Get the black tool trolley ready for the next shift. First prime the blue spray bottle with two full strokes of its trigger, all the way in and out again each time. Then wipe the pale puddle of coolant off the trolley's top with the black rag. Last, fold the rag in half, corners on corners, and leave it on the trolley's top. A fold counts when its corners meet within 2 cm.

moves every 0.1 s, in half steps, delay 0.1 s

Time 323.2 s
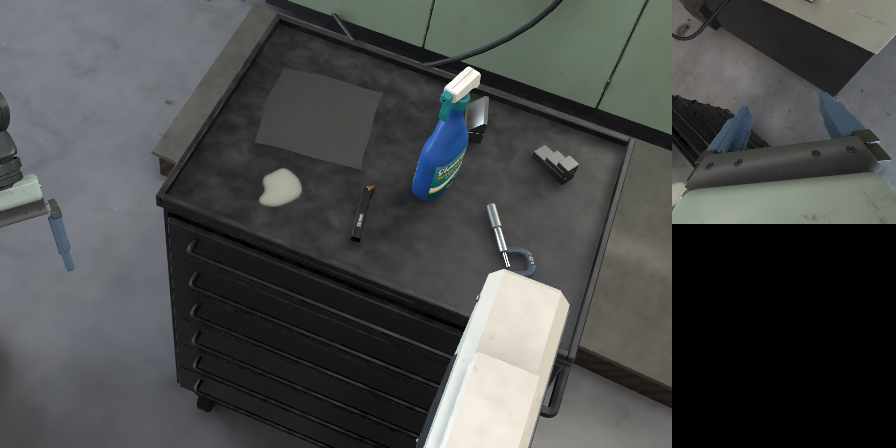C554 R426778419530574439408504460094e389745465

hold
R512500510
R533498524498496498500
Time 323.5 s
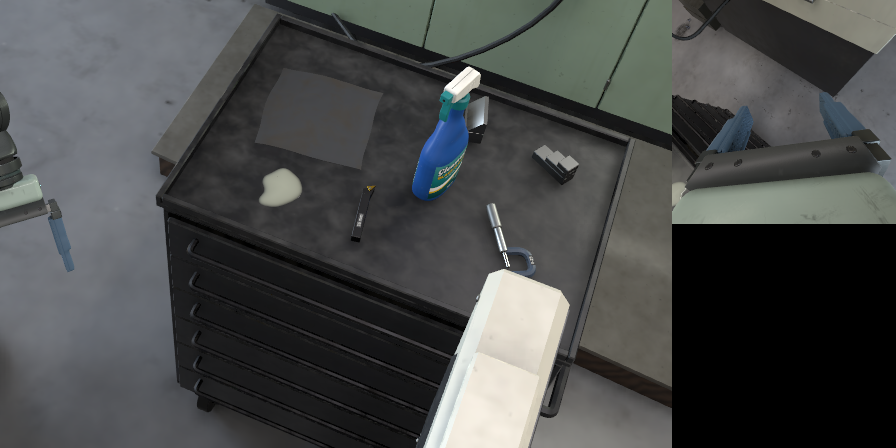C554 R426778419530574439408504460094e389745465

R557496539498494498500
R576496554498492498500
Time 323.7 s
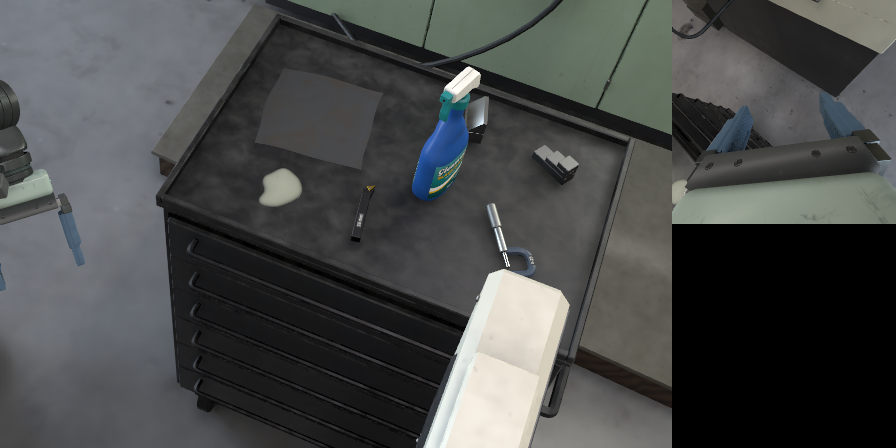C554 R430778422531573439409504459094e391745466

R588496564496492499500
R591494565495492497496
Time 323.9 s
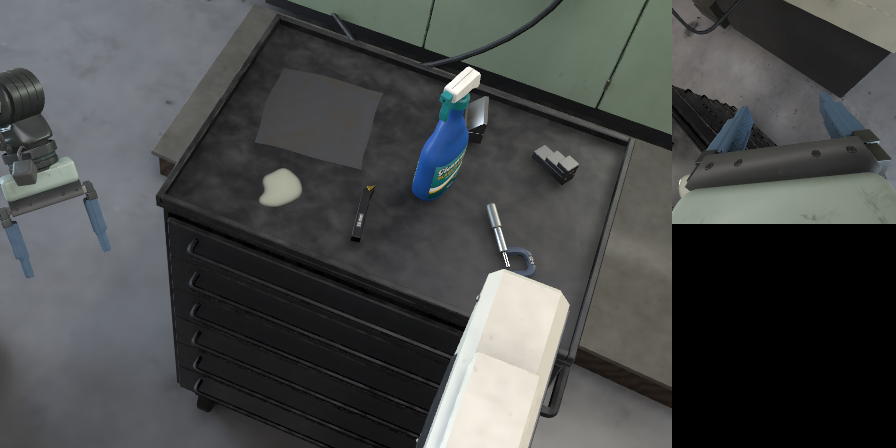C554 R439777428533572439410504456094e397745471

R593496567497490496500
R593496567498490498500
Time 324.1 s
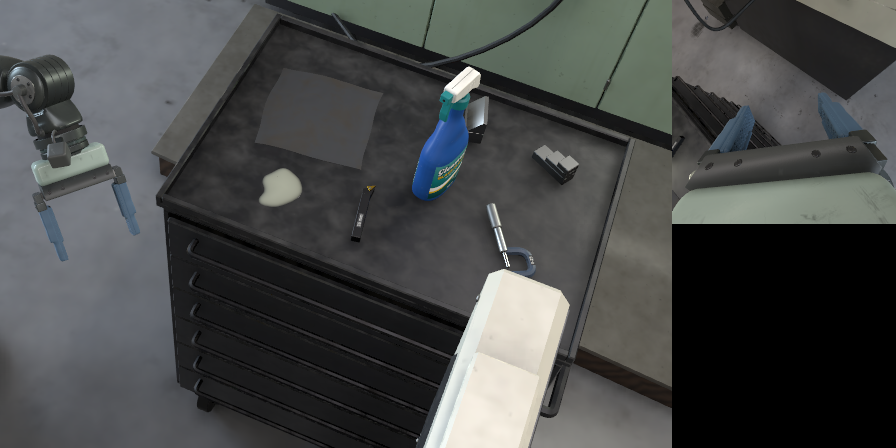C554 R449777435535571439412504453090e405745476

R591494565496490499500
R593494567495490497500
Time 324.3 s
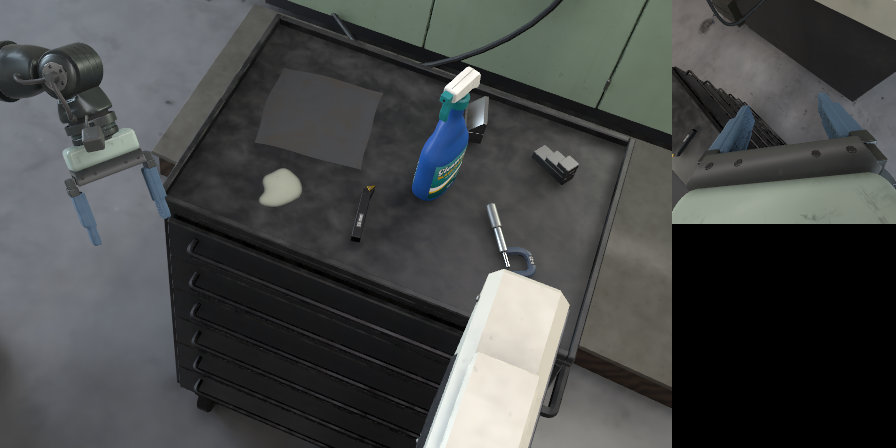C554 R459776442538570439413504450090e413745482

R593496567497490496500
R594496569497490496497
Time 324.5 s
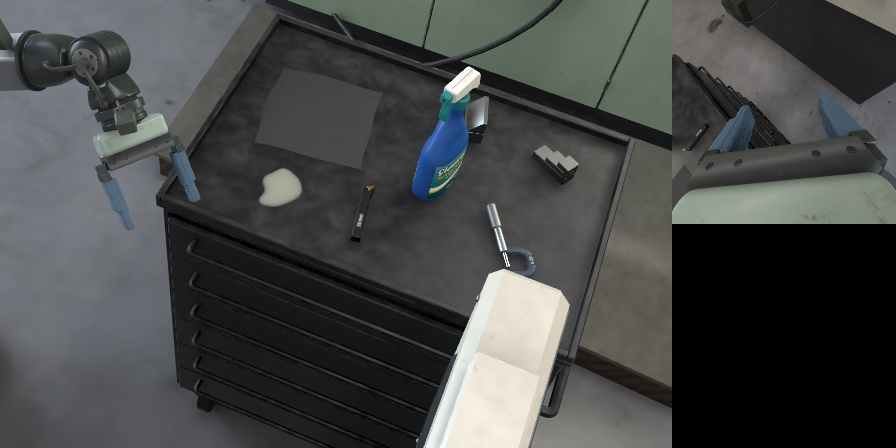C554 R469776449541568439415504447090e420745487

R593494567495490497500
R593494567495490497500
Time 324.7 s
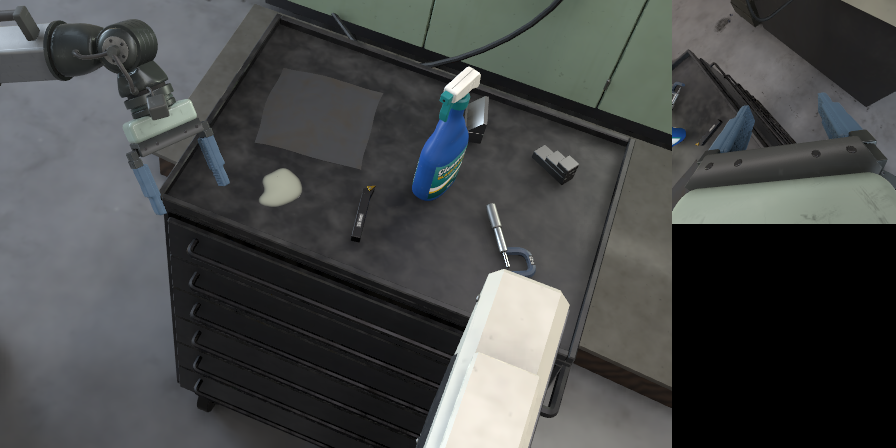C554 R479775457543567440417504444090e429745493

R593496567496490499500
R591496567498490498495
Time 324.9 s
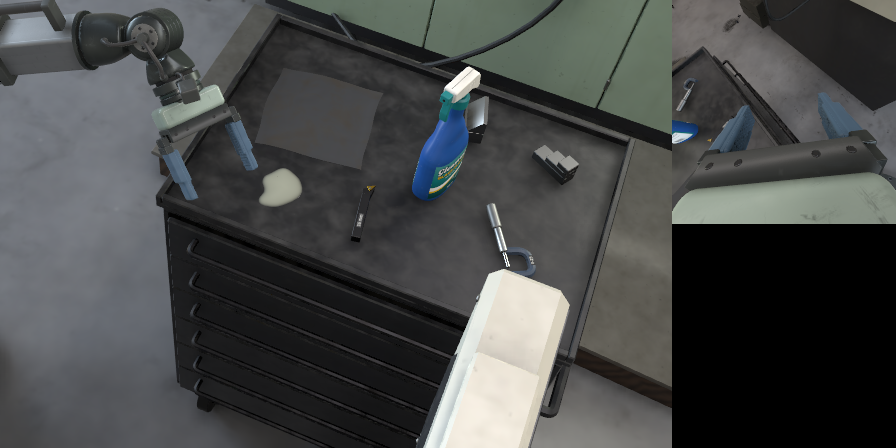C554 R489775464546566440419503441088e437744499

R591494567497490496500
R591494567495490497500
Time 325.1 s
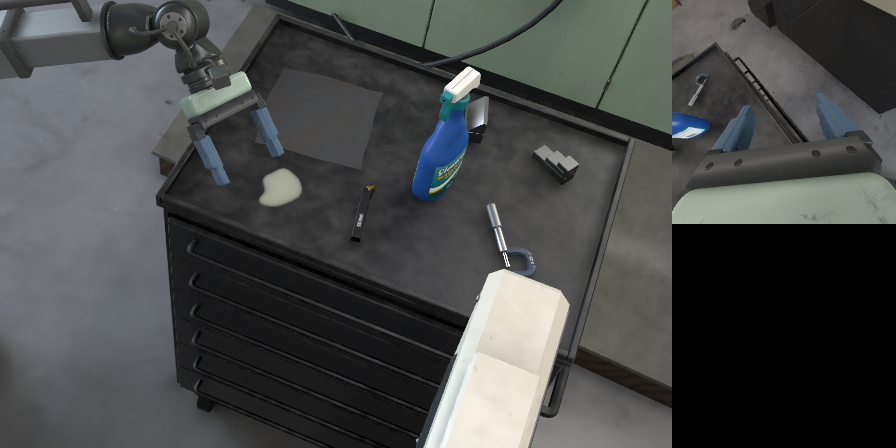C554 R499774471548565441421503439085e445744505

R593496567495490497500
R593496567495490497500
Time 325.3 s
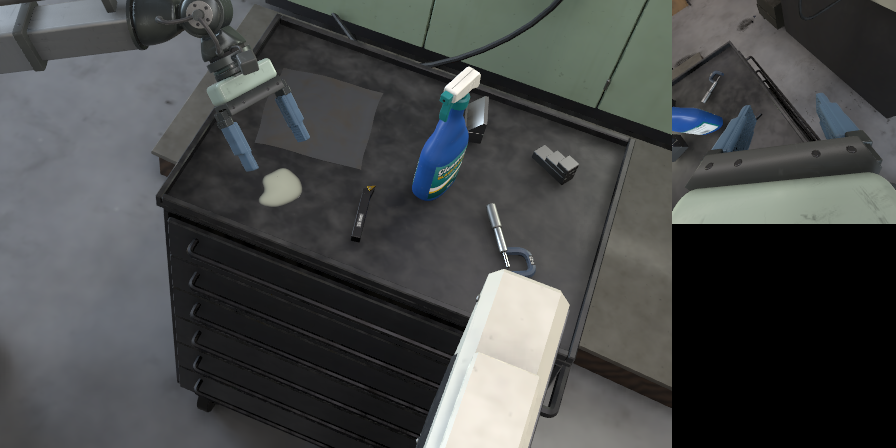C554 R509774478551563442423503436085e453744510

R593496567497490496500
R591494567498490498497
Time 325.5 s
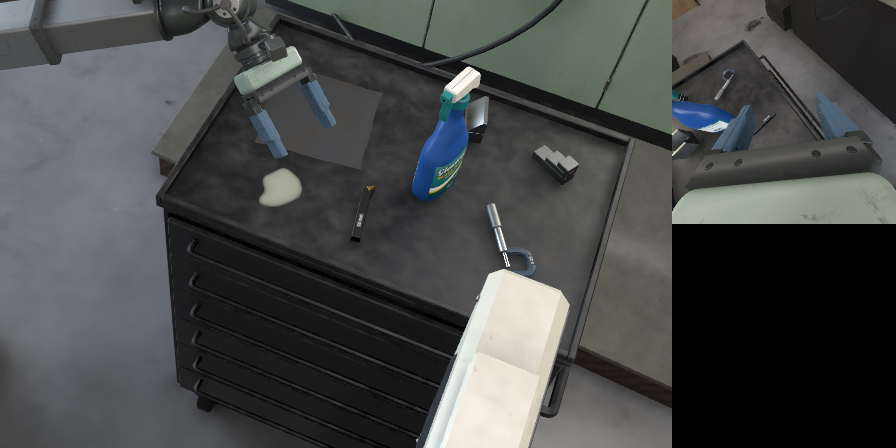C554 R519773485554562442426502433085e462744516

R593494567496490499500
R593494567495492497500
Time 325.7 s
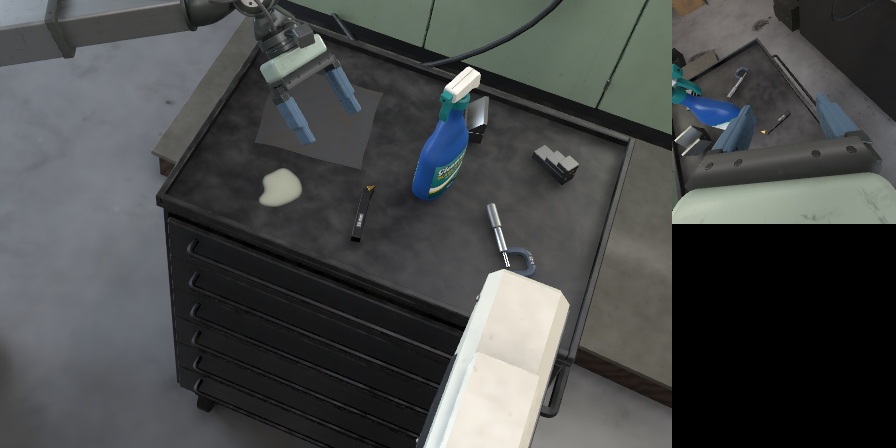C554 R529773492556561444428502431085e470744522

R594496569497492496500
R591496567497490496500
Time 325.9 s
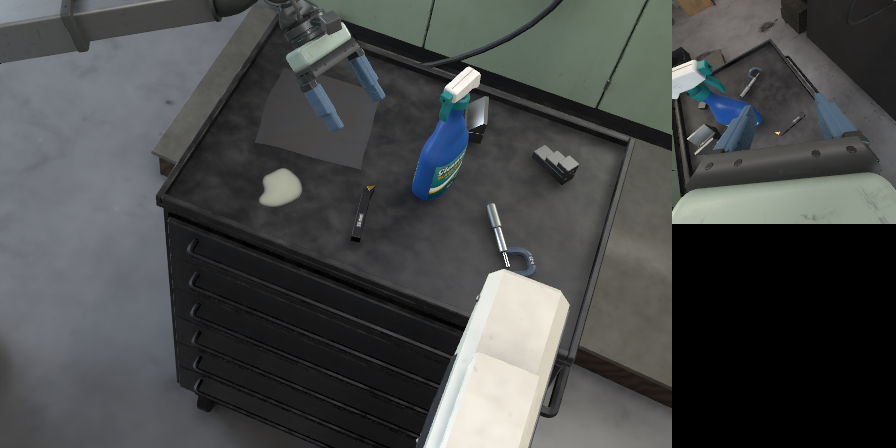C554 R539772499558559444430502428082e479744528

R589494566495490497500
R588494564496490499500
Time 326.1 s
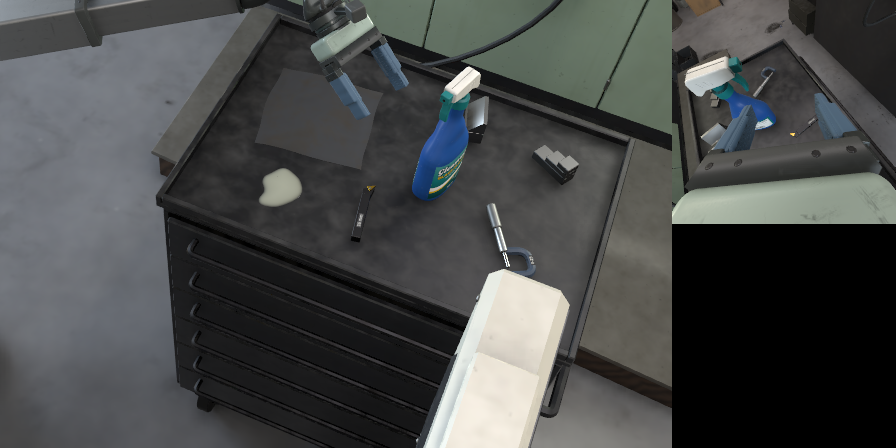C554 R549772506561558446433501426082e487744534

R574496552498492498497
R555498542498494498500
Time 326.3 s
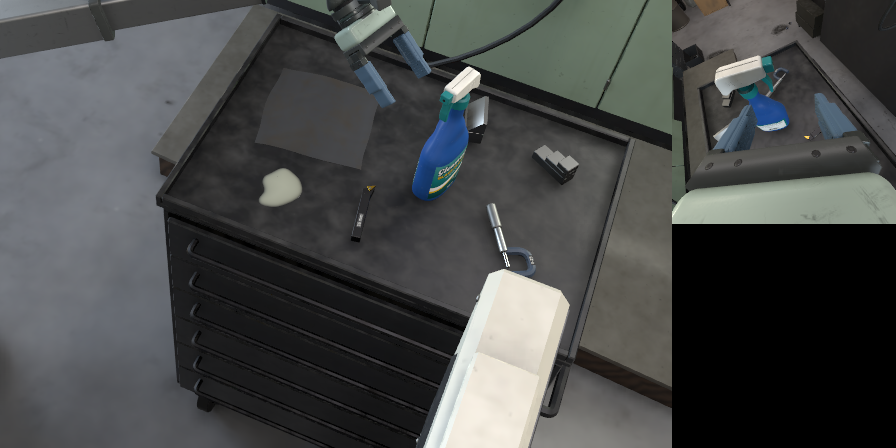C554 R558771513563557447435500424082e496744539

R534498526498496498497
R514500509500498500497
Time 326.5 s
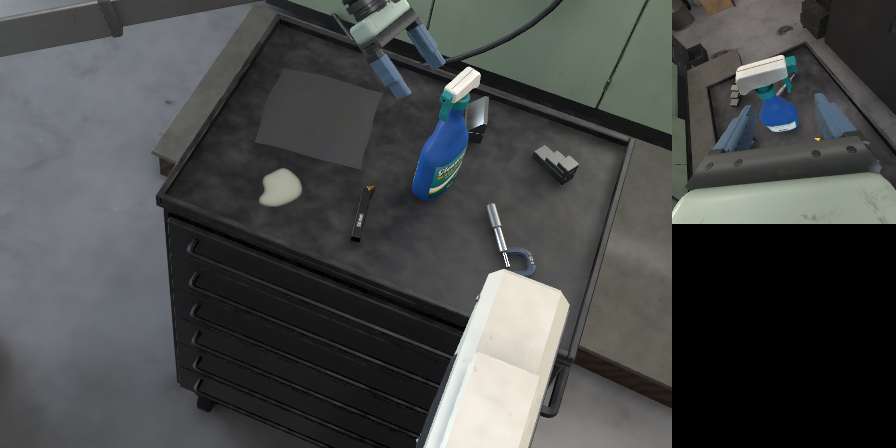C554 R563771517564556447436500423082e501744543

hold
hold
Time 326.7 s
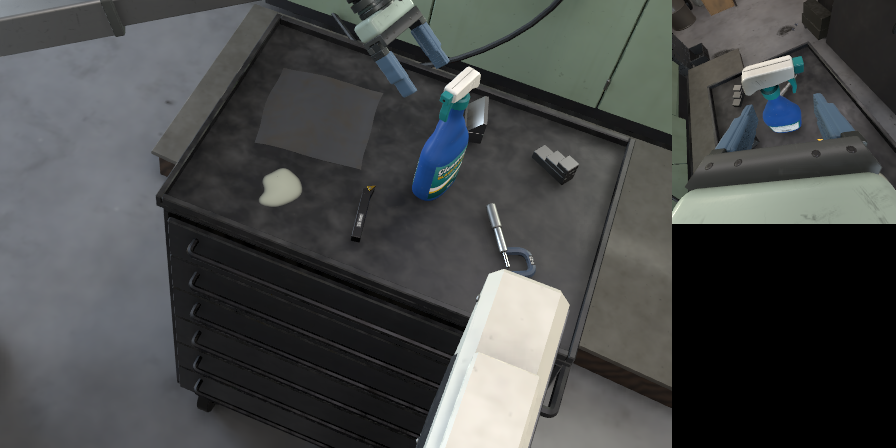C554 R564771517564556448437500422079e503744544

hold
hold
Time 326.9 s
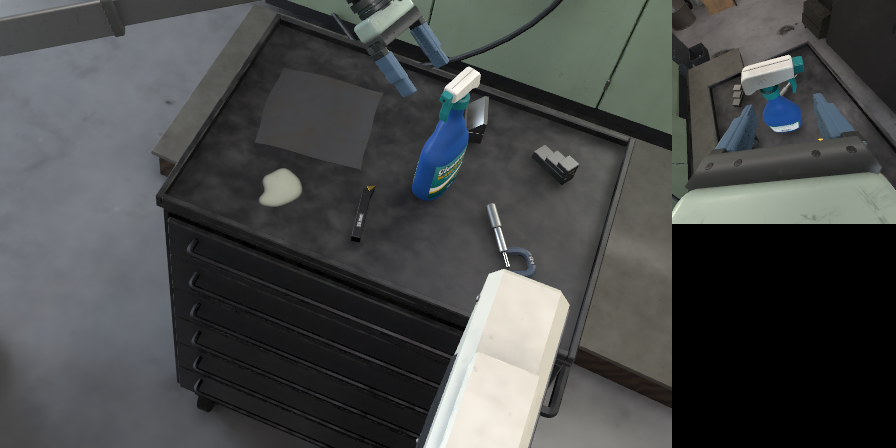C554 R564771517564556448437500422079e503744544

R511512496
R525524491
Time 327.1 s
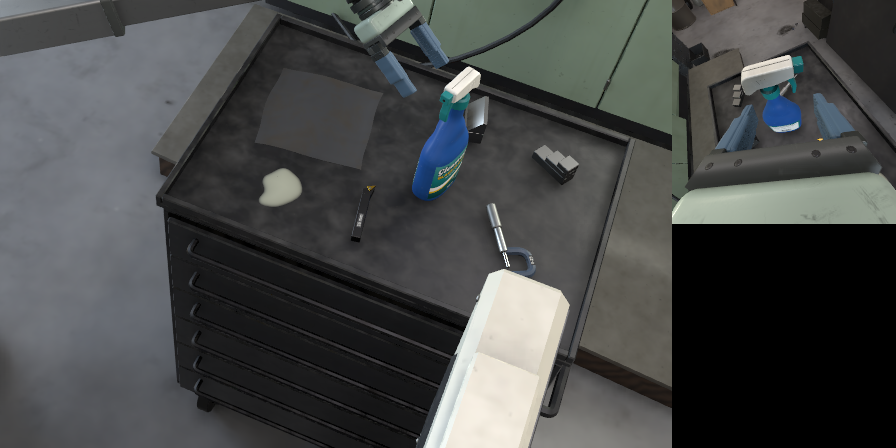C554 R564771517564556448437500422079e503744544

R534534485
R535532483
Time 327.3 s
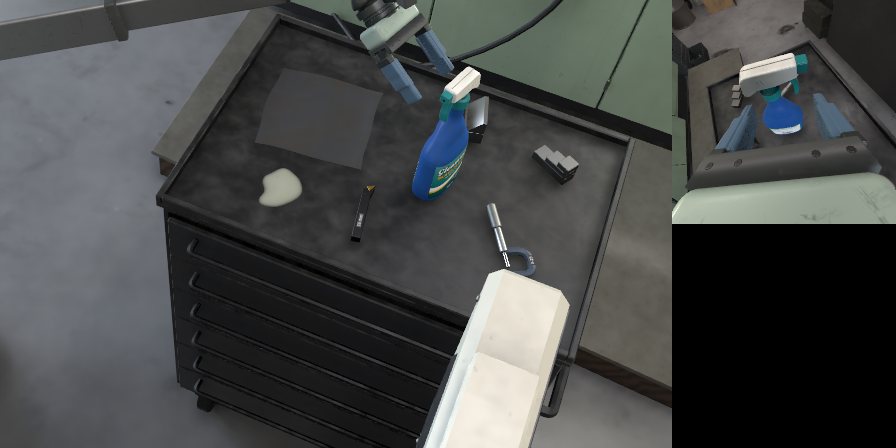C554 R567774516564556448437500422079e505746543

R536530478
R532528477
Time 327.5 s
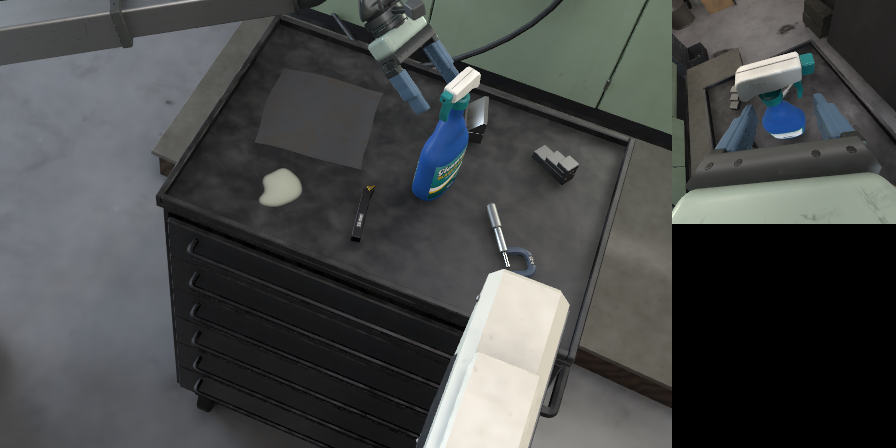C554 R571778514564556448437500422079e509749541

R528526478
R523520483
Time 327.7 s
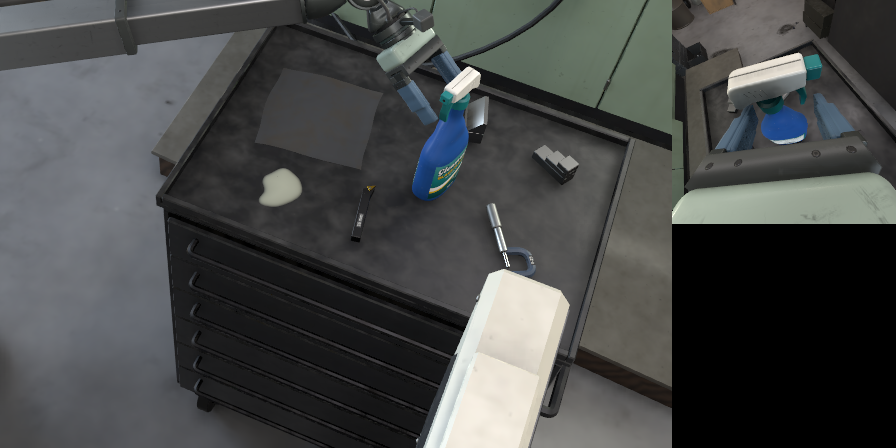C554 R574781511564556448437500422079e512752539

R514512489
hold
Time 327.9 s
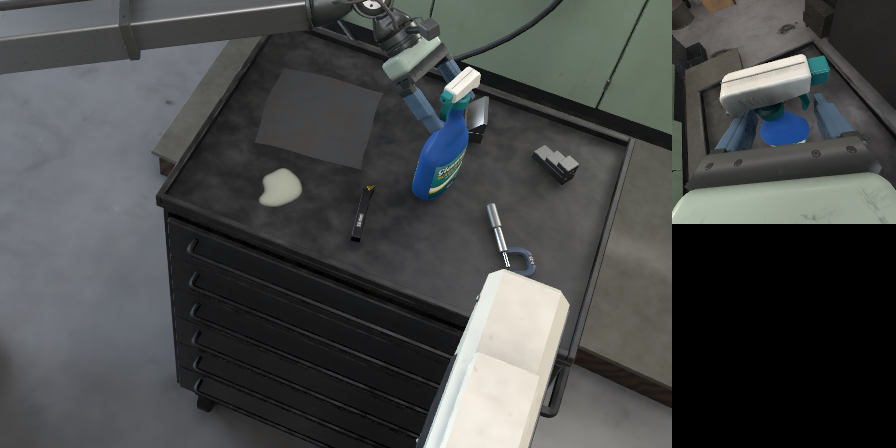C554 R577783510564556448437500422079e515754537

hold
R498500500500500500485
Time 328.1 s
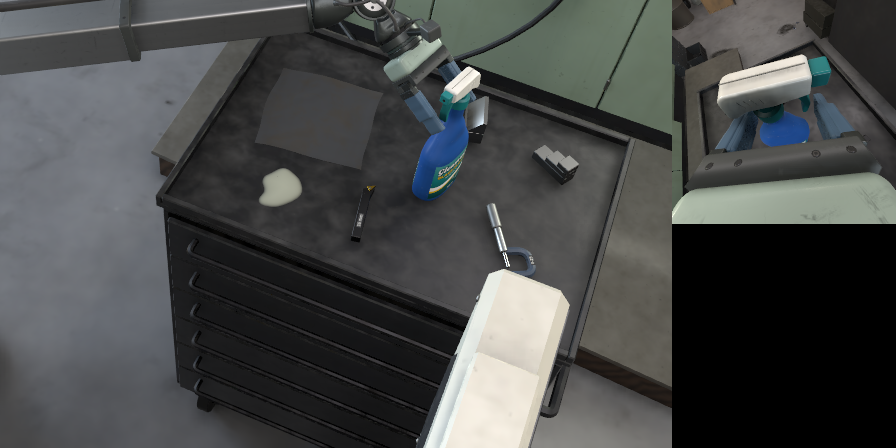C554 R577783509564556448437500422079e515754537

hold
R500500500
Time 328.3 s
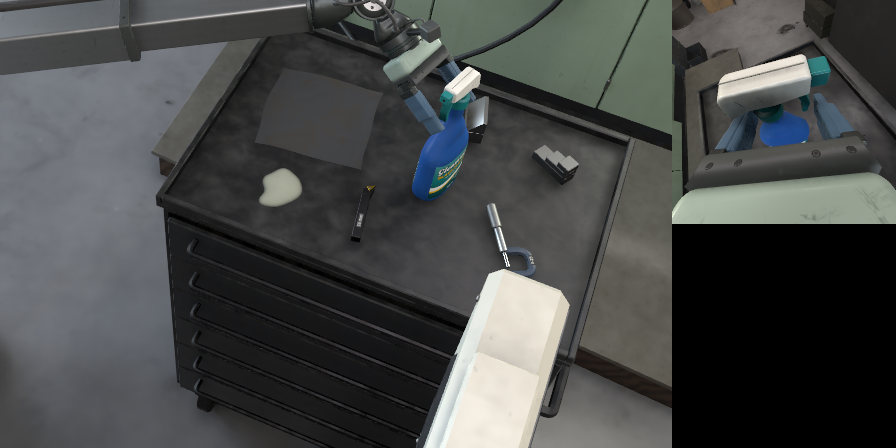C554 R577783509564556448437500422079e515754537

hold
hold
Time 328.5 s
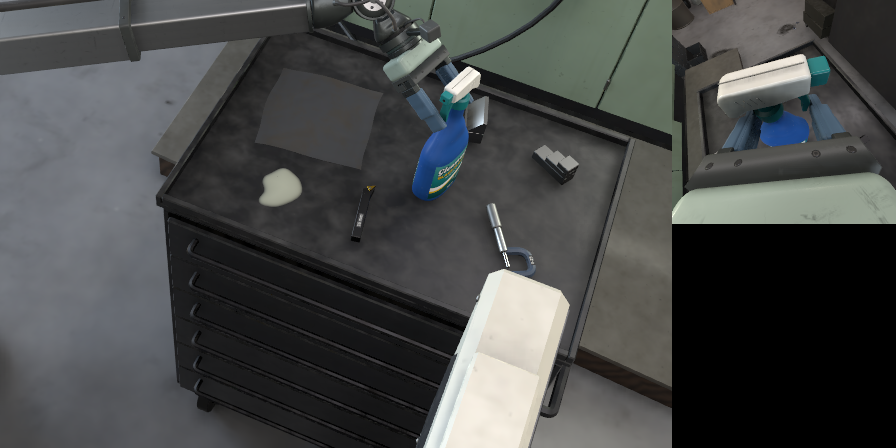C554 R577783509564556448437500422064e515754537

hold
R500500502500500500491
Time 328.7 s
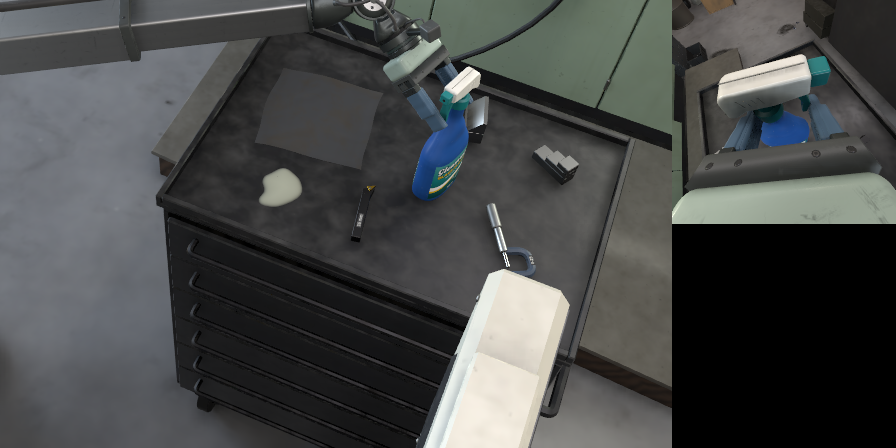C554 R577783509564556448437500422064e515754537

R503500504
R503498504498500500490
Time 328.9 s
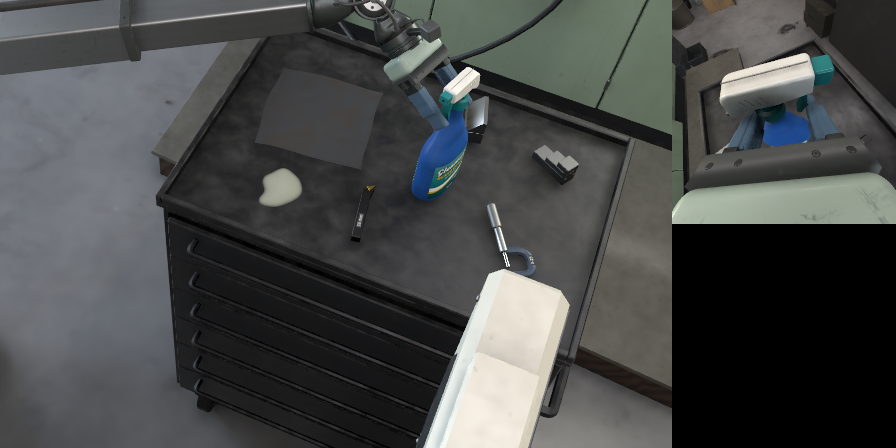C554 R577783510564556448437501422058e515754537

R505498505
R503498504
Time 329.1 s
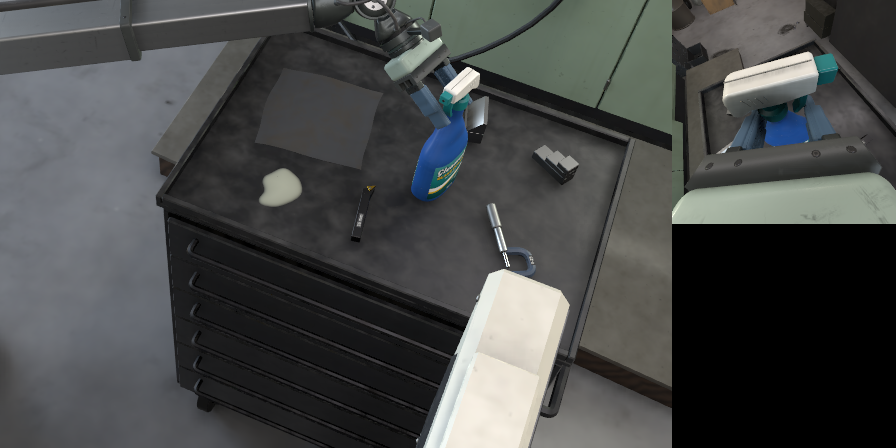C554 R577783510564556448437500422053e516755538

hold
R500498502500500500490
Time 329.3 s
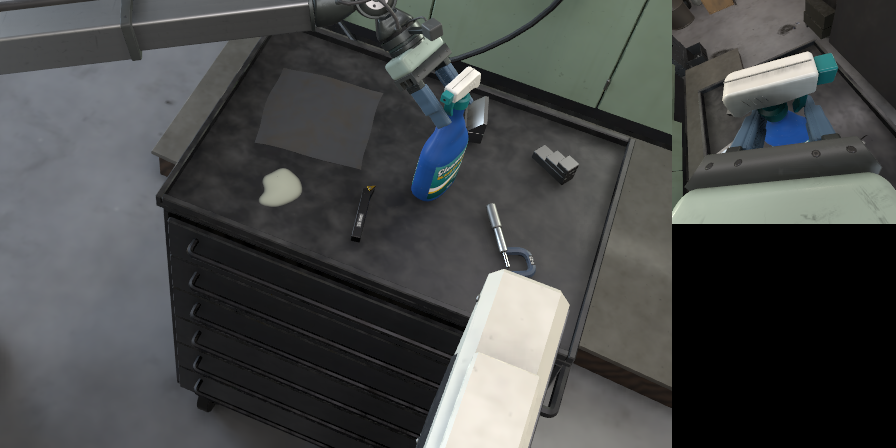C554 R578783511564556448437500422053e516755538

R500500500500500500490
R500498500500500500490
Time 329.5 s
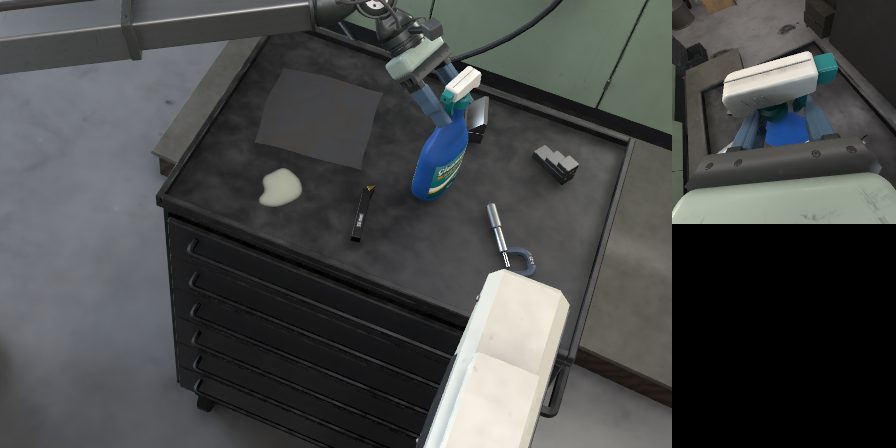C554 R578783511564556448437500422052e516755538

hold
hold
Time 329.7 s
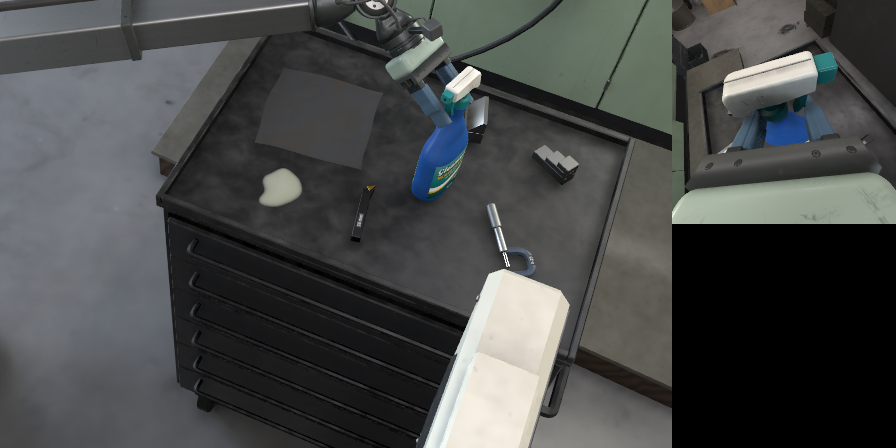C554 R578783511565556448437501422052e516755538

R498498498498500500510
hold
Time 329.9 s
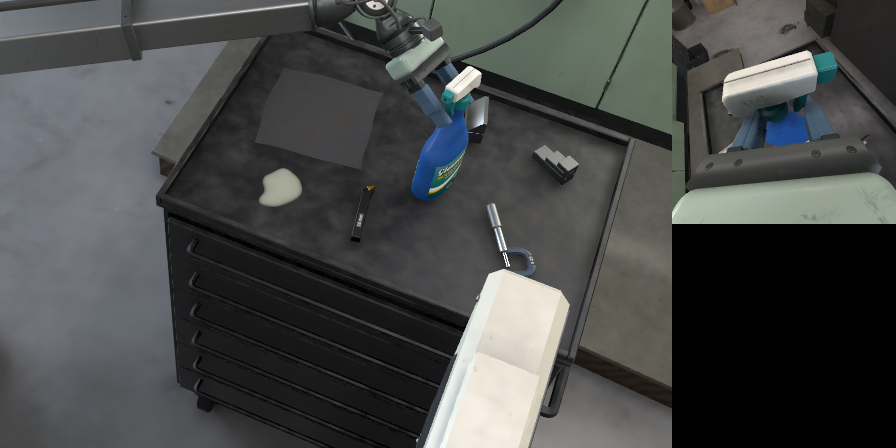C554 R578783511565556448437501422052e516755538

R498498498498500500511
R497498496
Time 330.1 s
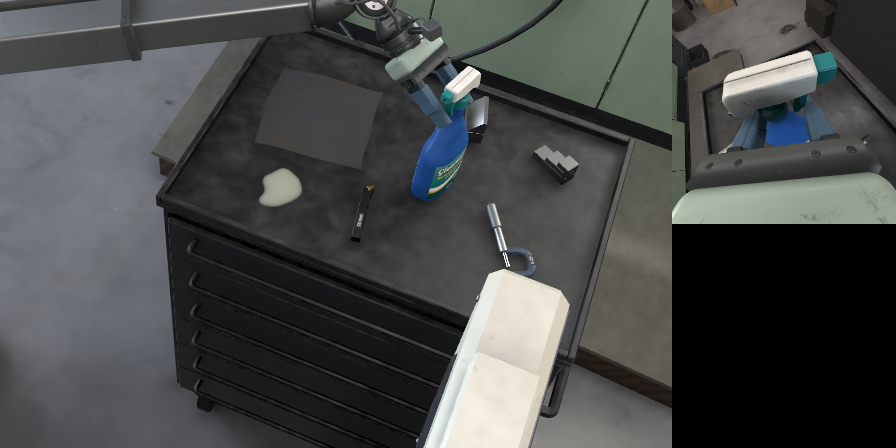C554 R578783511565556448437501422052e516755538

R495498495498500502513
R495500495
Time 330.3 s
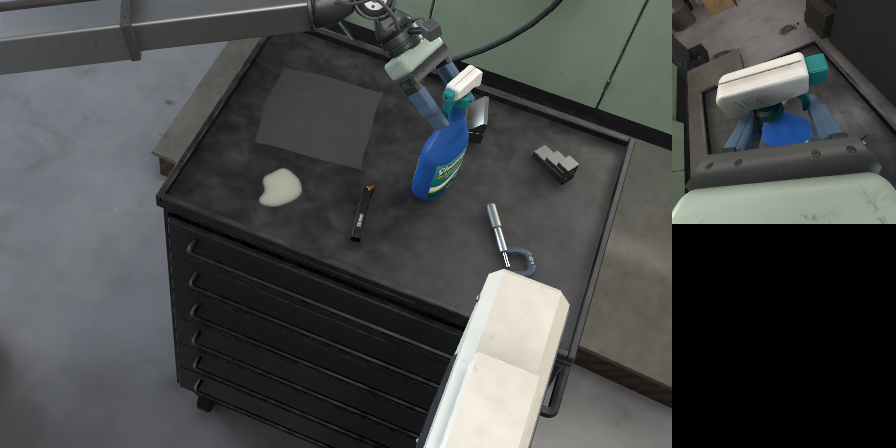C554 R577783510565556448437501422067e516755538

R497500496498500500510
R497502496
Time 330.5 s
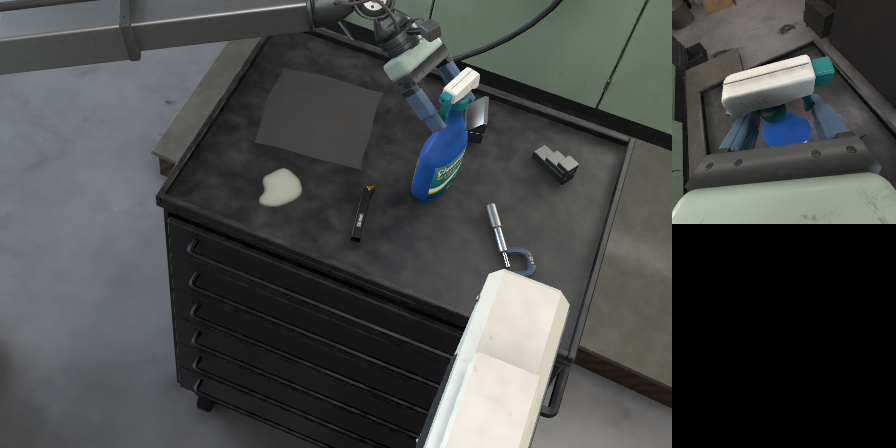C554 R577783510564556448437500422077e515754537

hold
hold
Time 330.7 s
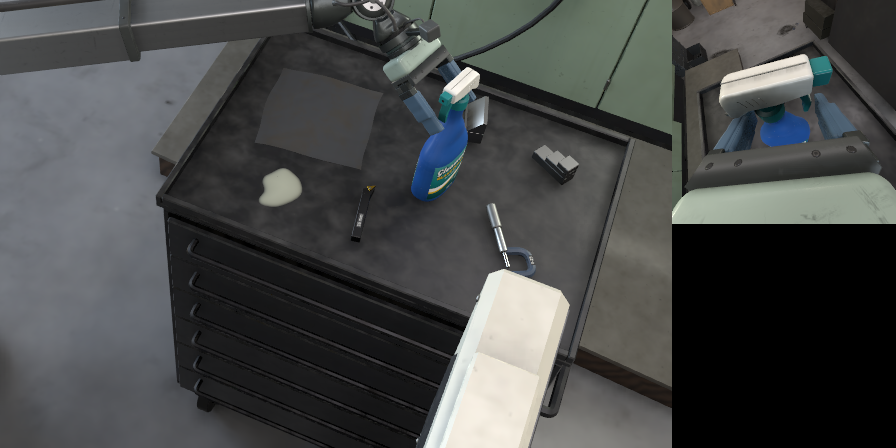C554 R577783509564556448437500422082e515755537

R500500500500500500482
R500500502
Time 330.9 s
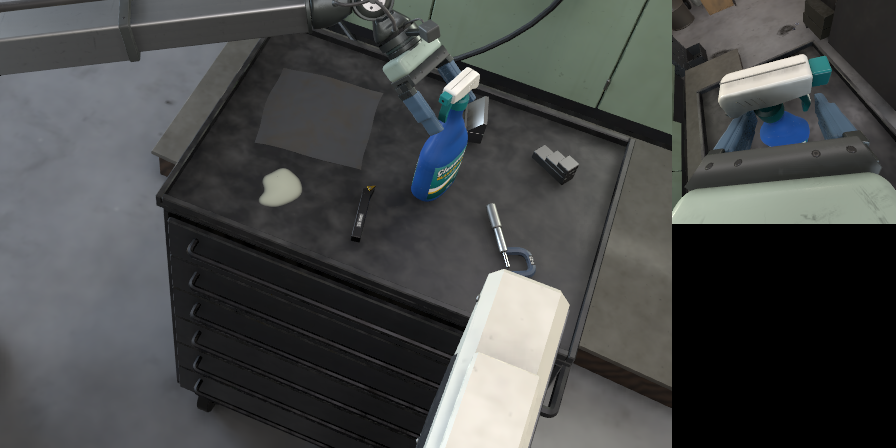C554 R577783509564556448437500422082e515755537

R502500502500500500473
R503500504
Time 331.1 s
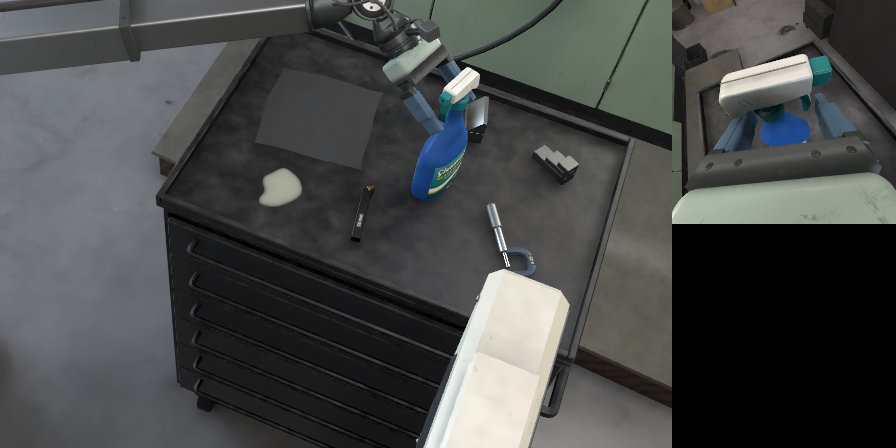C554 R577783509564556448437500422078e515755537

R505500505500500500473
R506500507
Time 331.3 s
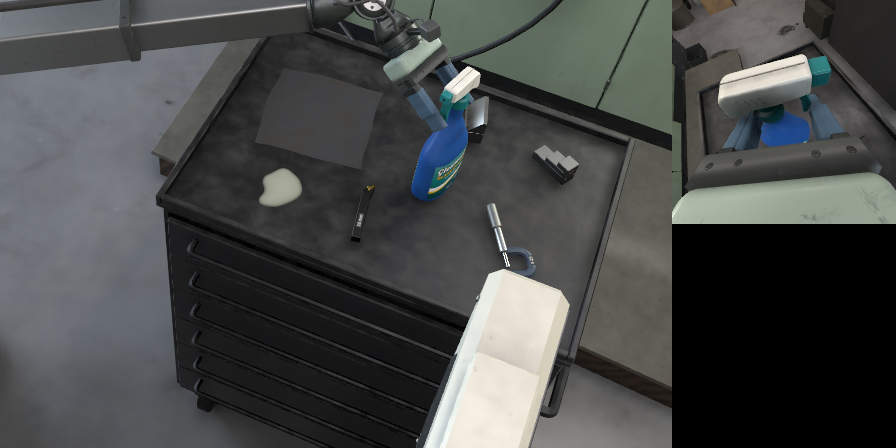C554 R577783510564556448437500422062e515755537

R503500504
R500498502
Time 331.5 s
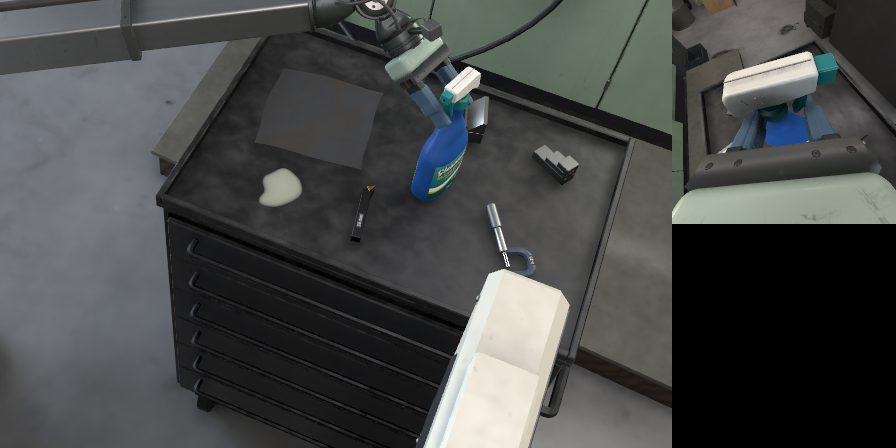C554 R578783510564556448437500422052e516755538

R500498502500500500490
R500498500500500500490
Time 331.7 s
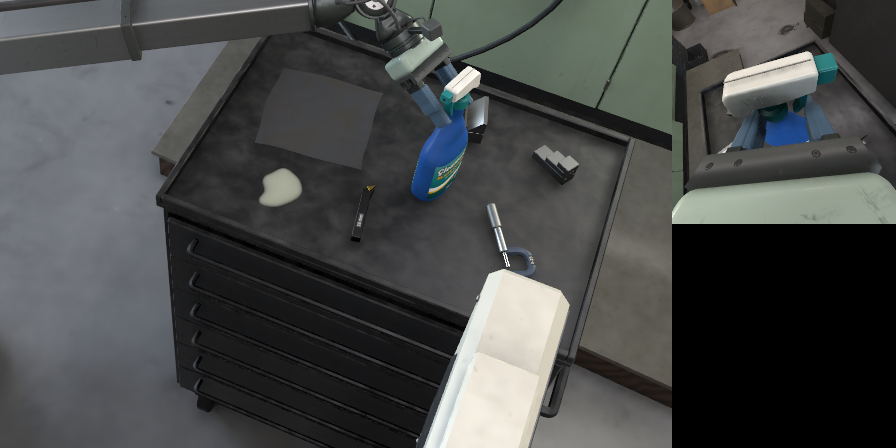C554 R578783511564556448437500422052e516755538

R500498500498500500490
hold
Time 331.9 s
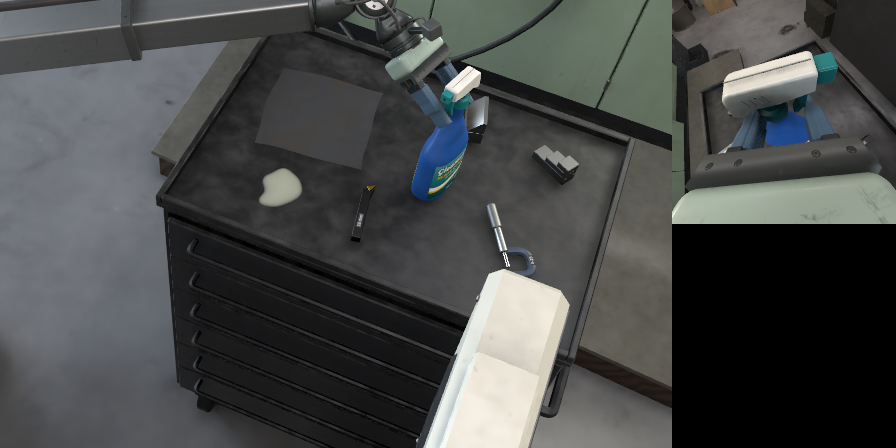C554 R578783511565556448437501422052e516755538

R500498500498500502510
R498498498
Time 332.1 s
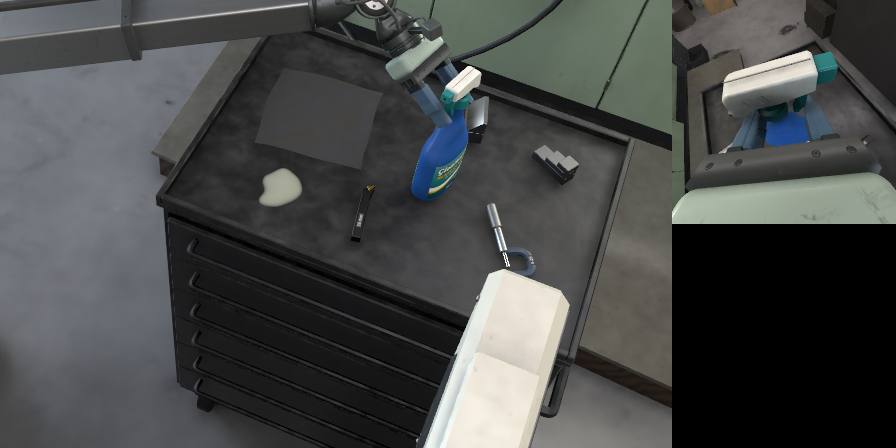C554 R578783511565556448437501422052e516755538

R495498497498500500511
R495498495
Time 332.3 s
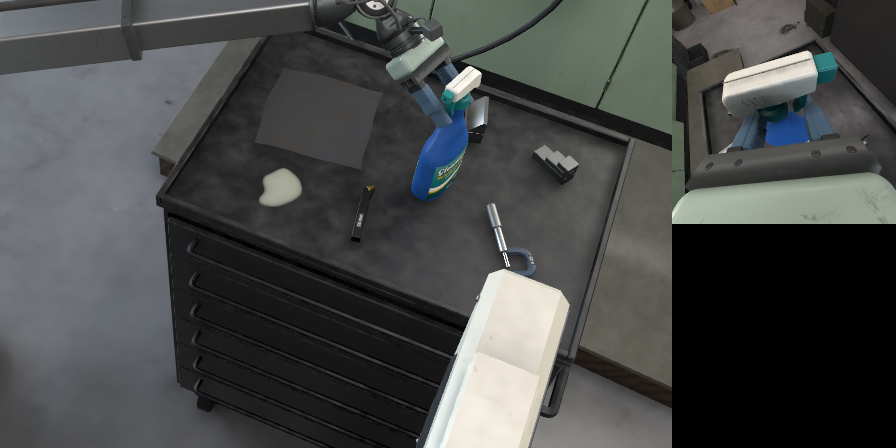C554 R578783511565556448437501422054e516755538

R495500495498500502510
R497500495
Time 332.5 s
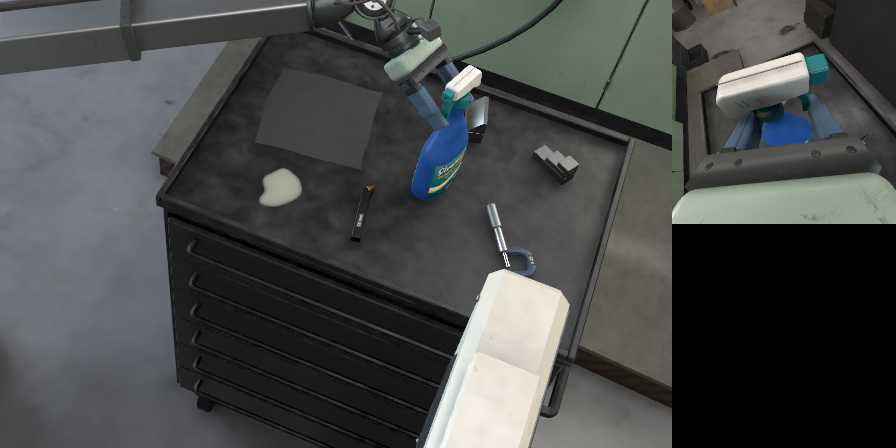C554 R577783510565556448437500422068e515755538

R497500495500500500511
R495500495
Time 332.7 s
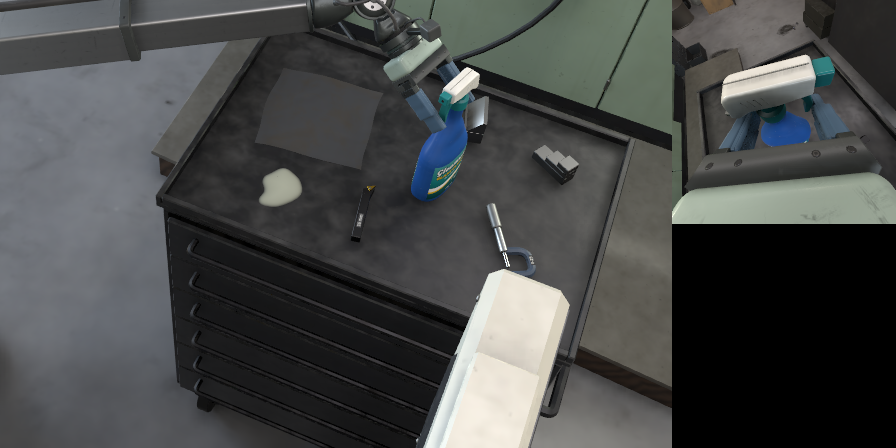C554 R577783509564556448437500422077e515754537

R495500497500500500513
hold
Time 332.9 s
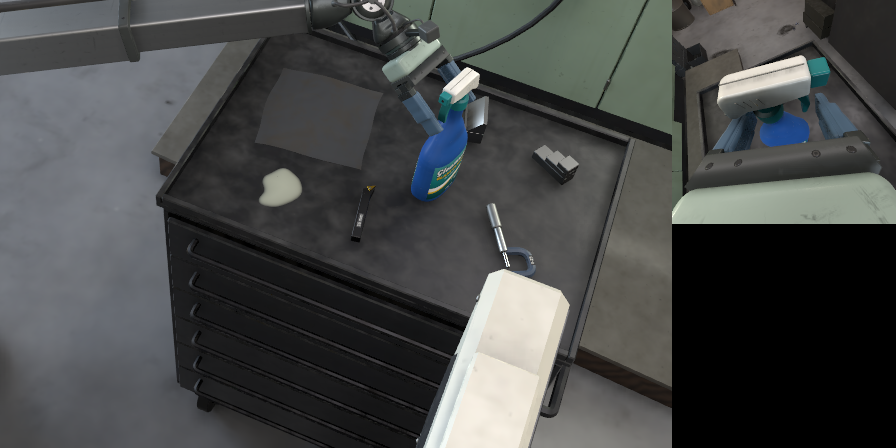C554 R576783509564556448437500422087e515754537

hold
hold
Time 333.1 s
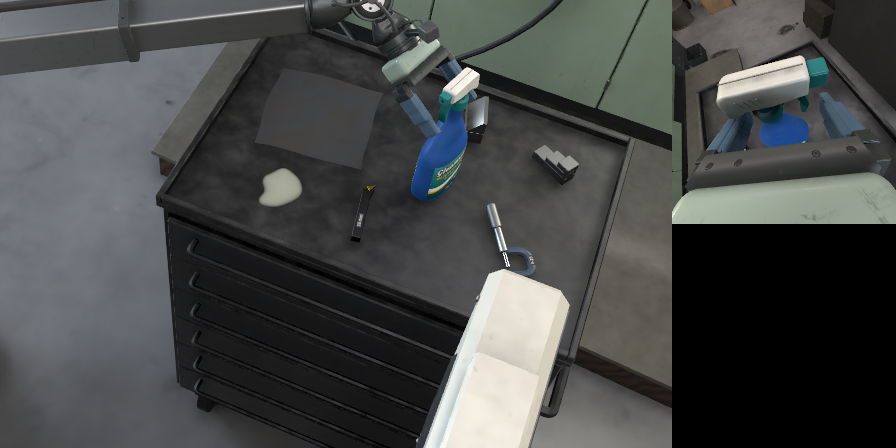C554 R576783509564556448437500422094e515754536

hold
hold
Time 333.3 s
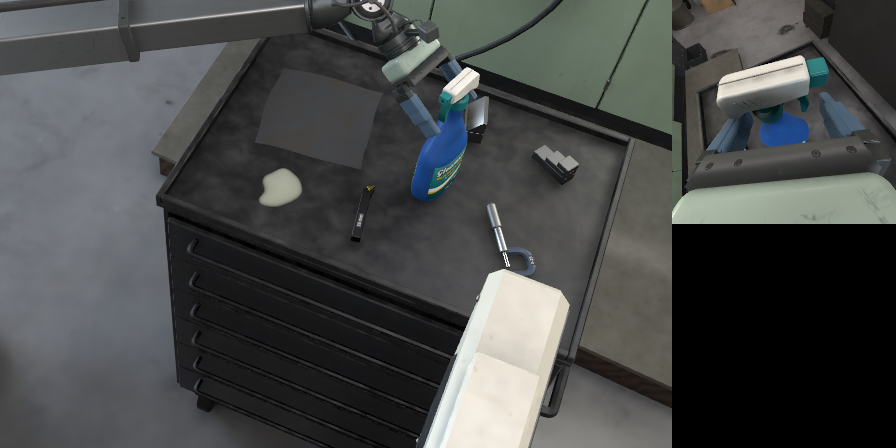C554 R576783509564556448437500422094e515754536

R482500514
R463500528
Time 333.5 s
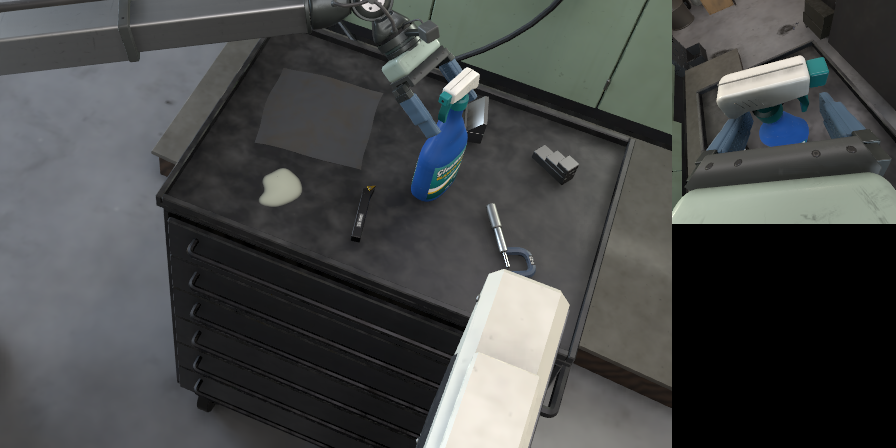C554 R576783509564556448437500422094e515754536

R445500542
R438504547500502500500
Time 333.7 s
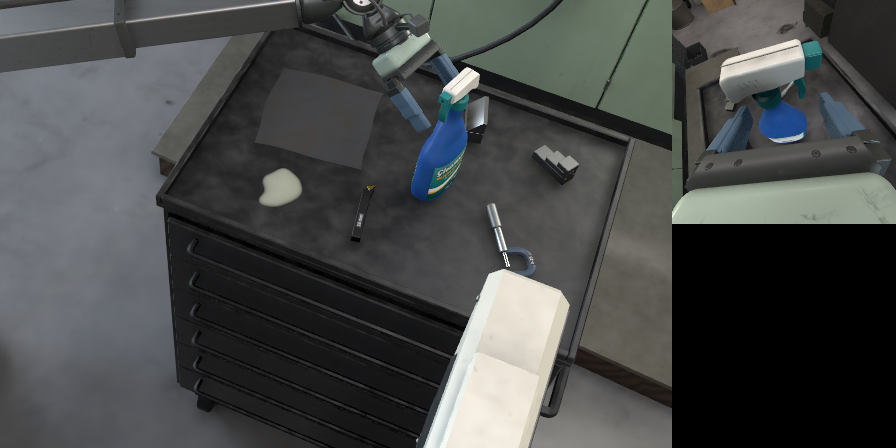C554 R571783513564556448437500422094e511754539

R434512548500512500500
R435524542500522500500
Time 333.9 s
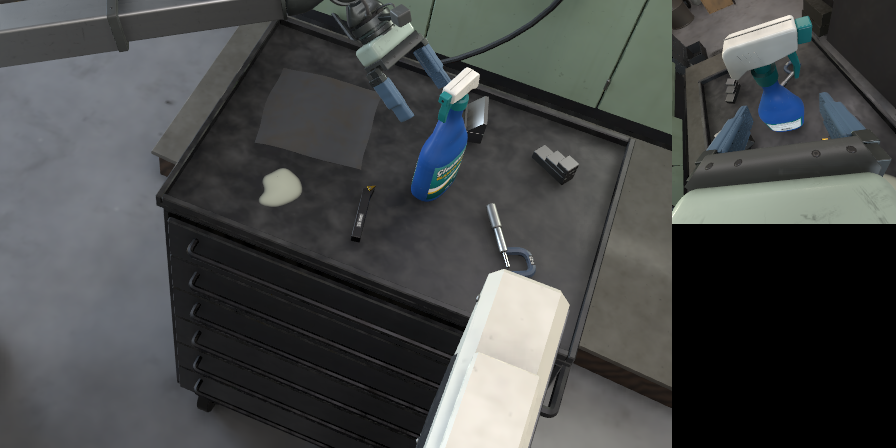C554 R564783518563556447436500423094e505755544

R443534532500530500500
R448540523500534500500
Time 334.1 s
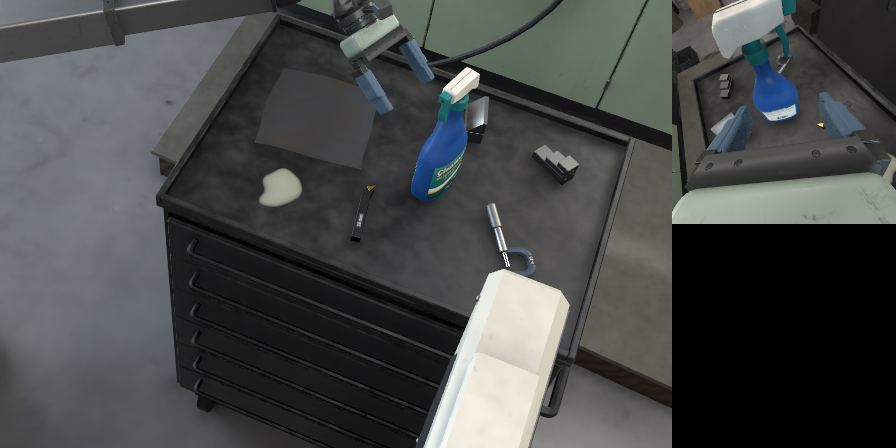C554 R557786522558556441429500430094e500757550

R451542522500536502500
R451540522500536502500
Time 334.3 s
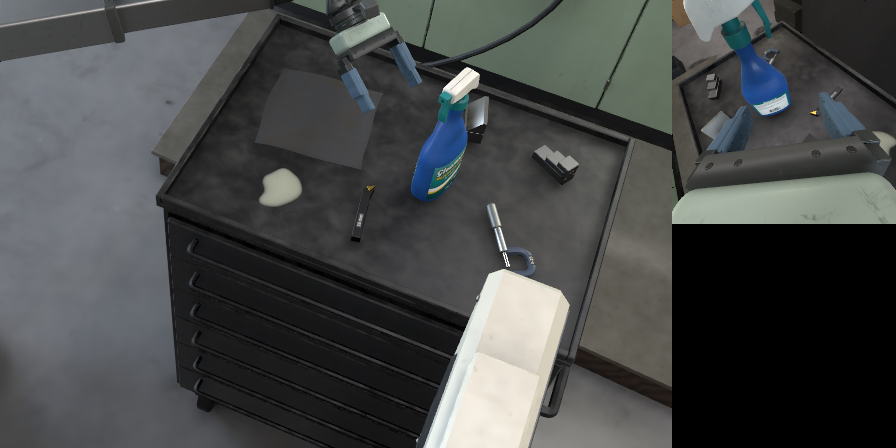C554 R552791525550556434420500439094e499761556

R453538522500536500500
R451538520502536500497
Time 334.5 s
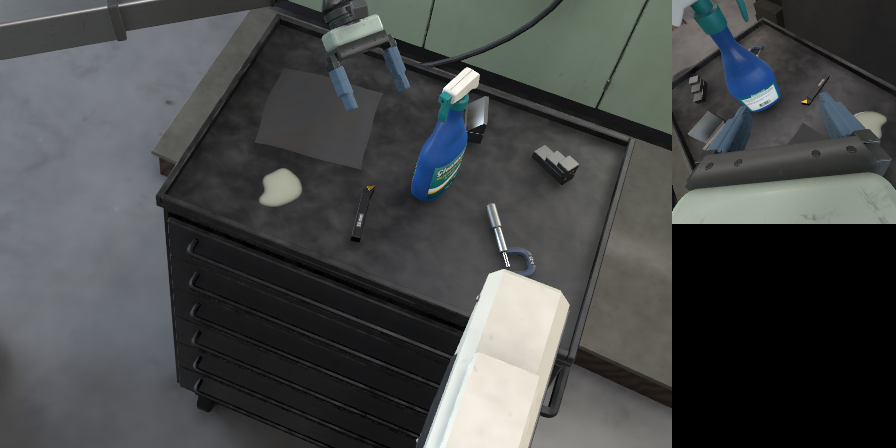C554 R547795527541556428413500451094e499765562

R451540520502536502500
R451538522500534502500
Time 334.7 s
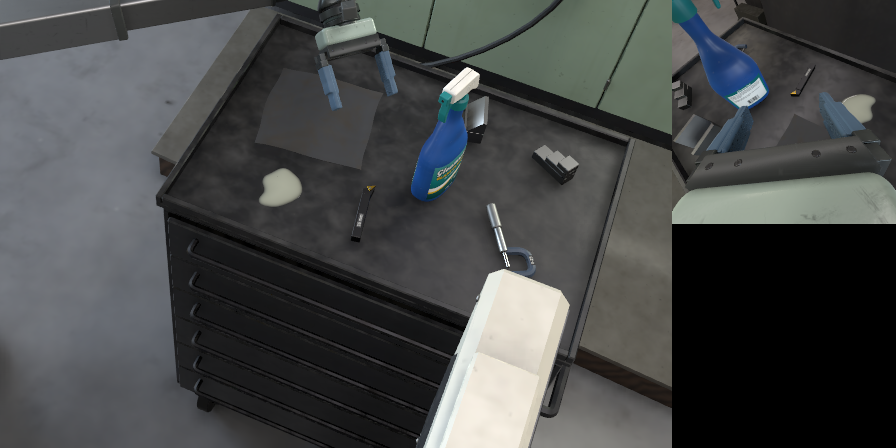C554 R541799529531557424407501463094e499768566

R452538524500534502500
R450540524500536500500
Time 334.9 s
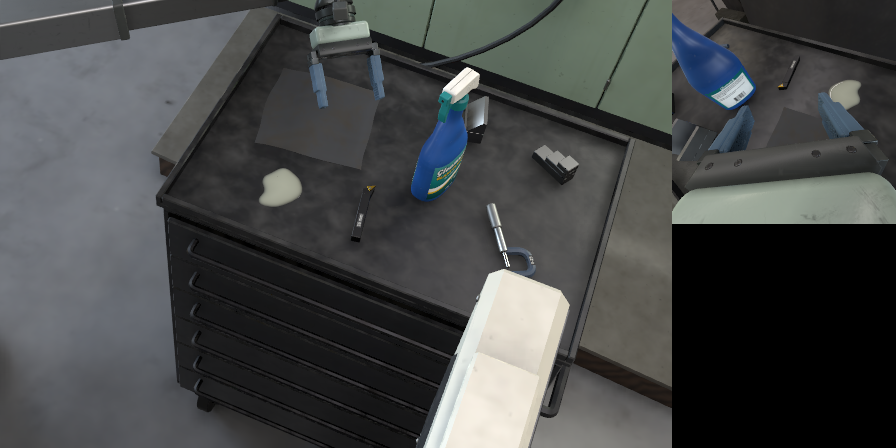C554 R536803532521557420403500475091e500772570

R452538524500534500500
R456536523502532502500
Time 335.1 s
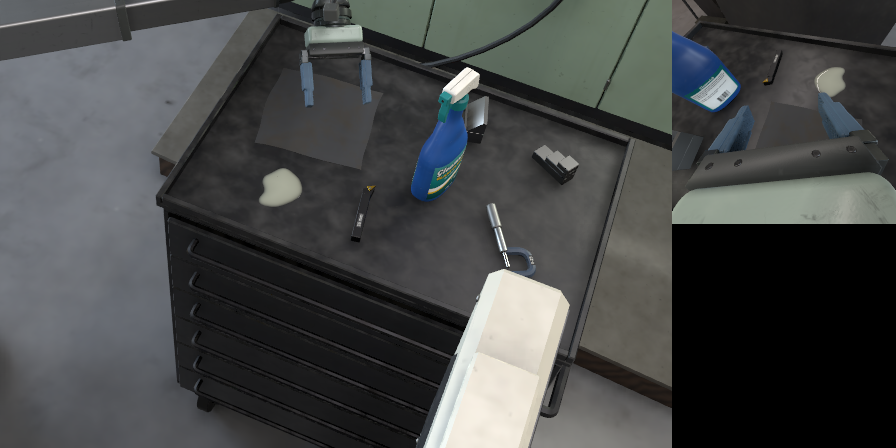C554 R531807534511557418401501488091e501776574

R463530518502526502500
R474520511500518500500
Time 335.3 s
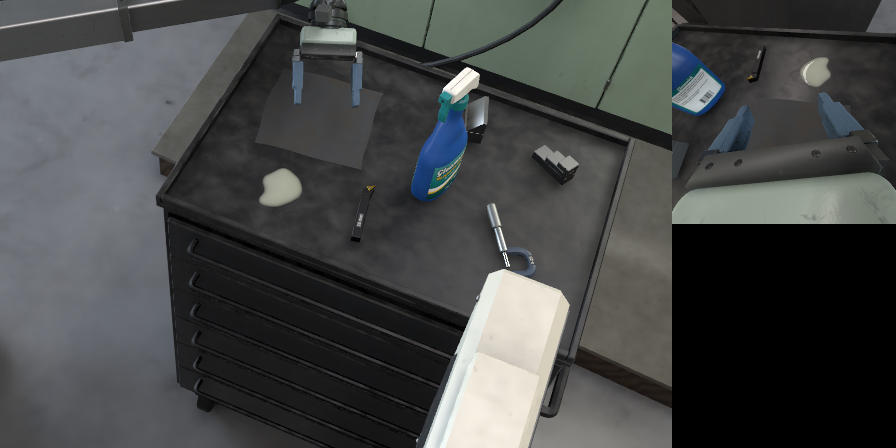C554 R526811537501557418400500499091e501779576

R487510507
R496504503
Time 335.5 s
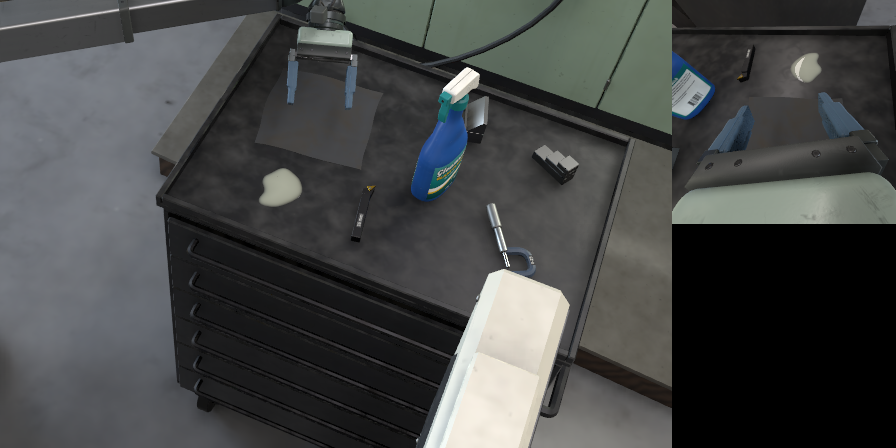C554 R524813538497557418400501504091e502781578

hold
hold
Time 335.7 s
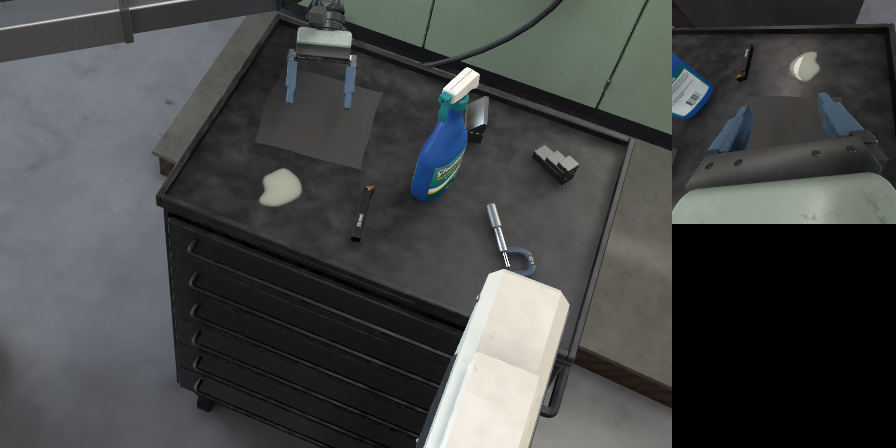C554 R524813538497557418400500504091e502781578

R498514488500502502500
R497528474
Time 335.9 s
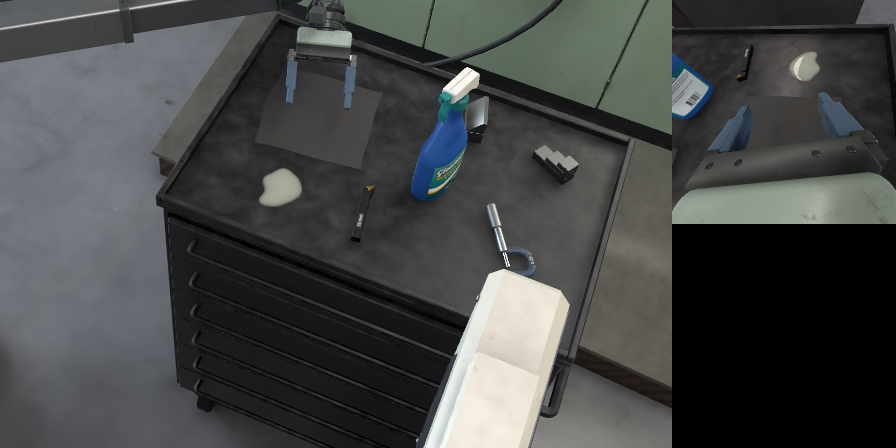C554 R524813538497557418400500504091e502781578

R494542462
R492548461
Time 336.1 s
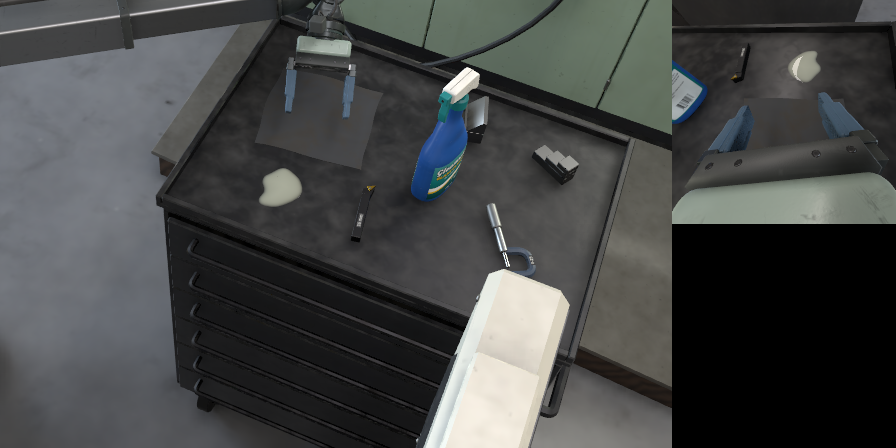C554 R523817534495557418400500505091e502784576

R494546469
R498536478
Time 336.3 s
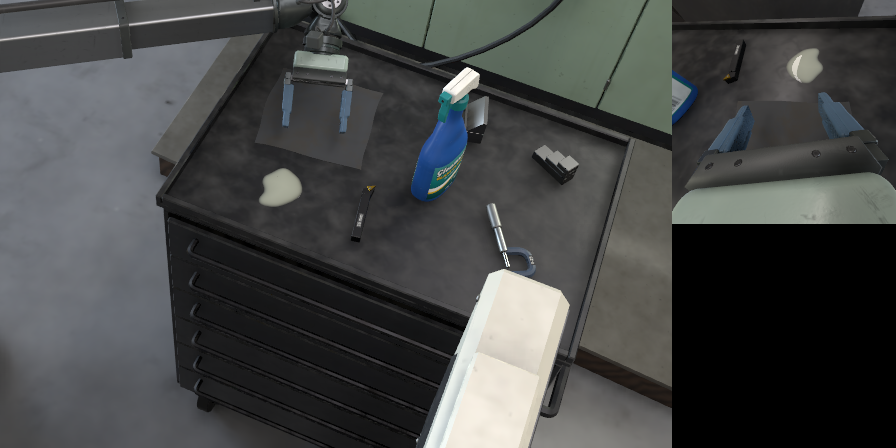C554 R522822530495557418400499505091e501788572

R500530490
R496526493
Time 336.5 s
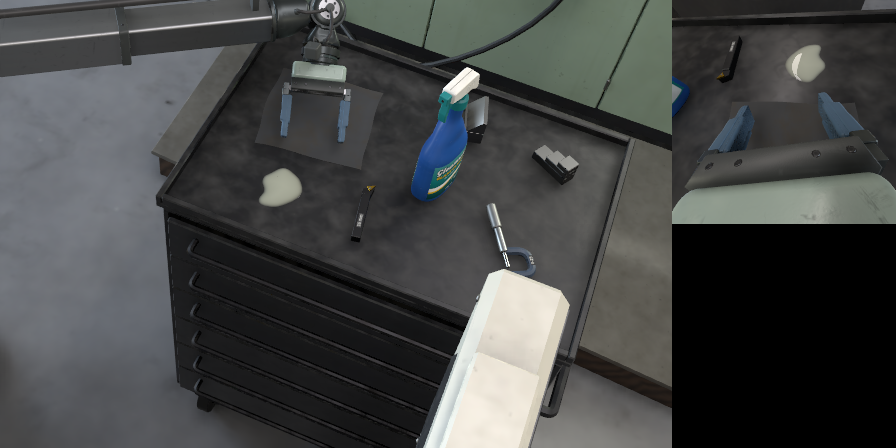C554 R522826528496557418400500505091e500792570

R484514483500502500500
R470506465502502500497
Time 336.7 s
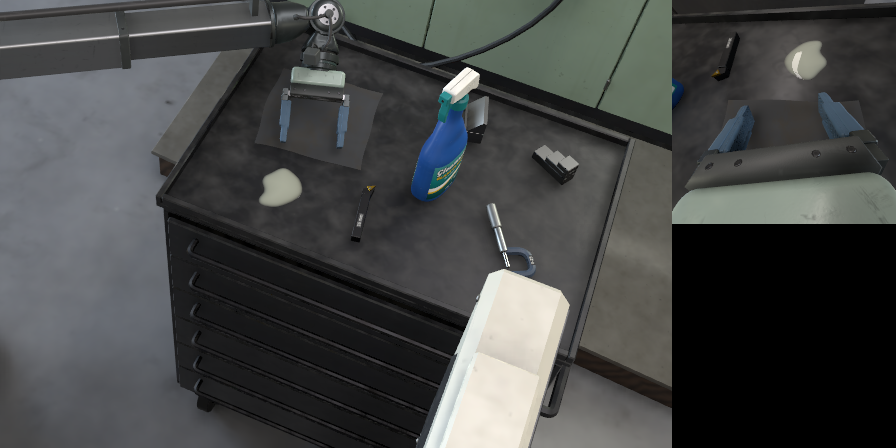C554 R522828528496557418400500505091e500795569

R459506447502500500496
R448506437502500500509
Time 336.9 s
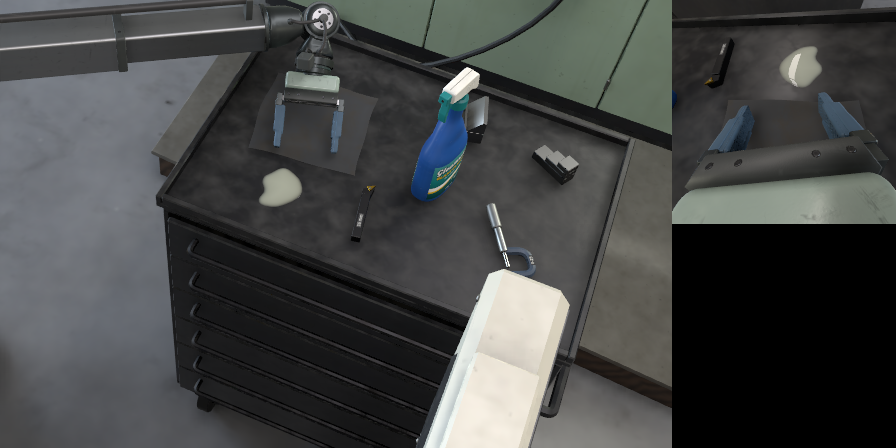C554 R518828523495557418400500506091e498795566

R448506435500500500500
R448506433
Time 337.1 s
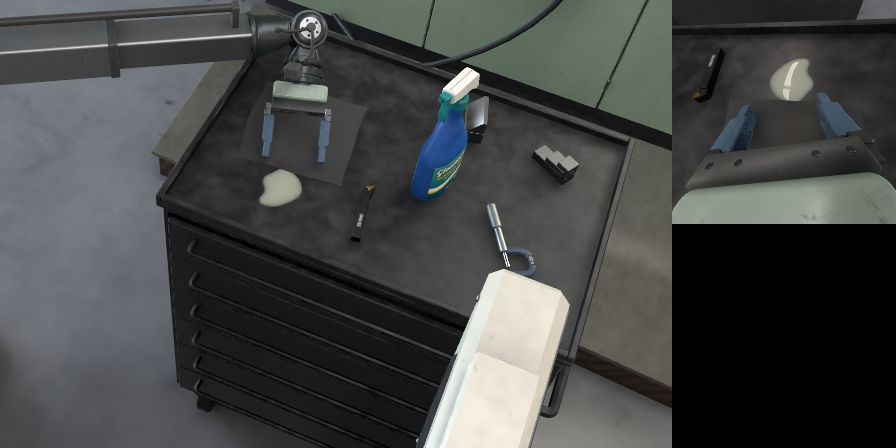C554 R513828517495557418400500506087e492794560

R448506435
R446506433
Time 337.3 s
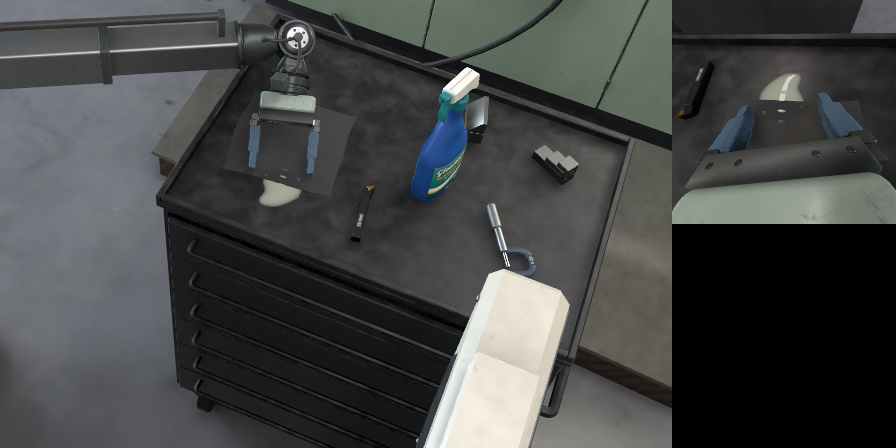C554 R507828510495557418400500506090e487795554

R448506435
R448506437
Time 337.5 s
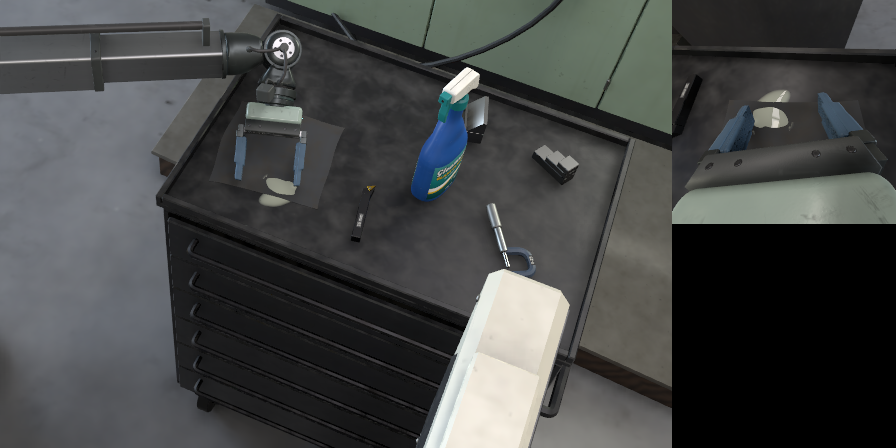C554 R502828503495557418400500506090e481795548

R454506444
R465504458
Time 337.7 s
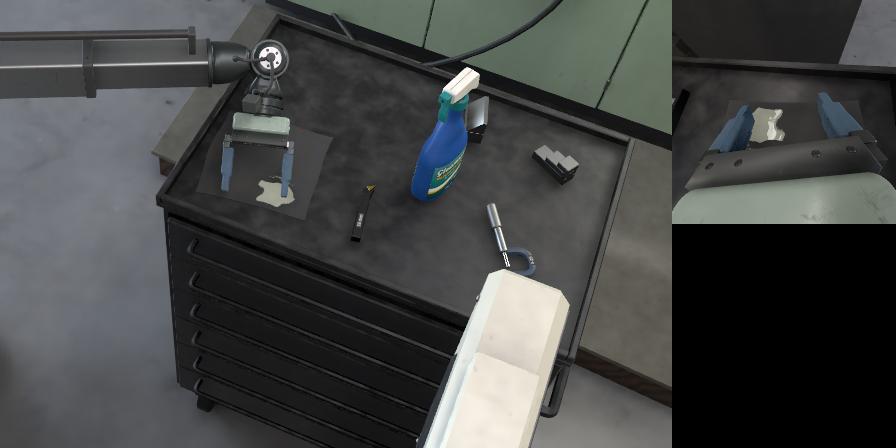C554 R496828497495557418400500506090e476795542

R483490477502496500500
R498476492502490500500
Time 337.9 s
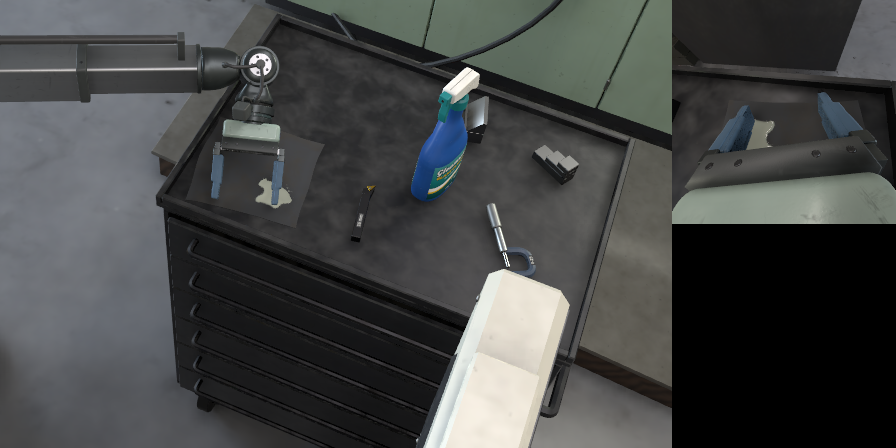C554 R493828493496557418400500505090e472794538

R511474502500478500500
R518482507498468500500
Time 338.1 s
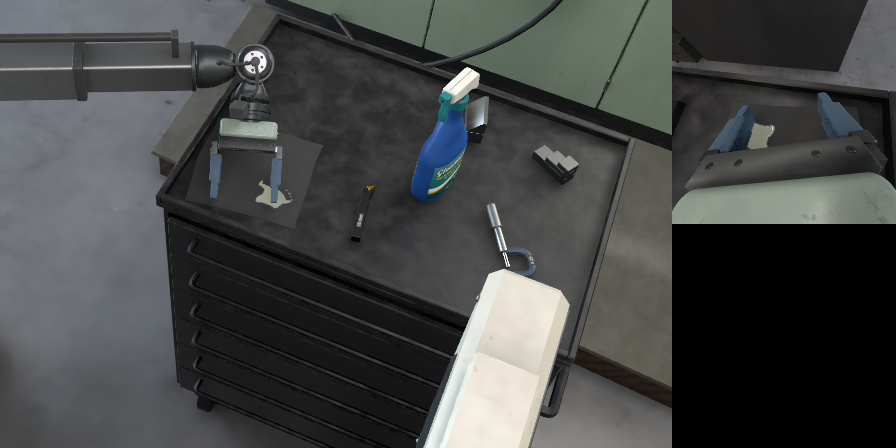C554 R494825493500558418400500500090e470792537

R520490508498462498500
R520492510500460498500
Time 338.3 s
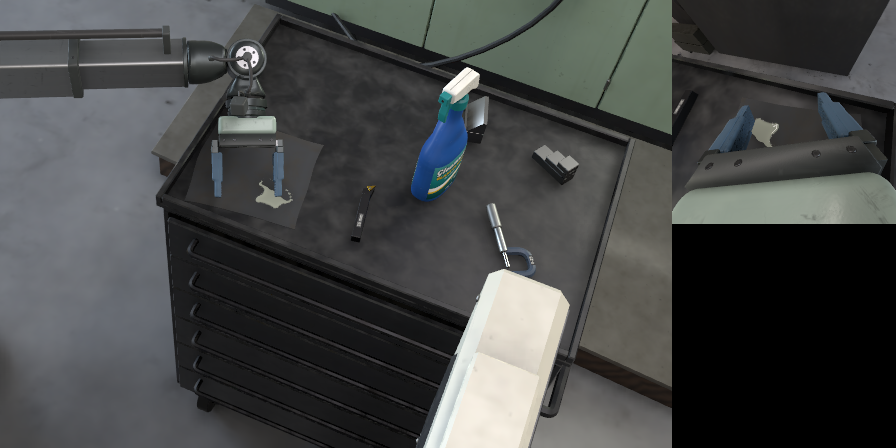C554 R496823494510557419401500487090e466791537

R520494510500462498500
R520494510500462500500
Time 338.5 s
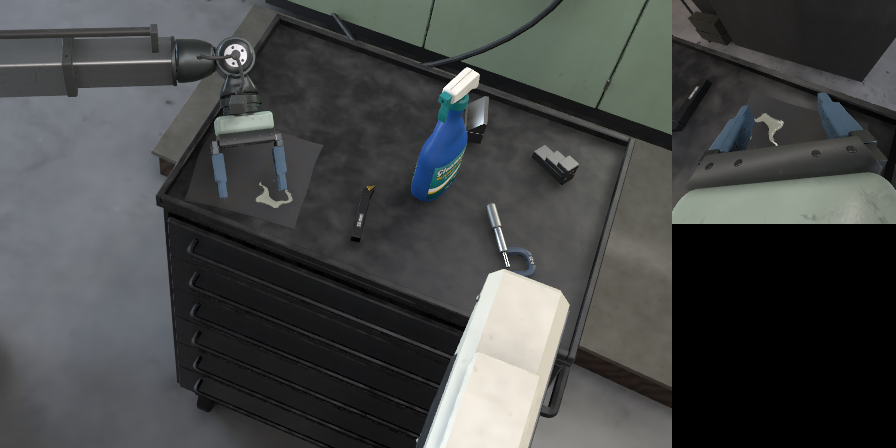C554 R498822495522557421404500473090e462790537

R520496510498460500500
R519496512500460498500
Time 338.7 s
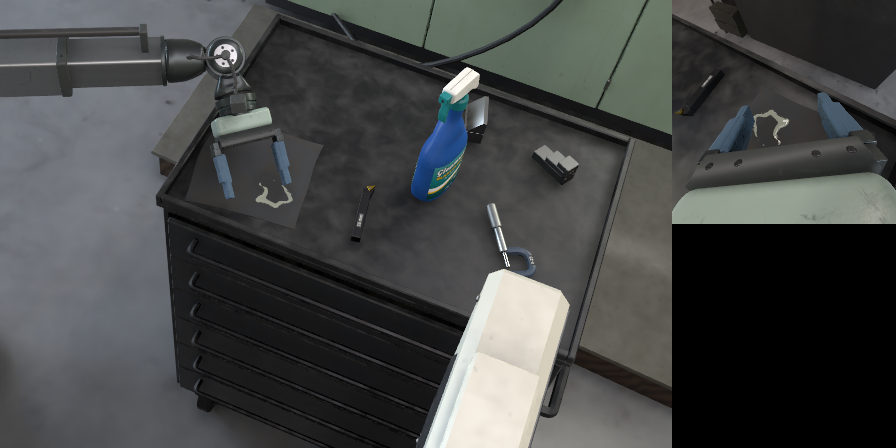C554 R500822496533557425408500460090e457790536

R519496512500462498500
R519494512500462498500
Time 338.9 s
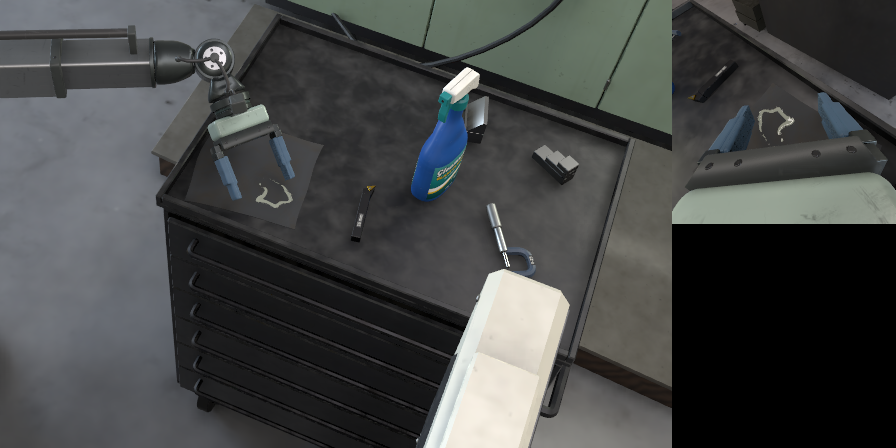C554 R502822497544556430415501447090e453790535

R519494514500460498500
R517496513500462498500
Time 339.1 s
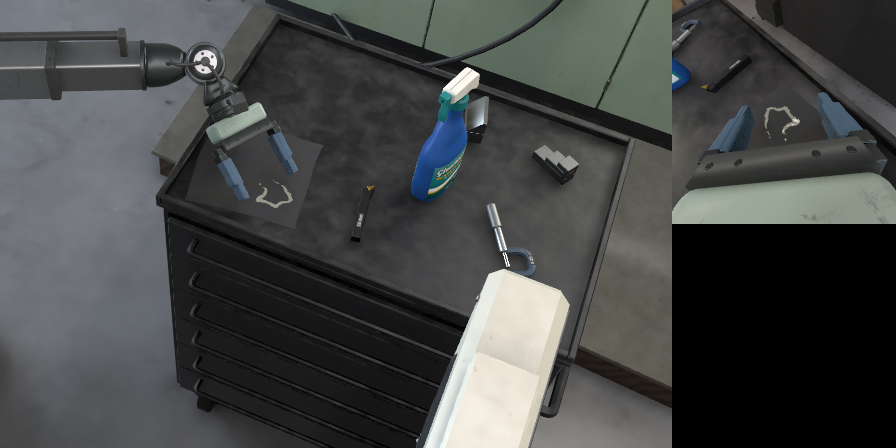C554 R504821499554556437423501436090e450789533

R517496513498460500500
R517496513498460500500
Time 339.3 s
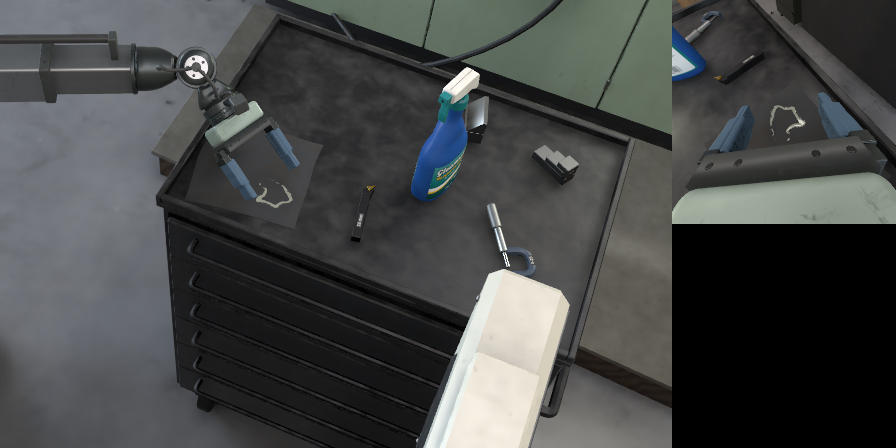C554 R506821500562556445433501426090e446789530

R515494515500462498500
R515496515500462498500
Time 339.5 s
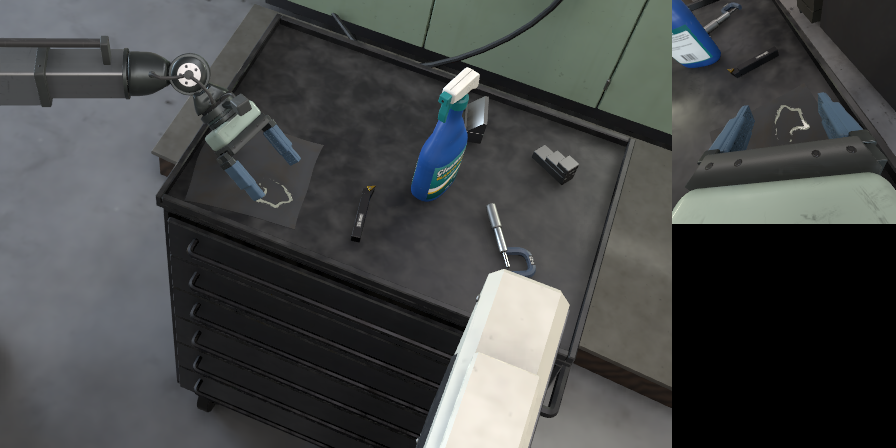C554 R508820501570555454445500416090e444789527

R515496515500462500500
R515496515500464500500
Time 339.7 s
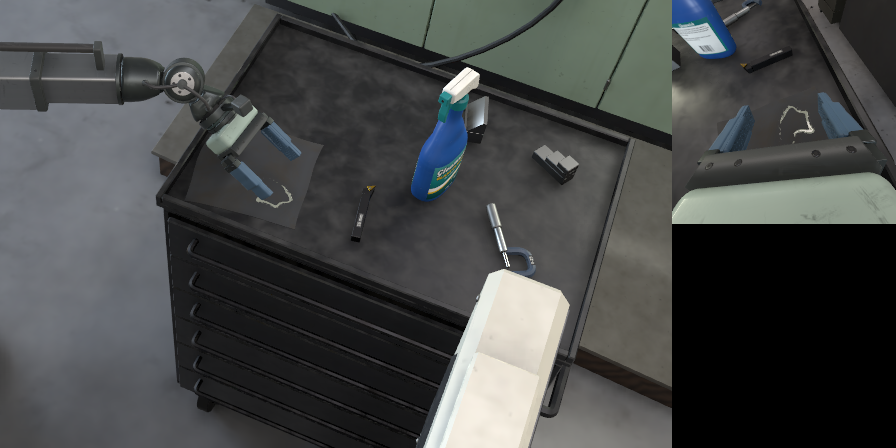C554 R510820503576555464457500410090e442789523

R513496512500472500500
R507498507500480500500
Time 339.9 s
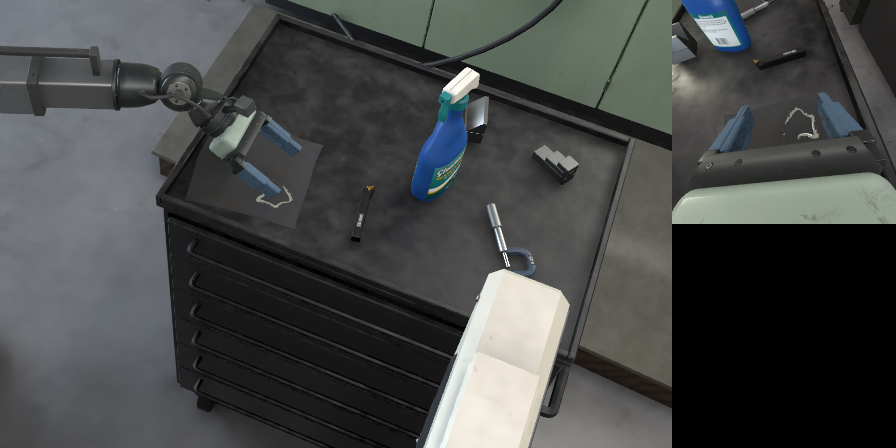C554 R511819505580555474469500405090e441788520

R503500505
R500500502500496498500
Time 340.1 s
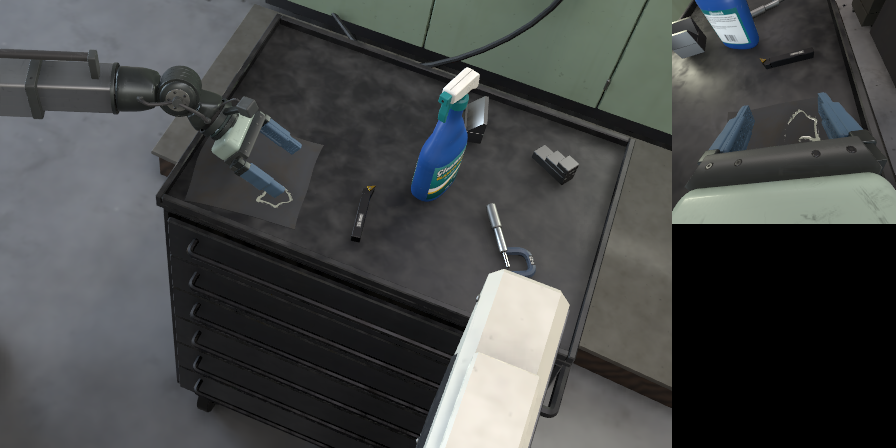C554 R512819505581555479475500403090e441788517

hold
R500500498500500500500
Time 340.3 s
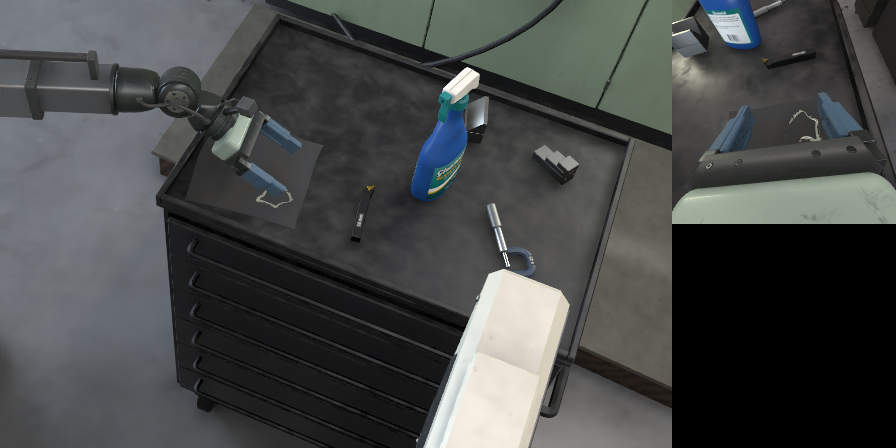C554 R512819505581554479476500403090e440788517

R502502500
R512512500
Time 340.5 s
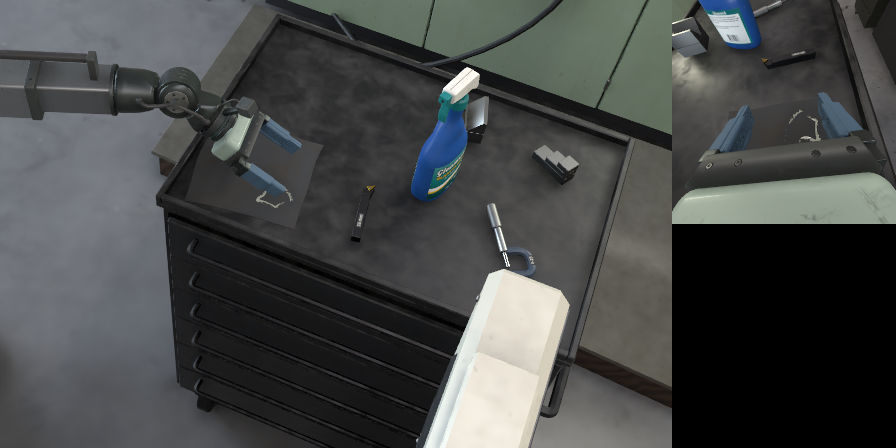C554 R512819505581554479475500403090e440788517

R525522501
R531530500
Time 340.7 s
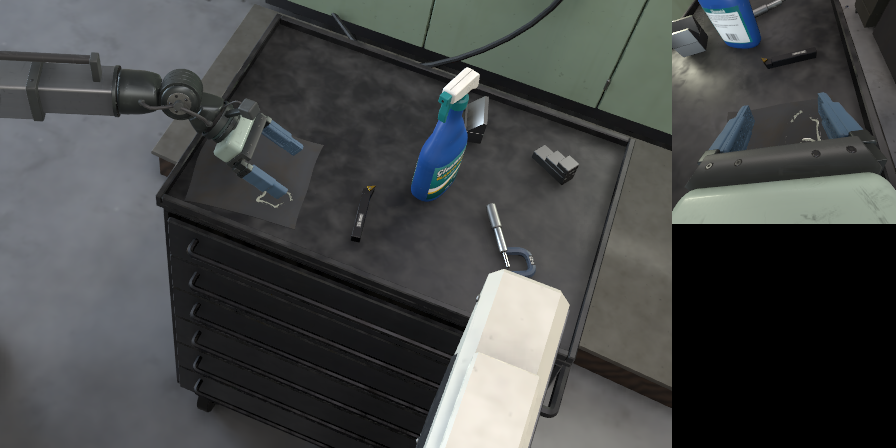C554 R514821505581554479475500403090e441789517

R527532501
R516532501
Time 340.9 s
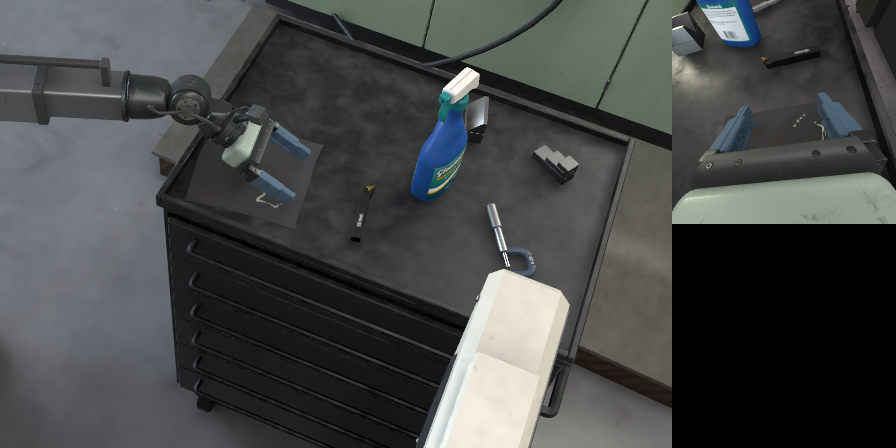C554 R517824505581554479475500403090e444792517

R508526498
R509514496
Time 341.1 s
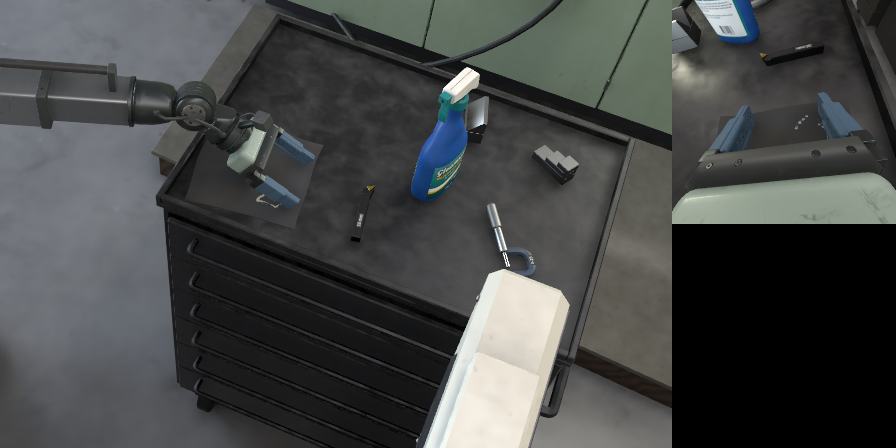C554 R518827506581554479475500403090e447795517

R517506492
R523506491
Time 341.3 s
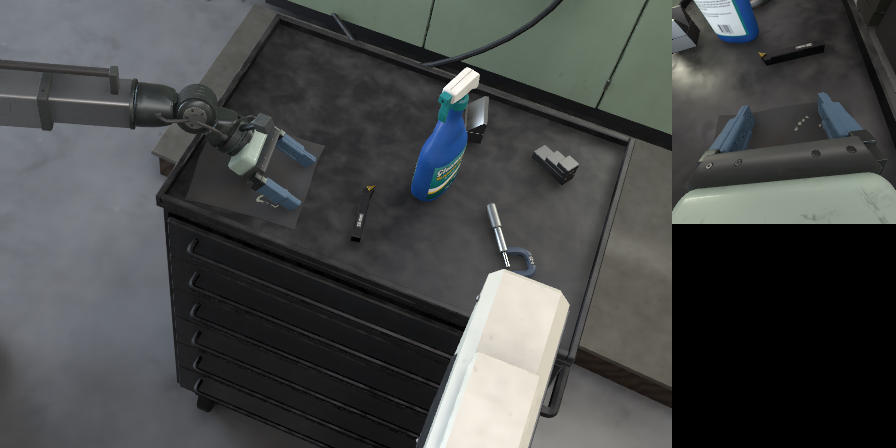C554 R519828505582554479475500403090e447796517

R524506489
R524506489
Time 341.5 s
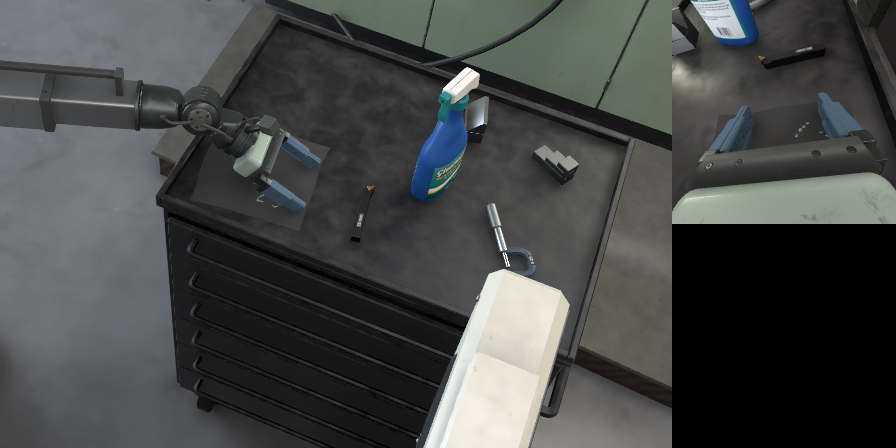C554 R522828504582554479475500403090e449796516

R524506489
R523506491
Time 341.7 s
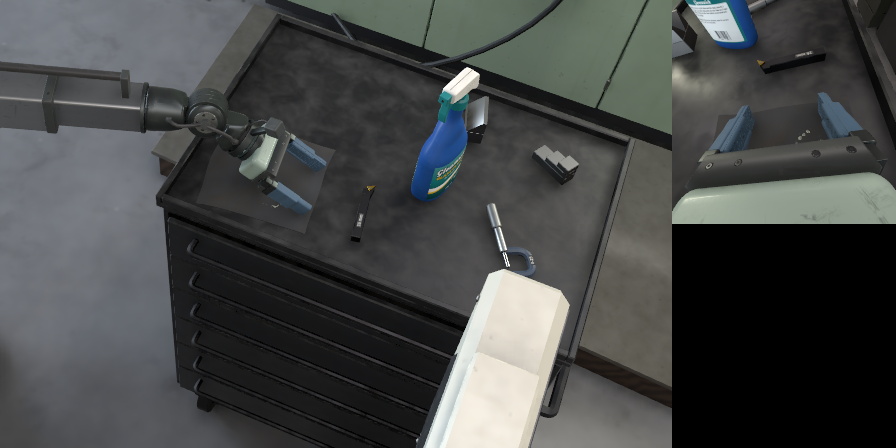C554 R524828503582554479475500403090e452796515

R523506491
R525506491
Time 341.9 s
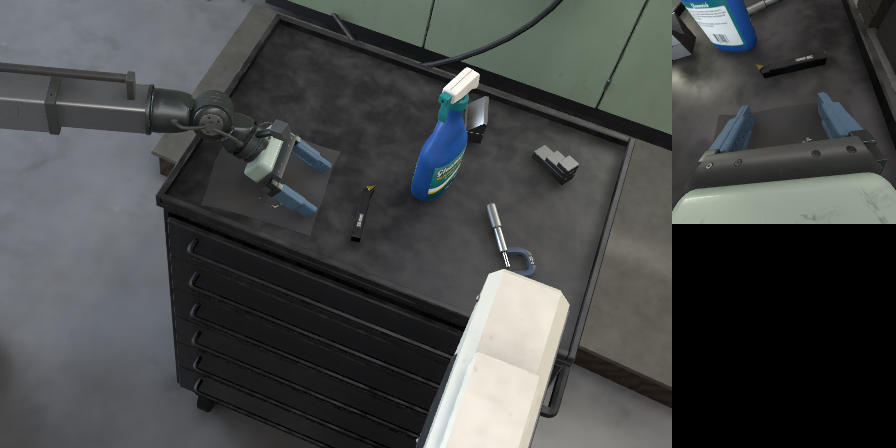C554 R526828502582554479475500403090e454796514

R525506491
R523506491
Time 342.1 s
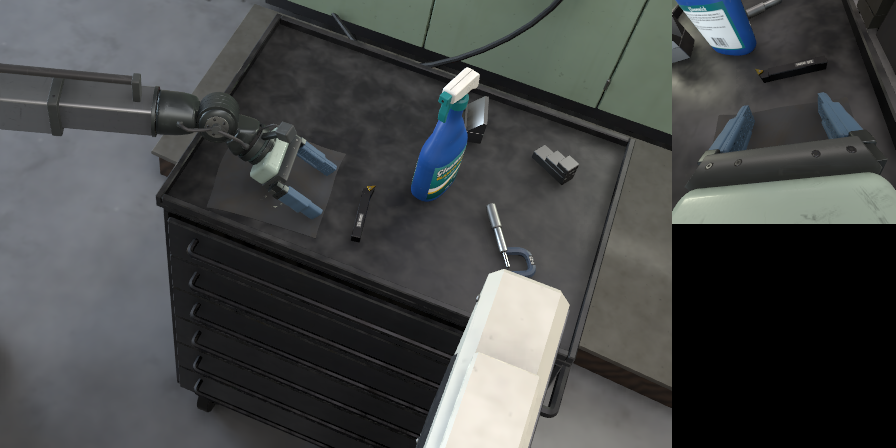C554 R529828501582554479475500403090e456796514

R523506491
R524506489
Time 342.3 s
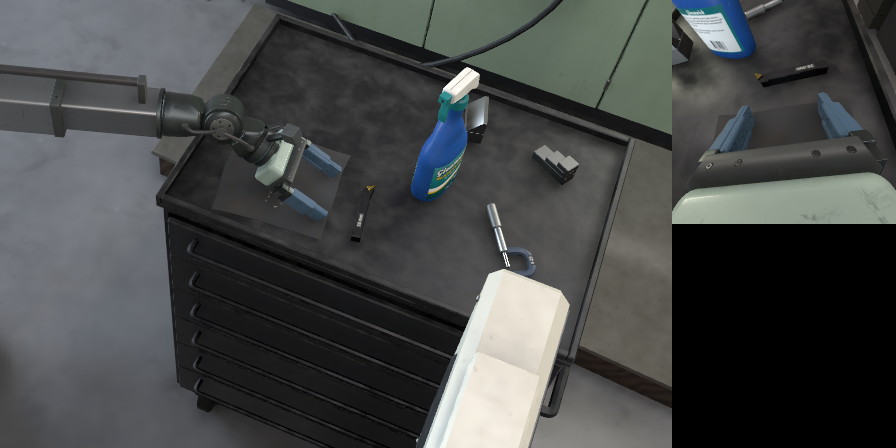C554 R531828500582554479475500403090e459796513

R524506489
R524506489
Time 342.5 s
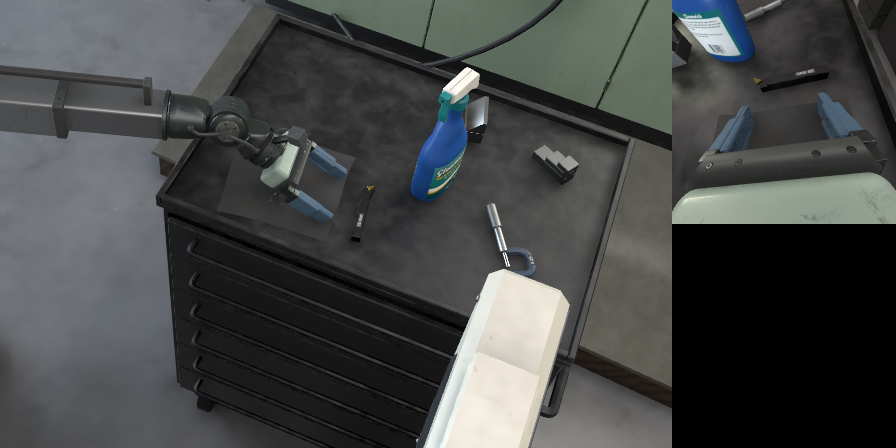C554 R533828499582554479475500403090e461796512

R525506491
R525506491
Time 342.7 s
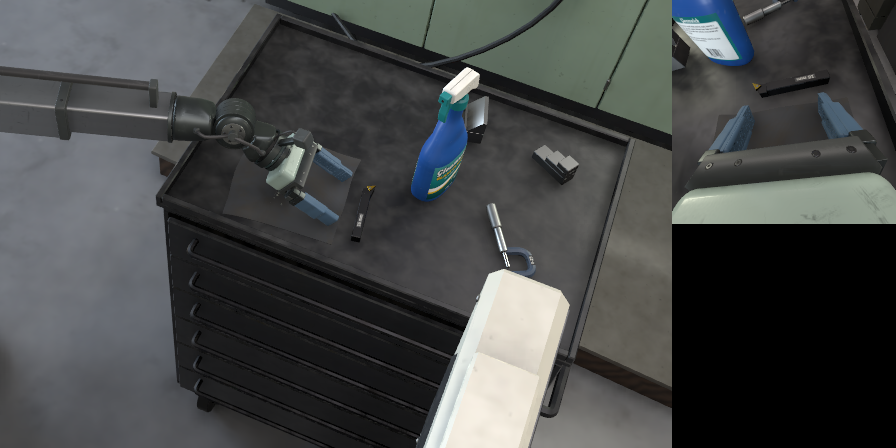C554 R536828498582554479475500403090e463796511

R521504492500502502500
R511488496500504502500
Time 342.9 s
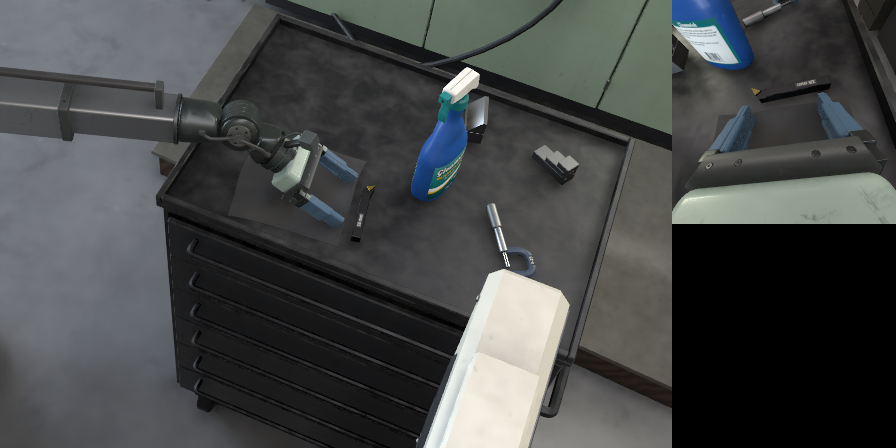C554 R538828497582554479475500403090e466796510

R497474505500506500500
R478474521500514500500
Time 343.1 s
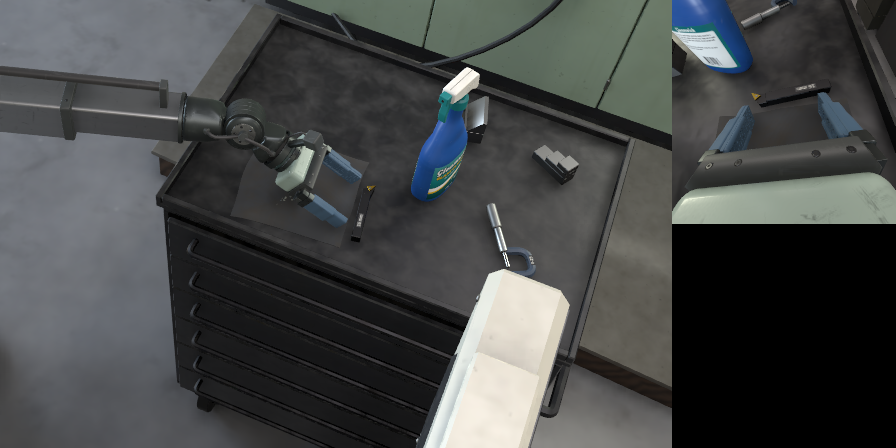C554 R539826497581555478474500404090e467795510

R462486536500524500500
R452496546500532500500
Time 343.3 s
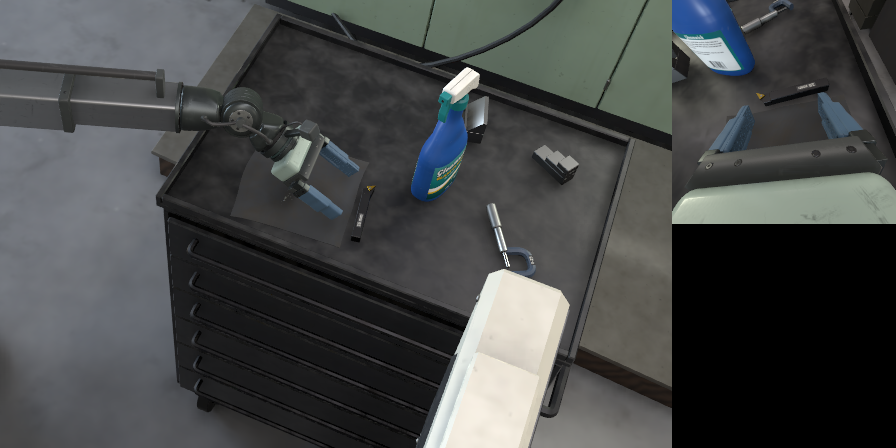C554 R536824500579555473468500405090e466792514

R448498547500534500500
R448500547500532500500
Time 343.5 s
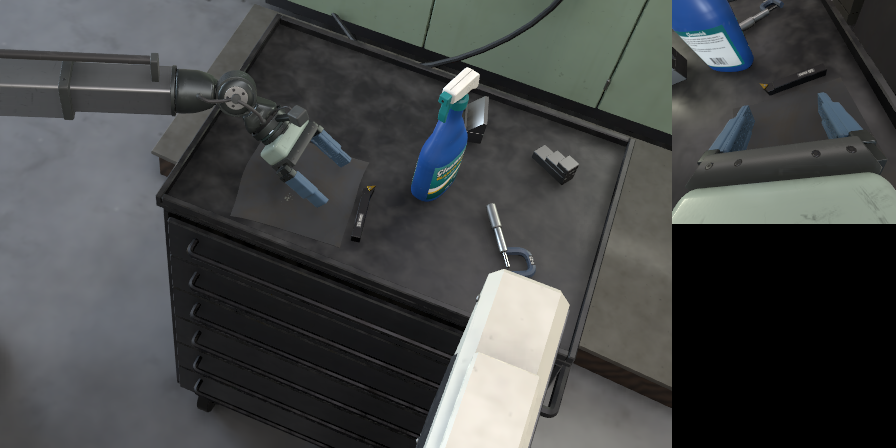C554 R531823505575554463456500410090e463792522

R454502544500530500500
R462508536500524500500
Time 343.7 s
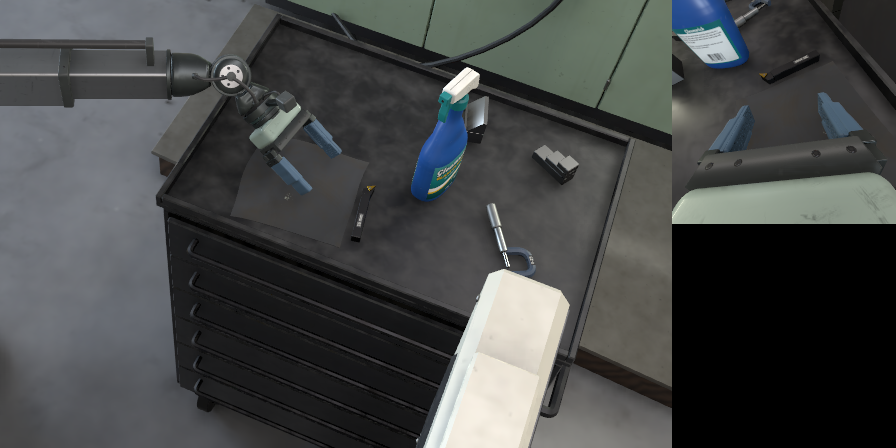C554 R525823510571554455447500415090e460792531

R475514526500518500500
R486522513
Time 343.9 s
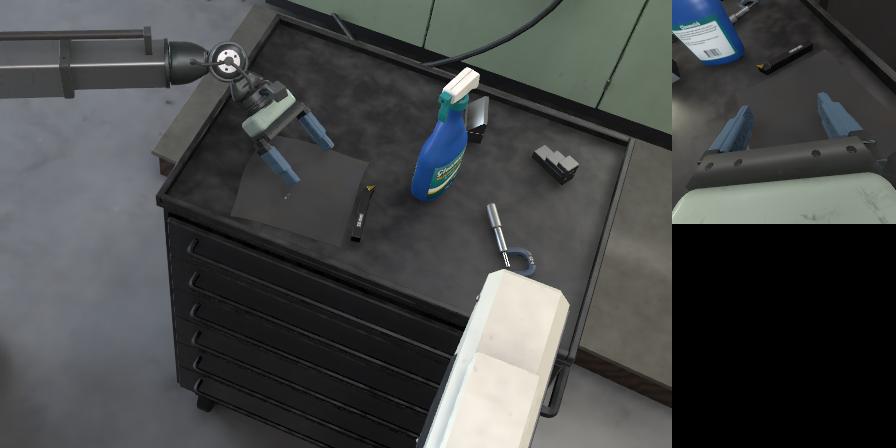C554 R522824513567554450440500420090e458792538

R495526507
R502518512
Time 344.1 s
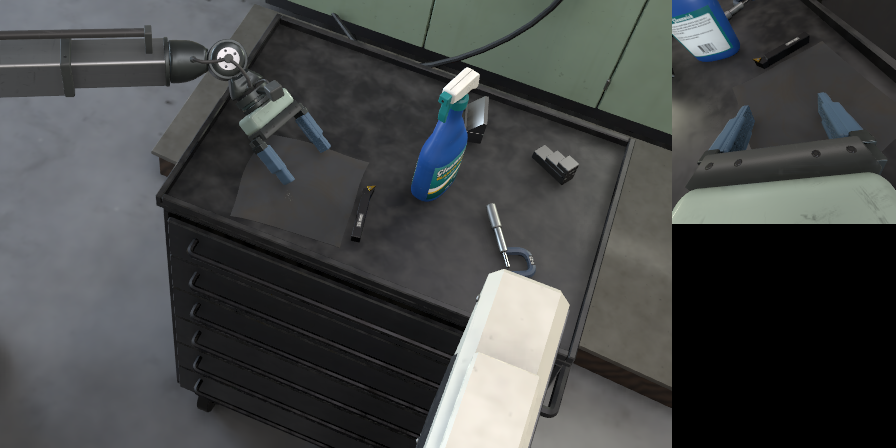C554 R521827515566554448438500422090e458794541

R505508525
R507506533
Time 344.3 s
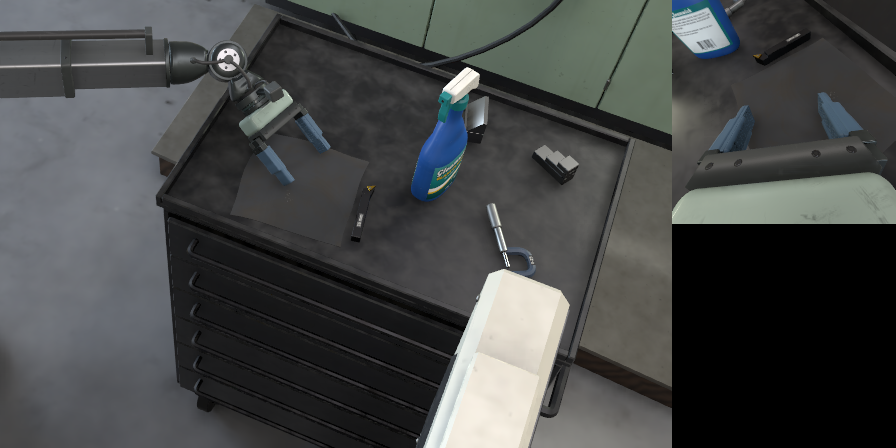C554 R521828516566554447438500422090e458796542

R506506531
R507506533
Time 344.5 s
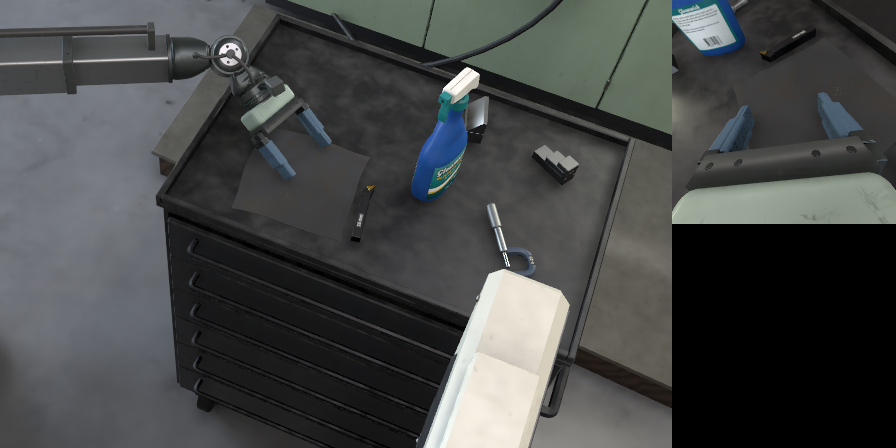C554 R521828519566554447438500422090e459796545

R505506534
R505506534
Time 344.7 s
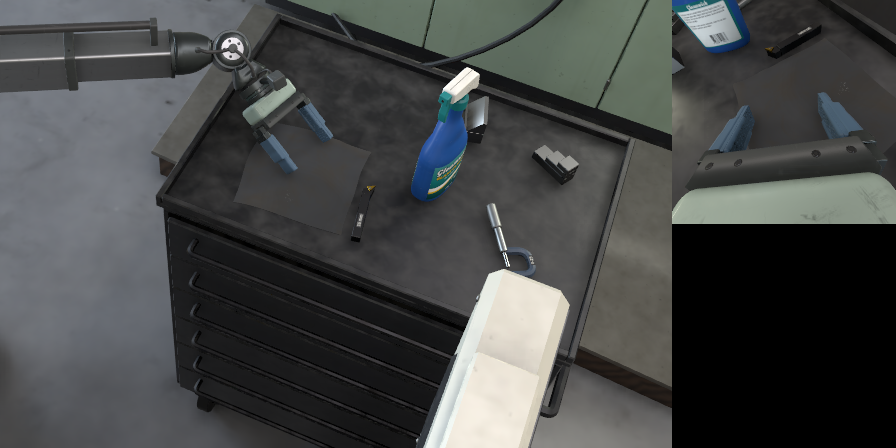C554 R522828523566554447438500422090e459796547

R506506531
R507506533
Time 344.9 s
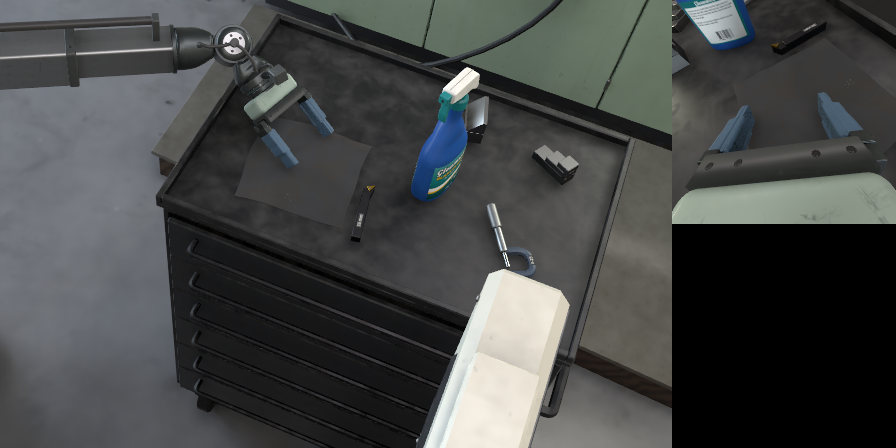C554 R522828526566554447438500422090e460796550

R507506533
R507506535
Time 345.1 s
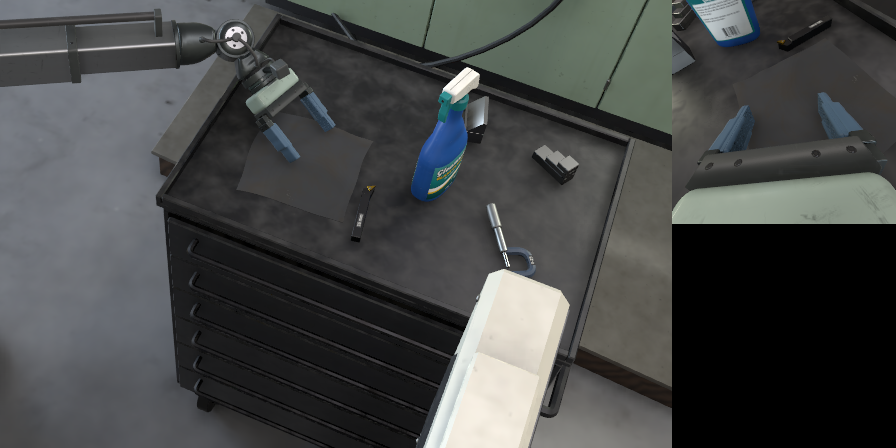C554 R523828530566554447438500422090e461796553

R506506540
R509506553
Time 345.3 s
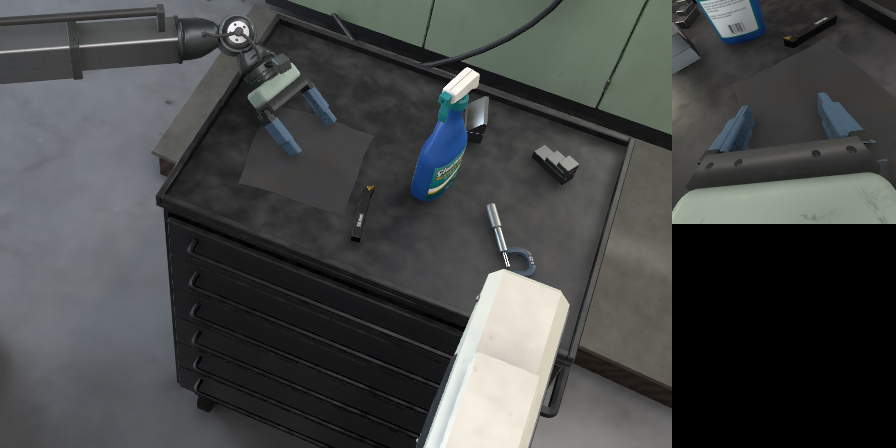C554 R524828533566554447438500422090e461796556

R511506565
R512506571
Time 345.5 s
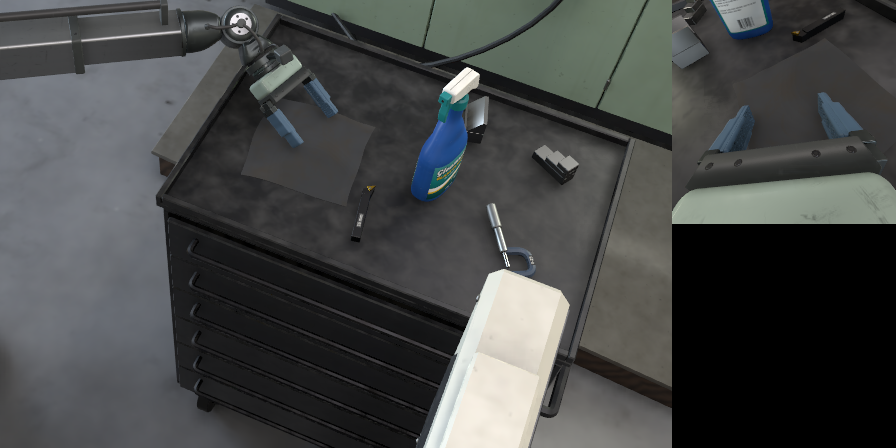C554 R525828539566554447438500422090e462796561

R512506571
R510506561
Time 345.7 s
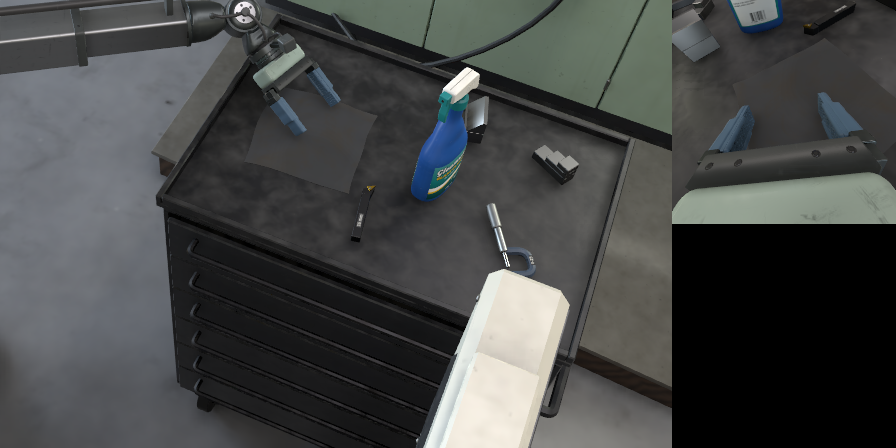C554 R526828546566554447438500422090e464796567

R510502549502500502497
R510484529
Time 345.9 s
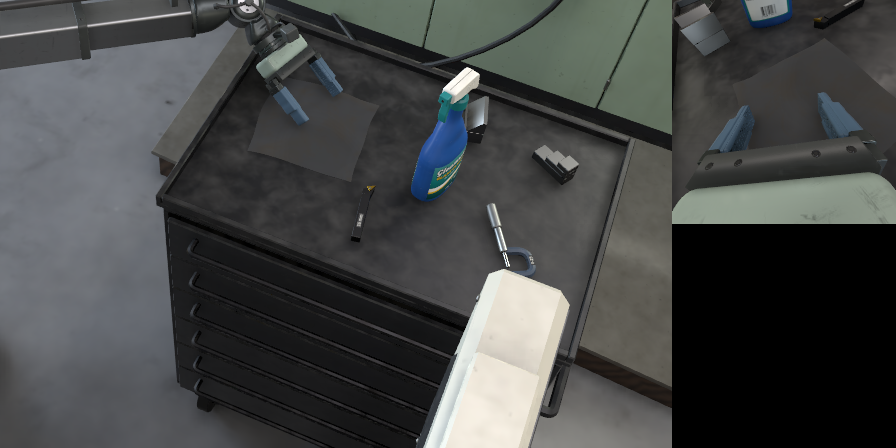C554 R527828552566554447438500422090e465796573

R517464515500496502490
R546458515500490500487
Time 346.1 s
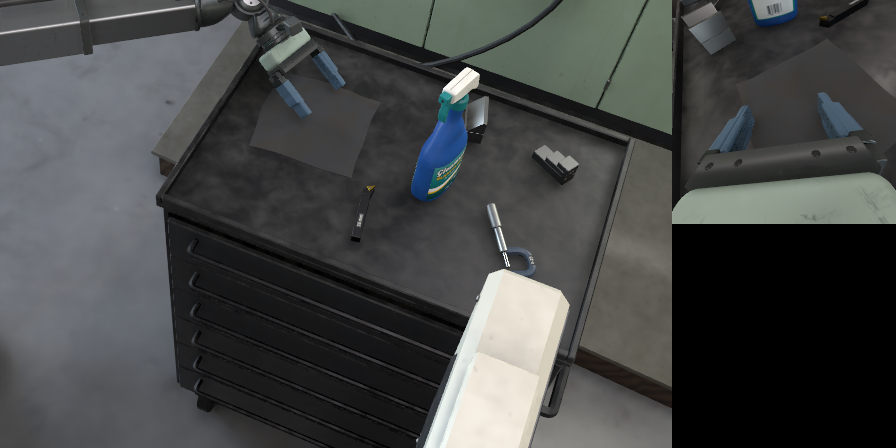C554 R528825555566554448438500422089e466795576

R580468522500486500479
R599476527500482500500
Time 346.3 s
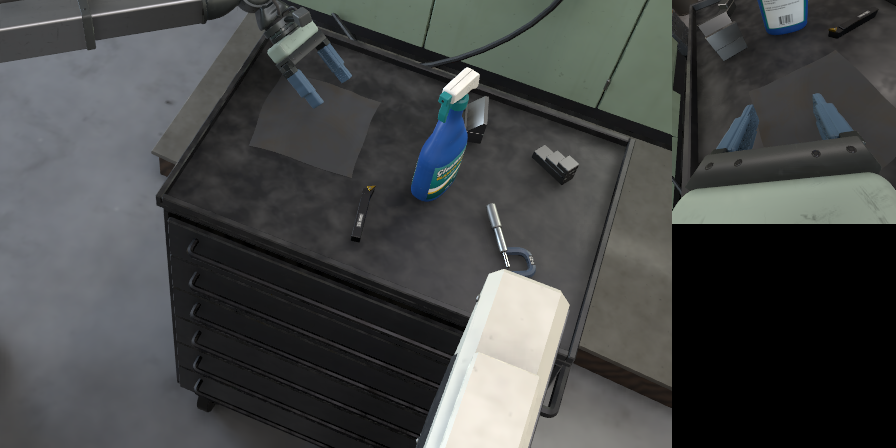C554 R534821556568554450441500419073e469791577

R601478526500482500490
R582482522502484500500
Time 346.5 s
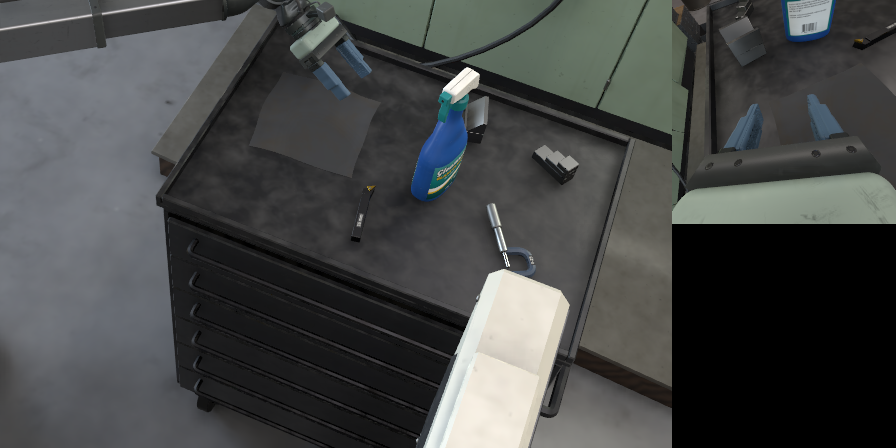C554 R544819559571554455446500416059e478788577

R558488517500488500500
R526494509
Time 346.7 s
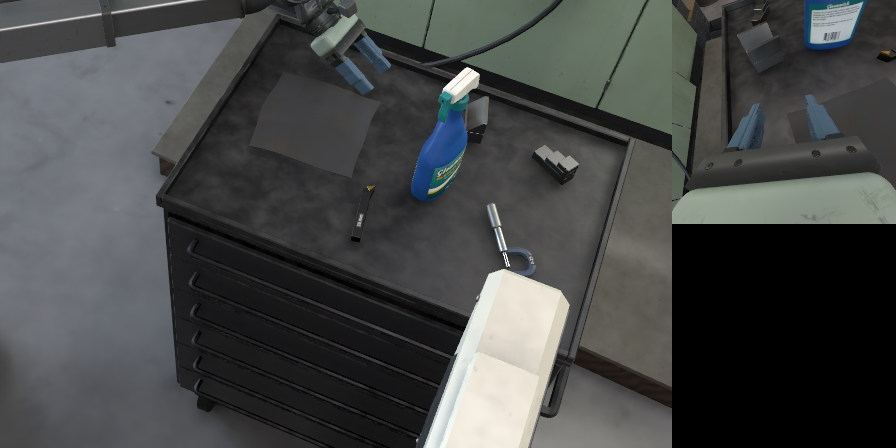C554 R553817561573555459451500413058e486786577

hold
R500500500
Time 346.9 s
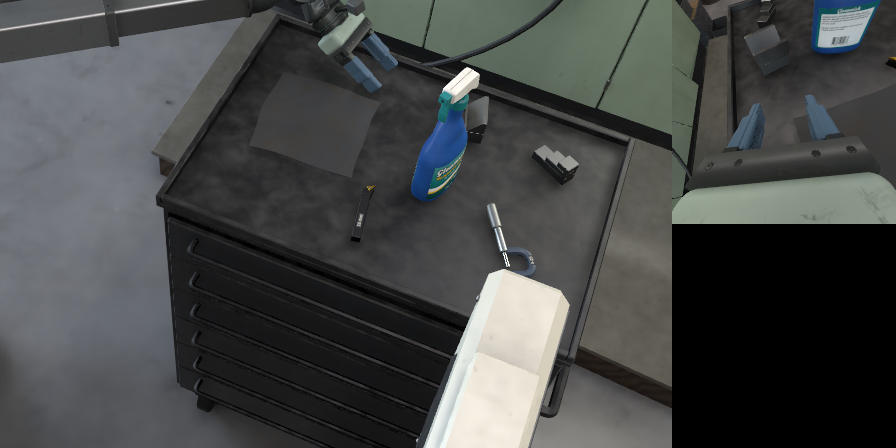C554 R555817562573555460452499412058e489786578

hold
R500502498502500500492
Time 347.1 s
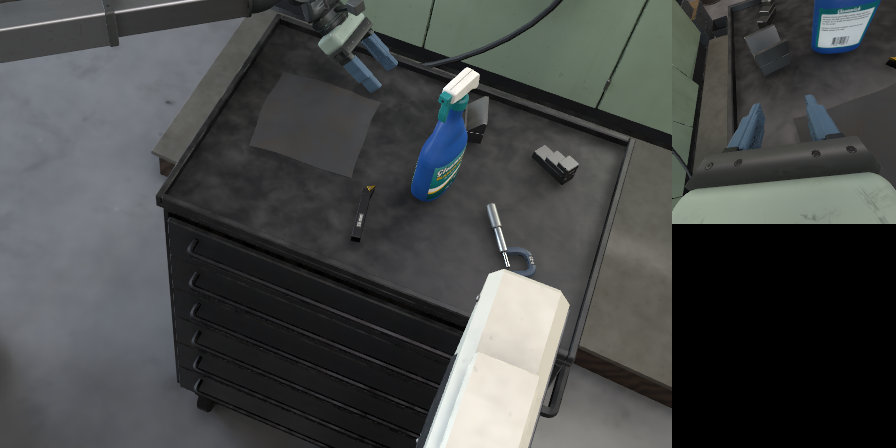C554 R555817562574554460452500412058e489786578

R499510496500502500500
R498518492500504500481
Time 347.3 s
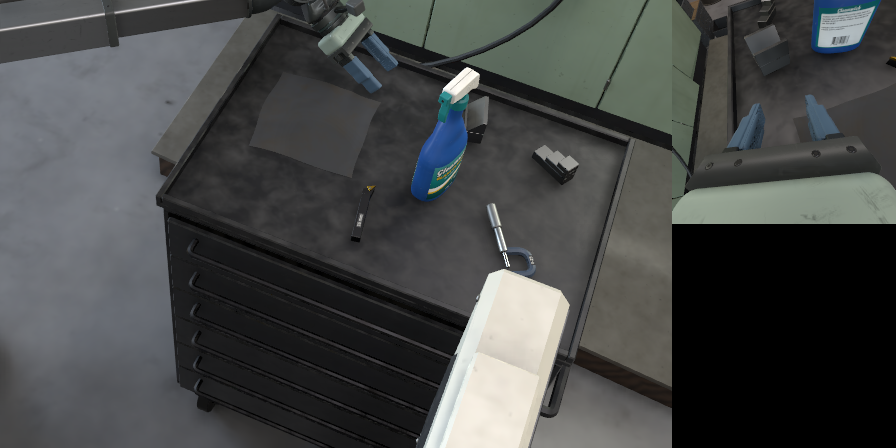C554 R555817562574555460452500412058e489786577

R498524488500504500500
R497526486500506500474
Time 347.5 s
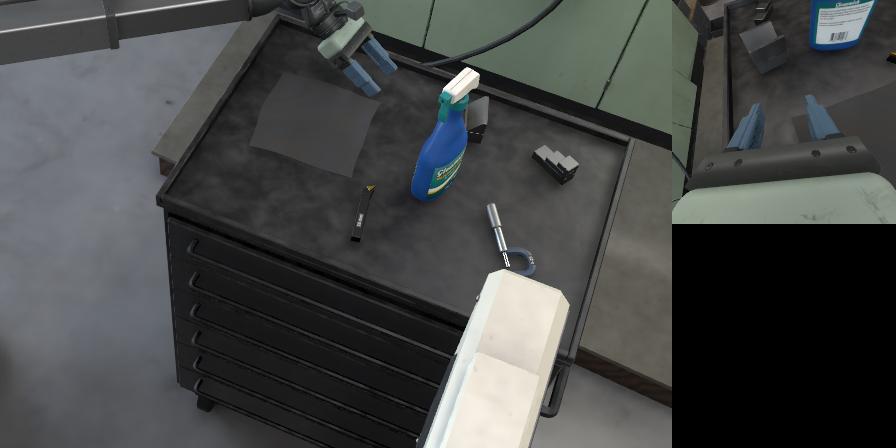C554 R555819561573555459451500413055e489788577

R500530488
R500532490500504500500
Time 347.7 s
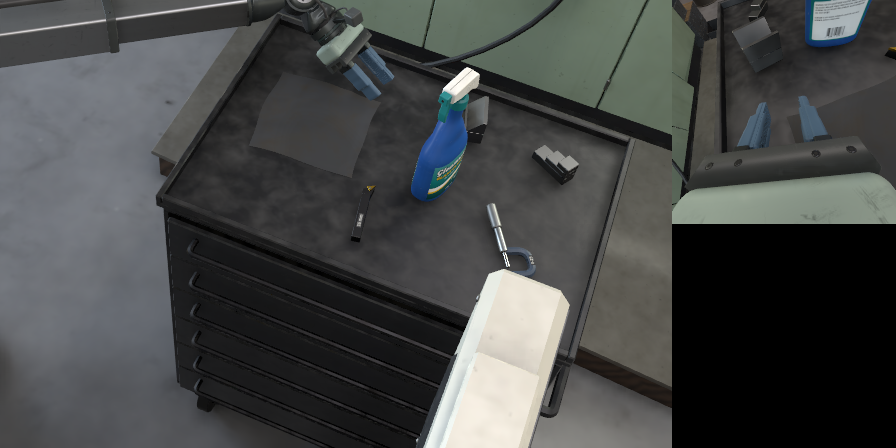C554 R555822559572555457449500414037e489790577

R499530494
R500526498
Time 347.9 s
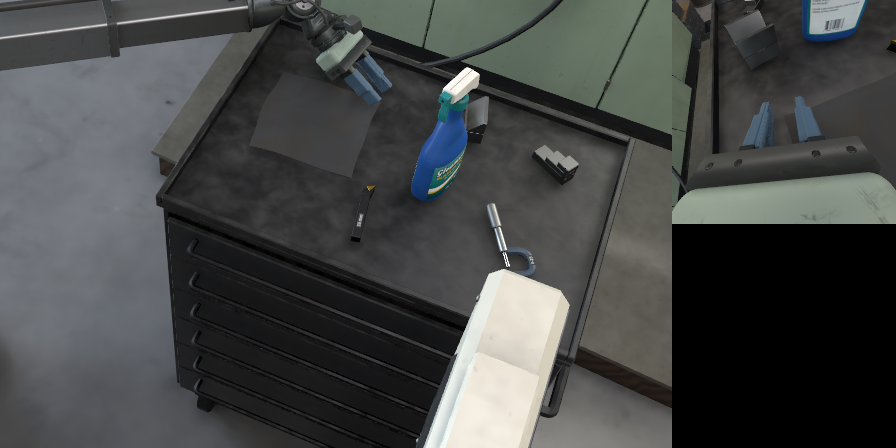C554 R554826558571555456448500415032e489793576

R500514500
R500506500
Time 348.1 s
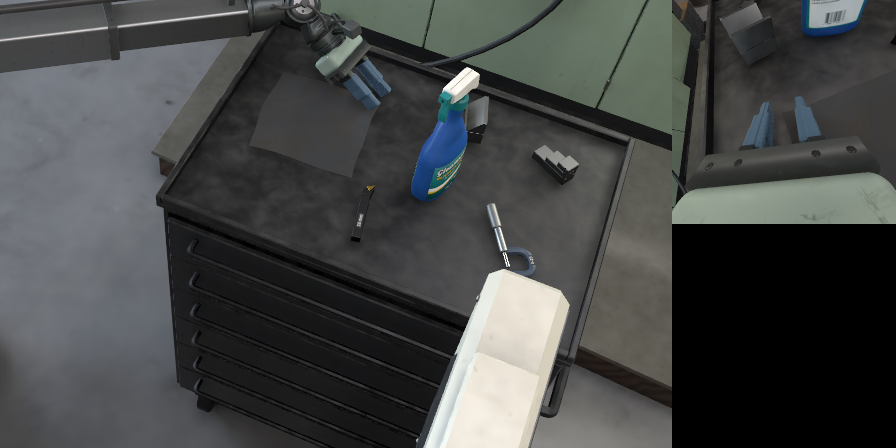C554 R555828558572554456448500415032e489796576

R500506500500500500492
hold
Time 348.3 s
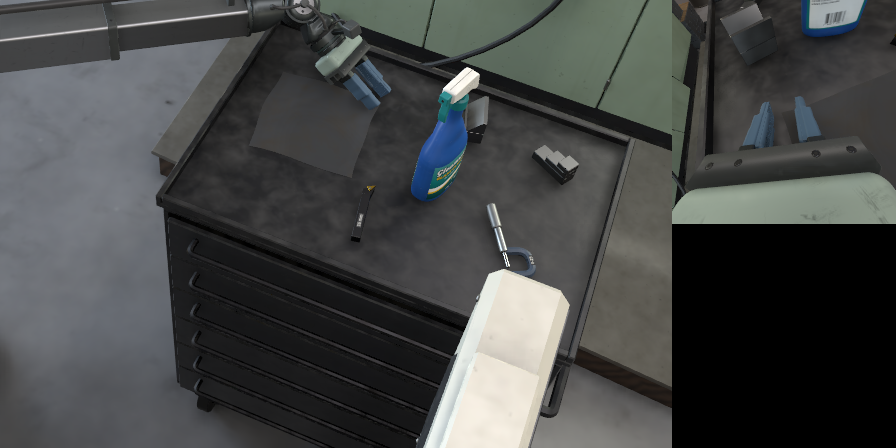C554 R554828558572554456448500415032e489796576

hold
R500506500502500502500
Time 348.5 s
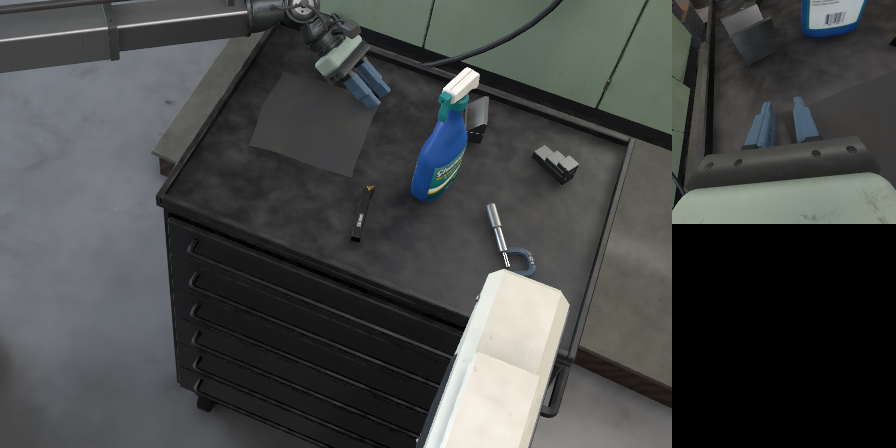C554 R554828558572554456448499415025e489796576

R500506500502500502492
R498506498
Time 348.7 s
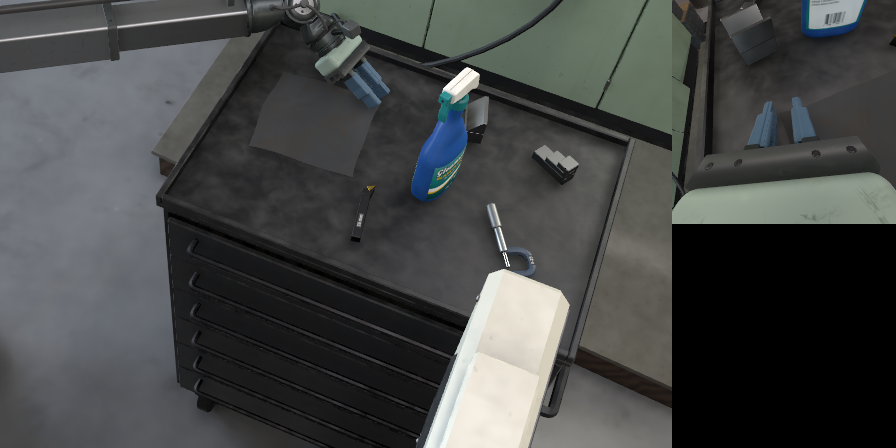C554 R554828558572554456448500415020e489796576

R497506496502500502492
R497506495
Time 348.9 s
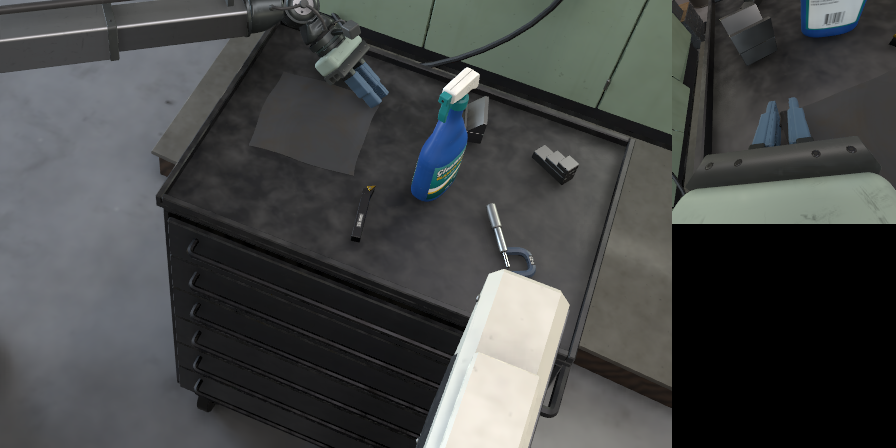C554 R554828558572554456448500415012e489796576

R497506495502500500495
R496506493
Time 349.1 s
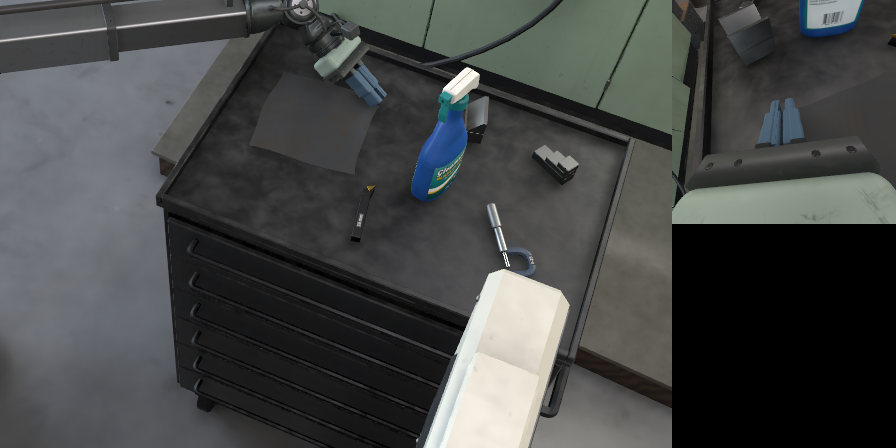C554 R554828557572554456448500415003e489796575

R496506493
R496506493
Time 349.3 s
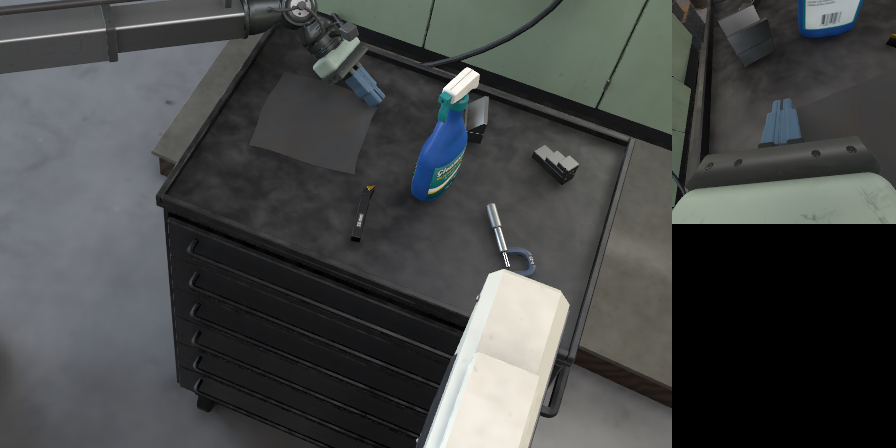C554 R553828557572554456448500415002e488796575

R496506493
R497506495
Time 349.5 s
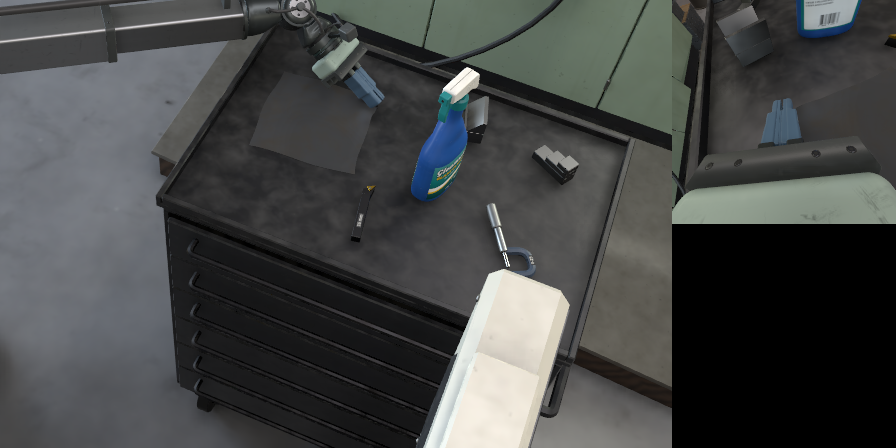C554 R553828556572554456448500415002e488796574

hold
hold
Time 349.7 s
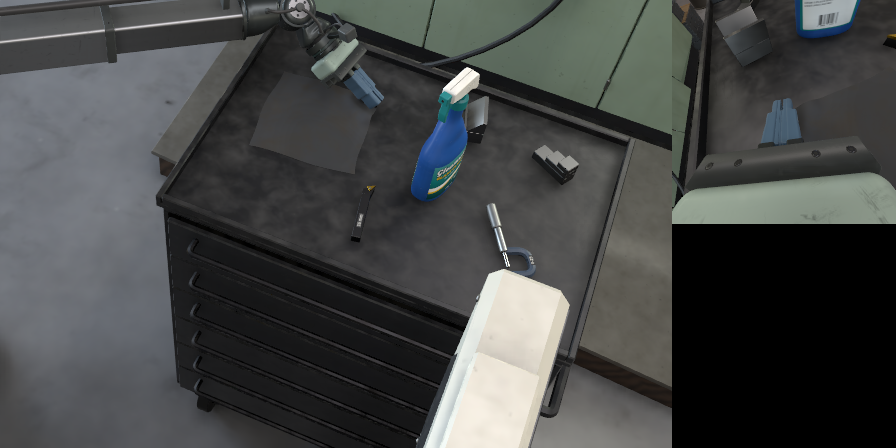C554 R553828556572554456448500415002e487796574

R498482492
R497456484
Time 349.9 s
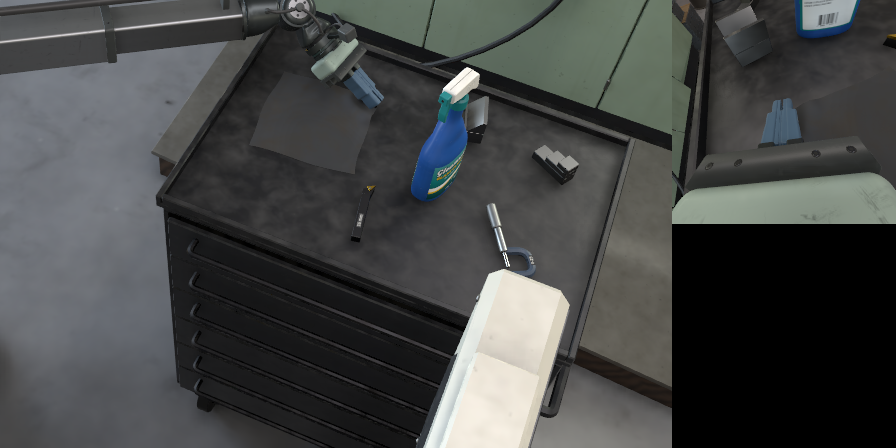C554 R553827556572554456448500415002e487796574

R492432471
R487428456
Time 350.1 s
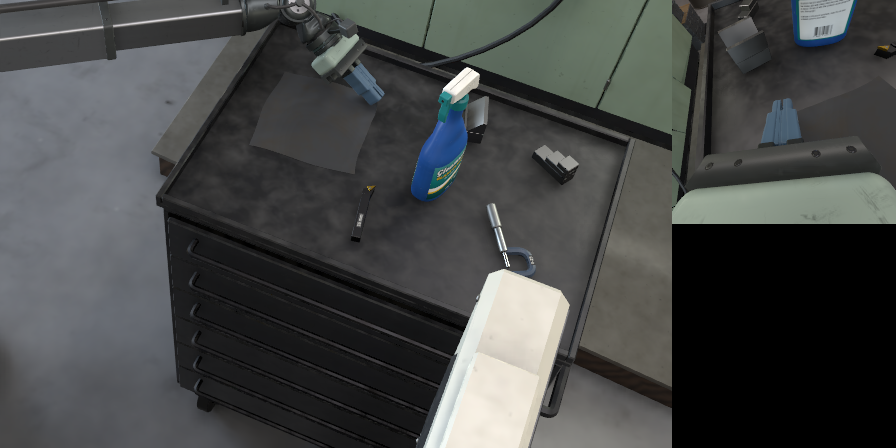C554 R552822554572554456448500415002e487792572

R479438439
R477450427
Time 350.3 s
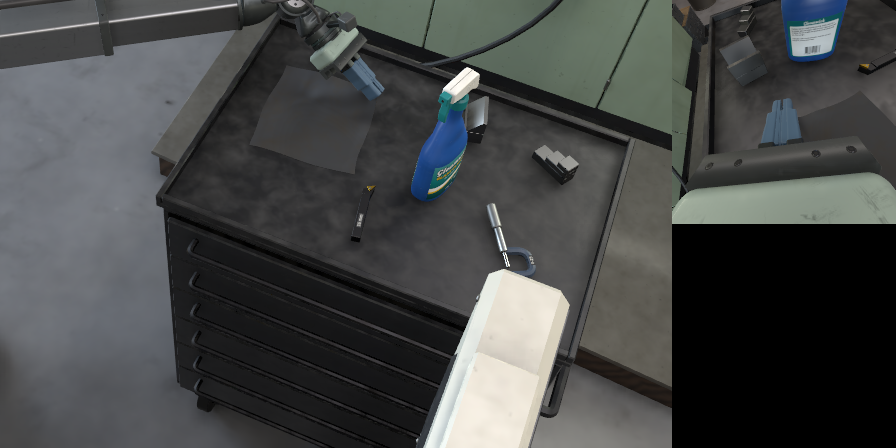C554 R551814548572554456448500415002e486785568

R475470419
R472488414
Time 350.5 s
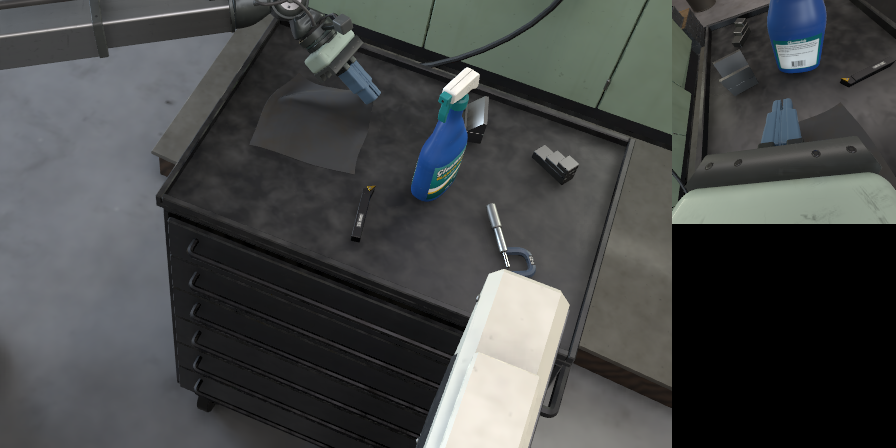C554 R548809540572554457448501415002e483780562

R472512412
R475528419
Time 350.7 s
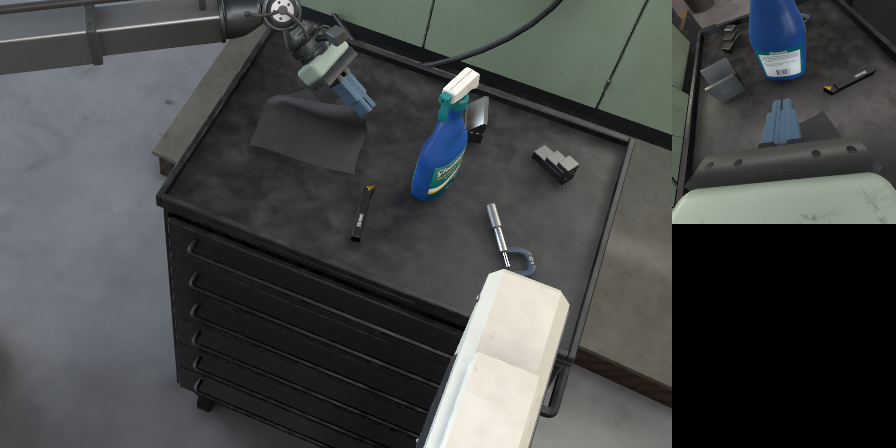C554 R545809531572554457448501415002e480779553

R481540437
R487542456
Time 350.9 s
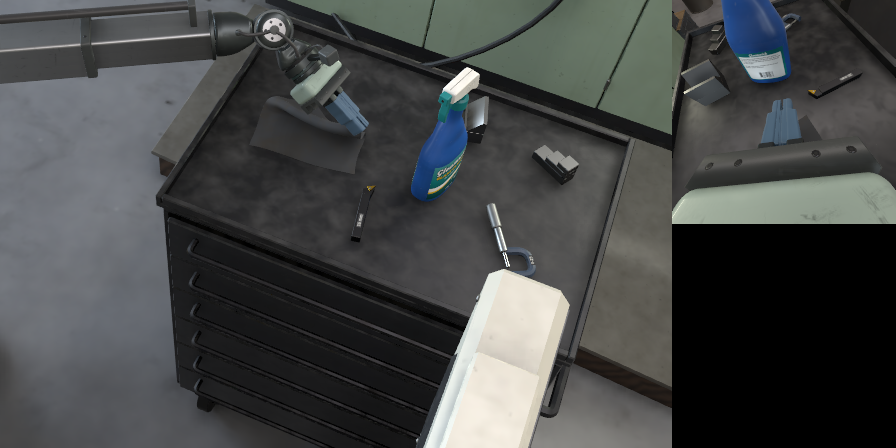C554 R542813523572554457448500415002e477782546

R490542471
R494542481500500502510
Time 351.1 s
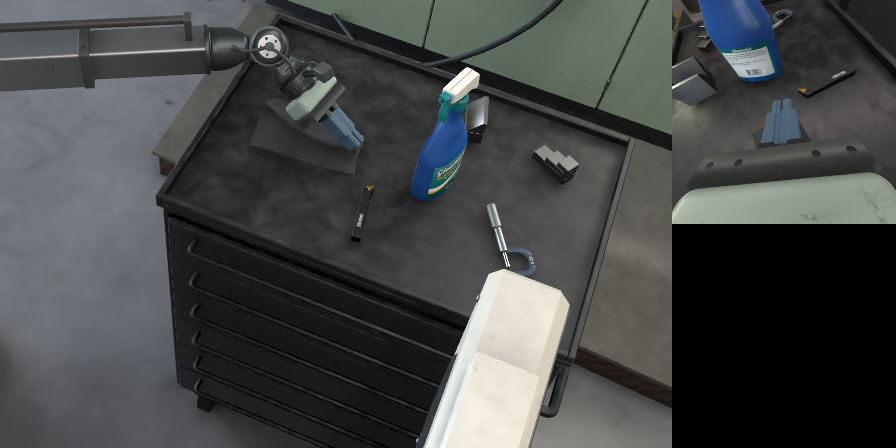C554 R541817519572554456448500415002e475786541

R495540487500500502507
R498536490500500500514
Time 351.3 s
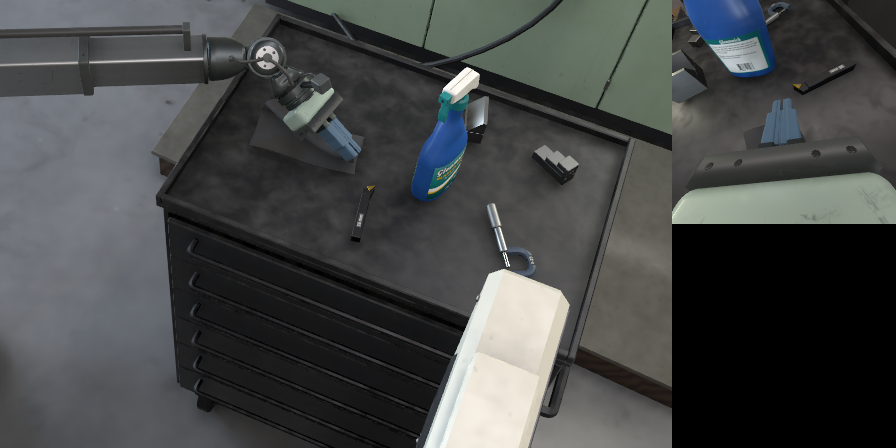C554 R540822517572555457448500415002e474789539

R499522496
R500506498500500500512
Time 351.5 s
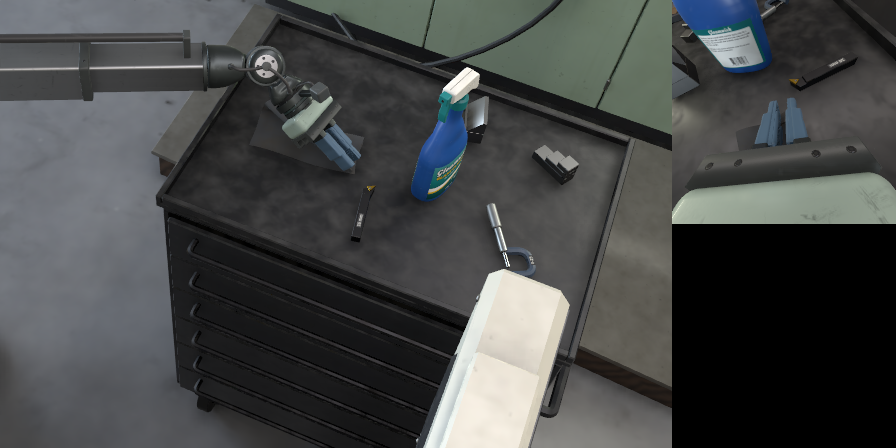C554 R540825516572555457448500415012e474793538

R498496500
R500490500500500500505
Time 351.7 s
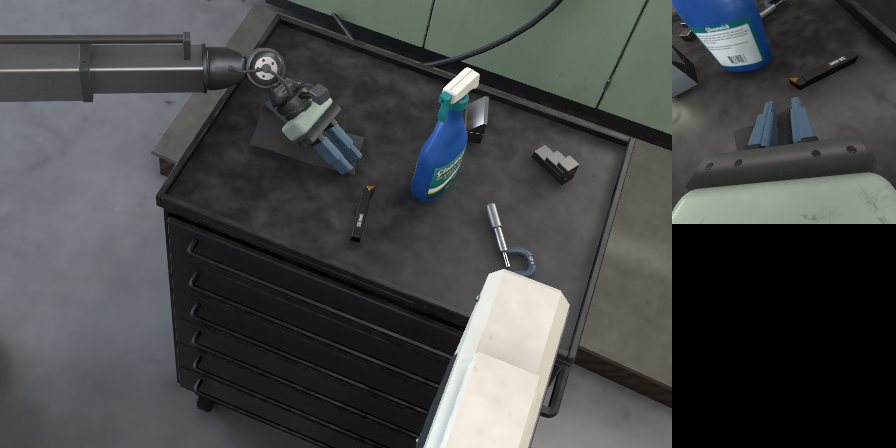C554 R540825516572555457448500415024e474794538

R500476502
R497462505500500500507
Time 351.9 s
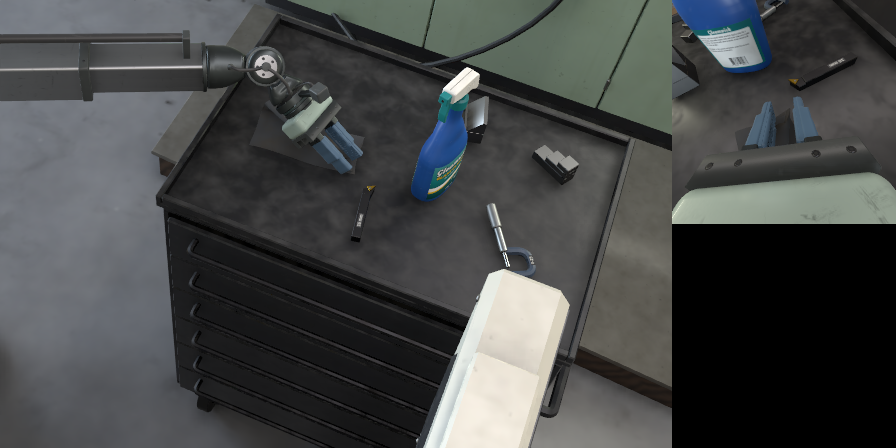C554 R540824516572555457448500415028e474793538

R483462528500496500500
R470472555500490500507
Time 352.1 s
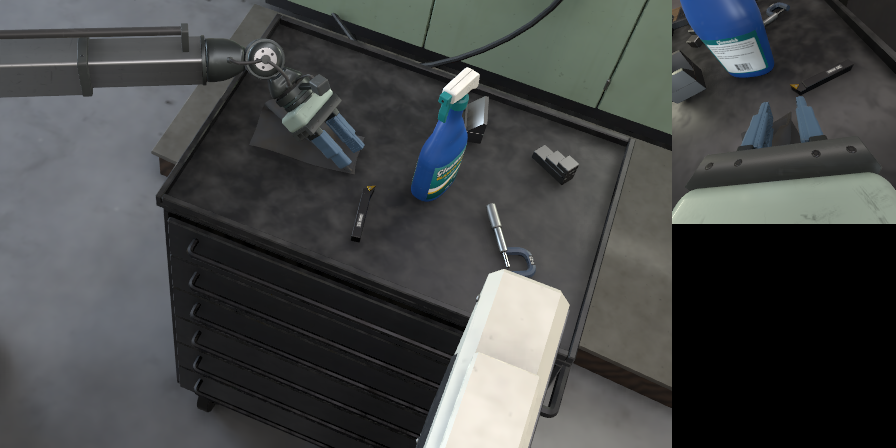C554 R540820517572555457448500414035e474789538

R458484576500486500500
R454494585500484500506
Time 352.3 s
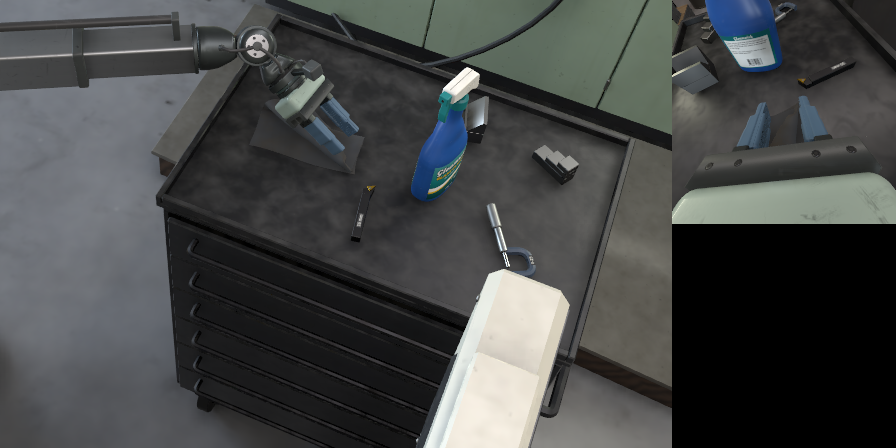C554 R536817524574555460452500412042e470787542

R451500590500484500500
R451500590500484500506
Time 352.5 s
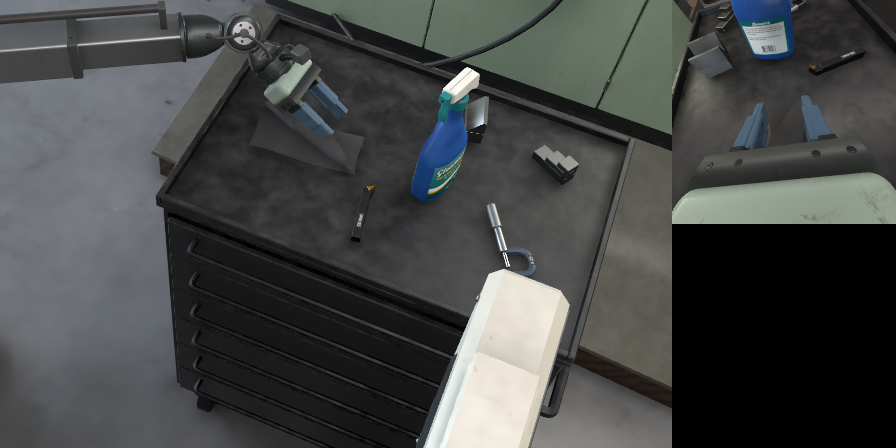C554 R531816533576555464457500410048e464786547

R454500585500484500500
R458500576500486500500
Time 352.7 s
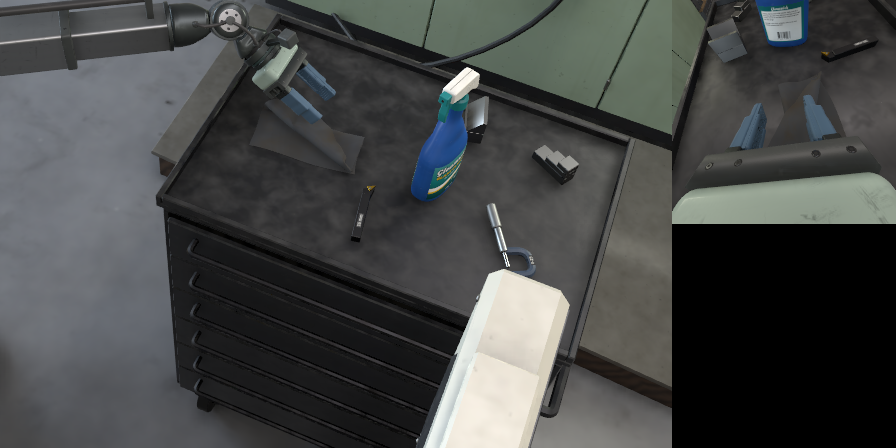C554 R526816543578554469463500407054e458786554

R466502562500488500500
R476500544500492500500
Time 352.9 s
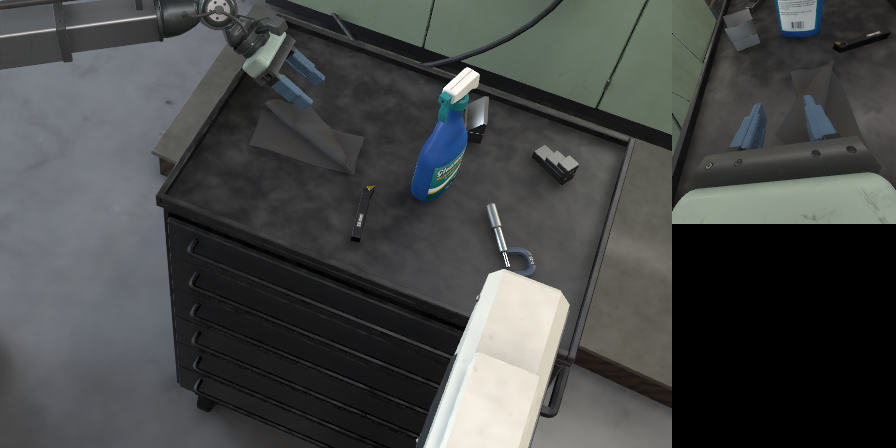C554 R521816551579554472467500406054e453786559

R488500523
R497500507500498500503
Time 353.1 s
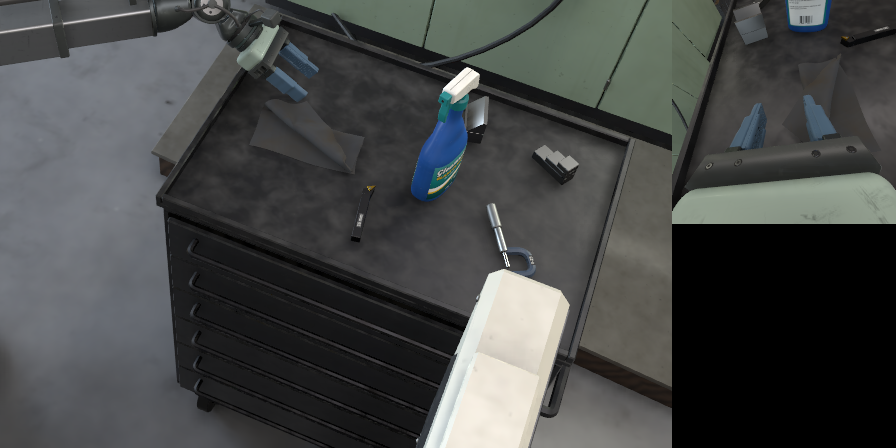C554 R519816555580554474470500405054e450786562

hold
hold
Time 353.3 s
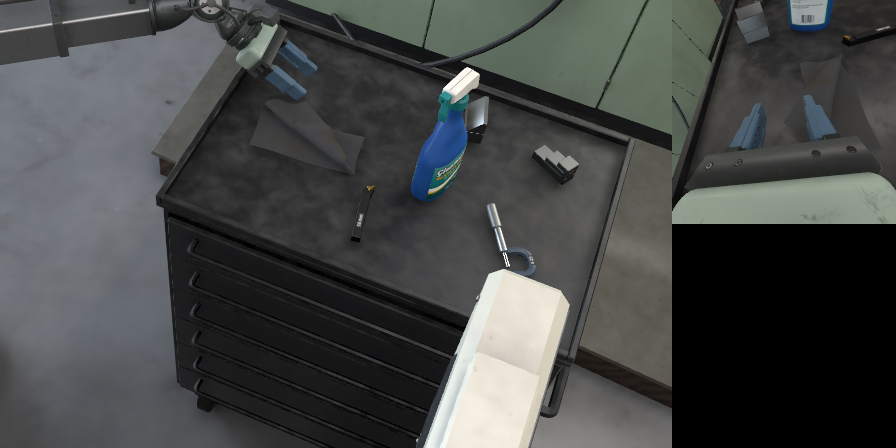C554 R519817555580554475470500405055e449786562

hold
hold
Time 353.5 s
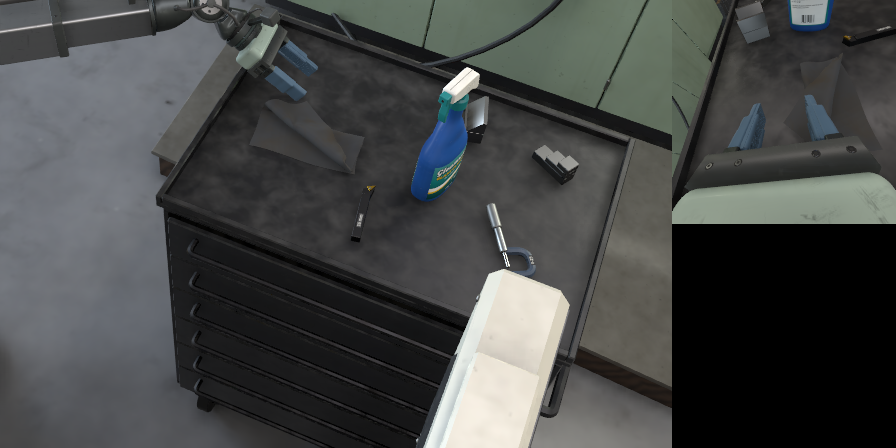C554 R519817555580554475470500405057e449786562

R504514501500502500488
R509528502500502500476
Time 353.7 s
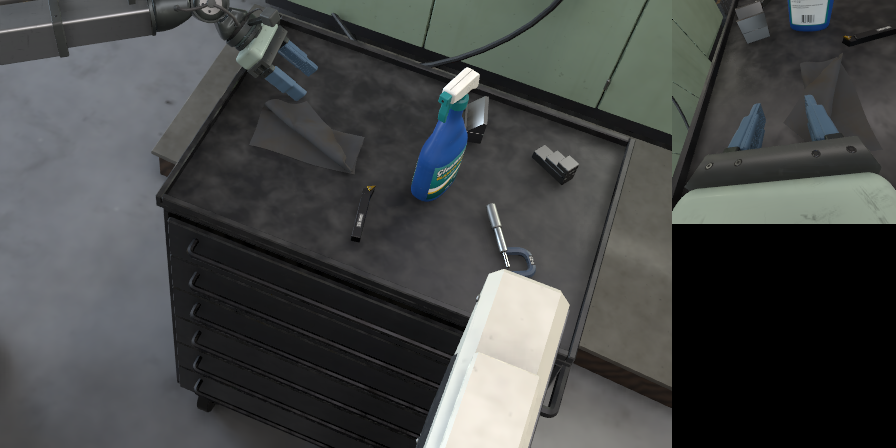C554 R519817555580554475470500405057e449786562

R509538504500502500500
R509538502500502500476
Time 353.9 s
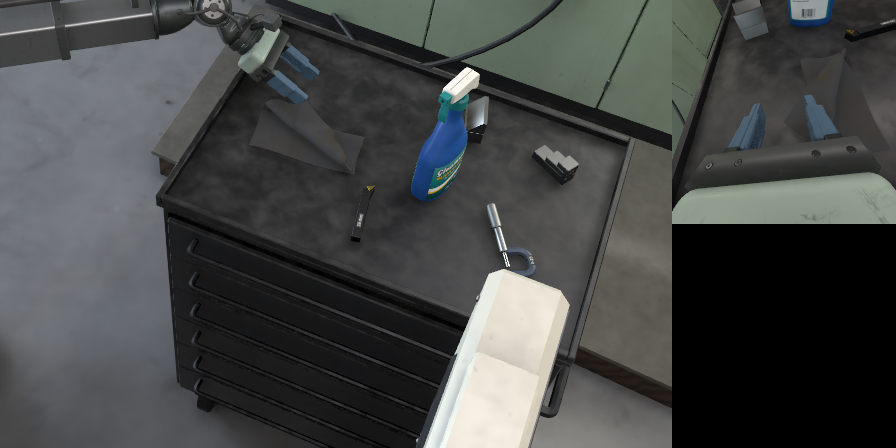C554 R520820555580554474469500405052e450789563

R505540503
R502534502
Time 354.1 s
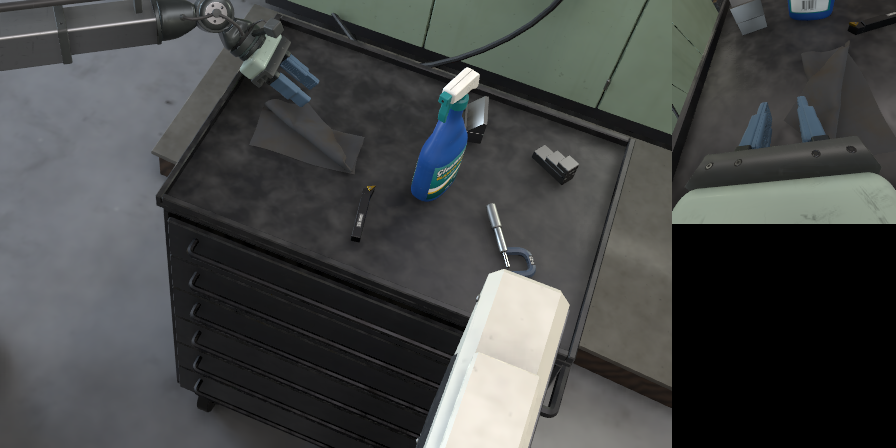C554 R521825555580554473468500405034e451792563

R500518500
hold
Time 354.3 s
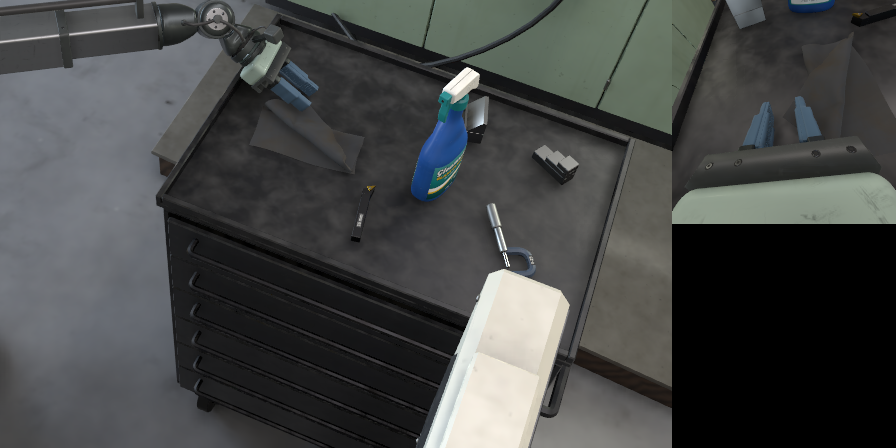C554 R521828556580554473468500405032e451796564

R500506500
R500506500500502502492
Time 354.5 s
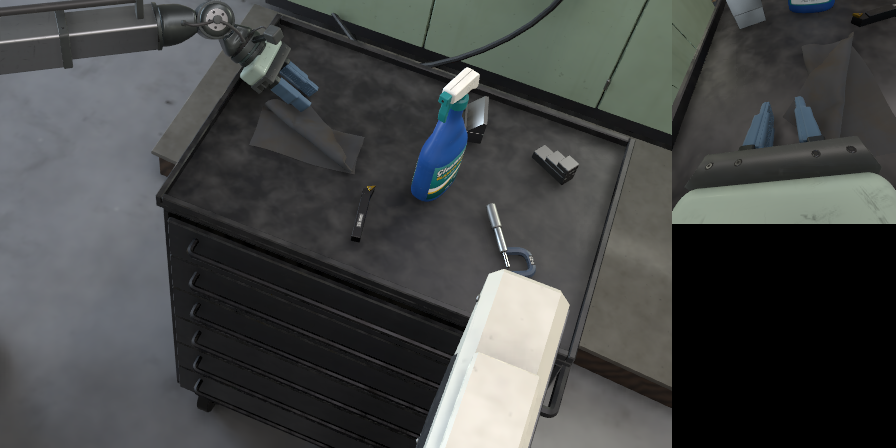C554 R521828556580554473468500405032e451796564

hold
hold
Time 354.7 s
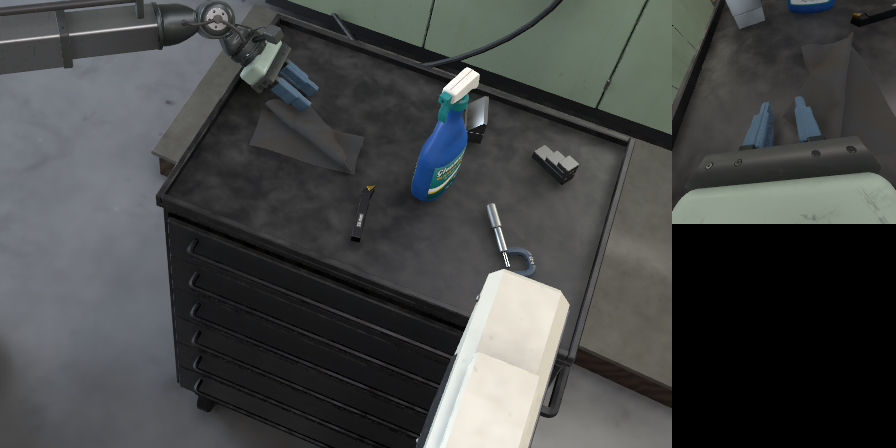C554 R521828556580554473468499405032e451796564

hold
hold
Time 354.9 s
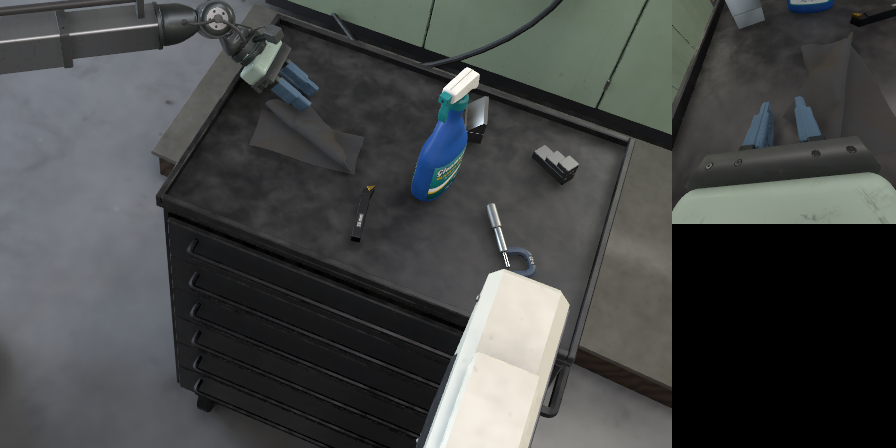C554 R521828555580554472468499405029e452796564

hold
R500506500502500502492
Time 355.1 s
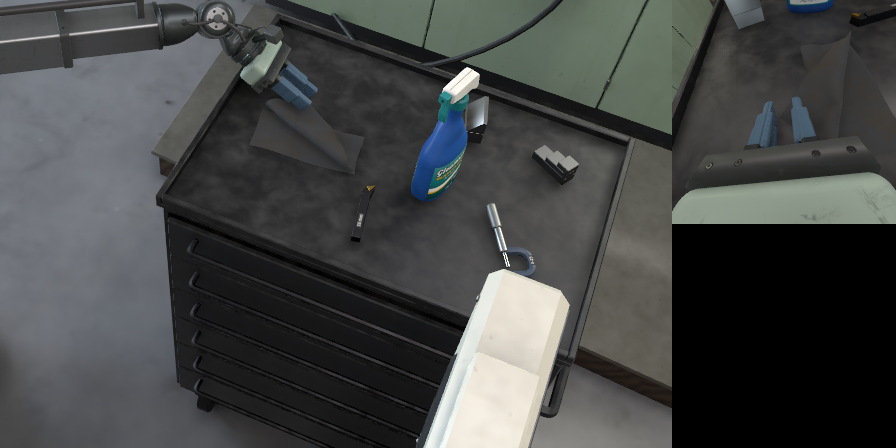C554 R521828555580554472468499405024e452796564

R500506498
R499506496502500502492
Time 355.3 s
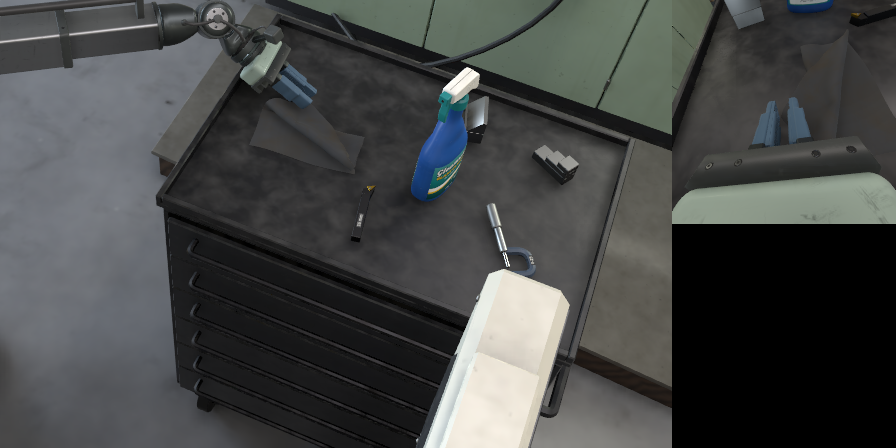C554 R521828555580554473468500405016e452796564

R498506492
R498506492500500500495
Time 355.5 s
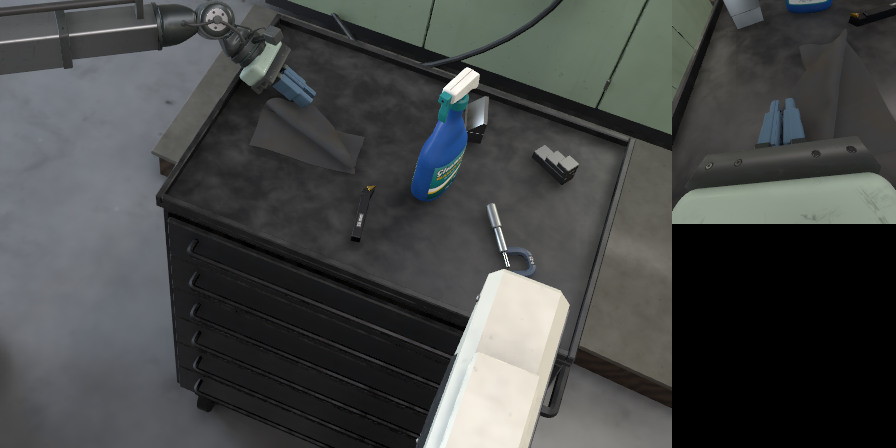C554 R521828555580554473468500405007e451796563

R498506492
R496506493
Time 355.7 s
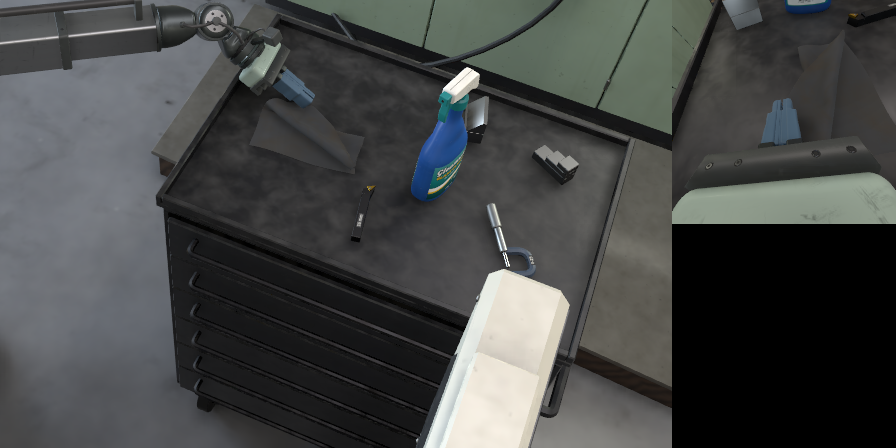C554 R521828554580554473468500405002e451796563

R496506491
R498506492
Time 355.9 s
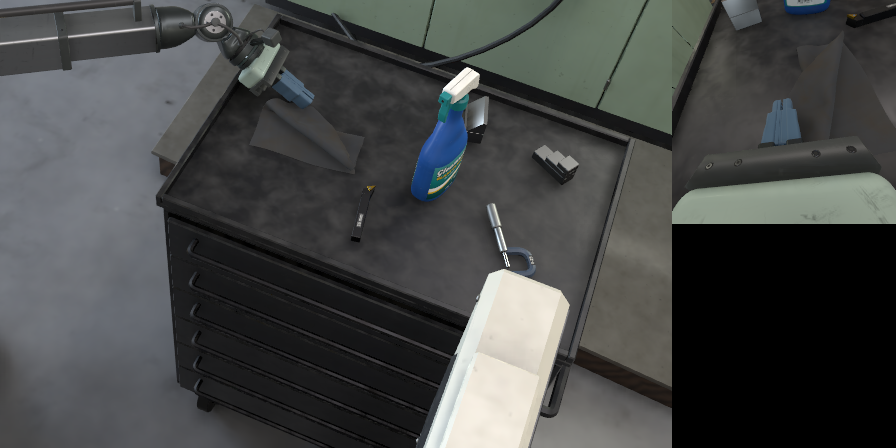C554 R520828553580554473468500405002e451796562

R499506494
hold
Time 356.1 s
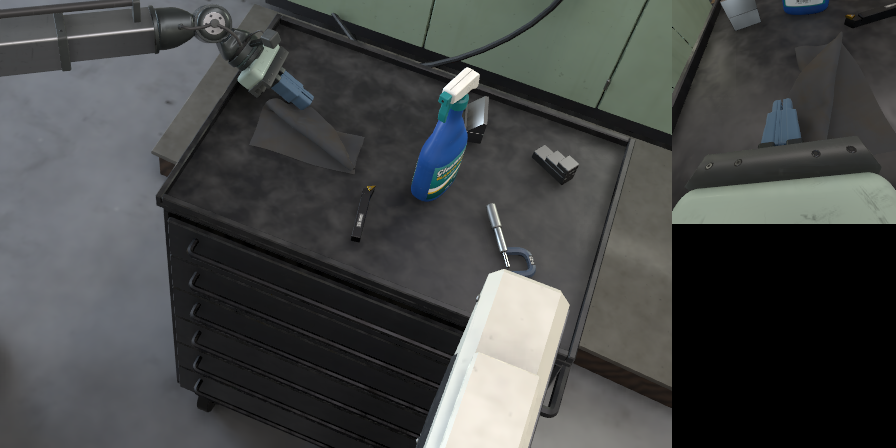C554 R520828553580554473468500405002e450796562

hold
hold
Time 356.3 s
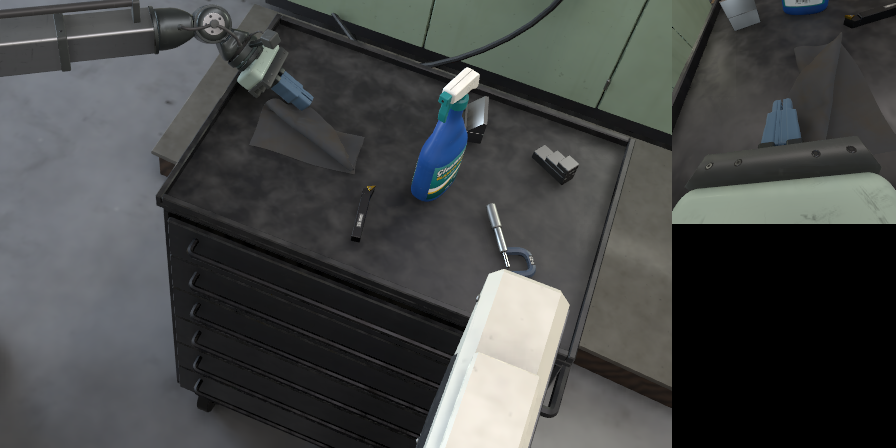C554 R520828553580554473468500405002e450796561

R497484496
R494460491501500504500
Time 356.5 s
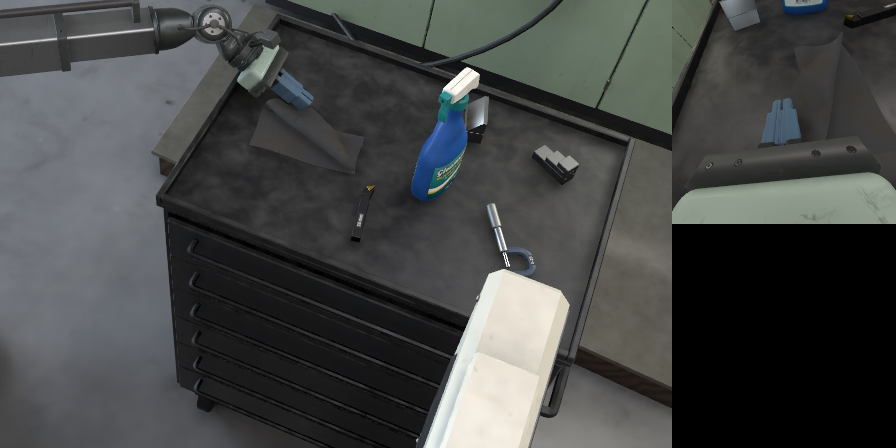C554 R520827553580554473468500405002e450796561

R483440479
R473436467
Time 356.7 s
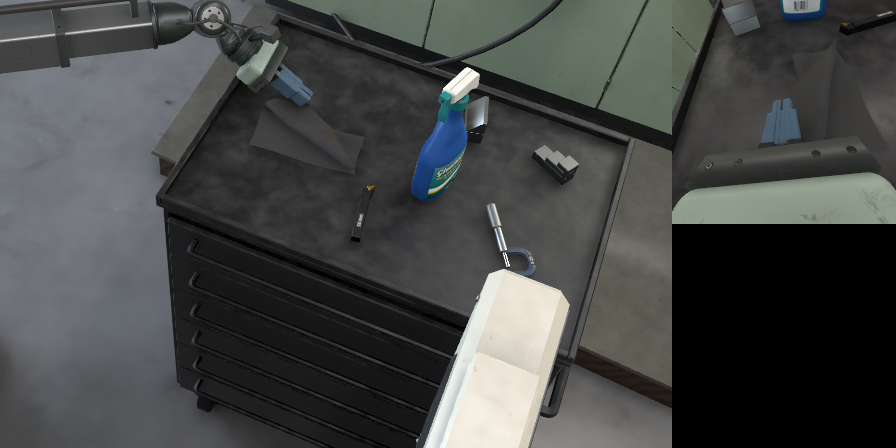C554 R519822551579555473468500405002e450792560

R462444455
R456462446500500502500
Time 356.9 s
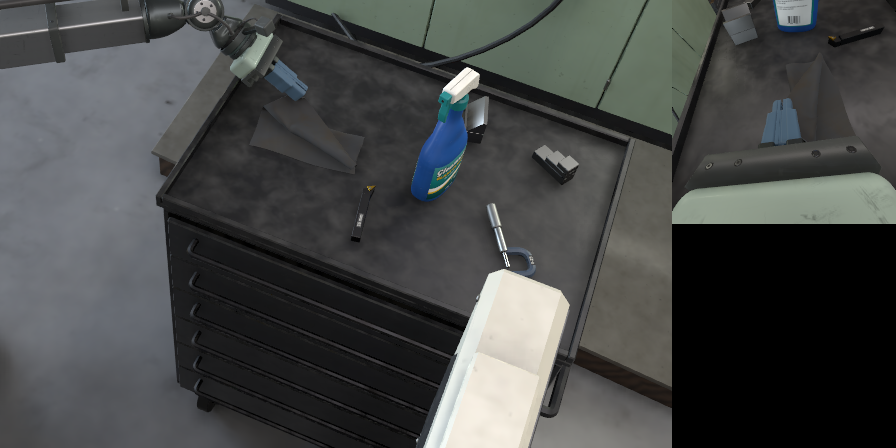C554 R516815547579555473468500405002e447786557

R451482439
R448504437
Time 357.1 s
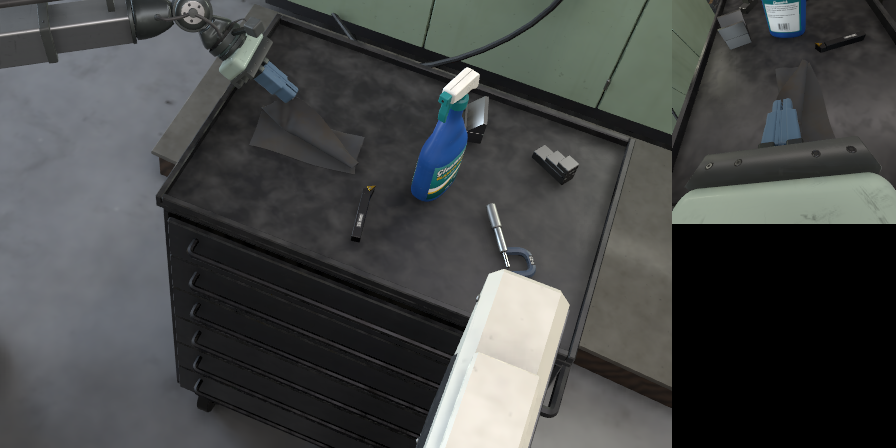C554 R511812541579556473468500405002e443782552

R457524448
R467534460500500502500
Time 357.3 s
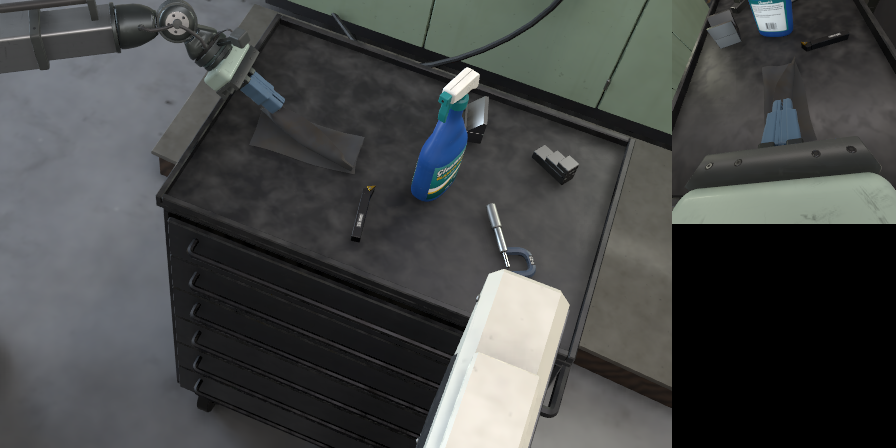C554 R505813534579556473468500405002e437782546

R478540472
R486540480500500502510
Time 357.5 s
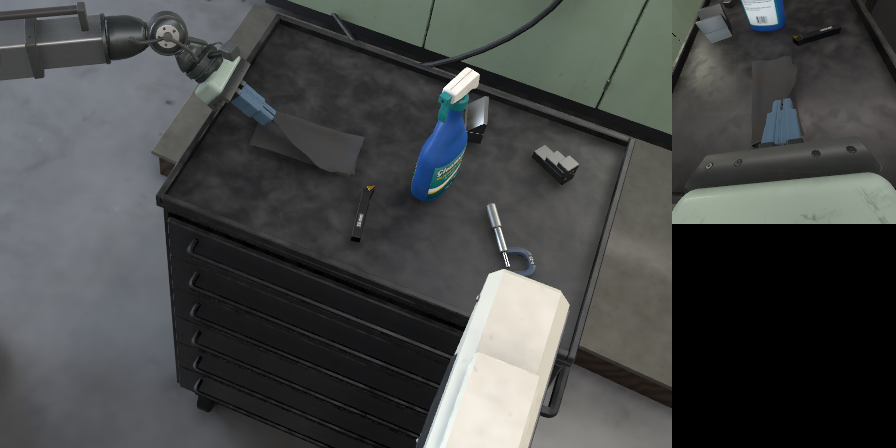C554 R502817531578556473468500405002e433785542

R492538491500500502507
R495534495500500502514
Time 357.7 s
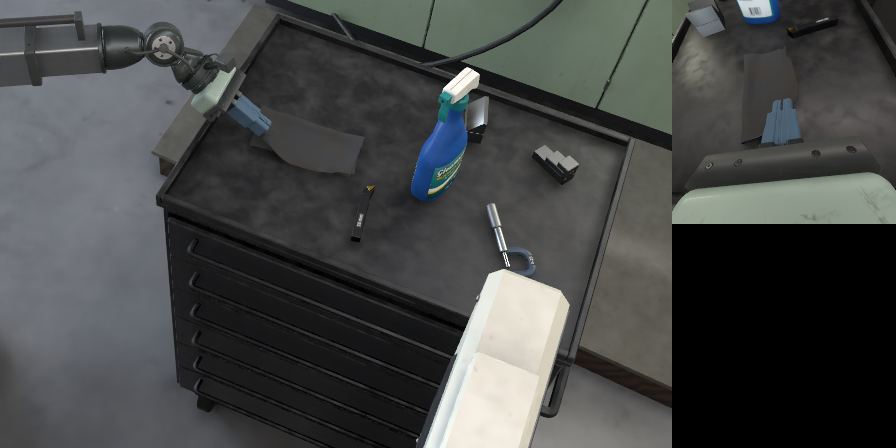C554 R501821529578557474468500405004e432788540

R497520496
hold
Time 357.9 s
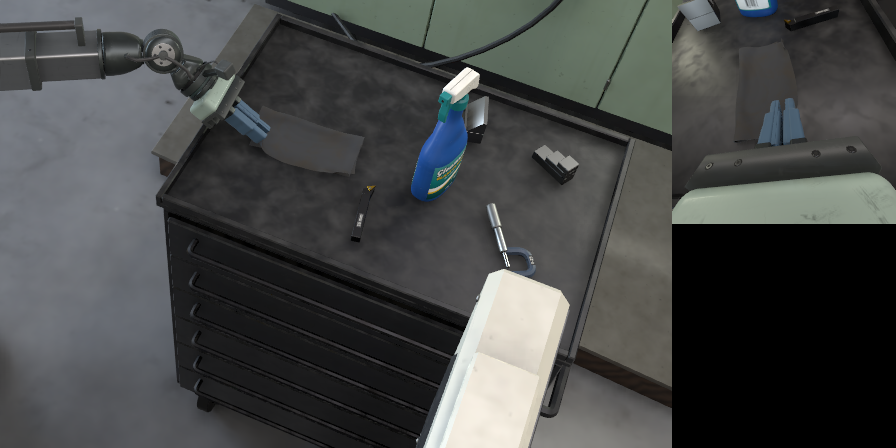C554 R500825529578557474468500405007e431791540

hold
R500500500500500500508
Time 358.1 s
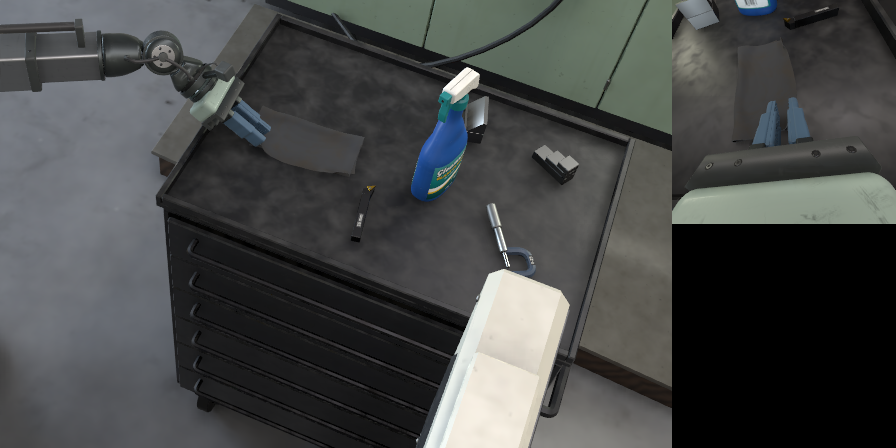C554 R500825528578557474468500405016e431792539

R500498500
R500492500500500500508
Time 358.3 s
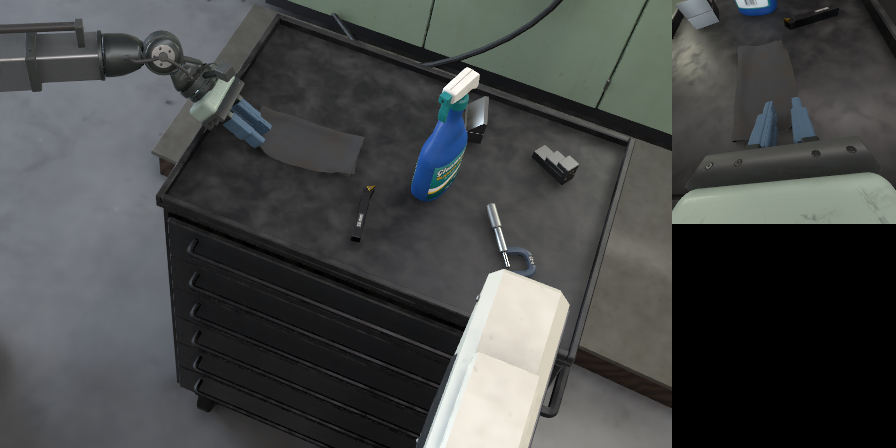C554 R500825528578557474468500405024e431792539

R500478500
R500462502500500500513
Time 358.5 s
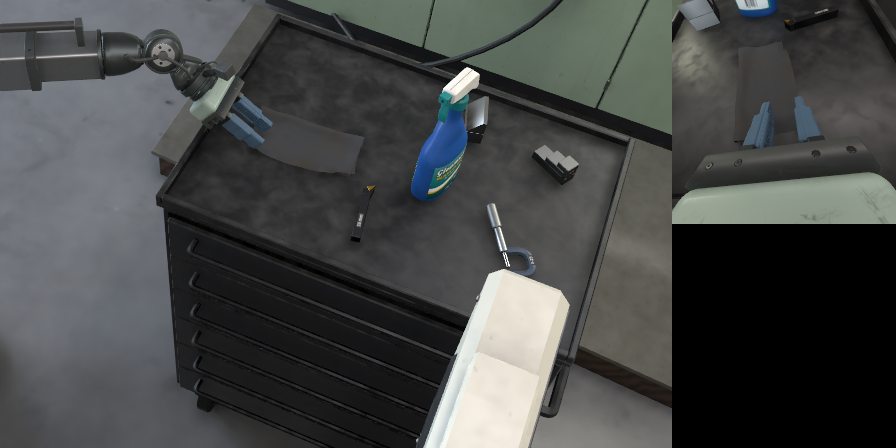C554 R500824528578557474468500405032e431791539

R495448503
R489438504500500500522
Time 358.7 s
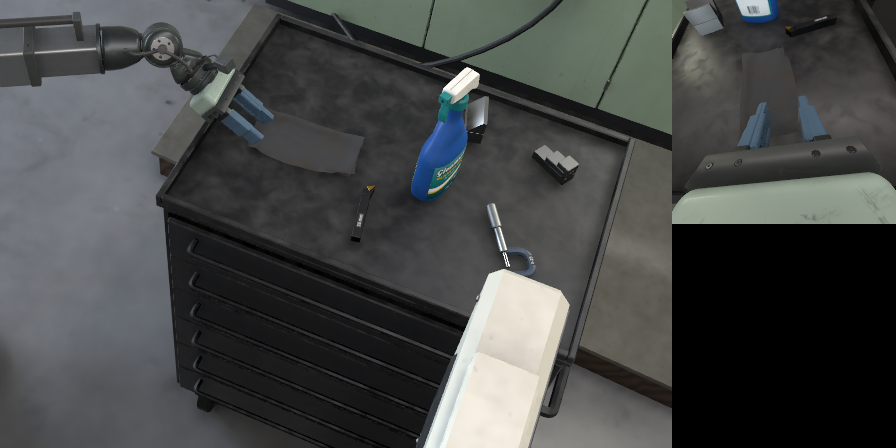C554 R500819529578557474468500405044e431788539

R479434506
R473434510500500500524
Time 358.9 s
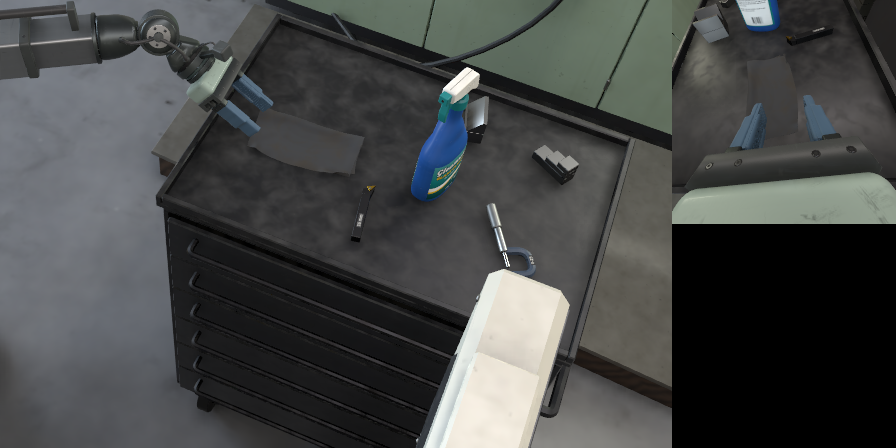C554 R499812529578557474468500405058e430783540

R469438510
R471444510500500498514
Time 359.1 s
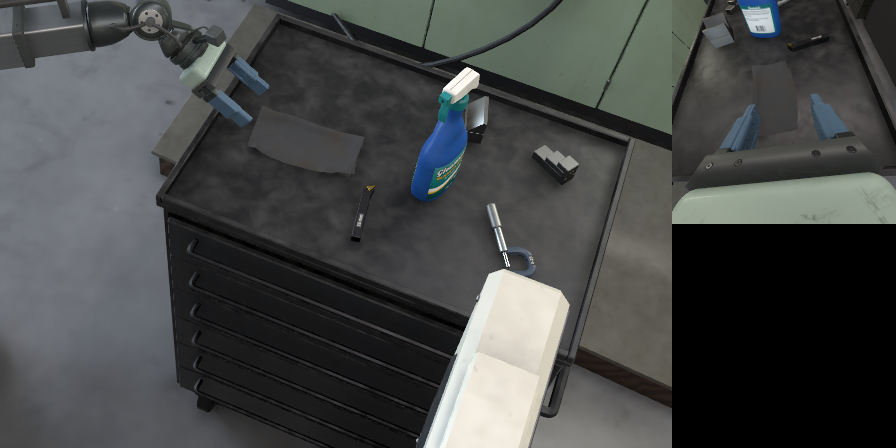C554 R496805530577558474468500405076e427776541

R477456507
R484470503
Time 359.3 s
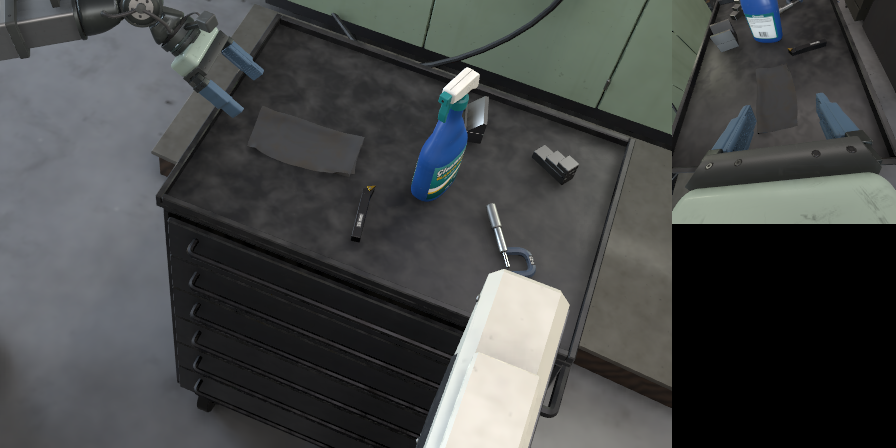C554 R493800531578557474468500405085e424771541

R492486502
hold
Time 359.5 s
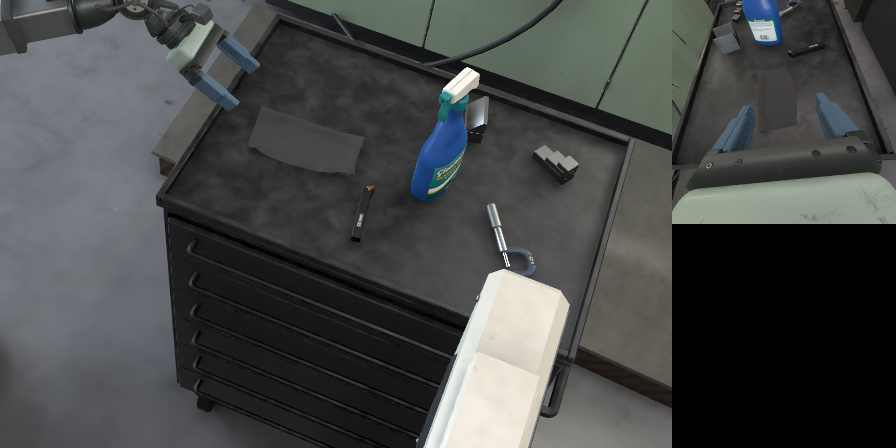C554 R491797532578557474468500405085e422769542

R500498500
hold
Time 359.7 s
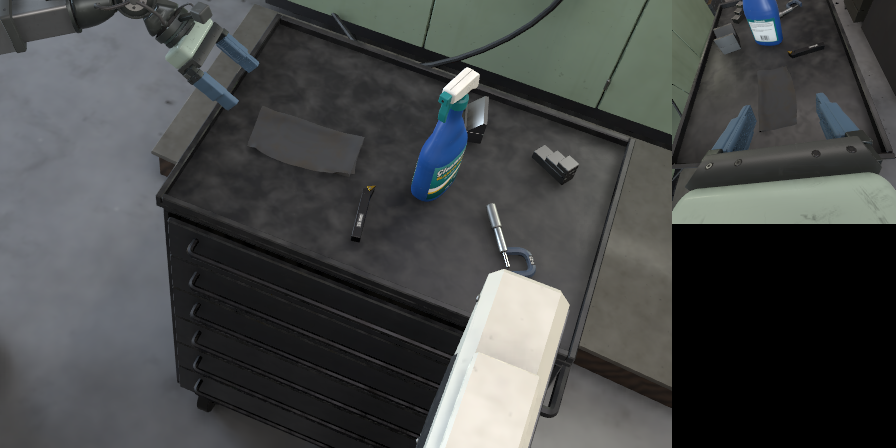C554 R491797532578557474468500405085e422768542

R500500500
hold
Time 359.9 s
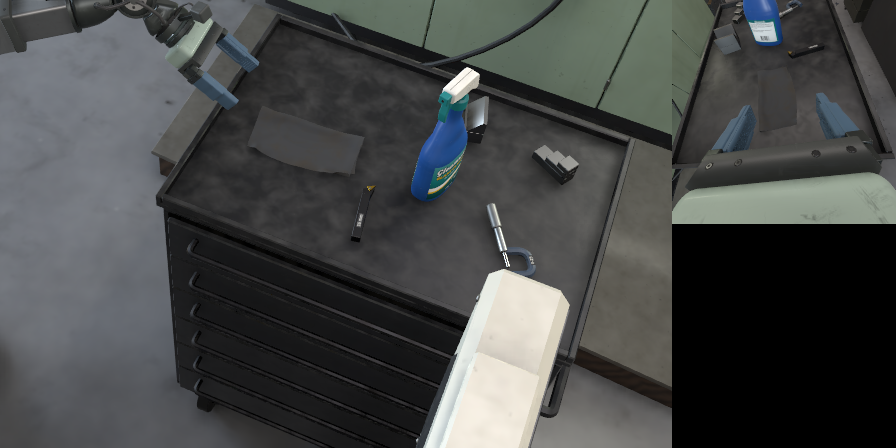C554 R491797532578557474468500405085e422768542

hold
hold
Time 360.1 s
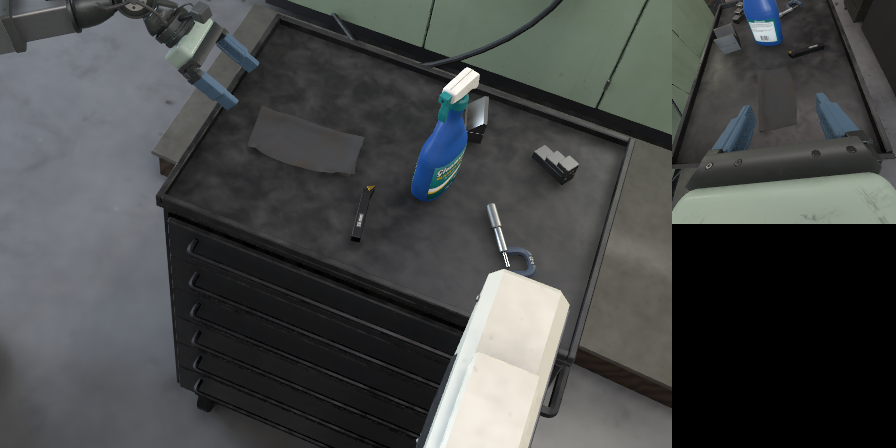C554 R491797532578557474468500405085e422768542

hold
hold
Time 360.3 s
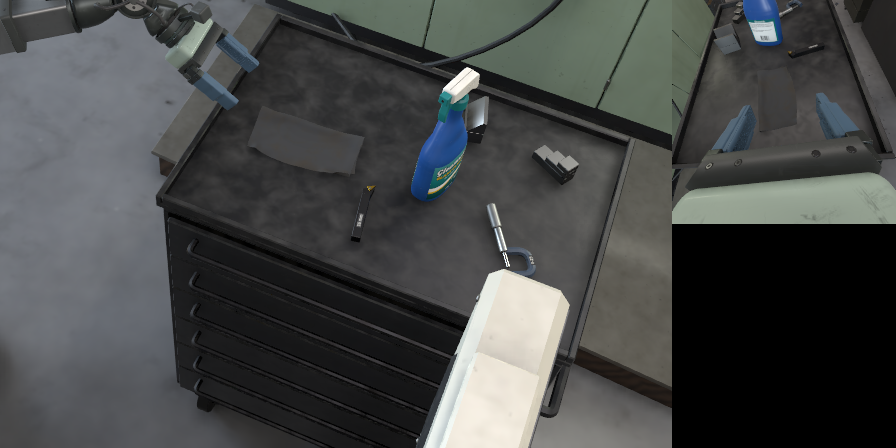C554 R491797532578557474468500405085e422768542

hold
hold
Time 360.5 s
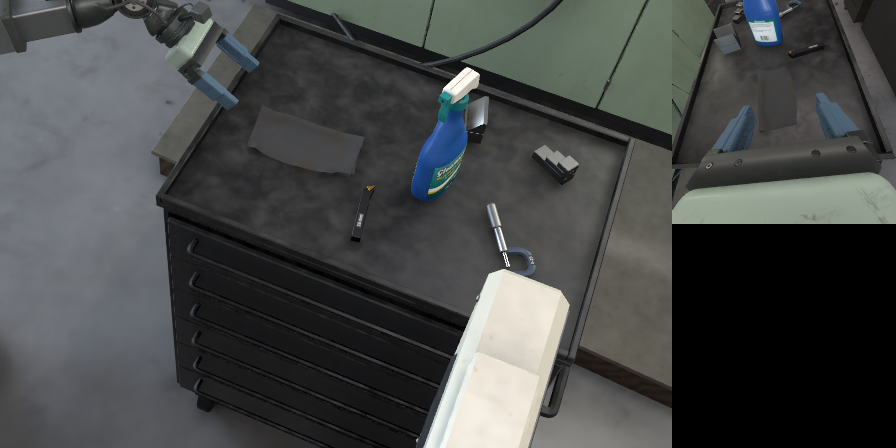C554 R491797532578557474468500405085e422768542

hold
hold
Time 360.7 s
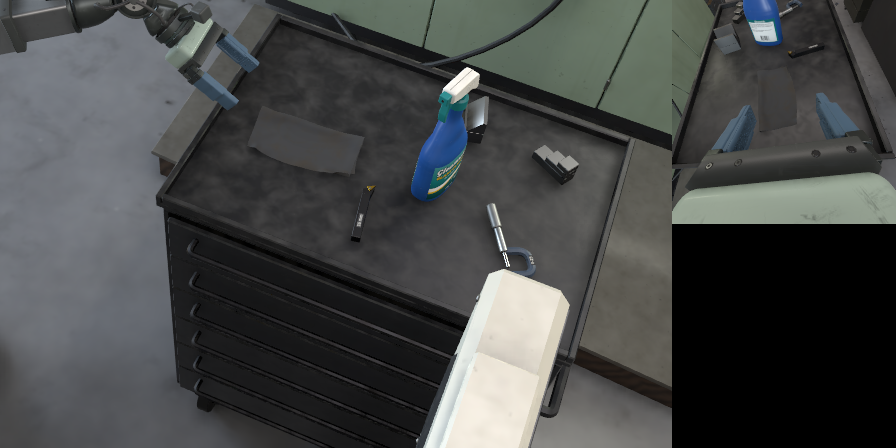C554 R491797532578557474468500405085e422768542

hold
hold
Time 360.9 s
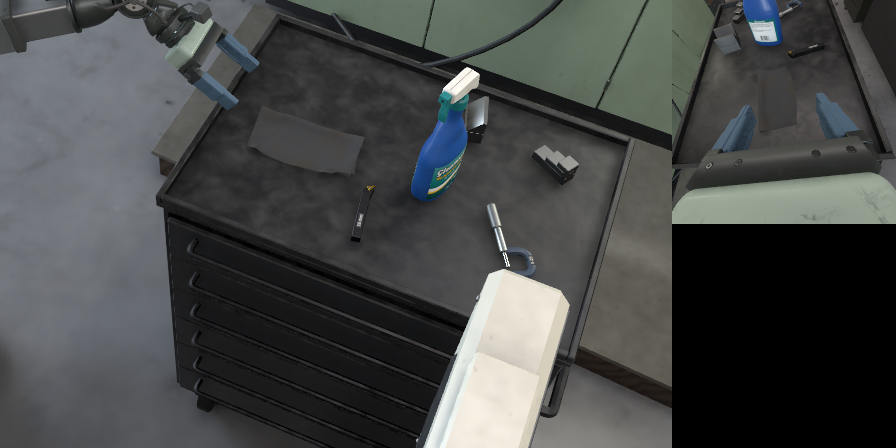C554 R491797532578557474468500405085e422768542

hold
hold
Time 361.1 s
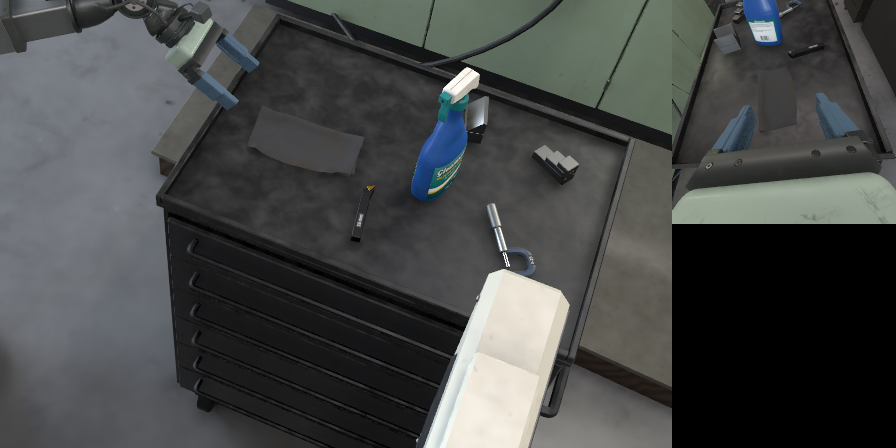C554 R491797532578557474468500405085e422768542

done
